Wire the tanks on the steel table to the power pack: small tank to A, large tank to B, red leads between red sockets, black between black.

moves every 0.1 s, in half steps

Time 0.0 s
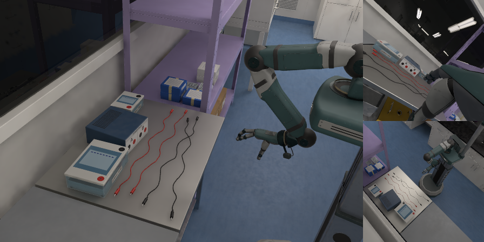C534 R588717524457588521425452545096t515488623i521606624m504606625e580621533

hold
Rm500498500
Ri498500500m500481499
Ri496500500m500456485
Ri495500500m501445462
Rm502460457
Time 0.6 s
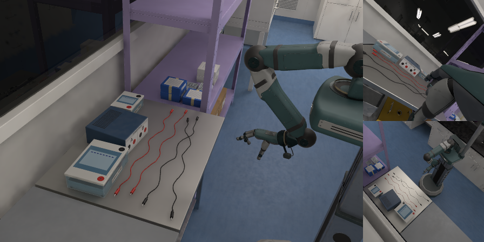C534 R588717524457588521425453545076t515488623i517605624m505552599e580621533

Ri498500500m502483469
Rm501496487
Rm500499494
Rm500500496
B505500502
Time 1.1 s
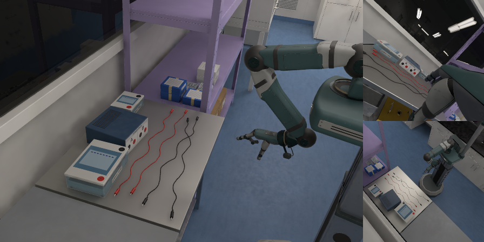C534 R588717524457588521425452545072t515488623i516605624m506544575e580621533

B517500506
Rm500500499 B532500512
B545501517
B553501520
B556501520
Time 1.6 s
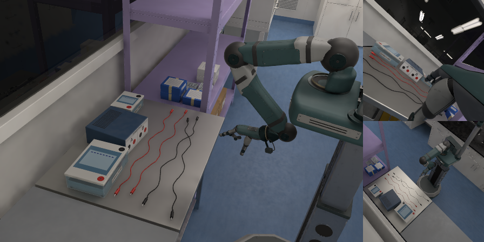C534 R568717530456588518422453541072t515488623i516605624m506544574e562621538

B553501519
B545501517
B531500512
B515500505
hold
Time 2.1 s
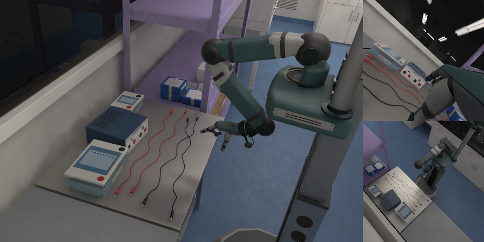C534 R551717534455588516420453538072t515488623i516605624m506544574e542621542

hold
hold
hold
hold
hold
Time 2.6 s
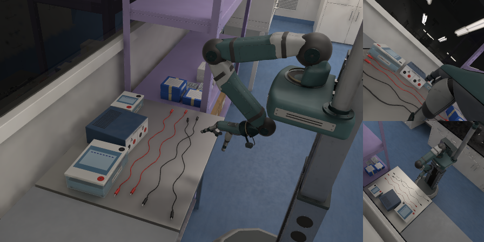C534 R551717534455588516420453538072t515488623i516605624m506544574e542621542

R493488495497498499500t500503501i500497501
R482474489495496498500t500512501i500489501
R469456481492492498500i500489501
R459444473489490497500t500511500i500487496
R448434465485488497500t500509496i499487489
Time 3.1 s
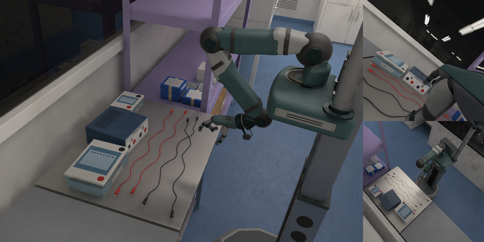C534 R544707529456590507417457536050t515502624i516589623m506544574e538608537

R441430460482488496500t500511489i500486483
R434430457481490495500t501512483i501489487
R432432453482490492500t501509486i502490493
R428438451481492490500t501512492i502491498
R425444448481492490500t501510497i501495500
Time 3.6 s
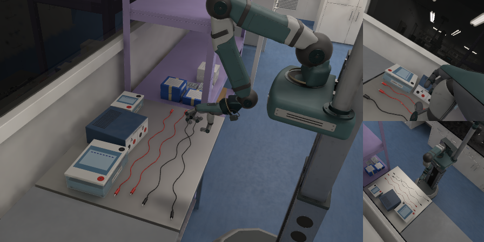C534 R526689516462592488412469535022t517520607i517570607m506544574e538572522

R422450448481494490500t500505499i500496500
R421452446480496489500
R421452446481498488500
R424448447484498488500t500502500
R427442449484500488500
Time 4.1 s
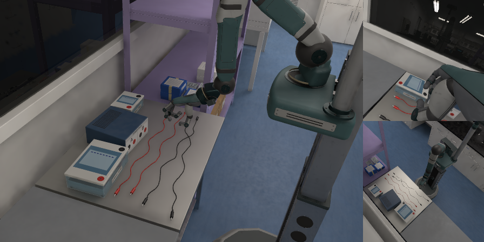C534 R505676502472592472409484537017t517524606i517568608m506544574e551547510

R429436453484502488500t501503500
R435430454487502489500t500500499i500498500
R441426457489502488500t500502499i501496499m500500498
R450428464490502490500t500501500i500499500m500499500
R458438471492502493500i500501500m500500501
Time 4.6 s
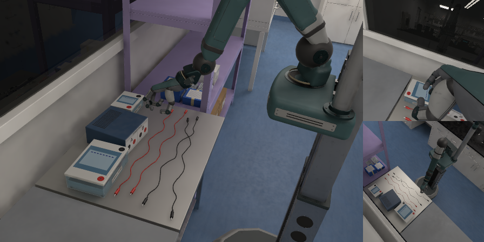C534 R490658490480590462409497540013t517527606i518565607m506543573e565534505

R470456480495502496500
R481472488496502498500
R492486493
R498496497499500498500
hold
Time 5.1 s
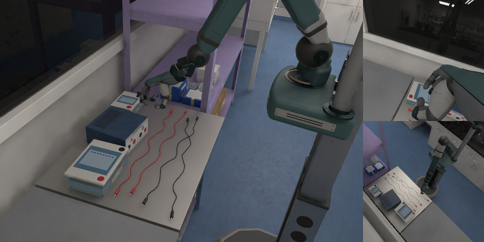C534 R486652488482590460409500541014t517527606i517567607m506544574e568531504

hold
hold
R501504502
R501510502e500510500
R500516500e500518500
R500522500e502524499
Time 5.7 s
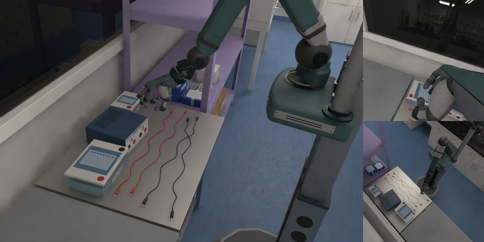C534 R486655488482590460409500541014t517527606i517567607m506544574e568533504

R500528500e500530500
R500536500e500536500
R500540500e500540500
R500546500e497544499
R500550500e493548499
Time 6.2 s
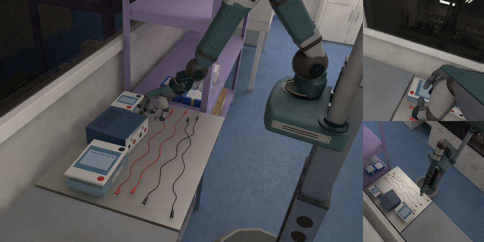C534 R486666488482590460409500541014t517527606i517567607m506544574e568543504

R500548500e496546500
R500544500e498544501
R501542502e500542500
R501540502e500542500
R500540500e500542500
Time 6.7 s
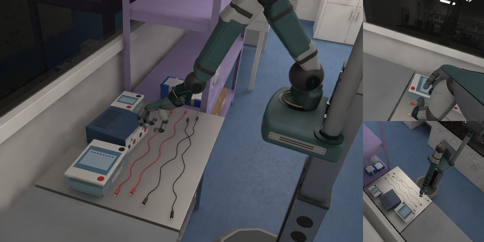C534 R486678488482590460409500541014t517527606i517567607m506544574e567555504

R500542500e500542500
R500544500e500544500
R501544502e500544500
R500540500e500542500
R500538500e500540500
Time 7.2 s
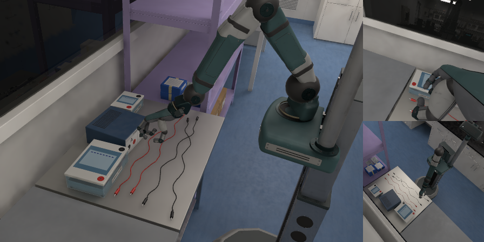C534 R486689488482590460409500541014t517527606i517567607m506544574e567566504

R500538500e500540500
R501540502e500540500
R500540500e500540500
R500538500e500540500
R500538500e500540500
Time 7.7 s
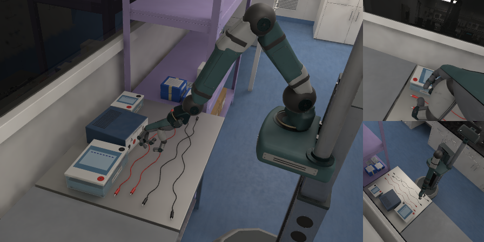C534 R486700488482590460409500541014t517527606i517567607m506544574e567577504

R501540502e500540500
R500540500e500540500
R500540500e500540500
R500540500e500540500
R501540502e500540500
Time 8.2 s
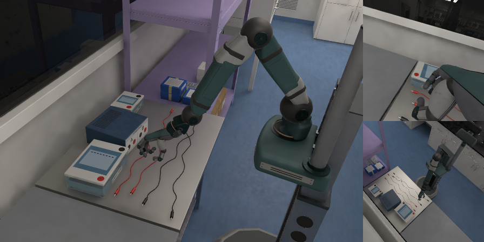C534 R486711488482590460409500541014t517527606i517567607m506544574e567587504

R500538500e500540500
R500538500e500540500
R500538500e500540500
R500540500e500542500
R500542500e500544500
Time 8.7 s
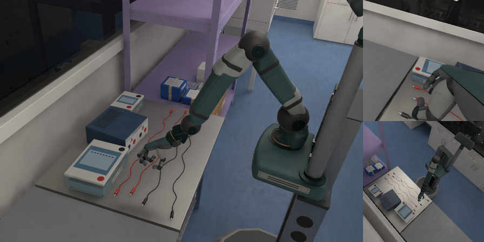C534 R486720488482590460409500541014t517527606i517567607m506544574e567598504

R500544500e500544500
R501542502e500544500
R501542502e500542500
R500540500e500542500
R500540500e500542500
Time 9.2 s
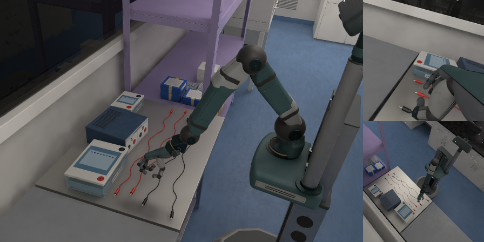C534 R486733488482590460409500541014t517527606i517567607m506544574e567610504

R500542500e500542500
R500544500e498544501
R498542501e500542500
R500542500e500542500
R501540502e500540500
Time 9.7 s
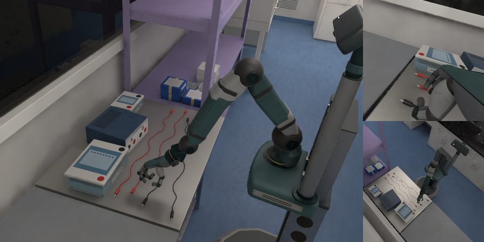C534 R486744488482590460409500541014t517527606i517567607m506544574e567621504

R500538500e503538501
R500534500e507538501
R500526500e510532501
R500520500e505524502
R500514500e500516500
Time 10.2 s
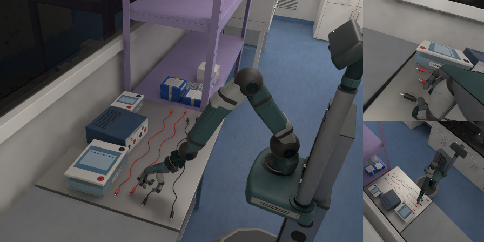C534 R486752488482590460409500541014t517527606i517567607m506544574e568630504

R500508500
hold
hold
hold
R496512498
R493522492500498500500
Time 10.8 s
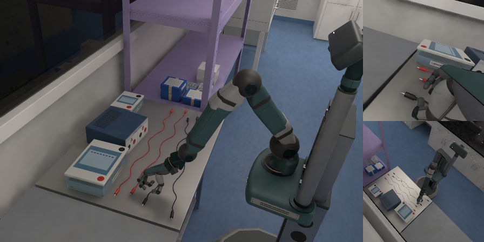C534 R486754487482590460409500541014t517527606i517567607m506544574e567631504

R490530487
R491532484500496500500
R493530488
R494524490
R498520492500498500500
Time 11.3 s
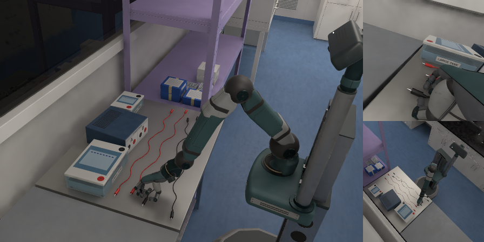C534 R484761484483590460408500539014t517527606i517567607m506544574e561637502

R498516492
R498510497
hold
R500504500t500504501i500496501
hold
Ri500495500
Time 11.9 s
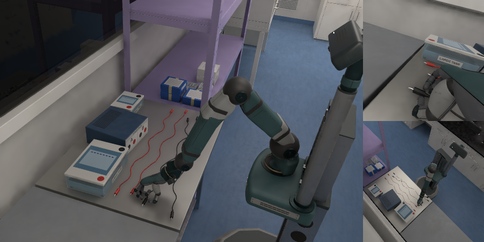C534 R483762483483590460408500538010t518529606i518564608m506544574e560638502

Rt500503500i501495500
Ri501495500
Rt500502500i501495500
Rt499503500i500495500
Rt499503500i500495500
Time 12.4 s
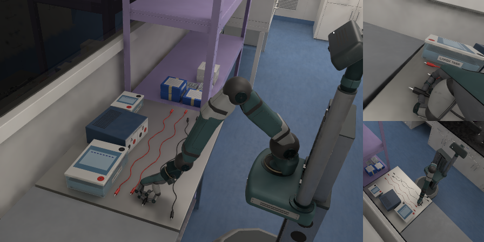C534 R483762483483590460408500538003t518532606i519558608m506544574e560638502

Rt500501499i500499499m500500499
Rt500505497i501495497m500500497
Rt501510495i502491494
Rt501510495m500500497
R500500500t501511495i502489495m500500497
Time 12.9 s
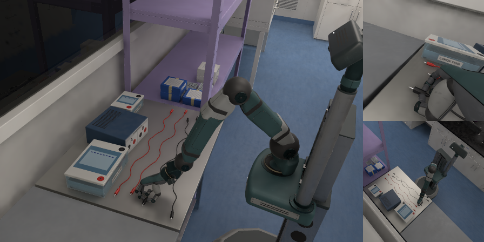C534 R483763483483590460408500538001t518534605i519556607m506544571e559638502

R500492500m500500497
R500480500t500509496i501491496m500500497
R500470500t500506497i500494497m500500497
R500470500t500504498i500495498m500500497
R500482500m500500497
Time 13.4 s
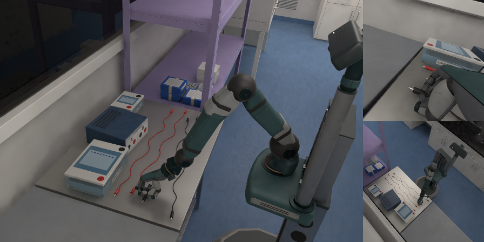C534 R483757483483590460408500538001t518534606i519556608m506544566e563635502

Rm500500497
Ri501495497
hold
R501498502m500501499
R499492507497504499500
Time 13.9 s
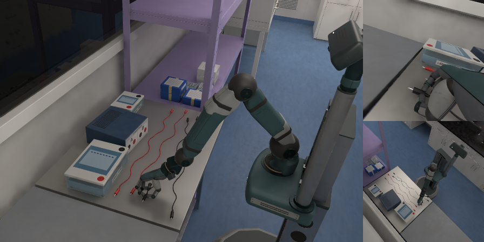C534 R483757483483590460408500538002t518534606i519557608m506544563e564634502

R499486514494510497500
R499478526490518494500
R497470536486524492500
R495466544484528488500
R494466547484530488500
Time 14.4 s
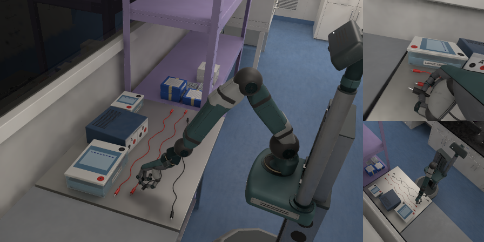C534 R483749492481586453418512556002t518534606i519557608m506545563e568631506

R495468549482532489500
R495470549482532489500
R496476550482532489500
R496480550483532491500
R496482550483532491500
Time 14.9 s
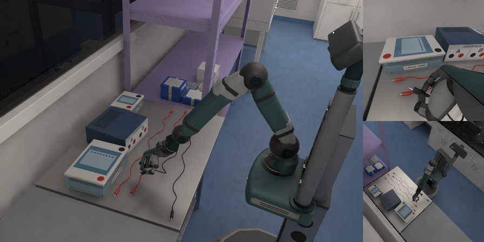C534 R481742504473580446440530574002t518534606i519557608m506545563e573627510

R496484550485532490500
R495488549485534490500
R495494549483534491500
R496496550483534491500
R498498549485534490500t501505498i501494497
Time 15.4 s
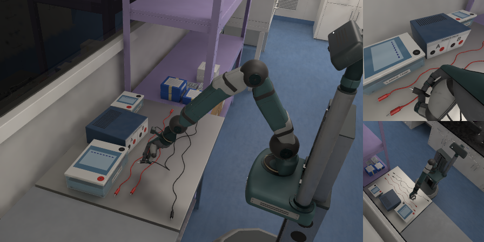C534 R480740516462574444468546583002t518534606i519557608m506545563e574627514

R498498549486534492500t501504498i501495497
R497500548486534492500t501505498i501494497
R498502549486534492500
R495504549487534494500
R498508549487534494500t501506497i501493496
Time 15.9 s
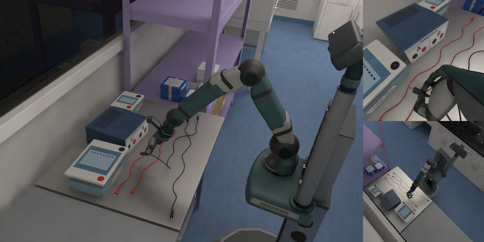C534 R479740529450570449498558581002t518534606i519556608m506545563e573628518

R497510548486536492500t501508496i501492495
R497514548486536492500t501509496i501491495
R495520549487534494500t501510495i501490494
R494526550489534493500t501511494i502489494
R488530548489532493500
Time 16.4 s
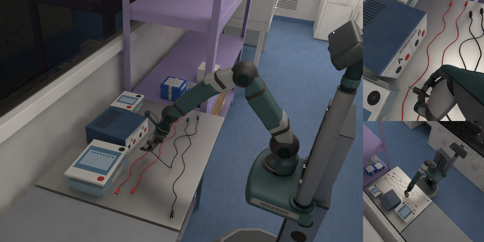C534 R477745541440568458527567569001t519534606i519556608m506545563e568632523

R478534542493524495500t501512494i502488494
R471536535496516498500i501488493
R472530523
R477522513
R488510507t502511495i499490494
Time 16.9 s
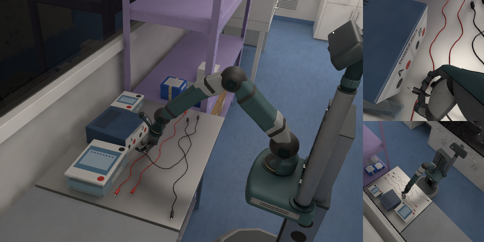C534 R470753548437568462535568564001t518534606i522556608m506545563e560640527

Rt501507497i498493496
Rt501506497i497494496
Ri498494497
Ri500495497
Rt501506497
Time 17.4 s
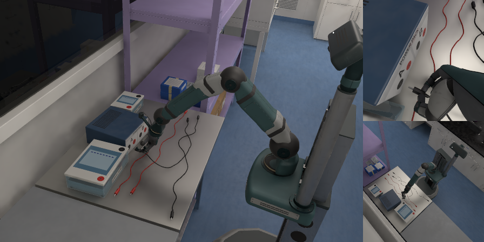C534 R470753548437568462535568564002t518534607i519556608m506545563e559641527

R498500501
R493500504501496502500
R490502506504494502500
R488500507504494502500
R486500508503496501500
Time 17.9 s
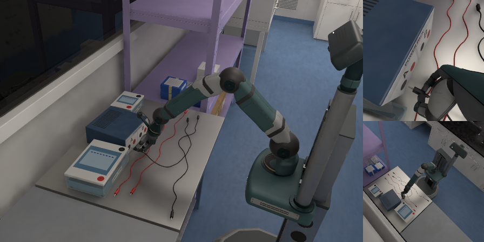C534 R468753549438568461532567567002t519534606i519556608m506545563e558642528

R488500507
R491500505
R492498502501500502500
R494500501
R497500502
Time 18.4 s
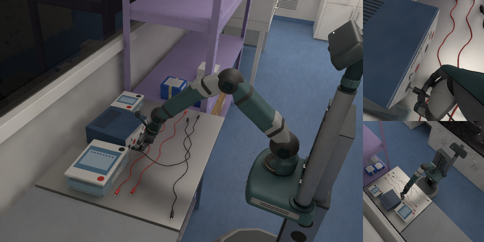C534 R466753550438568461531567568002t519534606i519556608m506545563e557643528

R497500502
R495500503
R493500504
R491500505
R490498503t501507497i501493497
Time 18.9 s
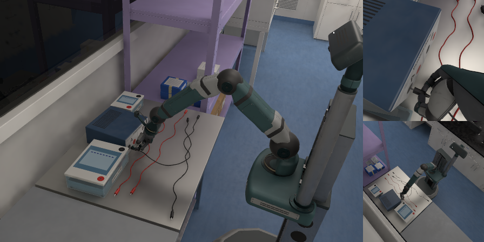C534 R464753551438568461531567568002t518534606i519556608m506545563e557644529

R489498504t502508497i502492496
R489498504t502509496i502491495
Rt502511495i502490494
R494498501t502512494i502488493
hold
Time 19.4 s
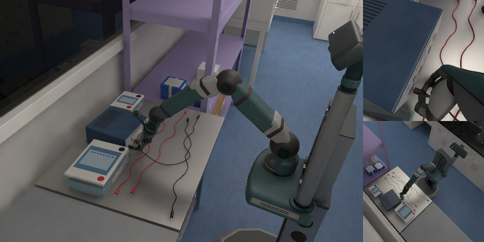C534 R463753551438568461531567567001t518534606i519556608m506545563e556645529

hold
R490498499t503514493i503486492
R487498498500498500500t503516491i503485490
R487496501t503517491i503484490
R488494502
R489494504
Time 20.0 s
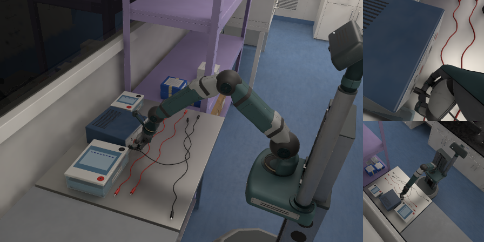C534 R463753551438568461531567568000t518535606i519557608m506545563e556645529

R488496507
R487498505
R486500503
R489500501
R488498500
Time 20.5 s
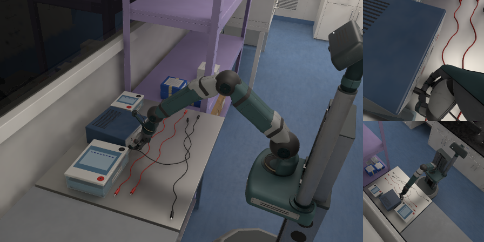C534 R462753552438568461531567568000t517535606i519557608m506545563e555646529

hold
R488496502
hold
hold
R494498501
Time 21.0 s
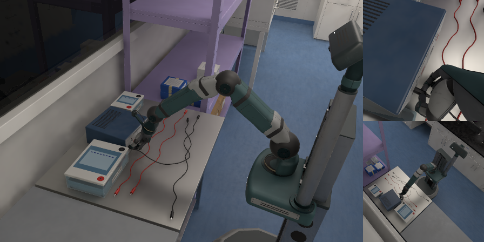C534 R462753552438568461531567568000t517535606i519557608m506545563e555646529

R499498498
R501498497
R501498497t503512494i502487492
Rt500504498i500495498
Rt499499500i500501500
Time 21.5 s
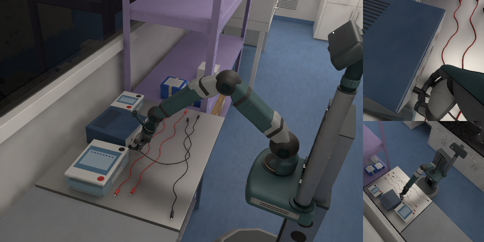C534 R462753551438568461531567568001t519535606i518557608m506545563e555645529

Rt499496501i500503500
Rt499495501i500505499
Rt499491500i499510499m500499505
Rt500495499i499510499m500498507
Ri499505500m500498508
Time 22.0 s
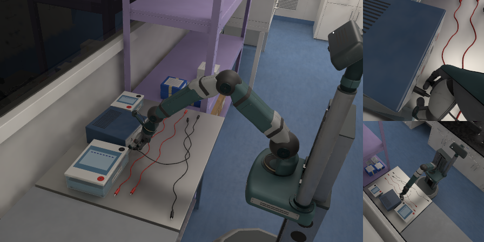C534 R462753551438568461531567568014t517526607i518567608m506543567e555645529

Ri499500500m500500506
Rm500501504
Ri500499500
hold
Rm500500501
R503496501
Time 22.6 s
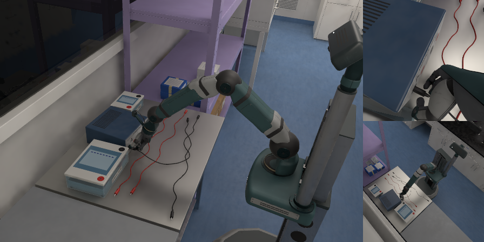C534 R462753551438568461531567568014t518526606i517567608m506544574e555645529

R508486507500502500500
R512474514500500500500
R512466509505490502500
R511464499510478506500
R508472482513470506500
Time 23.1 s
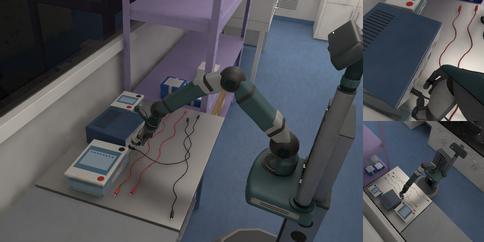C534 R465746553440568459524565572014t518526606i517567608m506543574e560640529

R507484468515466505500
R505492460515466505500
R503494457515466505500
R505498456515466505500
R506498453516466507500
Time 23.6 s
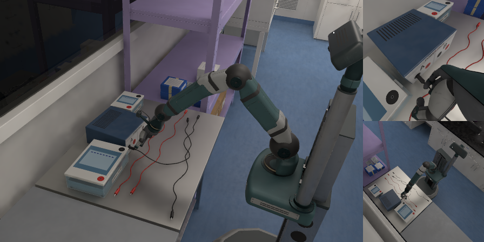C534 R467744542450572451496554584014t518526606i517567608m506543574e563636525

R506498453516466507500
R505498451517466506500
R505500451517466506500
R505500451517466506500
R506500450517466506500
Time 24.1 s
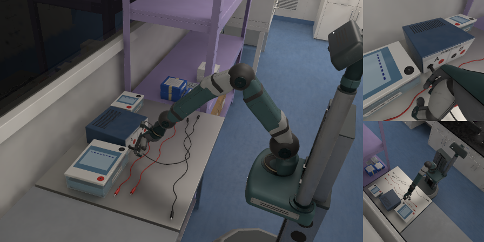C534 R469744530462577449466540585014t518526606i517567608m506543574e565634520

R505500451517466506500
R506502450517468506500
R506502450517468506500
R505504451517468506500
R505506451518468508500
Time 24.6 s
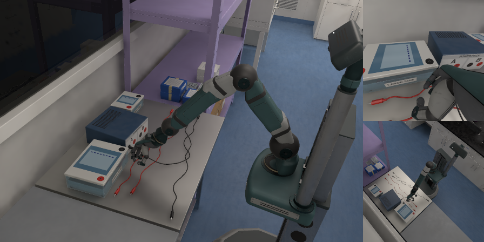C534 R470744518473583452439524575014t518526606i517567608m506543574e566632516

R505508451518468508500
R506508453518468508500
R507514452518468508500
R506518453519468510500
R503524457517472509500
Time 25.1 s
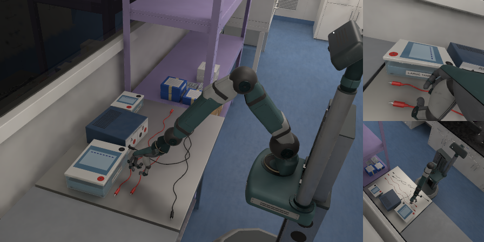C534 R472748506479590460417506556014t518526606i517567608m506543574e565633511

R501528461513478506500
R497530470506486503500
R496528481503494501500
R497516490
hold
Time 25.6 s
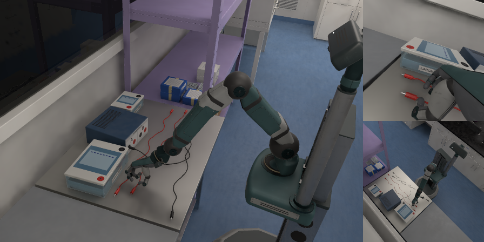C534 R472755500481591464411500546014t518526606i517567608m506543574e560637509

R502500499500500500500
hold
R500502500
R497512495
R495522491500498500500
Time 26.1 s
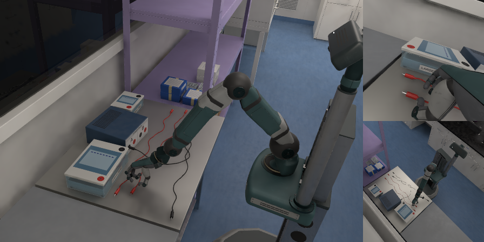C534 R472756499481591464411500546014t518526606i517567608m506543574e560638509

R494528490
R494526490500498500500
R495522491
R496518493
R500510496
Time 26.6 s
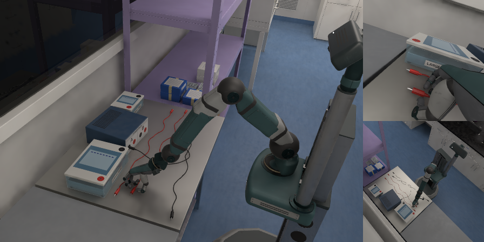C534 R470762497482591464411501545014t518526606i517567608m506543574e555642508

hold
Rt500505500i500495500
R500502500
hold
Ri501496500
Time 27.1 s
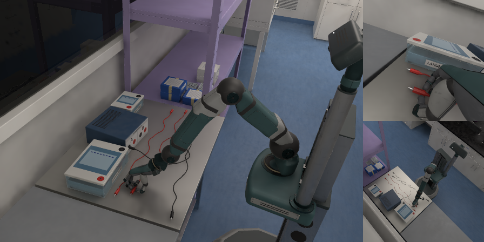C534 R470762497482591463411500545008t518531606i518563607m506543574e555642507

Ri501496501
Rt500502501i501496501
Rt500503500i500495500
Rt500504500i500495500
Rt500499500i500499500
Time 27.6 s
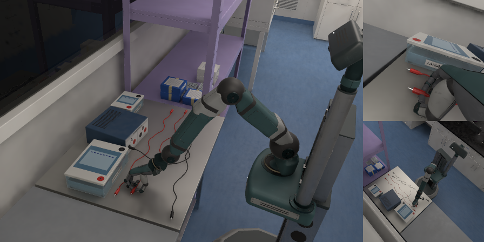C534 R470762497482591463411500545003t518533606i518558608m506543574e555642507

Rt500503498i501496498m500500499
R499504498500500500500t501508495i502492495m500500497
R499502498t501512494i502490494
R500500500m500500497
R500490500t501510496i501491496m500500497
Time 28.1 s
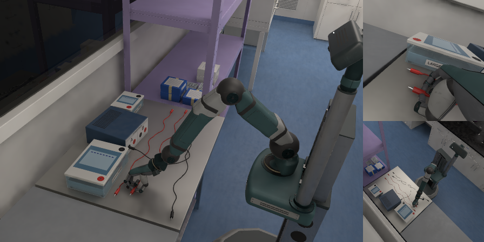C534 R470763496482591463411500545001t518534605i520556607m506544571e555642507

R500478500t500506498i500494498m500500497
R500470500t500504498i499495498m500500497
R500470500t500505498m500500497
R500480500m500500497
Rm500500497
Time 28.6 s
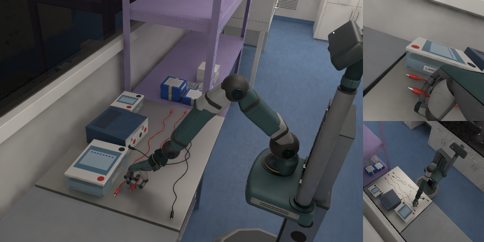C534 R470756496482591463411500545001t518534606i519556608m506544566e559639508

hold
Rt501505497m500501498
hold
R501494506497504499500
R504486516494510497500
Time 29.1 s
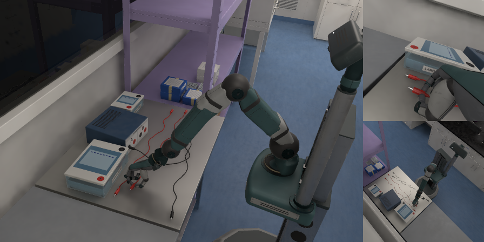C534 R470756497482591463412501547002t518534606i519556608m506545563e559638508

R506476527490516494500
R506470535487522494500
R508468542485526490500
R510468545482530489500
R509470548482532489500
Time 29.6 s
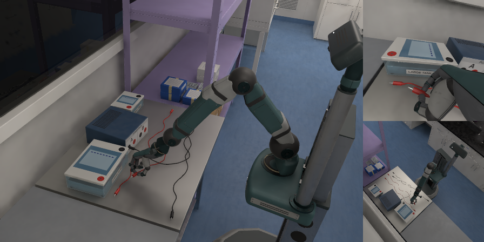C534 R472747507479587455425515565002t518534606i519556608m506545563e565633511

R509472548483532491500
R510476550483532491500
R510480550483532491500
R510484550483532491500
R509486548485532490500
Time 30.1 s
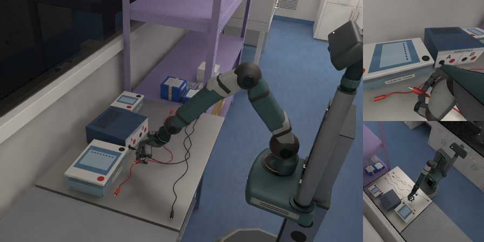C534 R474742518472581449446531579002t518534606i519556608m506545563e569630515

R511488547485532490500
R512492549484532493500
R512496549484532493500
R512498549486532492500
R511500547486534492500
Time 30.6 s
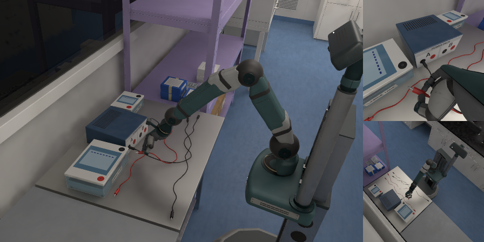C534 R477740531461576448477547585002t518534606i519556608m506545563e571629519

R511500547486534492500
R511502547486534492500
R511506547487534494500
R511508547487534494500
R511510547487534494500
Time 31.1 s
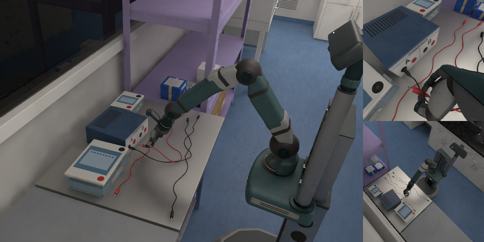C534 R479741543450572453508558581002t518534606i519556608m506545563e571630523

R512514546487534494500
R511518547489534493500t500506497i501494497
R506524547489534493500t500505498i501495498
R501528546489532493500t500506497
R489532538493522495500t500507497i501494497
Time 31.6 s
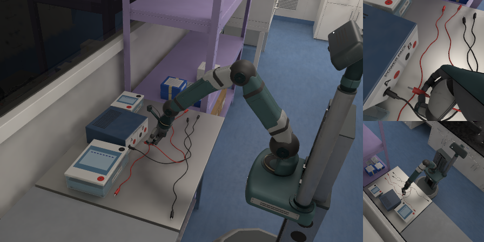C534 R480747555441571462534565568002t518534606i519557608m506545563e567634529

R478534531496514498500t500508496i501492496
R475530521t501509495i502491495
R478522515t501511494i502490494
R489510509t501510495i502491495m500501499
R497504502t501506497i501495497
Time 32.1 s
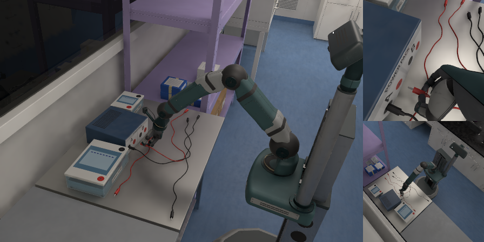C534 R475753559440571463538566565002t517534606i519556608m506545563e561640532

Rt501505498i501496498
R500500500
R498498501
R490498506499500498500t500505497
R482500508498498497500
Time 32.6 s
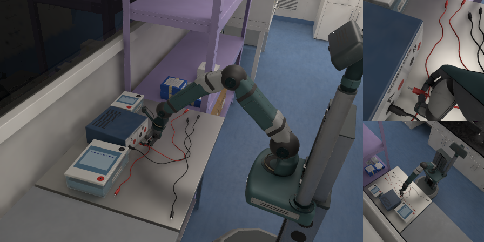C534 R474753560440571463538566565002t518534606i519557608m506546562e561641532

R479500507
R482500505
R490498503500500500500
R495500503
R495500503
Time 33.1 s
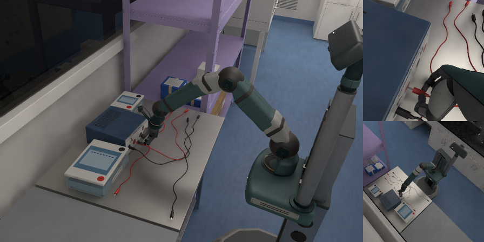C534 R470753561442572462538565565002t518534606i519557608m506546562e558644533

R495502503
R497502502
R495500503
R493498504
R490498503i501494497
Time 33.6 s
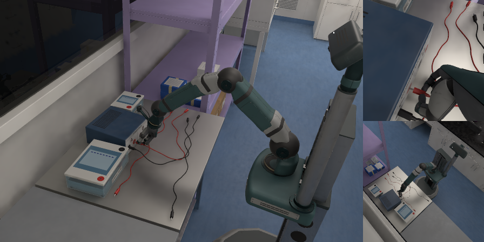C534 R469753562442572462539565565002t517534606i519557608m506546562e557645534

R489498504t502506497i501493497
R489498504t502508496i501492496
Rt502509495i501491495
Rt502510495i502490495
Rt502511494i502489494
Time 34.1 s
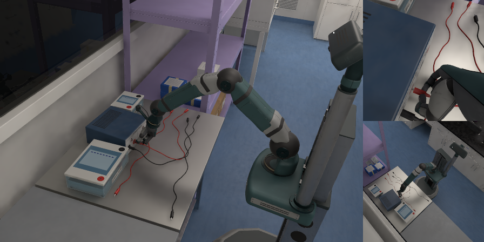C534 R468753562442572462538565565002t517535606i519557607m506546562e557645534

Rt503511494
Rt503513493i503487493
R491500500t503515491i503486491
R488500500t503516491i503485491
R488498502i503484491
Rt504516491
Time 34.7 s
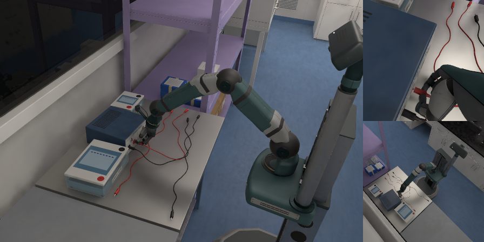C534 R468753562442572462539565565001t516535605i519556607m506546562e556646534

R490496506
R491498508
R488500507
R487502505
R486502503
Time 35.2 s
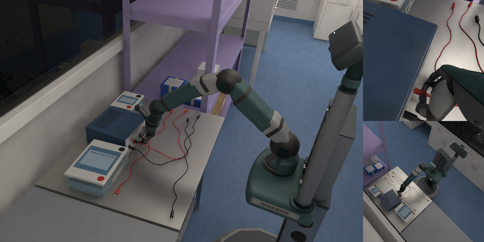C534 R467753563442572463539565565001t516535606i519556608m506546562e556647534

R489500501
R489498501
R489498504
hold
hold
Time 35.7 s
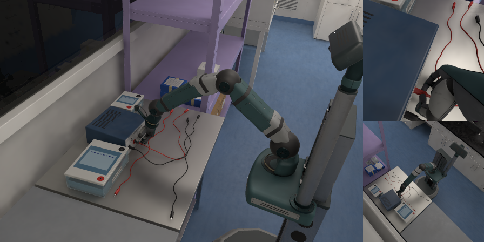C534 R467753563442572462539565565001t516535606i519556608m506546562e556647534

R496498500
R499498498
R502498499
R502498499t504513493i502488493
Rt501505498i501496498
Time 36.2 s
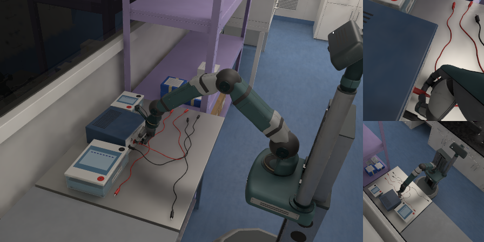C534 R467753563442572463538565565001t517535606i519556608m506546562e556646534

Rt499499500i500501500
Rt499496501i500503500
Rt500495501i500504500
Rt500493498i499510499m500499505
Rt501495500m500499506
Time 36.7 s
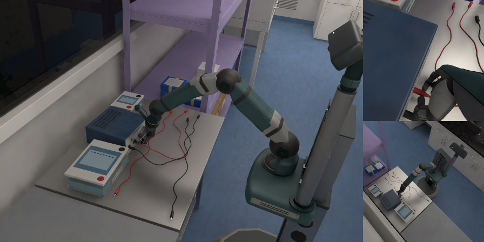C534 R467753562442572462538565565010t517529607i519562608m506545563e556646534

Ri499505500m500500506
Ri499501500m500500506
Rm500499505
Rt500501500m500499504
hold
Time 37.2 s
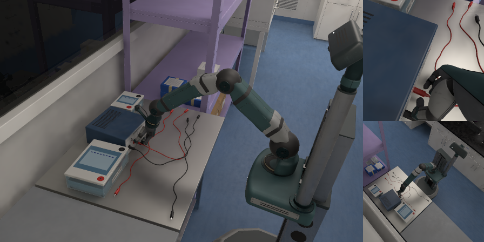C534 R467753562442572462538565565014t517527607i517567608m506544573e556646534

hold
R507486508m500500501
R515474510
R525464491504492502500
R529462465507480505500
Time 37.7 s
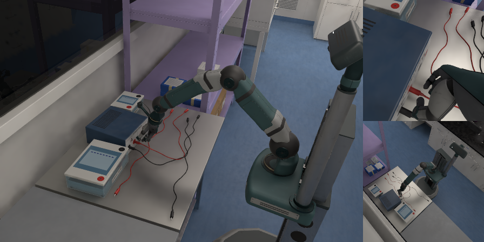C534 R471747561442572461535564568014t517527607i517567608m506544574e560642533

R534464446511470507500
R533470437511466507500
R530476432511464507500
R529480430513464506500
R529482430513464506500
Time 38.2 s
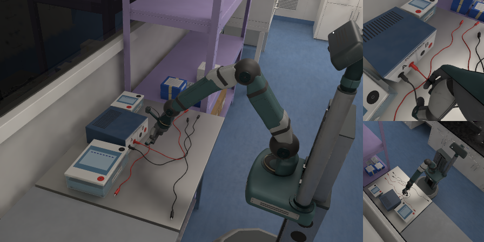C534 R480740544451573452506557582014t517527607i517567608m506544574e570631525

R530484432513466506500
R529488433513466506500
R528492431513464506500
R528494431513464506500
R528494431513466506500
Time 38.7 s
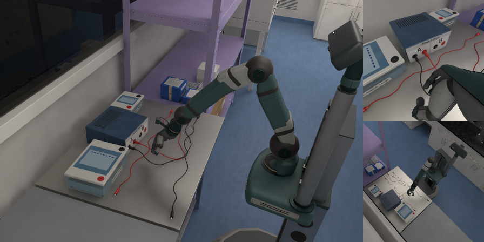C534 R488738527463576447475546585014t517527607i517567608m506544574e579624518

R529496433513466506500
R527498434514466508500
R526500432512466509500
R526502432514466508500
R527504434514466508500
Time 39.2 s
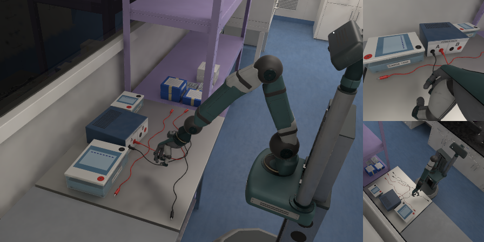C534 R496738510474581447446533577014t517527607i517567608m506544574e585621513

R529506433514466508500
R527506434512466509500
R527508434512466509500
R528512436512466509500
R528516436513466511500
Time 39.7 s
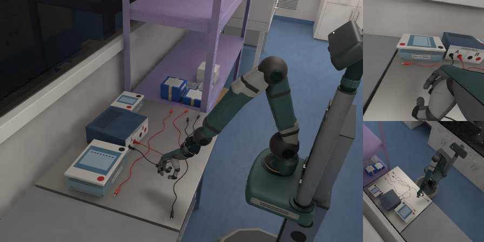C534 R503741494483586451421518559014t517527607i517567608m506544574e588620508

R527520434513466511500
R527524434513466511500
R528528436513466511500
R527530439512466509500
R522534442510470510500
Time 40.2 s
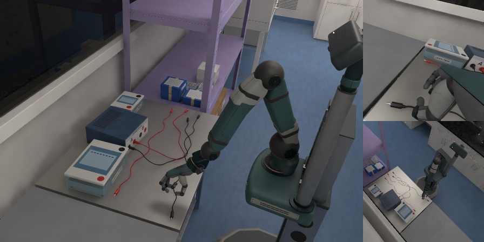C534 R510748478489590458406504533014t517527607i517567608m506544574e584622503

R517538449507476508500
R509534463503486505500
R502528476501492502500
R500516488
R500506496
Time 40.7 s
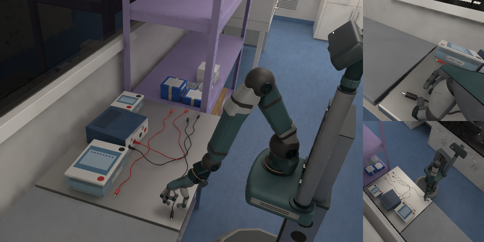C534 R512755472490591459403500523014t517527607i517567608m506544574e576626498

hold
hold
R499512494
R499522489500498500500
R498528488500498500500
R498526488500498500500
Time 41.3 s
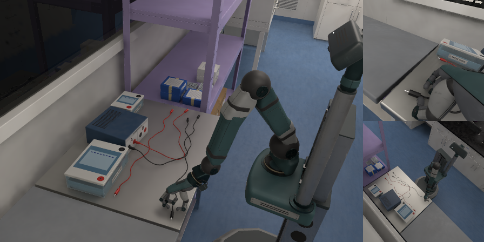C534 R511759470491591459403500522014t517527607i517567608m506544574e572629496

R499522489500498500500
R498518492
R500510496
hold
Rt500499500
Rt500504500i501495500
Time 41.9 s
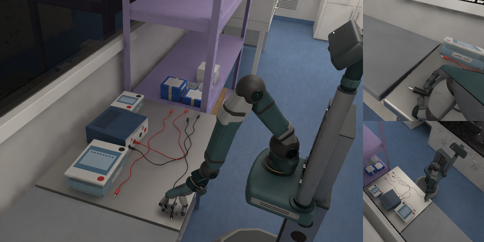C534 R511762468491591459402500521013t518528606i517567607m506544574e569632494

hold
hold
Ri500495500
hold
Rt499502500i500496500
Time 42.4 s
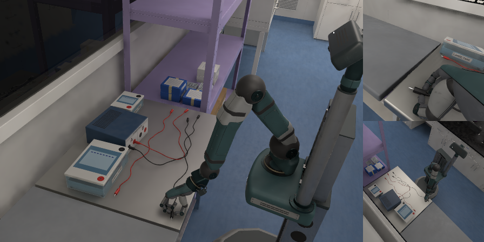C534 R511762468491591459402500521005t518532606i518560607m506544574e569632494

Rt500503500i501496500
R500502500500500500500i501496500
Rt500500499i500499499
Rt500505497i500495497m500500497
Rt501509495i502491494
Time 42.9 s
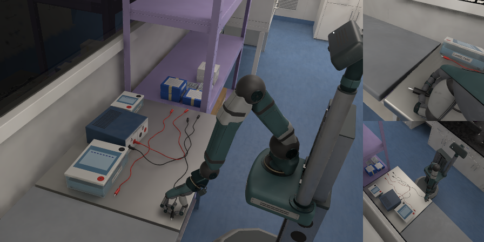C534 R511763468491591458402500521003t518533605i518557607m506544574e569632494

Rt501510495m500500497
R500498500t500507497i501493497m500500497
R498490501t500504499i500496499m500500497
R500478500m500500497
R501470502m500500497
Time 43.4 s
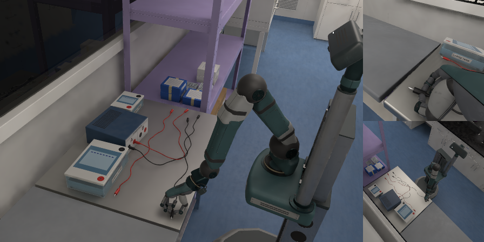C534 R511760468491591459402500521001t518534606i519557607m507544568e571630495

R500470500i500495498m500500497
R500482500
Rm500500497
hold
hold
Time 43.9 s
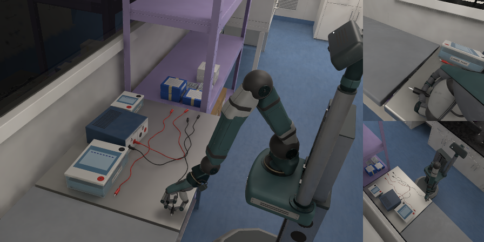C534 R511756468491591459402500521001t518534606i518557608m507544564e574628496

R497490511499504498500m500501499
R495478524495512496500
R492466539493520492500
R488460553492526491500
R485454563490530490500
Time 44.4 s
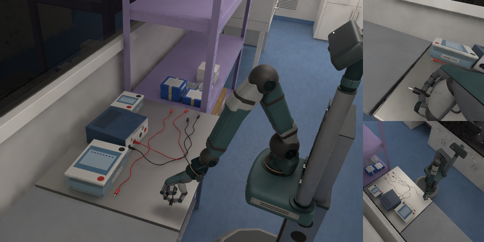C534 R509750475490589456406506534002t518534606i518557608m507545563e580624501

R485452571490534490500t501506497i501494497
R486454572489536488500t501507496i502493496
R484460573489536488500t501508496i502492496
R484466573488536491500t501509495i502491495
R484470573488536491500t501510495i501490495
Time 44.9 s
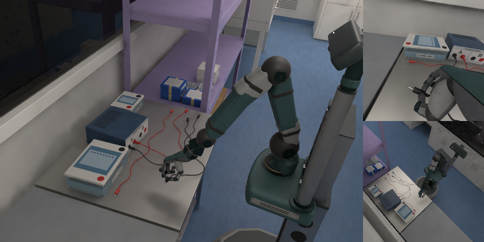C534 R505739493483585450423520560002t518534606i520557607m507545563e591619508

R485472575490536490500t501511494i501490494
R485478575490536490500t501512494i501489494
R485482575488536491500
R485486575489536493500
R485490575489536493500
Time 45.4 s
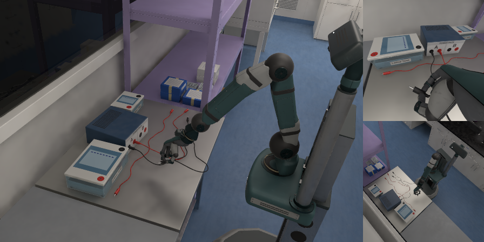C534 R501733511473580447449534579001t518535606i519556607m507545563e594618512

R486494577489536493500
R486496577489536493500
R486498577489536493500
R486502577489536493500
R486506577489536493500
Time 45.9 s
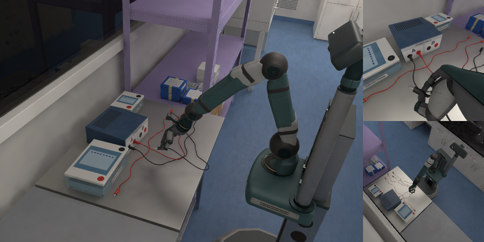C534 R497732531461577449479547586001t518535606i519556608m507545563e590620517

R487508579487536494500
R485512580487536494500
R485518580488536495500
R486524581488538495500
R486532581487538494500
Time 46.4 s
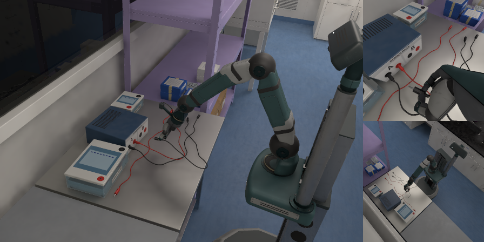C534 R492736551449574456511557581001t518535606i519556608m507545563e581624524

R485540580489536493500
R483548579490534494500
R480550574491530496500
R474546559494522497500
R468540541497512499500
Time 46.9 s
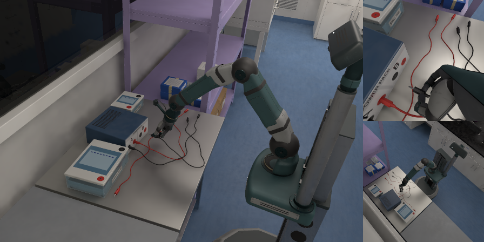C534 R486748570441573464536563569001t518535606i519556608m507545563e569635535

R473532525498506501500
R478524515
R488512507t501510495i502490495
Rt500507497i501493497m500501499
Rt500505498i501495498
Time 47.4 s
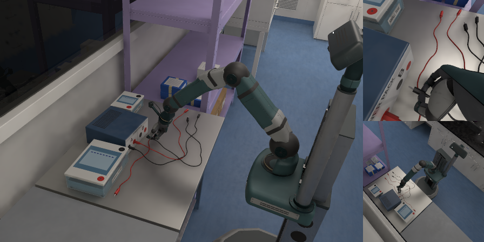C534 R481753574440572466538563567001t518535606i519556608m507545563e564641538

Ri501495497
R498500501
R495500503502496499500
R490498506502492499500
R485498506501492497500
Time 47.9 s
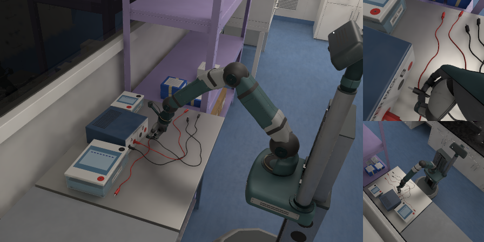C534 R480753574441573465536563569002t518534606i519557608m507546562e563641539

R485500506501494497500
R487500505
R489498504
R492500502
R495502503
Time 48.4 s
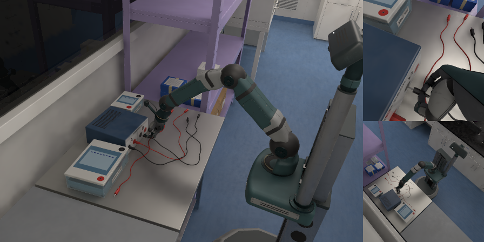C534 R477753575443574463535562570002t518534606i519556608m507546562e561643539

R497500502
R497500502
R495500503
R495500503
R492498502
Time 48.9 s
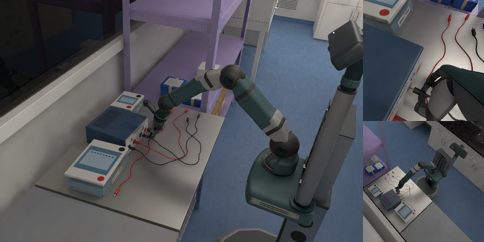C534 R476753576443574463535562570002t518534606i519557608m507546562e561644540

R490498503t501507497i501493497m500499501
R489498504t501508496i501492496
R489498504t502509495i502491495
R492500502t502511495i502490494
Rt502512494i502489493
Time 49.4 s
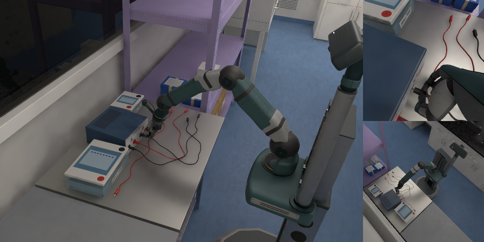C534 R474753577443574463535562570001t517535606i519557608m507545563e560645540

Ri502488493
hold
Rt503514493i503486492
R491500500500498500500t503516491i501484489
R488498500
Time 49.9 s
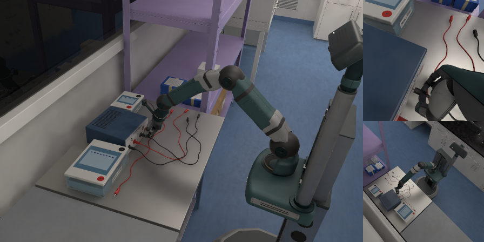C534 R474753576443574463535562570001t517535606i518556608m507545563e560646540

R489498501t504517491
R491496505
R490498506501500502500
R491498508
R490500506
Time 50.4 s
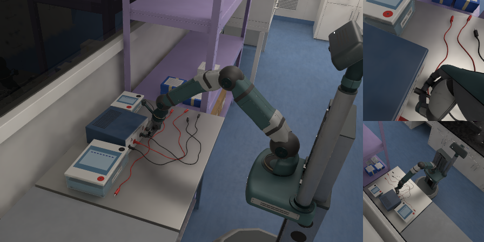C534 R474753577443574463535562570000t516535606i519557608m507545563e559646540

R487502505
R486502503
R488500502
hold
R490498503
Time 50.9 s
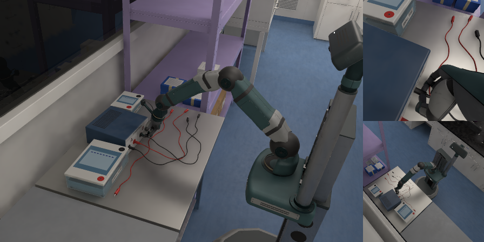C534 R473753577443574463535562570000t516535606i519557608m507545563e559647540

hold
hold
R497498502
R502498499
hold
R502498499t503513493i502487492
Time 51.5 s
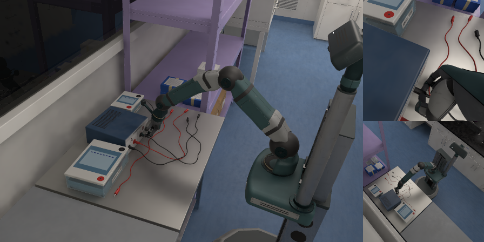C534 R473753577443574463535562570000t518535606i519557608m507545563e559646540

Rt501504498i501495498
Rt499499500i500501500
Rt499496501i499503499
Rt499495501i499505499
Rt499493499i498510499m500499505
Rt500494501m500498507
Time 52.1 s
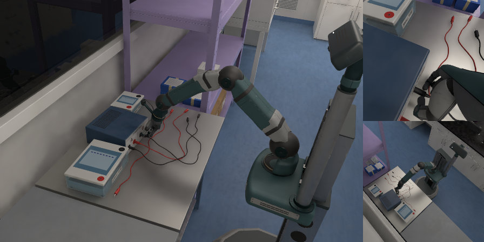C534 R473753577443574463535562570012t516528606i518565608m507544566e559646540

Rt501497500i499504500m500499507
Rm500500506
hold
Rm500501503
hold
hold
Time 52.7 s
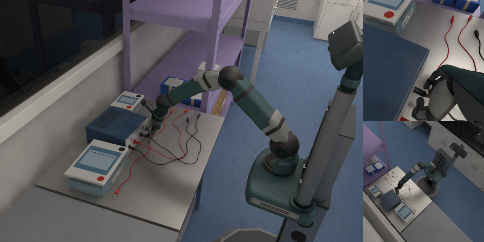C534 R473753577443574463535562570014t517527607i517567608m507544574e559646540

R506488506
R511474512
R511458503504492502500
R505452485509480504500
R500462463512470505500
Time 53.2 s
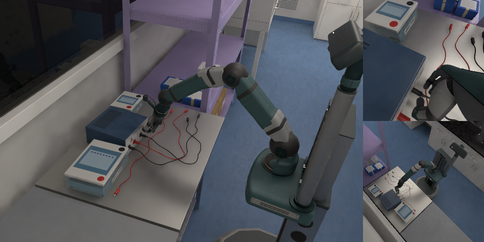C534 R475745577445574462529560574014t517527607i517567608m507544574e564641539

R494474446513466506500
R493484435513466506500
R492488429513466506500t499494500i499506500
R491492427513466506500t498487506i498517509
R491492427512466505500t498483514i498524518
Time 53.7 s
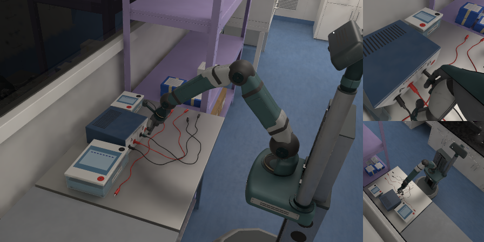C534 R474741560454576455500551586024t517521608i516574611m507544574e567635531

R490492425512464505500t499481516
R490494425513464506500t500486510
R492496424513466506500t501493504i500501501
R491496423513466506500
R491498423513466506500t501498501
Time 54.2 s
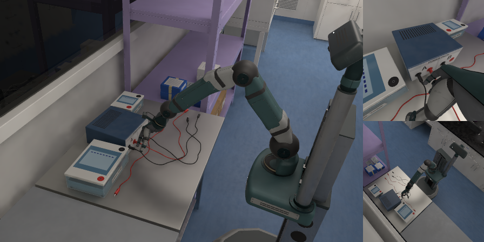C534 R472739541465580451469540587052t516502624i515593626m507544574e568632523

R491496423514466508500t499499500
R491496423514466508500
R492496422514466508500
R493498423514466508500
R492498424514466508500
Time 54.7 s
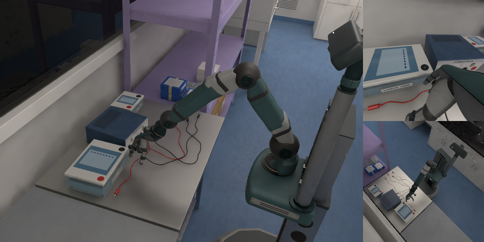C534 R470739521475584452440525576053t516501624i515593625m507544574e569631516

R492500424514466508500
R493502423514466508500
R493502423514468508500
R493502426515468510500
R492506429515468510500
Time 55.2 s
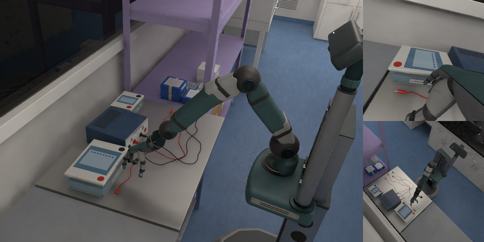C534 R468739502482589458418510556053t516501624i515593625m507544574e568631510

R491514432513470511500
R486528448509478508500
R485538469506486506500
R486538487504494502500
R491530496501498502500
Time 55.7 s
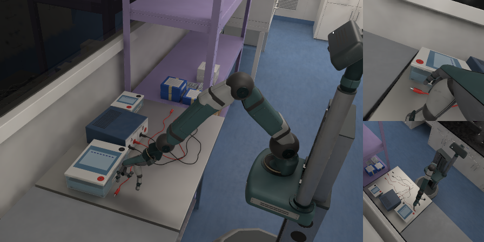C534 R464747491484591463409500542053t516501624i515593625m507544574e561636506

R496516500
hold
hold
hold
R493512504
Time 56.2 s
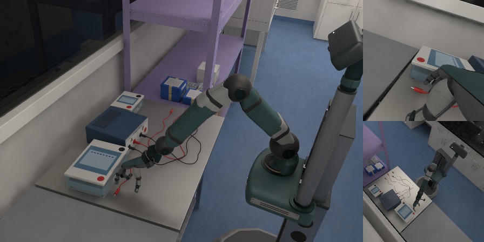C534 R464749491483591463409500541053t516501624i515593625m507544574e560637506

R485522506500502500500
R485530506
R491528505
R498526504
R503524501
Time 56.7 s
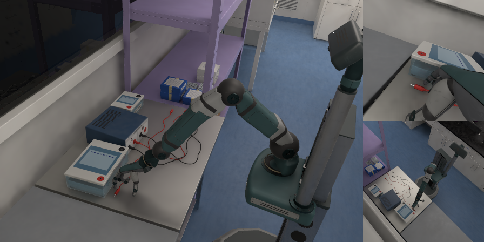C534 R461756492483591463409500542053t516501624i515593625m507544574e555642506

R510514497
R517504493
R518500492500498500500
R518500492
R520500491500498500500
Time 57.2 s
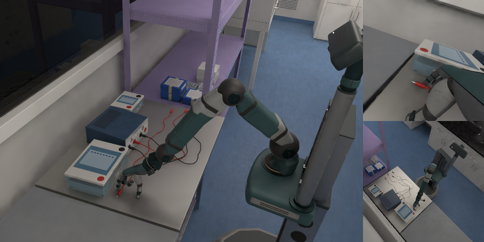C534 R466758491483591463409500541053t516501624i515593625m507544574e556642505

R520500491
R518500492500498500500
R517498493
R517496493500498500500
R518494492
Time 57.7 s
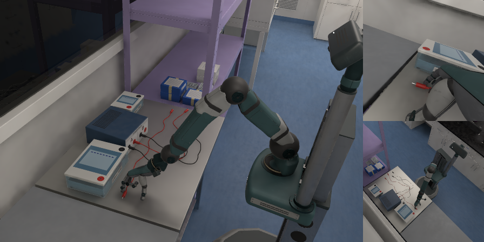C534 R470757489484591463408500540053t516501624i515593625m507544574e558639504

R518492492500498500500
R518492492t499503499i500496498
R517490490500498500500t500508495i500489487
R517492490t500512486i501487482
R507492496t501511484i502490486
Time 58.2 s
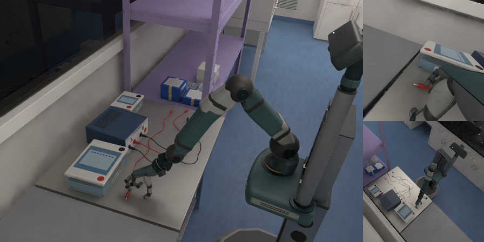C534 R475755486484591462408500538035t516512615i516579611m507544574e561636504

R498494504t501509488i502490494
R492498507t501511494i501490499
R491498508500502500500t501510498i500495500
R491498508t500504499i500496500
R488498507500502500500
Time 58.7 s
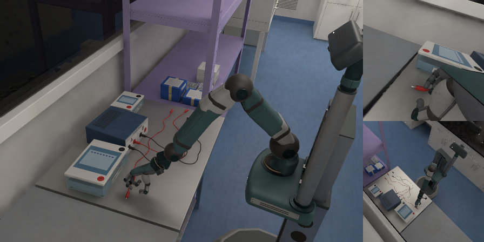C534 R473754488484591463408500539018t517524607i517569608m507544574e561636504

R488498507
R489498509t500502500
R492498509500502500500
R489498509t501503500
R489498509500502500500t500500499i500497499
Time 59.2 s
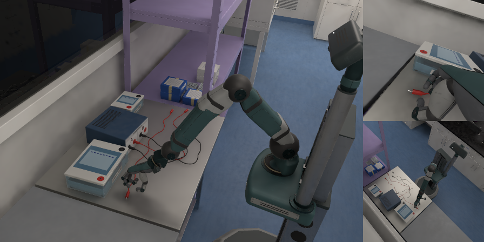C534 R470754490483591463409500541015t517526606i517568608m507544574e560637505

R491498508t500501500i500499500
R491498508500502500500
R489498509i500501500
R489498509500502500500
R491498508
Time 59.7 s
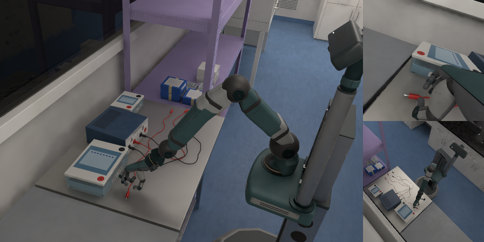C534 R467753492483591463409500542014t517527606i517567608m507544574e559638506

R491498508
R489498509500502500500
R489498509
R491498508
R491498508500502500500
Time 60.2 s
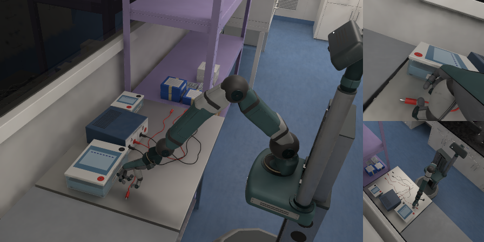C534 R464753494483591463410500543014t517527606i517567608m507544574e558639507

R491498508
hold
hold
hold
R504510495502498499500i500501500
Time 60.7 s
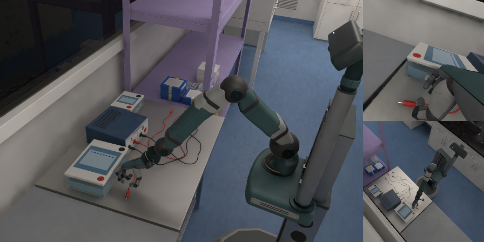C534 R463753495482591463410500544014t517527606i517567608m507544574e558640507

R507520492503494498500
R509528488503494498500
R509530488504494500500
R506528490502494499500
R501524490
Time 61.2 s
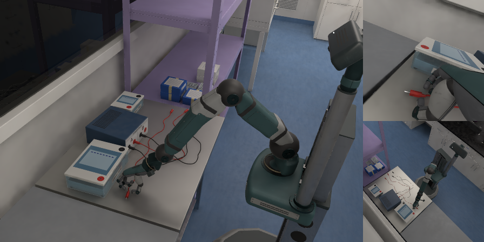C534 R465760492486593465408500539015t517527606i517568608m507544574e555643506

R498518492500498500500
R499516494
R498508497
Rt500499500
hold
R500502500t501504500i500495500
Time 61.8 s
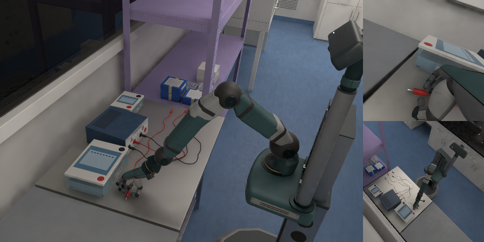C534 R465762491486593465408500538015t517527606i517568607m507544574e553645505

hold
Ri501495500
Ri501495500
Ri501495500
Rt499502500i500495500
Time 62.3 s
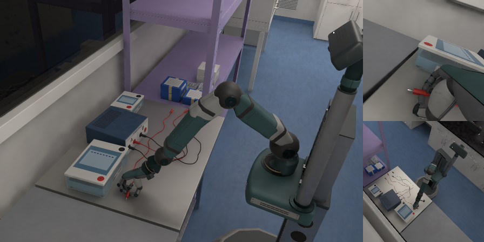C534 R465762491486593465408500538006t518531606i519560608m507544574e553645505

Rt499503500i500495500
Rt499504500i500496500
Rt500501499i500498499
Rt501506497i501495496m500500497
Rt501510495i502491494
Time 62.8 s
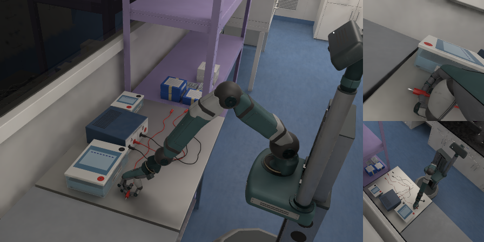C534 R465763491486593465408500538002t518533606i519557607m507544572e553645505

Rt501511495i502491495m500500497
Rt500508497i501493498m500500497
R500490500t500504498i500496499m500500497
R500478500t500505498i500495498m500500497
R500470500t500504498i501495498m500500497
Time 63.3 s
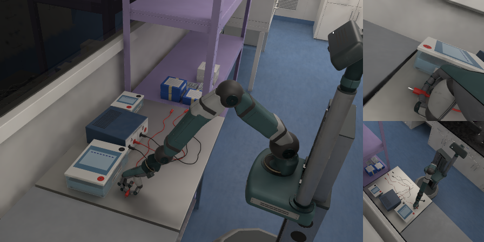C534 R465760491486593465408500538002t518534606i519557607m507544568e554643505

R500470500m500500497
R500482500m500500497
R500494500
Rm500501497
hold
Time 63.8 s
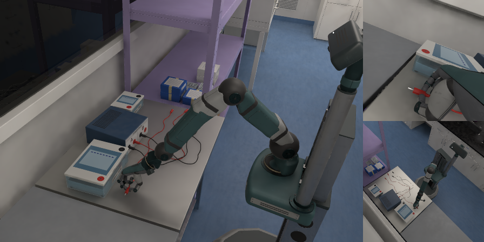C534 R465756491486593465408500538002t518534606i519557608m507545563e556641505

R501498502
R503490510499504498500
R506482522495510496500
R512470537492516493500
R514462549488522491500
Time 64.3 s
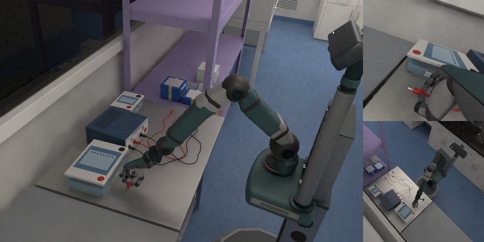C534 R467752496486592463411505546002t518534606i519557608m507545563e559638507

R517456559487528489500
R519456565487530489500
R521458569487532489500t500505497
R521462569487532489500t500506496i501493496
R521468569487532489500t500508496i501492496
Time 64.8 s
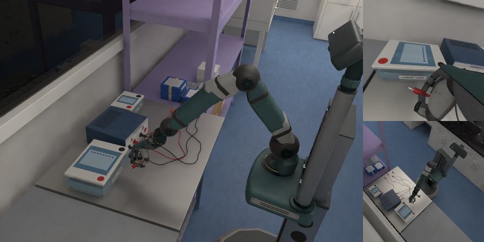C534 R472741513482588455429520567002t518534606i519557607m507545563e568631513

R521472569487532489500t501509495i502491495
R521476569487534489500t500505497i501495497
R520480567487534489500t500504497i501496498
R520486567488532491500
R520490567488532491500t500505497i501494497
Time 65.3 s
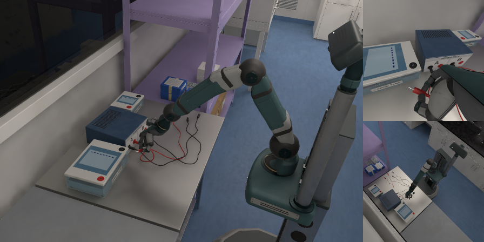C534 R477735530475583451455535582002t518534606i519557607m507545563e573628518

R522494568488534491500t500504498i501495498
R521496566489534493500
R521498566489534493500
R521500566489534493500
R522504568488534491500
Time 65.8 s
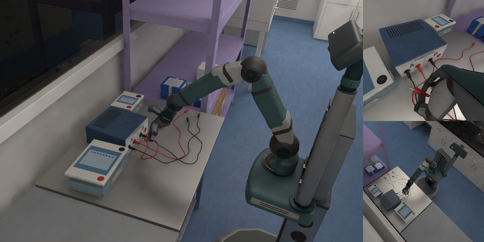C534 R482734547465580450485548587002t518534606i519557608m507545563e575627524

R521506566489532493500
R521508566489534493500
R523510565489534493500
R521516566489534493500
R521522566489534493500
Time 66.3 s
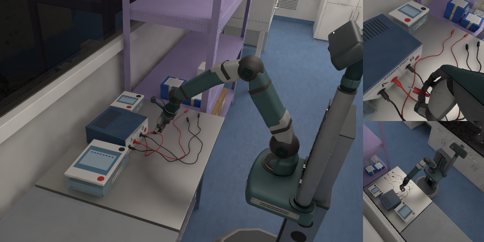C534 R487737564456577455516557581002t518534606i519557608m507545563e574630530

R520528564489534493500t500505497
R522534563490534494500t500506497i501493497
R518538564492532493500t500507496i501492496
R511542560492530493500t500508495i501491495
R494542550494522497500t501510495i502490495
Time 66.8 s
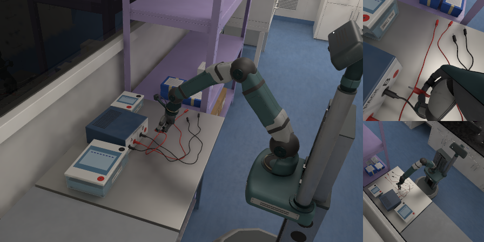C534 R491747580448577462542561567002t518534606i519556608m507545563e570636539

R481540536496512498500t501511494i502489494
R476530523
R480520514500502500500t501513494i501488494
R490510506
R497504502t501511495i502490495
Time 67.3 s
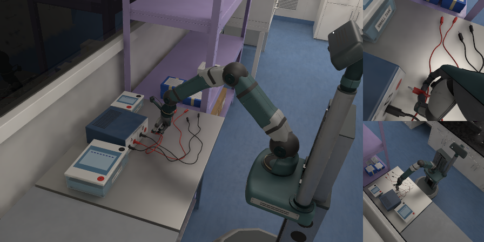C534 R486753584447577463545562565002t518534607i521556608m507545563e564644544

Rt500507496i500494497
Rt500506496i499495497
hold
hold
Rt500506497i500494497
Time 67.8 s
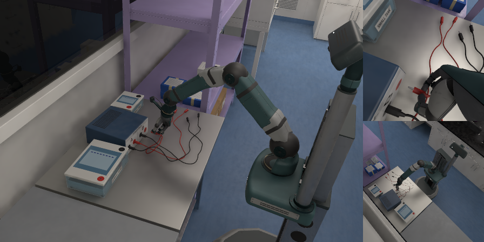C534 R486753584447577463545562565002t518534606i519556608m507545563e564644544

R498498501
R490498503499496498500
R487498505499494498500
R485498506499494498500
R485498506499496498500
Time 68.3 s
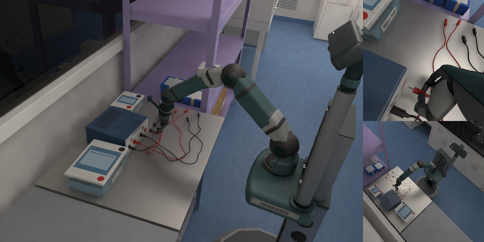C534 R484753586450577461543561566002t518534606i518556608m507545563e562645545

R489500504
R491500505
R495500503
R495500503
R494500501
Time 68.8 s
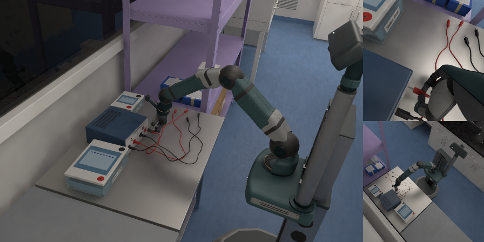C534 R481753587450577461543561566002t518534606i518556608m507545563e561647546

R494500501
R495500503
R493500504
R493498504
R490498503t501507496i501493496
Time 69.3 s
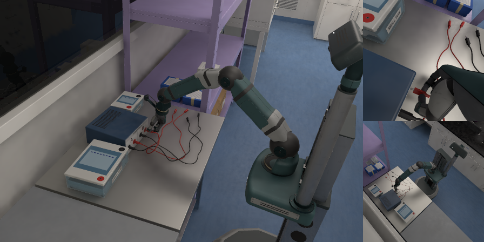C534 R480753587450577461543561566002t517534606i518556608m507545563e560649546

R489498504t502508496i502492496
Rt502510495i502491495
R495500503t502511495i502490495
Rt502512494i502488494
Ri502488493
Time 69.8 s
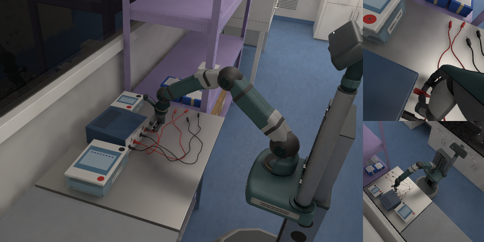C534 R479753587450577461543561566002t517534606i518556608m507545563e560649546

hold
R494500501t503516491i503485491
R489500501t503517490i503484490
R488500502500498500500t504517490
R489498504i503484490
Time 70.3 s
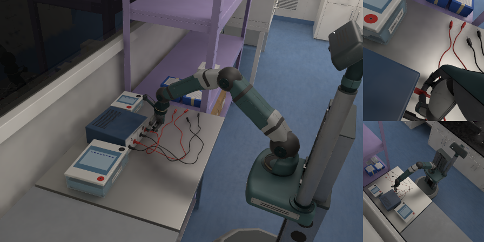C534 R479753587451577461543561566001t517535606i519556608m507545563e559650546

hold
R490498506
R489500509
R488502507
R487502505
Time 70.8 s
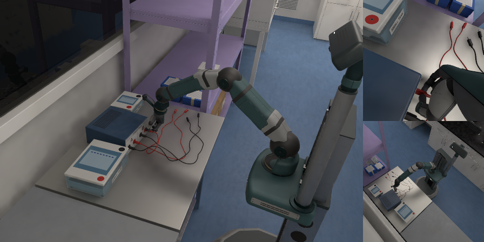C534 R478753588450577461543561566001t516535606i519556608m507545563e559651547

R488502502
R489500501
R490498503
R489498504
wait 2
R497498502
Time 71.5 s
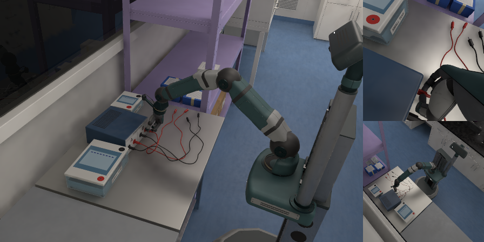C534 R477753588450577461543561566001t516535606i519556608m507545563e559651547

R502498499500500500500
R502498499
Rt503513493i502488493
R500498500t501505498i501496498
Rt499499500i499501500
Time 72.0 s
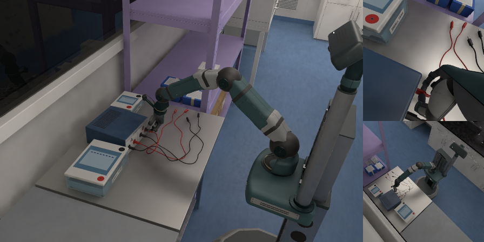C534 R478753588450577461543561566001t518535606i521556608m507545563e559650546

Rt499496501i497503500
Rt499495501i498504499
Rt499493499i498510499m500499505
Rt500495500i499510499m500498507
Ri499505500m500499508
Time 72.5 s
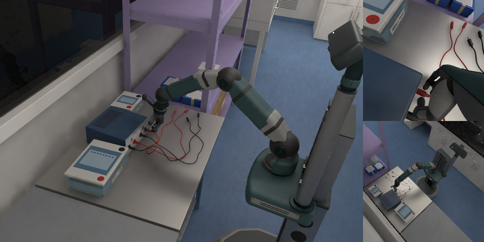C534 R478753588450577461543561566014t516527606i517567607m507544567e559650546

Rt501500500m499500506
Rm499500504
Rm500500503
hold
hold
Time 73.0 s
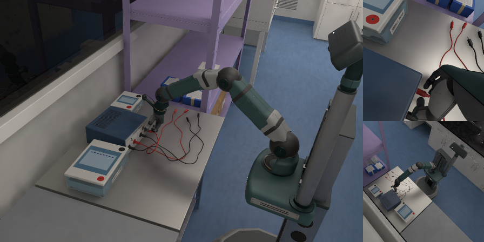C534 R478753588451577461543561566014t517527606i517568608m506543574e559650546

R508486509500502500500
R515474519501500502500
R524474530505490502500
R530484541509478504500
R531492547514470504500
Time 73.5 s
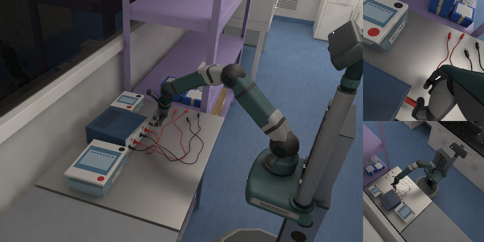C534 R483748595453578460535558573014t517527606i517567608m506543574e563647548

R531496547515466503500
R530498545515464503500
R530498545517466502500
R530498545517466502500
R529498543518466499500
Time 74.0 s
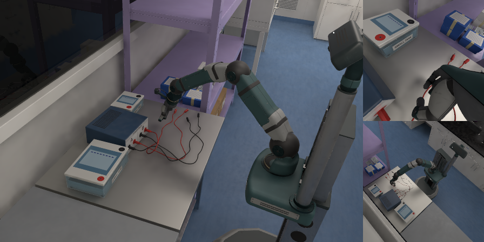C534 R492748607465584459507546588014t517527606i517567608m506543574e568645552

R529498543518466499500
R529498543520466498500
R529498543520468498500
R528498542521468497500
R530498541520468495500
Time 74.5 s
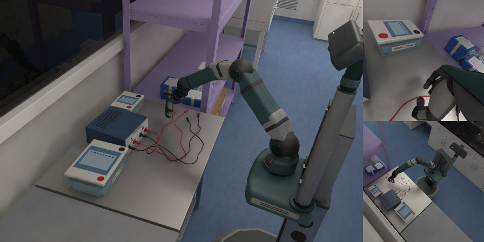C534 R500748618479592466479530593014t517527606i517567608m506543574e572645556

R529498539520468495500
R527498540522468494500
R527498540521468493500
R529498539521470493500
R528500537523470492500
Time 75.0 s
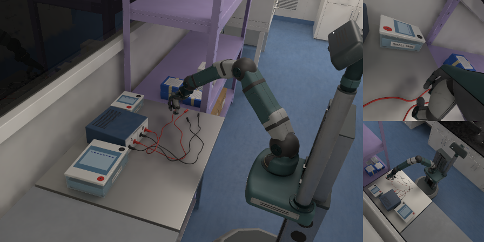C534 R507747628492598480457515589014t517527606i517567608m506543574e576644559

R526500538523470492500
R527500540522470490500
R528500537524470489500
R528500537524472489500
R527498535523472487500
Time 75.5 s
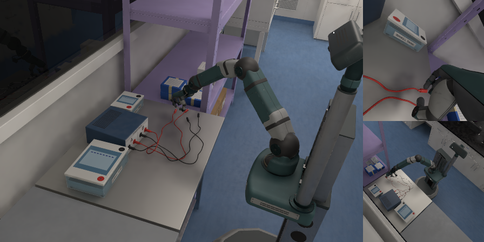C534 R515747640506600503433502574014t517527606i517567608m506543574e578645561

R527500535523472487500
R528500537524474486500
R527502535523474484500
R527502535523474484500
R527504535523476484500
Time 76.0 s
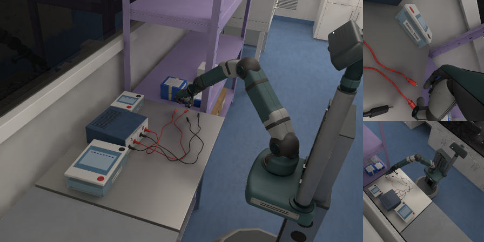C534 R523747650516595527416499555014t517527606i517567608m506543574e581645564

R525512532522478485500
R521520525518482487500
R513526515511490491500
R506528506
R501520502
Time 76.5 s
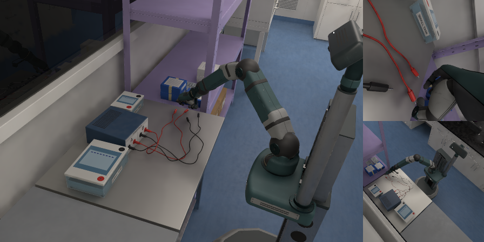C534 R527753655520590539411500545014t517527606i517567608m506543574e581649567

R500506500500500500500
hold
hold
R499514498502498499500
R499526498
R499532498502498499500
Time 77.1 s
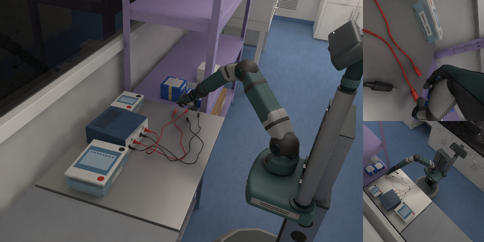C534 R527756655520590540410500544014t517527606i517567608m506543574e580650568

R500528500
R500524500
R500520500
R500512500
hold
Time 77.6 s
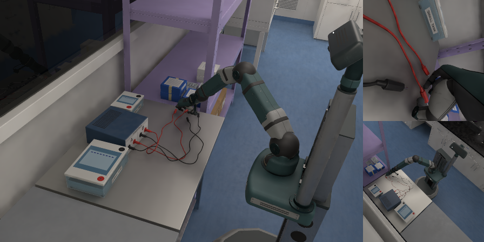C534 R526762655520589540410500544014t517527606i517567607m506543574e579654570

hold
Rt500504500i500495500
hold
R500502500t500504500
Ri500496501
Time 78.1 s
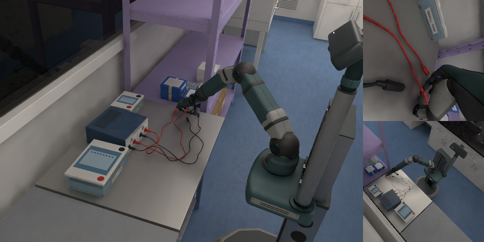C534 R526762655520589540410500544008t517531606i518563607m507543574e579654570

Rt500502500i500496501
Rt500502500i500496500
Rt500503500i500495500
Rt500503500i500495500
Rt500499500i500500501
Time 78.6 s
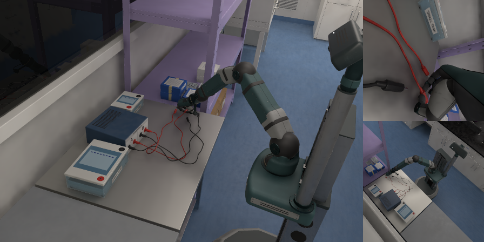C534 R526762655520589540410500544002t517534607i518558608m507543574e579654570

Rt501503498i501497498m500500499
Rt502508495i502493495m500500497
Rt502511494i502490494
R500500500m500500497
R500490500t501511495i502489495m500500497
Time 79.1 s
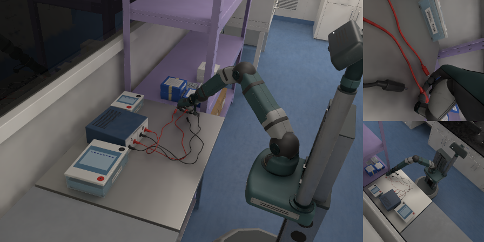C534 R526762655520589540410500544002t518534606i519558607m507544570e579654570

R500480500t501509495i502491496m500500497
R500470500t500506497i500494497m500500497
R500470500t500504498i498496498m500500497
R500482500m500500497
Rm500500497
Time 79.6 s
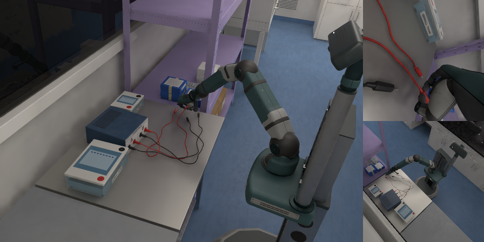C534 R526756655520589540410500544002t518534606i518557608m507544566e580650568

Rm500500497
hold
Rm500501499
hold
hold
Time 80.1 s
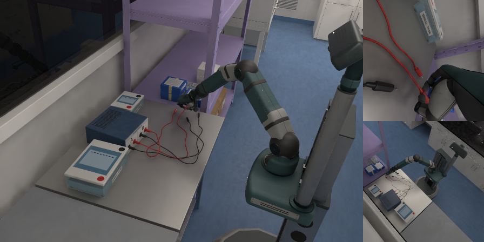C534 R526756655520589540410500544002t518534606i518557608m507544563e580650568

R492486498500502504500
R484472495499506510500
R472458491495512516500
R464448488494516522500
R455440486494518526500
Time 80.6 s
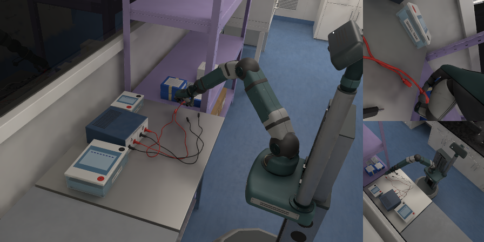C534 R519746653511593536415490552002t517534606i518557608m507545563e580647564

R451438482492518530500
R449442483490518531500
R449446483490518531500i501495497
R449454483490518531500
R449458483488518532500t501505498
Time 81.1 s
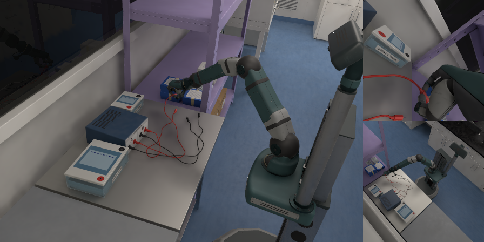C534 R505732648490596528431473568002t517534606i518557607m507545563e579642559

R449462483487516530500
R449468483487516530500
R449474483487516530500
R449480483486514531500
R449484483486514531500t501506497i501494497
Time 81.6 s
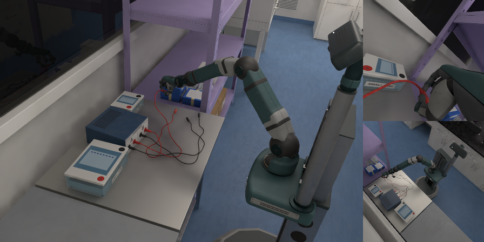C534 R491724644466592519451466580002t518534606i518557607m507545563e577642556

R451488482487514533500t501508496i501493496
R452490484485514534500t501509496i502492496
R452492484484512532500t501510495i502490495
R449494483483510530500t501509496i501491495
R451496482483510530500t501507497i501493496m500501499
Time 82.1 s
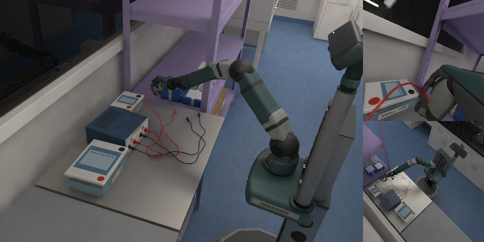C534 R476722639442581511471467590002t517534606i518557608m507545563e572645556

R452496484484510532500t502509496i502492495
R452498484481510531500t501507497
R452500484481508531500t501506497i501494496
R452502484481508531500t500504498i500496497
R452506484481508531500t501506498i501494497
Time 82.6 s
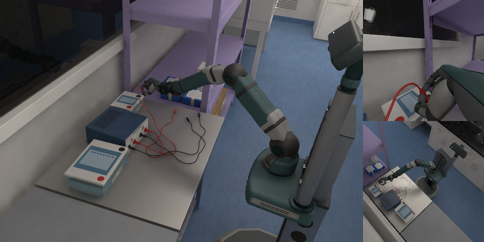C534 R463721635422562505488477597003t518534606i518557607m507546562e566650556

R452510484479506532500t501504498i501495498
R452514484478506531500t501506498i501494497
R452518484480504530500t501505498i501495497
R454526484483504526500
R461532488486502520500
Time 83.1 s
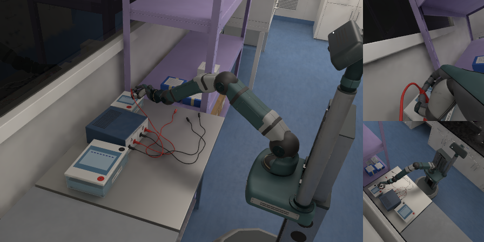C534 R449725630409540499496493600003t518534606i519557608m507546562e559660556

R473532492493500511500t501504498
R484526495
R495516498
hold
hold
hold
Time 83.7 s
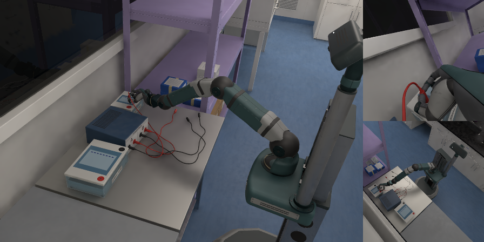C534 R446730629407537498496495600003t518534606i519557607m507546562e556666557

R500508500
R500516500497500499500
R500518500
R502514499
R502512499
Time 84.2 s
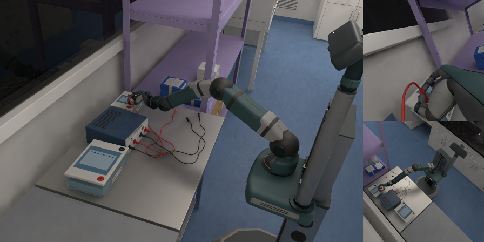C534 R446733629407538498496496600003t518534606i519557607m507546562e555668558

R502510499
R500508500
R500506500
R498506501
R498506501
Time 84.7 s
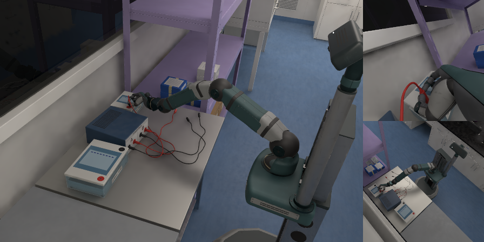C534 R446735629407538498496496600003t518534606i519557607m507546562e555669558

R500506500
R500504500
R500508500
R500510500
R502512499t500505498
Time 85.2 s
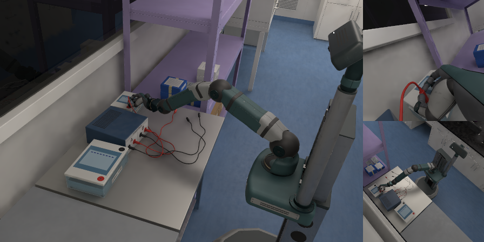C534 R446736629407537498496496600003t519534606i519557607m507546562e554670558

R502512499t500506497i501494496
R500510500t500508497i501493496
Rt500509496i501491495
Rt500510496i501490495
Rt500511495i502489494
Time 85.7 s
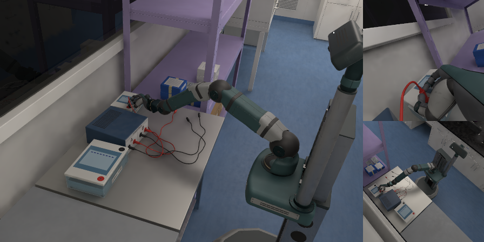C534 R446737629407537498496496600002t519535606i518557607m507546562e554671558

hold
R500506500t501513493i503487492
R499512498t501515492i503485490
R499516498
R497516499t501516491i504484490
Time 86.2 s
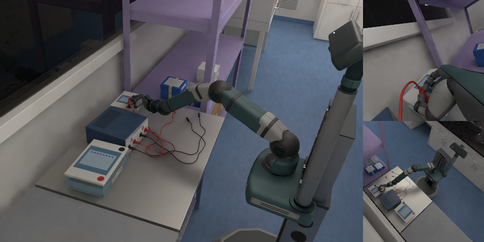C534 R446738629407537498496495600002t519535606i520557607m507546562e554672558

R497516502
hold
R501516502
R503516501
R504518500
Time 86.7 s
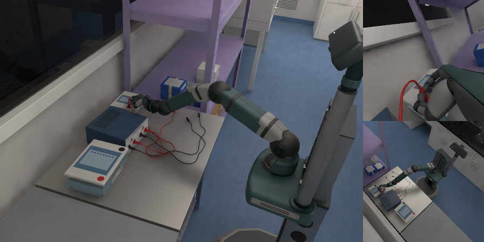C534 R446738630407537498496495600002t520535606i518557607m507546562e554672559

R503518498
R502520496
R501520497
Rt498515492i504484489
R499520498
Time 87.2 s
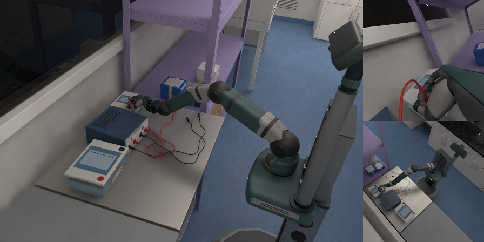C534 R446739630407537498496495600001t521535605i518557607m507546562e554673559

hold
hold
R502512499
R502506499
R502500499
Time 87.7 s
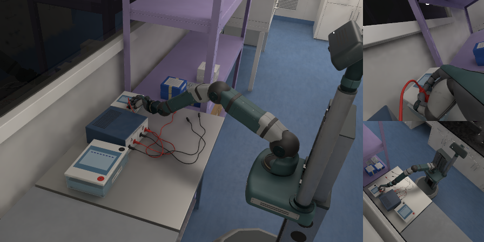C534 R446740629407537498496496600001t520535606i518557608m507546562e554673559

R500498500
R500498500t499511495i503487492
Rt500504498i501495497
Rt501499500i500501500
Rt501497500i500503500
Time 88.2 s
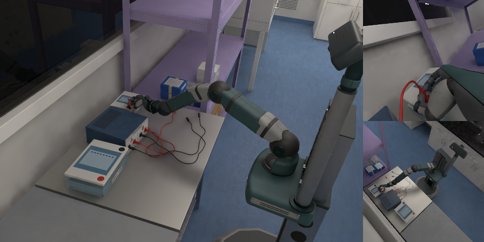C534 R446739629407538498496496600003t520534606i518558608m507546562e554672559

R500500500t500495501i499505500
Rt499493500i499510499m500499505
Rt498493501i499507500m500499506
Rt498497500m500500506
Rm500500506
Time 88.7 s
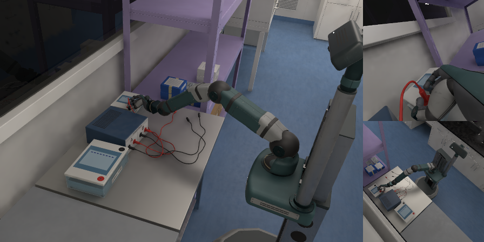C534 R446739629407538498496496600015t518526606i517567608m507545569e554672559

Rm500499505
Rm500499504
hold
hold
R516498500500502500500m500500501
R535496501
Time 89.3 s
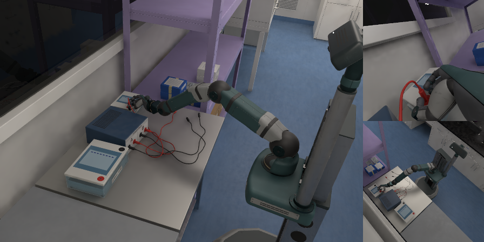C534 R447739629407538498496496600014t518527606i517567608m507544574e554671559

R549494502504504495500
R558496504508502491500t499498500i500501500
R560500508515500482500
R558502509519496473500i500501500
R556504510522494469500
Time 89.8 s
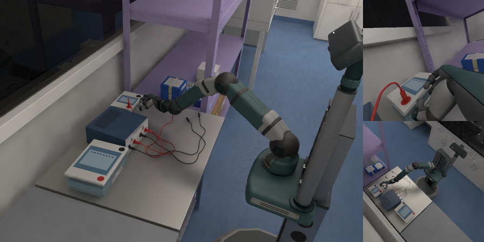C534 R462739631413549503496486599016t517525606i517568608m507544574e560661559

R556504510522494469500
R553504509522494469500
R554504511521492468500
R556504510521492468500
R556502510519492469500
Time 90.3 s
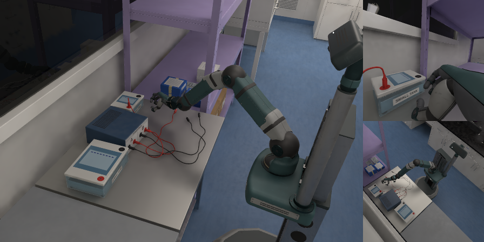C534 R477741634428569509484471594017t517525606i517568608m507544574e567653559

R554502511519492469500
R554502511519490469500
R556502510518490467500
R556502510518490467500
R557502511518488467500
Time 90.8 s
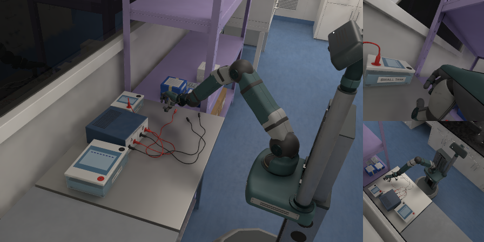C534 R494742637452586519464462585017t517525606i517568608m507544574e574646559

R557500511516488468500
R556502510516488468500
R557502511516486468500
R557502511515486466500
R557502511513486467500
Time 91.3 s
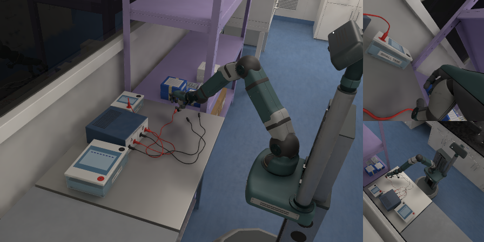C534 R510743640477593528443463574017t517525606i517568608m507544574e580641558

R557504511513486467500
R559504510513486467500
R560506512512484468500
R560506512511484466500
R560508512511484466500
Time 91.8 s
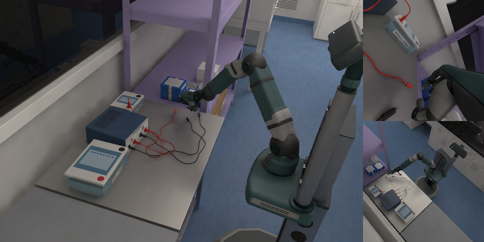C534 R526744643500593538424476560017t517525606i517568608m507544574e585638558

R561508511511482466500
R561510511509482467500
R560514512509482467500
R554520511508484473500
R546528508506488478500
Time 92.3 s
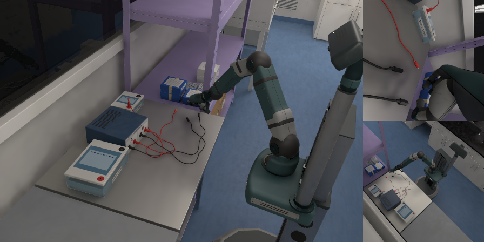C534 R542748646520586547411495545017t517525606i517568608m507544574e589637559

R526532506504492486500
R511530503
R503518501
hold
hold
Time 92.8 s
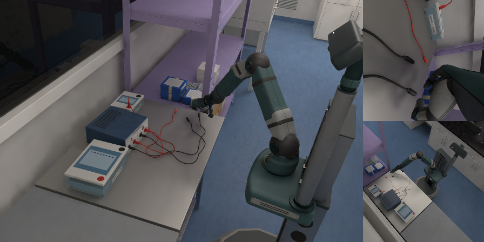C534 R546753646523584550409500542017t517525606i517568608m507544574e589639562

hold
R500514500
R500526500
R498532501
R498528501
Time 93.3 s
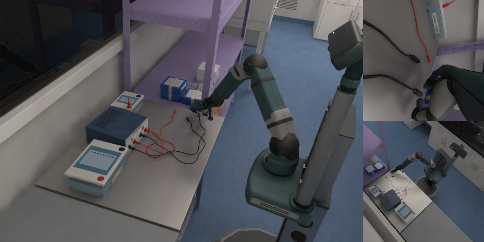C534 R546758646523584550409500542017t517525606i517568608m507544574e588642564

R500524500
R500520500
hold
hold
Rt501505500i501495500
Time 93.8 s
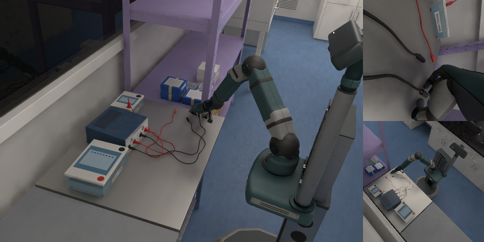C534 R546762646523584550409500542016t517525606i517568607m507544574e587644566

hold
R500502500
Rt500502500i500496500
Rt500502500i500496501
Rt500502500i500496501
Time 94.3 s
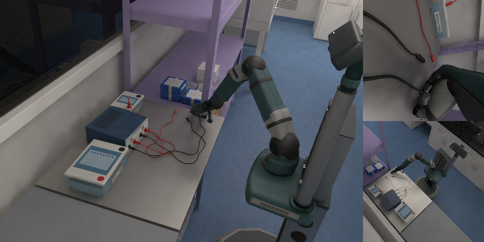C534 R546761646523584550409500542008t517530606i518562607m507544574e587644566

Rt500503500i500496500
Rt500503500i500495500
Rt500504500i500497500
Rt500501499i500499499
Rt501505497i501495497m500500497
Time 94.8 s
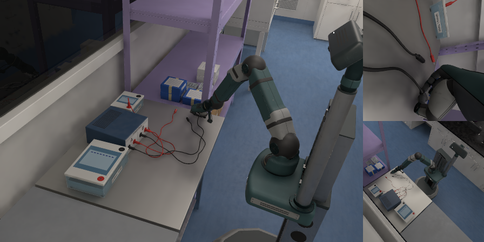C534 R546761646523584550409500542003t517533606i518559607m507544574e587644566

Rt501509494i502490494
Rt501510495m500500497
R502492499t501510496i502488495m500500497
R502480499m500500497
R500470500t501509496i502490495m500500497
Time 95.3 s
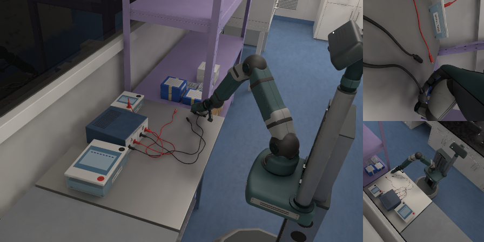C534 R546759646523584550409500542002t518534606i518557608m507544569e587643565

R500470500t500505498i501494496m500500497
R501480502t500504498m500500497
Rm500500497
Ri501495497m500500497
hold
R497498499
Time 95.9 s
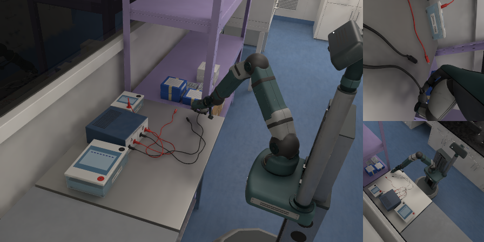C534 R546756646523584550409500542002t518534606i518558608m507544564e588641563

R489488501498504505500m500501499
R481474504496508509500
R469458506493512516500
R458446508491514521500
R449438508491518526500
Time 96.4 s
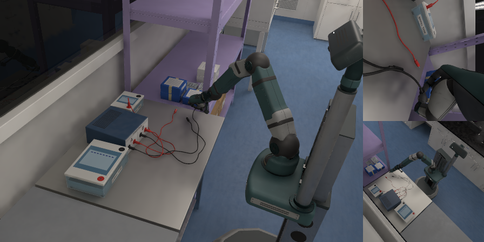C534 R539748647517588544413492550002t518534606i518558608m507545563e588638560

R443436509489520529500
R441440510487520530500
R441446510489520529500i501494496
R440450509489518529500
R440456509487518530500
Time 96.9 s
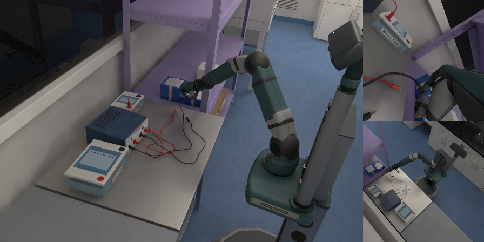C534 R524732650499594533428477566002t518534606i518558608m507545563e587636557

R443464509487520530500t501506498i502493496
R443468509486518531500t501507497i502492495
R443472509486518531500t501508496i502490494
R445478508486518531500t501509495i502489493
R445484508486518531500t501511495
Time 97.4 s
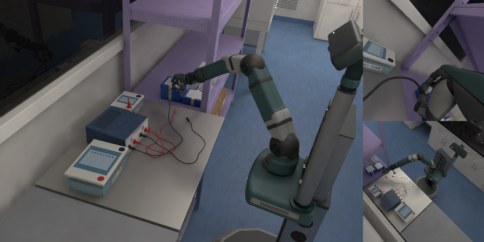C534 R508724652477595522449469581002t518534606i520557608m507545563e583639558

R443488509486516531500i501489492
R443490509485516529500t501511495i499488492
R445492508485516529500
R445492508485516529500
R445496508485516529500
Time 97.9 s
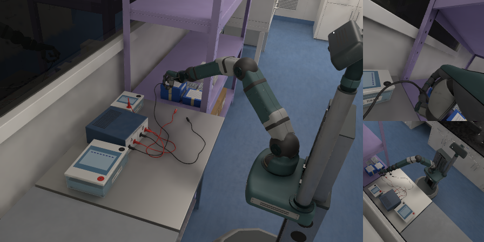C534 R492721655455588514471471591002t517535606i518557608m507545563e577646561

R446498510483516530500
R445498508483516530500
R445500508483514530500
R445504508483514530500
R446510510483514530500
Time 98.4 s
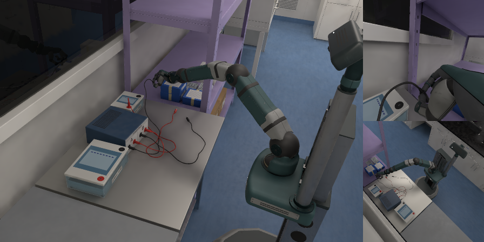C534 R476721657434574508492482598002t517535606i518557608m507545563e570655564

R445512508483514530500
R445516508480514530500
R446520510480512530500
R449528508484510525500
R456534507489508520500
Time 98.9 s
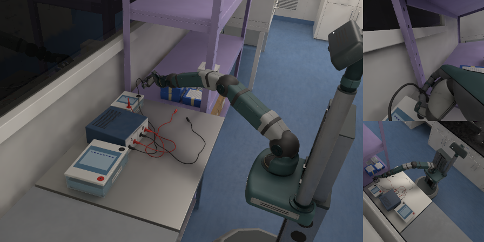C534 R461725659417556506506499600002t517535606i518557608m507545563e562670567

R471532505494504513500
R486528503
R496516500t502510496i502489493
Rt501506498i501492495
R500500500t501504499i501493496
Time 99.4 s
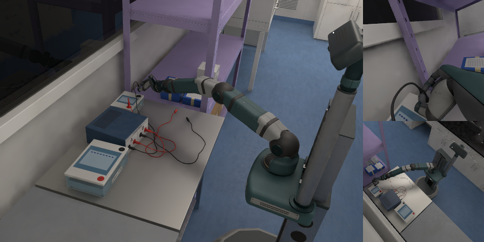C534 R456730660415552505507502600002t518534606i518557608m507545563e560678568

hold
hold
R500502500500502504500
R500504500501502511500
R500510500503504517500
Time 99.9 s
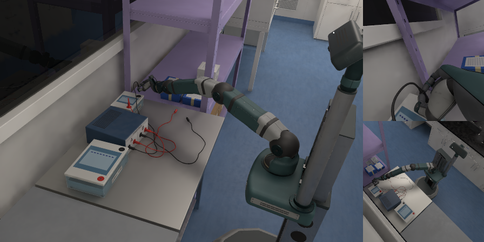C534 R456731660413548507508502600002t518534606i518557608m507545563e560679568

R500512500504504523500
R499512498503504521500
R499510498503502517500
R502512499501502511500
R502514499
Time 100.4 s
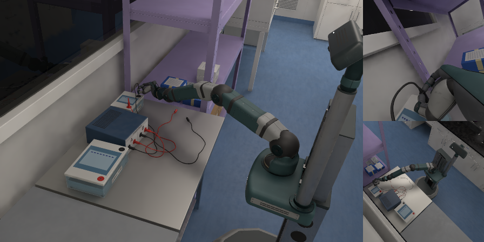C534 R456733660406534511511500599002t518534606i518557608m507545563e559682569

R500510500501500502500
R498506501
R499504503
R501504502
R500506500
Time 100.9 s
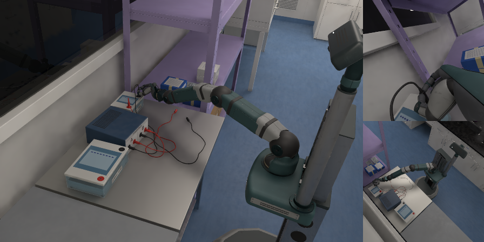C534 R456735660406533511511500599002t518534606i518557608m507545563e559683569

R500506500
R500508500
R502510499
R502512499t500506498
R500514500t500507498i502492495
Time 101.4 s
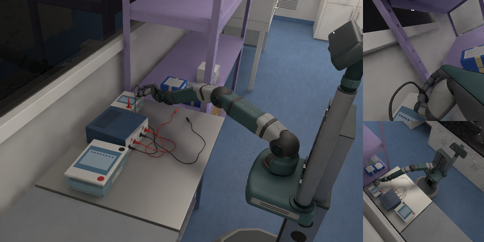C534 R456736660406533511511500599002t519534606i518557608m507545563e559684569

Rt500508497i502491494
Rt500509496i502489493
Rt500510496i502488493
Rt500512495i503487492
hold
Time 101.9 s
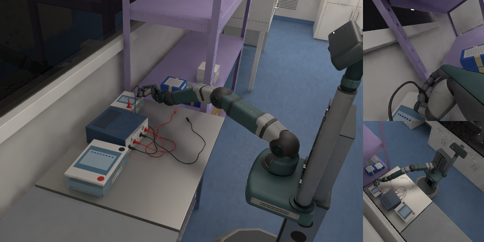C534 R456737660406533511511500599002t519534606i519557608m507545563e559685569

hold
hold
R499506498
R498510497t501515493i504484489
R497516495t501516492i504484488
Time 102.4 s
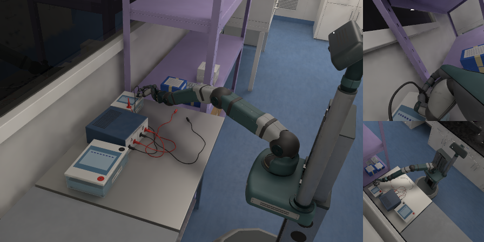C534 R456737660406533511511500599002t518535606i518557608m507545563e559685569

Ri504483488
R497516499
R498518501
R499518503
R503518501
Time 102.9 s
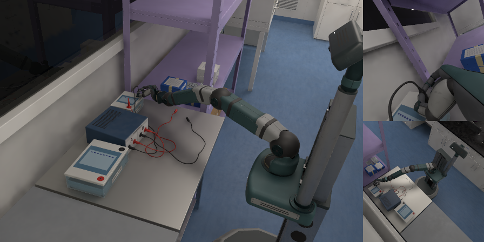C534 R456738660406532511511499599001t519535606i519557608m507545563e559687569

R503520498
R502520496
R502522495
R498522497
hold
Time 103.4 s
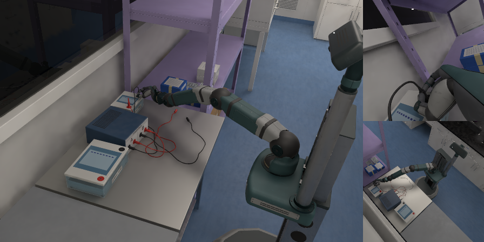C534 R456739660406533511511499599001t519535606i519557608m507545563e559687569

R499516498
hold
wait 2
R500508500
R500500500
R500498500
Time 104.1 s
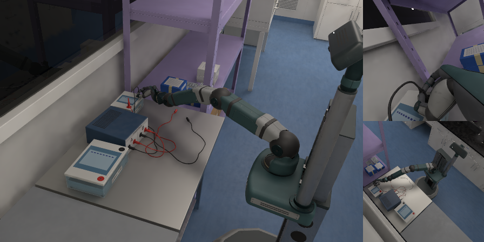C534 R456739660406533511511500599001t519535606i518557608m507545563e559686569

R499498498t500512495i503487491
R499498498t500504498i501495497
Rt500499500i500501500
Rt501496501i500503500
Rt501495501i500505500
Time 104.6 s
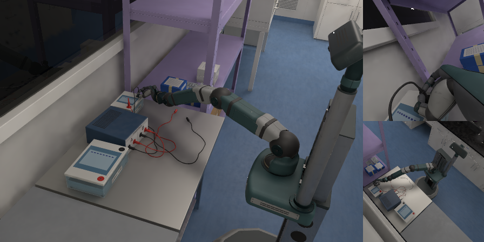C534 R456739660406533511511500599004t519533606i518559608m507545563e559686569

Rt499492501i499510499m500499505
Rt499495500m500498507
Rt499498499i499504500m500498507
Rt499500499m499500506
hold
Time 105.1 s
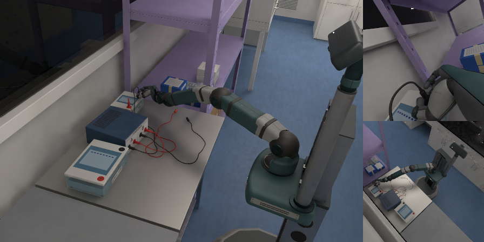C534 R456739660406533511511500599014t518527607i517567608m507543571e559686569

Rm500501503
hold
hold
R515498498500502500500
R532496496
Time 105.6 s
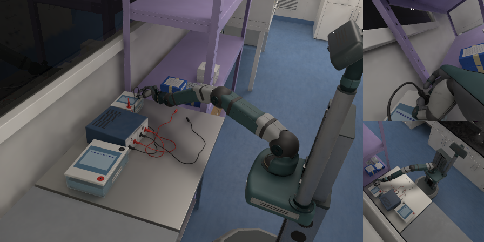C534 R458738659406533511512500599014t517527606i517567608m507544574e559684569

R545494495504502495500
R551496492507500489500t500498500i500502499
R548498487512498481500
R539500484517494474500
R534504487520492470500
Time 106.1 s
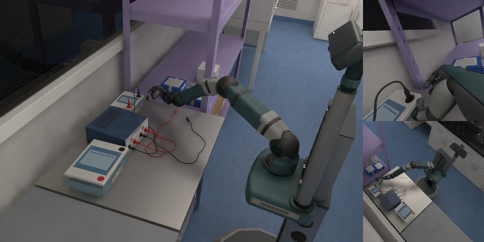C534 R470738657412546514509487599017t517525606i517569607m507544574e564671568

R533504488522490469500
R533502486522490469500
R532502484520490470500
R531502485520490470500
R531502485519490469500
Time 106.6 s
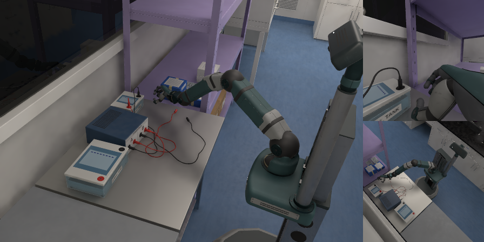C534 R480740653427566517494468594017t517525606i517569607m507544574e567662567

R531502485519490469500
R532502487518488471500
R532502487518488471500
R532502487519488469500
R532502484519488469500
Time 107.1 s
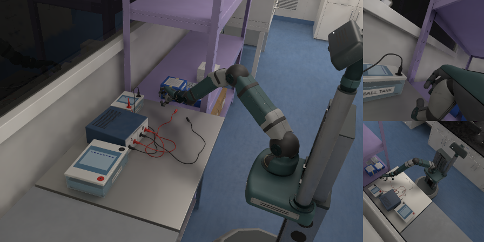C534 R489741650445580524473456586017t517525606i517569607m507544574e571655565

R532500484518488471500
R531502485518486471500
R532502487517486470500
R532502487517486470500
R532500484517486470500
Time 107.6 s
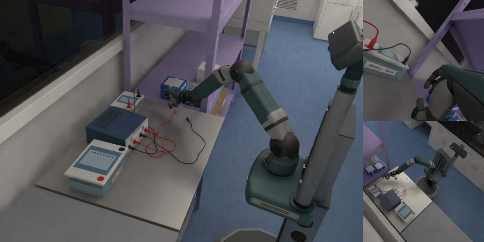C534 R499742646465588532450453573017t517525606i517569607m507544574e574649562

R532502484518484471500
R533504486518484471500
R532504487517484470500
R532504487515484471500
R533502486516484472500
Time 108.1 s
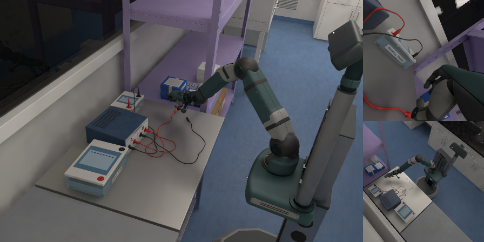C534 R508743642484589543429459557017t517525606i517569607m507544574e578643559

R533504486516484472500
R533504486515484471500
R533506486515484471500
R535506485515482471500
R533506486515482471500
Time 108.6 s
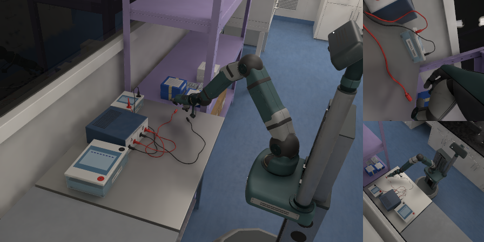C534 R517744639498584554413472541017t517525606i517569607m507544574e581639557

R533508486516482472500
R534510487516482472500
R536512486515482471500
R535514485514482472500
R532520487514484476500
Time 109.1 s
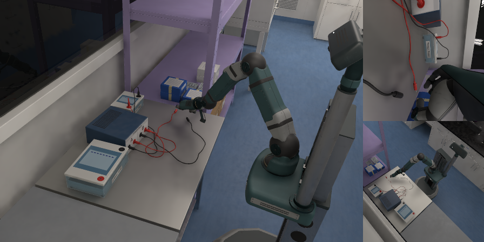C534 R527747635509573568402494520017t517525606i517569607m507544574e583637555

R525526491511488480500
R516530496505492488500
R506528499
R503518501500500500500
hold
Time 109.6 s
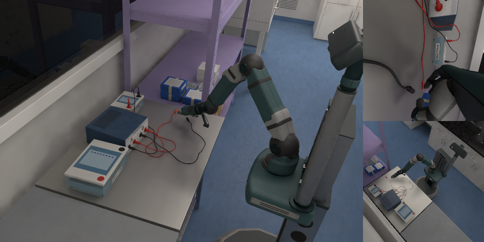C534 R530753634511569571401500516017t517525606i517569607m507544574e582639557

R500500500
hold
R498502501
R500514500
R500524500
R498530501
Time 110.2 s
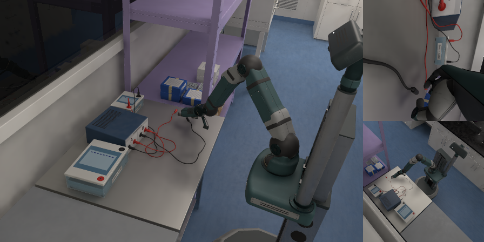C534 R530756634511570571401500516017t517525606i517569607m507544574e581641559

R498528501
R499526498
R501520497
R502512499
hold
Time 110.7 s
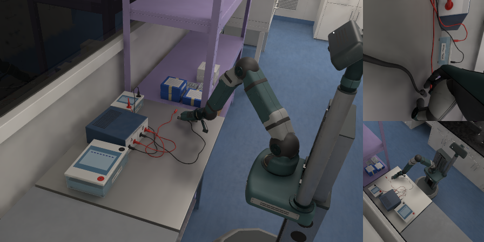C534 R530761634511570571401500516017t517525606i517569607m507544574e579645561

Rt501505501i501496501
hold
Rt501504500i500495500
Ri500495500
Ri500495500
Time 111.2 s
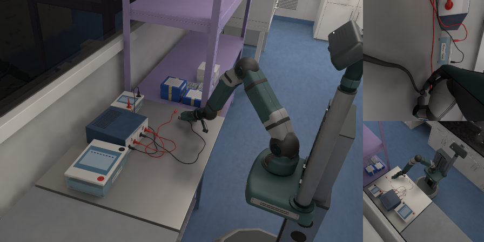C534 R530761634511570571401500516009t517530606i518563608m507544574e579645561

Rt501502500i501495500
Rt500503500i500495500
Rt500504500i501495500
Ri501495500
Rt500500499i500498499
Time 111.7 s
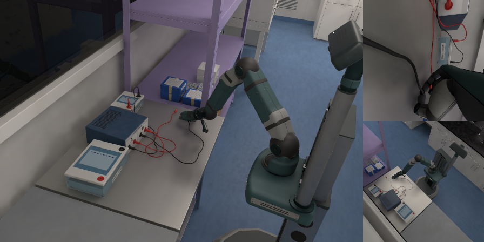C534 R529761634511569571401500516004t517533606i518558608m507544574e579644561

Rt501504497i501494496m500500498
Rt501509495i502491494m500500497
R500500500t501510495i502490494m500500497
R500492500t501511495i502489494m500500497
R500480500m500500497
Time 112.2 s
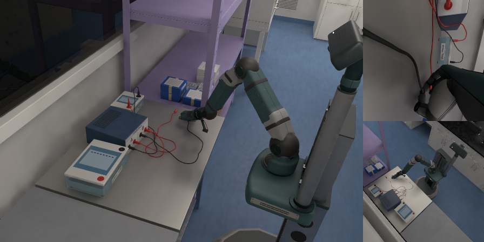C534 R530760634511570571401500516002t518534606i518558608m507544570e579644561

R500470500t501507497i502491496m500500497
R500470500t500504499i501494498m500500497
R500482500i501494497m500500497
R500494500t500504498m500500497
Rm500500497
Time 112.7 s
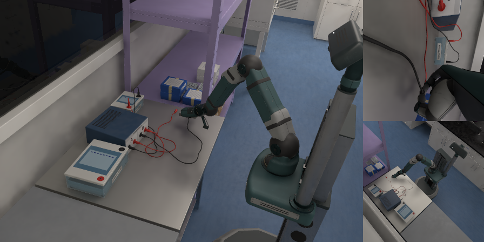C534 R529755634511570571401500516002t518534606i518557608m507544565e581641558

hold
R499498498
R493486492498502504500m500501499
R485470481493504508500
R475452468489504513500
R466438457487506517500
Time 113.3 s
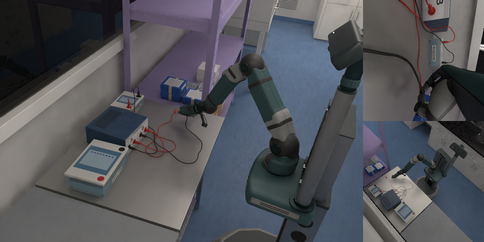C534 R527751631509572568402496517003t518534606i518557608m507545563e582637554

R459428448482508522500
R452422440480508525500
R449424435476508527500
R445428432474510526500t500506497i501493496
R444436430474510526500t500507497i502492495
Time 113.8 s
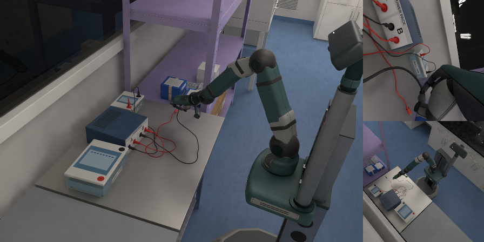C534 R513730614495585552407477528003t518534606i518557608m507545563e588626539

R442442430474508526500t500508496i502490494
R441450428471508526500t500510495i502489493
R442458427470508524500t501511495i502488493
R443466429470508524500
R442472430470508524500t501511494
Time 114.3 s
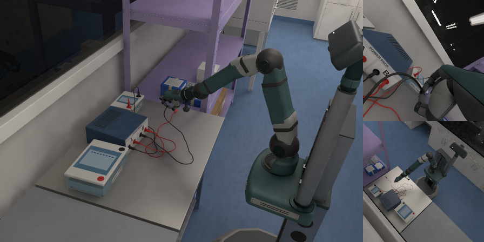C534 R498718595478593530417466543002t518534606i518557608m507545563e590622530

R442480430467508523500
R443486429466508521500
R443490429468508521500
R442492427468508521500
R442496427465508520500
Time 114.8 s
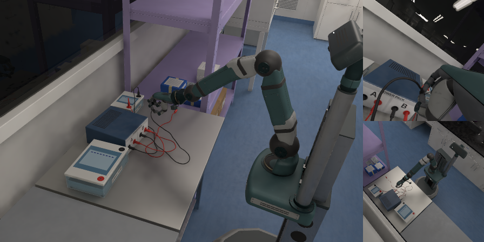C534 R482714576461592505428466560002t518534606i518557608m507545563e587622526

R443500429464508518500
R443504429466508517500
R443508429466508517500
R443514429465508515500
R443522429464508514500
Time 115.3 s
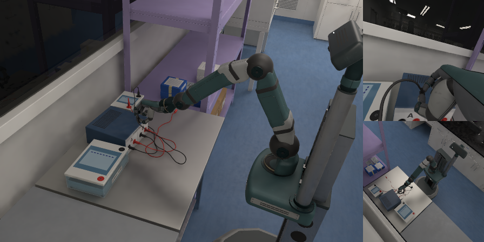C534 R466715556446582480438477575002t518534606i518557608m507545563e579625524

R444530430464508514500
R445534432464508514500
R454540439469506511500
R461542448479504507500
R474538466489500504500
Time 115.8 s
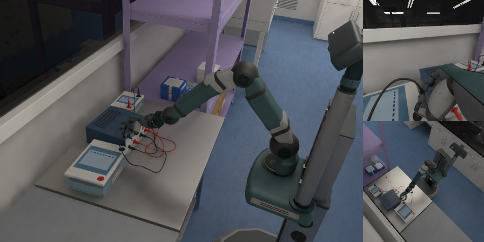C534 R454723541438569463444493583002t518534606i518557608m507545563e567633522

R486530483t501507496i502491494
R496518493t500504498i501494496m500500499
hold
hold
hold
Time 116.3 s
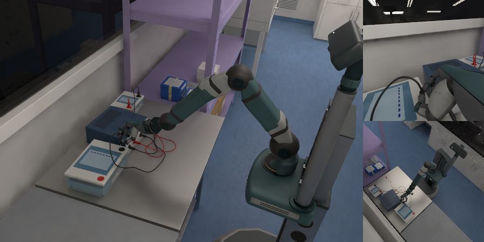C534 R451728537437567461444495583003t518534606i518557608m507545562e564635522

R502510499
R504518500
R504520500501500502500
R502516499
R500512500
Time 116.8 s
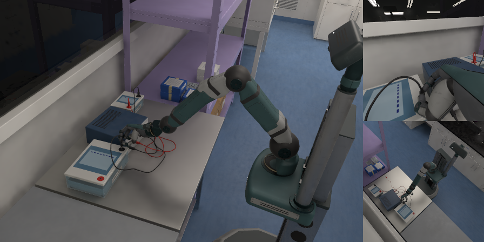C534 R452732537436567461444495583003t518534606i518557608m507545562e562637522

R500506500
R500504500
R500506500
R498506501
R499506498
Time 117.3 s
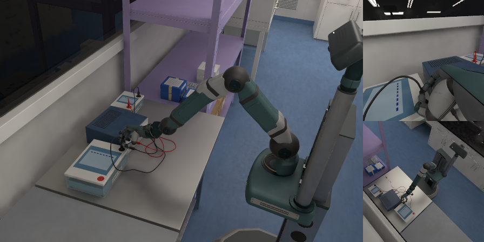C534 R451734537436567461444494583003t518534606i518557608m507545562e561638522

R499508498
R500510500
R500512500
R500512500t500506497i502493496m500500501
Rt500507496i502492495
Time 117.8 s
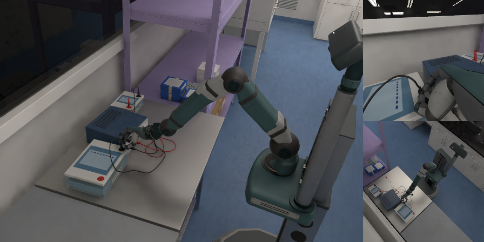C534 R451735537436567461444494583002t518534606i519557607m507545562e560639522

Rt500508496i502491495
Rt500510495i501490494
Rt500511495i501489494
hold
Rt500511494
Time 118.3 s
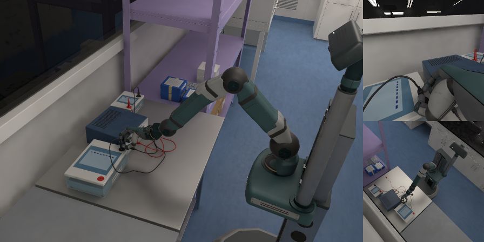C534 R451735537436567461444494583002t518534607i519556607m507545563e560639522

hold
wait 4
R501504502492504502500
R502502503485510506500
R502504503
R501506502497502502500
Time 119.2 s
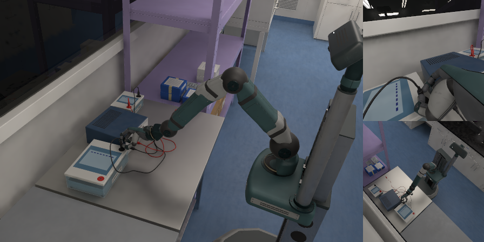C534 R451735537433562460447498585002t518534607i519556607m507545563e560639522

R500510500
R500510500
R500508500
hold
hold
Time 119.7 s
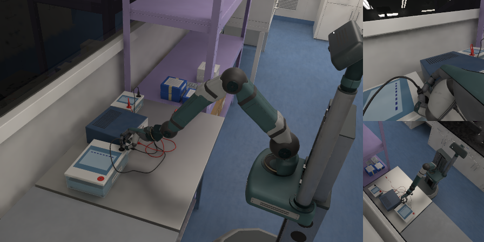C534 R452736537432562460448498585002t518534607i519556607m507545563e559639523

R500502500
R500500500t500509496i501492496
R499500498501500497500t500503499i500497499
R496498498502498495500t500499500i500501500
R494496494502498495500t500496500i500503500
R491496492502496495500t500494501i499505500
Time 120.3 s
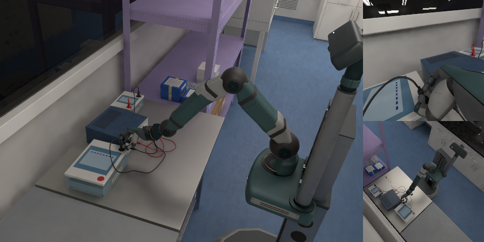C534 R451736536435564459447500585004t518533607i518558607m507545563e560639522

R494496494t500494500i499508500m500499505
Rt500498500i499508500m500498507
Ri500504500m500498507
Rt500505499i501496500m499500507
Rt500505499i500495500
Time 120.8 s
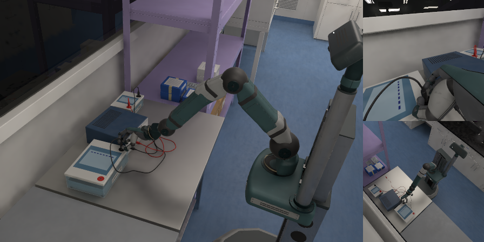C534 R450736536436565459446500584010t518529607i518565608m506543571e560639522

Rt500505500i500495500m500501503
Ri500495500
Ri501495500
Rt500501500i501495500
Rt500500499i500498499
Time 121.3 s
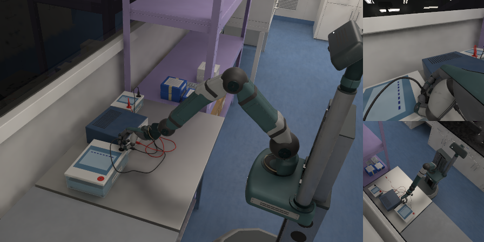C534 R450735536436565459446500584003t518533607i519558608m506543574e560639522

Rt501505496i501495496m500500497
Rt501510494i502491494
Rm500500497
Rt501511495i502489494m500500497
Rm500500497
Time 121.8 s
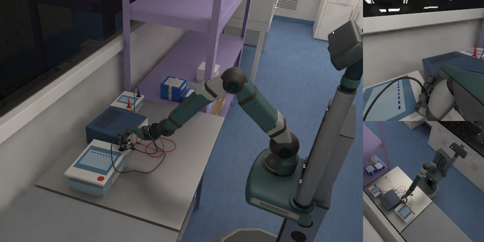C534 R450736536436565459446500584000t517535605i520557607m506544570e560639522

Rt502510496i501489494m500500497
Rm500500497
Ri501489494m500500497
hold
Rm500500497
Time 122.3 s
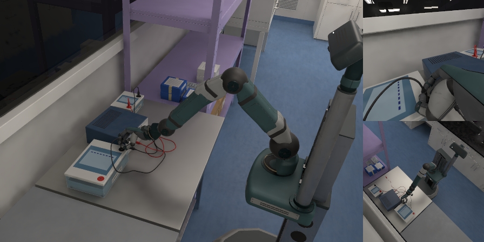C534 R450735536436565459446500584000t517535605i519557608m507544566e560639522

R500502500t503514493i503485491
R501506502i503485490m500501498
R503512501t502515492
R502514499i503485490m500501499
R501514497
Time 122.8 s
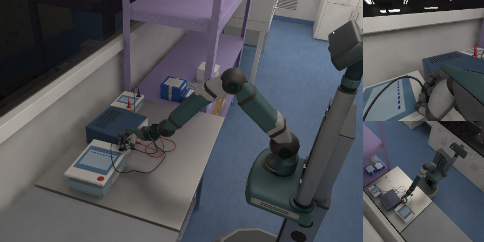C534 R450736536436565459446499584000t518536604i519557607m507545563e559640522

R500514500
R501514502501500497500t502514494
R502514503
R504516502
R505516502
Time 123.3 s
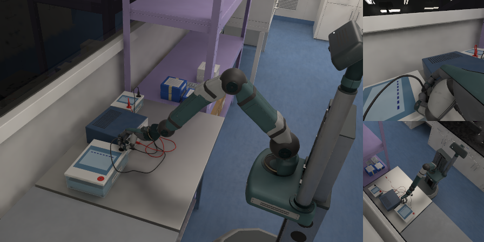C534 R450737536436565459446499584000t519536604i519557607m507545563e559640522

R506516499
R505518497
R504520495
R502520496
R502516499
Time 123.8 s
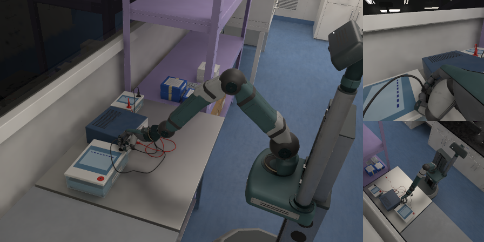C534 R450738536436565459445499584000t519536605i519557607m507545563e558640522

hold
hold
R502506499
R502500499
R502498499
R502498499t501510496i503488492
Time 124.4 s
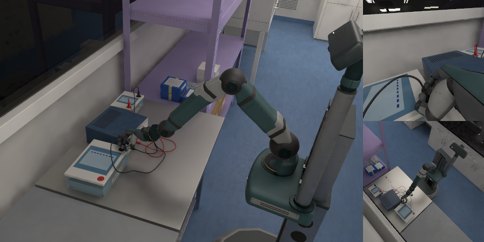C534 R450738536437566459445499584000t518536605i519557608m507545563e559640522

Rt501503499i501495498
Rt500499500i500501500
Rt501497500i500503500
Rt500495499i500505499
Rt499493499i499509499m500499505
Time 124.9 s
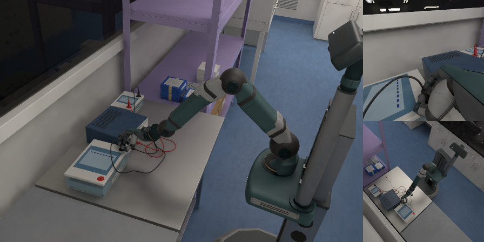C534 R450737536437566459445500584006t519532605i518560608m507545563e559640522

Rt499494502m500499506
Rt499497501i499504500m500500506
Rt500499501m500500506
Rm500500505
hold
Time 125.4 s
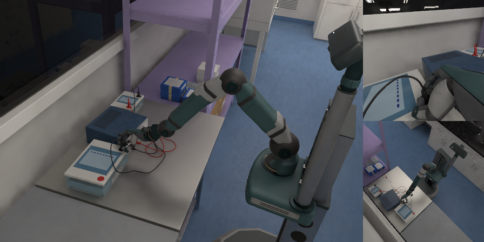C534 R450737536437566459445500584014t518527606i517567607m507544572e559640522

Rm500500502
Rm500500502
R501498502t499500500
R510490506500502500500
R523480512m499500501
R533472522502504499500
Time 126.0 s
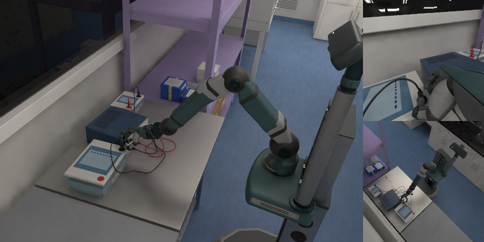C534 R454734538436566460447499585014t517527606i517567607m506543575e561638522

R539468533505504497500
R543480556517500493500m500500499
R544492578527496487500
R543500593532494484500
R544502597533494481500
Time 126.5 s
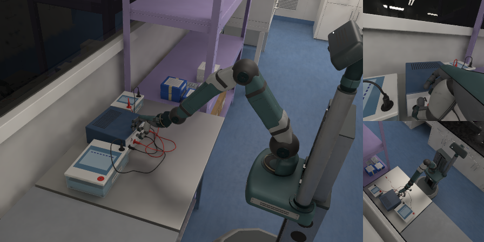C534 R464731554442577472445489583014t517527606i517567607m506543574e569632527

R545502599532494479500
R545502599532492479500
R547504600532492479500
R547504602531492478500
R546504601530492476500
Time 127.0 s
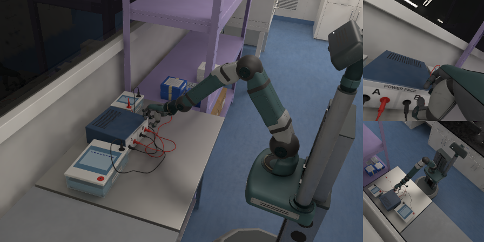C534 R478733583462592496435477572014t517527606i517567607m506543574e574631534

R547506602529490474500
R547506602527490475500
R547508602527490475500
R548510601526488474500
R547512600525488472500
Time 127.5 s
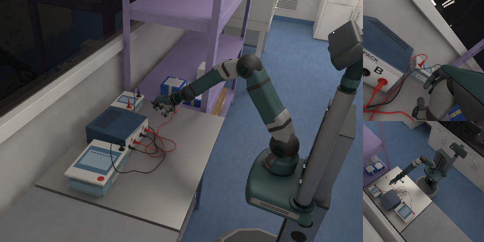C534 R491735610484597517422478559014t517527606i517567607m506543574e576634543

R546514601524486473500
R546518601521486472500
R547522600521486472500
R546526598521486472500
R545532596519484473500
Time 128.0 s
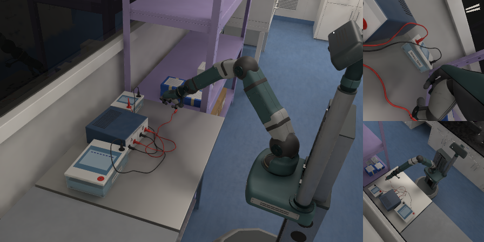C534 R504741637506594534411490544014t517527606i517567607m506543574e576641555

R543536593517484474500
R537542578515486478500
R530544561511490482500
R519540533
R507532512503498498500
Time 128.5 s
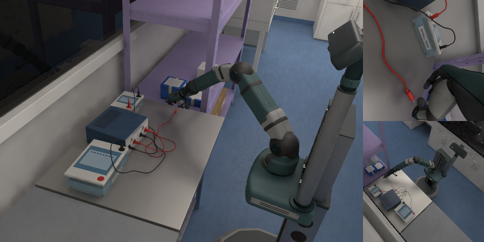C534 R511752652517589543406500535014t517527606i517567607m506543574e575652565

R501518502
R500506500500500500500
hold
hold
R500514500
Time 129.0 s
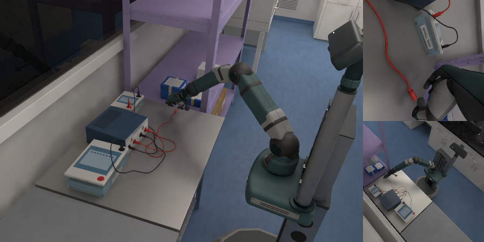C534 R511753652517588544406500535014t517527606i517567607m506543574e574653566

R502526499
R500530500
R499528498
R499526498
R500522500
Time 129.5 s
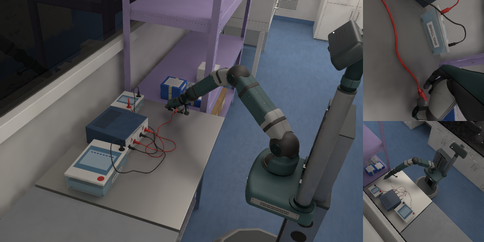C534 R511761652517588544406500535014t517527606i517567607m506543574e573657568

R500512500
hold
Rt501505501i501496501
hold
R502502499i500496500
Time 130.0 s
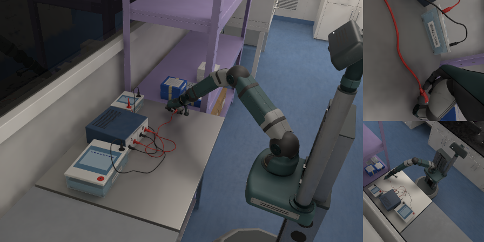C534 R511762652516588544406500535008t518531607i518564608m506543574e573658568

Rt500502500i500495500
Ri500495500
Rt500501500
Rt500502500i500495501
Rt500503500
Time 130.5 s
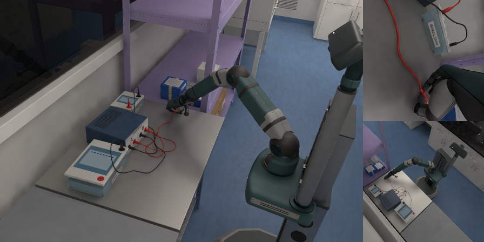C534 R511762652516588544406500535003t517533607i518559608m506543574e573658568

Rt500502500i500500501
Rt501503498i501497498m500500499
Rt501507495i501492495m500500497
Rt501510493i502489493
Rt501510495m500500497
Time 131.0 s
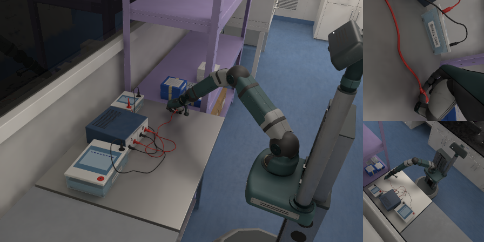C534 R511762652516588544406500535002t518534605i518558607m506543571e573658568

R500492500t501511495i502488494m500500497
R500480500m500500497
R500470500t501510495i502490495m500500497
R500470500t500506497i501494496m500500497
R501480502t500505498i501495497m500500497
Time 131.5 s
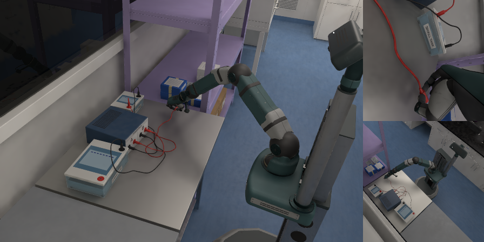C534 R511756652516588544406500535002t518534606i518558608m506543566e574655567

Rm500500497
Rm500501498
Rm500501498
R501500497
R511502487
R523502471499500498500
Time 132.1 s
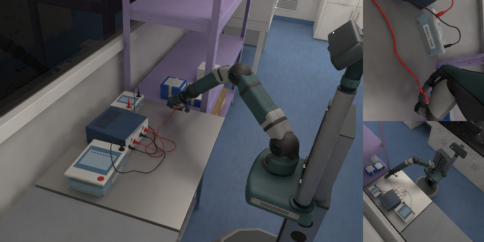C534 R512756651517588544406500535002t517534606i518558608m506544563e574653566

R540502452498498497500
R552504434497498495500
R563506421496498493500t501505498i501494497m500501500
R569506415496496493500t501506497i501493496
R567508411496496493500t501508496i502492495
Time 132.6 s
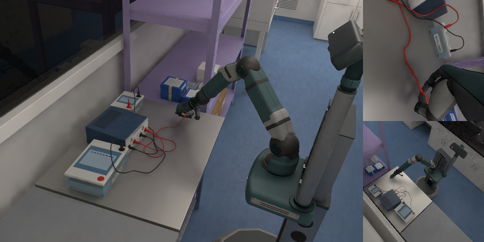C534 R527757633519588543406505533002t518534606i518558608m506545563e580641559

R563508409495496491500t501509496i502491495
R558506403493494492500t501510495i502490494
R548506399493492492500t501511494i502489493
R537504396493488492500
R527504393493486492500t501512494i502488493
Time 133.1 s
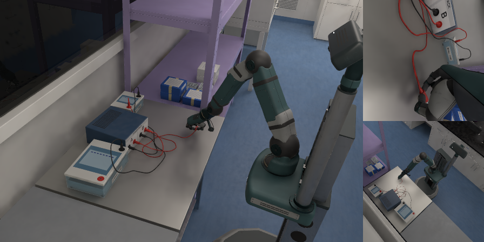C534 R540759607522589540404512526002t518535606i520557608m506545563e586631548

R514504391493484492500
R505504391494480494500
R493502391494478494500
R484500392494476494500
R475500392493476495500
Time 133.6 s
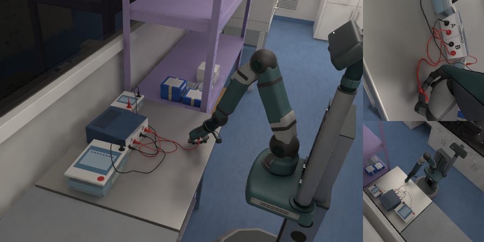C534 R541759579519589541402518507002t517535606i520557608m506545563e587625536

R471500392493476495500
R467500392492476498500
R462498393493478499500
R456498394489482501500
R450498395488486502500
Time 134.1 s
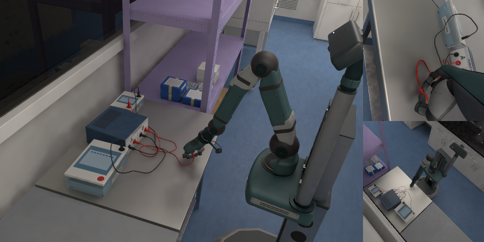C534 R533759552513591538403520486002t517535606i520557608m506545563e585623525

R443496399489488504500
R439496401487492505500
R437496405483498507500
R432494405483502510500
R431490411481506511500t502511495
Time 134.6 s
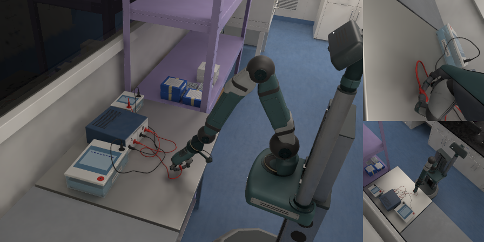C534 R517758528506596527403512479002t517535606i520557608m506545563e579624516

R430484413479510512500
R430476420476516514500
R430470429474522515500
R436466440472524516500
R442464450472524516500
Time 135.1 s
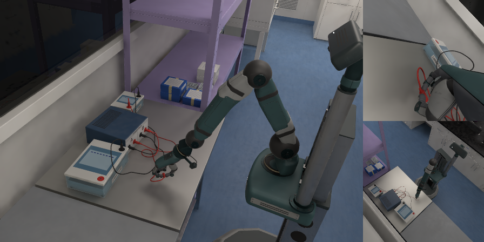C534 R499752509497600506400498494002t518535606i520557608m506545563e576625510

R446462457472524516500
R449462462472524516500
R451462466472524516500
R452462468472522516500
R452464468471522514500
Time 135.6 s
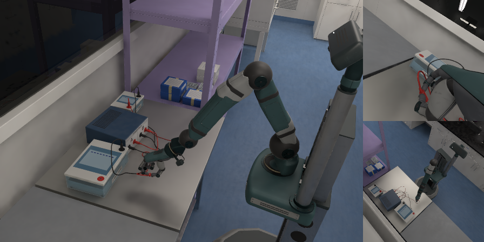C534 R485742499482597483403485518002t518535606i520557608m506545563e576626508

R453466469469522515500
R454470476469522515500
R454472480468520513500
R455476486470520512500
R456478491468520513500
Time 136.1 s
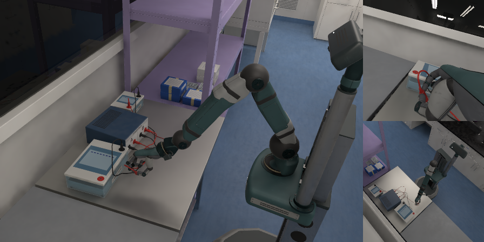C534 R471733492465586462411482542002t518535606i520557608m506545563e573627507

R457482497468520513500
R457484501467520512500t503511495i501487492
R455486505467520512500
R457490509468520513500
R458492510468518513500
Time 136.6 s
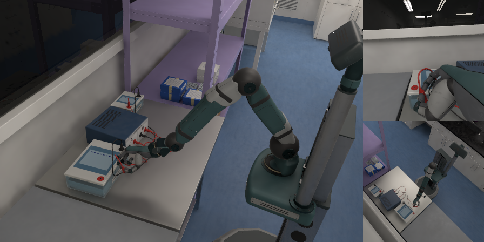C534 R459728491448567447422489562002t519534607i520556608m506545563e567632507

R459492512467518512500
R461492513469516511500
R465492511474514510500
R474494508482510508500
R485498506487506505500t500509496i500492494
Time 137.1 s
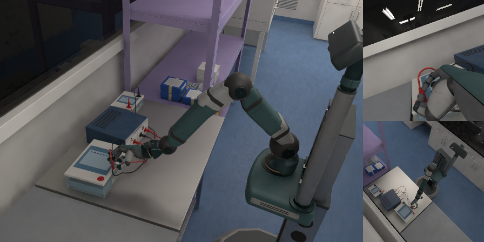C534 R449726493436548440432499573002t520534607i520556608m506545563e560637507

R493498504t500505498i500495496m500500499
hold
Ri501495497
hold
R497500499
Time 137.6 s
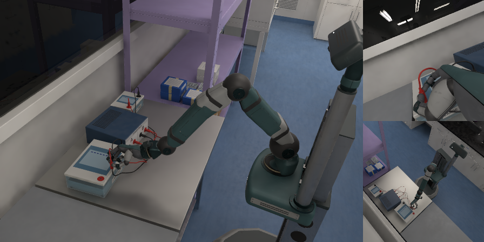C534 R448726494434545440433500574003t520534607i519557607m506545562e560638507

R485502495504498502500
R470506487506496506500
R457510481507494508500
R452514481508494507500
R465520488506496506500t499507497i501494498m500500501
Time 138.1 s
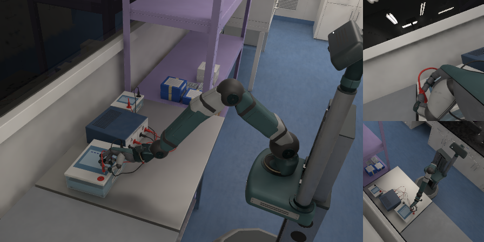C534 R440727491434545440430494572003t520534607i519557607m506545562e554644506

R485524495t499508496i501493497
R497520499501500502500t499507496i501494497
R500516500t499507497
R500512500i501494497
R500508500
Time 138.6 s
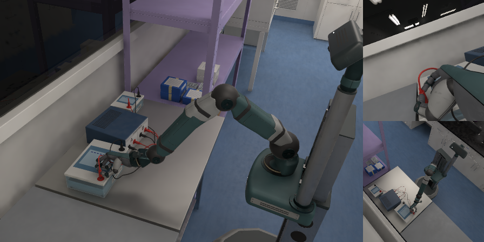C534 R437733489434545440430491570003t518534607i519557608m506545563e550648505

R500504500
R498504501
R498506501
R500508500
R500510500t500509496i501492496
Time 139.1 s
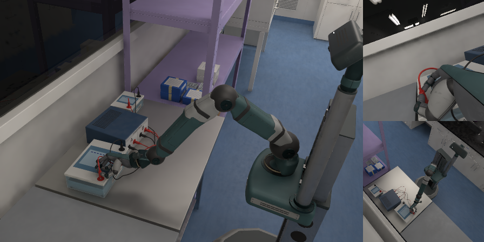C534 R437734489434545440430491571003t519534607i519557608m506545563e550649505

R500510500t500510495i501491495
R500512500t500511494i502490494
R500514500t500512494i502489494
R500510500t500513493i503488493
hold
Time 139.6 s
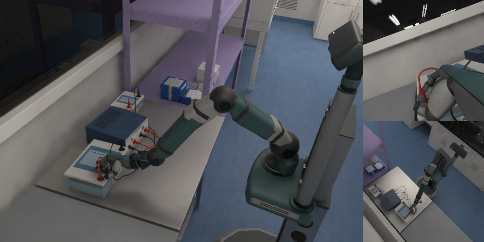C534 R437735489434545440430491571002t519534607i518557608m506545563e549650505

hold
R501512497t500516491i503486492
R502514495t500518490i503485491
R501516497i503484490
hold
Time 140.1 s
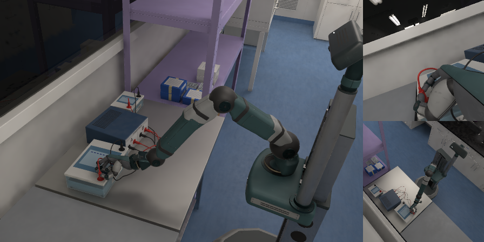C534 R437736489434545440430491570002t520534607i519557608m506545563e549650505

R499516503
hold
R503516501
R504516500
R503518498
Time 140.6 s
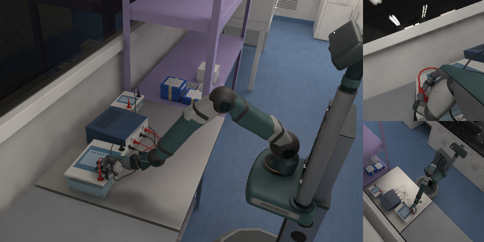C534 R437736490434545440430491571002t521535607i520557608m506545563e549650505

R502518495
R500518496
R499514498
hold
hold
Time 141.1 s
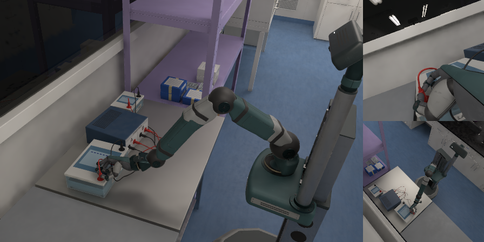C534 R437737489434545440430491570002t521535607i520557608m506545563e548651505

R500506500
R500500500
R499498498
R499498498
R499498498500500500500t498512493i501489493m500499502
Rt498502498i500501497m500498507
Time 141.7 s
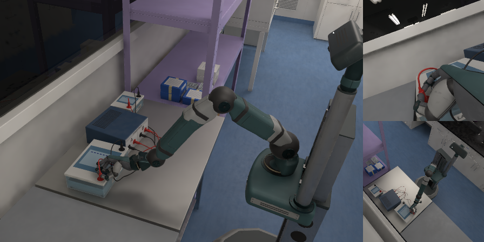C534 R437737489434545440430492570002t520535607i519557608m506545563e549650505

Rt498494500i499509500m500499507
R500500500t498492500i499510500
Rt498492501i498509501m500500502
Rt499496500i499503500m500500504
Rm500500504
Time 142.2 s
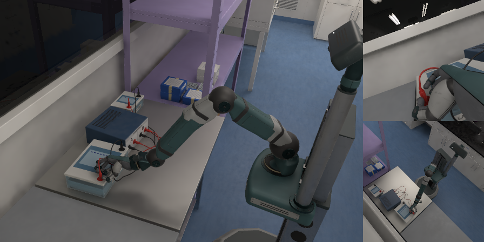C534 R437737489434545440429491570014t517527607i517568608m506543571e549650505

Rt500500499
hold
hold
R501500502
R513498511500502500500
R526496522
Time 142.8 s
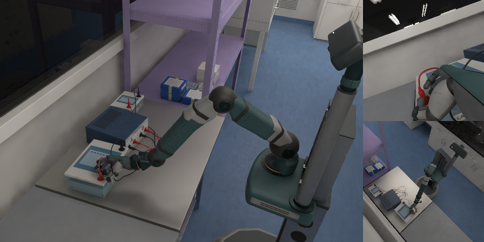C534 R437737490434545440430491571014t517527606i517568608m506544574e549650506

R541494527501504497500
R554490529499504494500
R570486522500504488500
R581480514500502484500t499494500i499506500
R585470507500500479500t498487506i498518508
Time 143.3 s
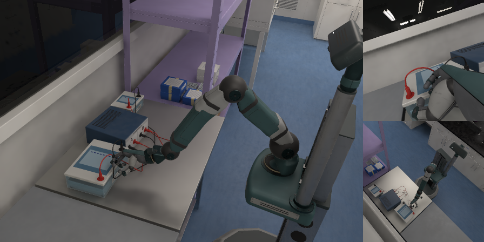C534 R454733496436550442432497573016t517525606i517569608m506544574e559638508

R578458504502500478500t499482514i497526517
R564444503501500481500t499474517i499530514
R549436502500500484500t500475510
R533446502501500486500t501482503
R519464501t500492499i501502499
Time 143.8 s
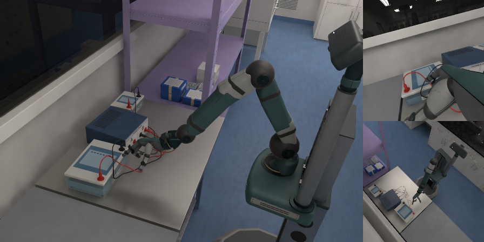C534 R470720498444560443433507573068t516491624i515604624m506544574e579624509

R506482499500500496500t499496499
hold
hold
Ri500504499
hold
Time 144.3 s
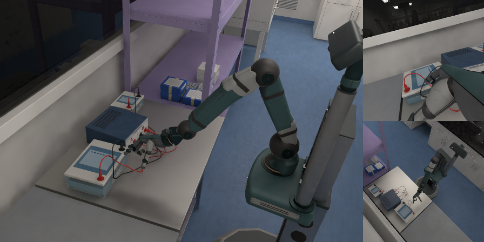C534 R471718498445561443433508573071t515488623i515602625m506544574e582623509

hold
hold
hold
hold
hold
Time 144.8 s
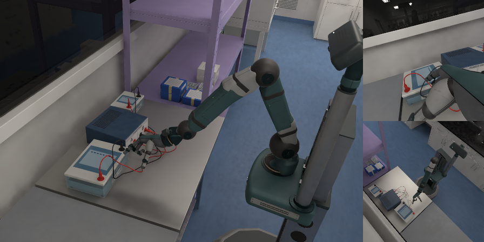C534 R471718498445561443433508573073t515487623i515606624m506544574e582623509

hold
hold
hold
hold
hold
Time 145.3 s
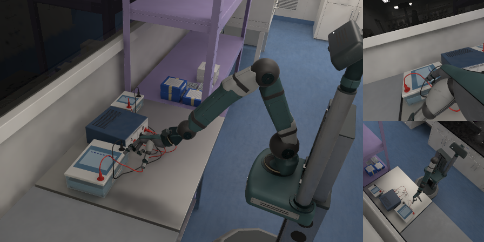C534 R471718498445561443433508573073t515487623i515606624m506544574e582623509

done
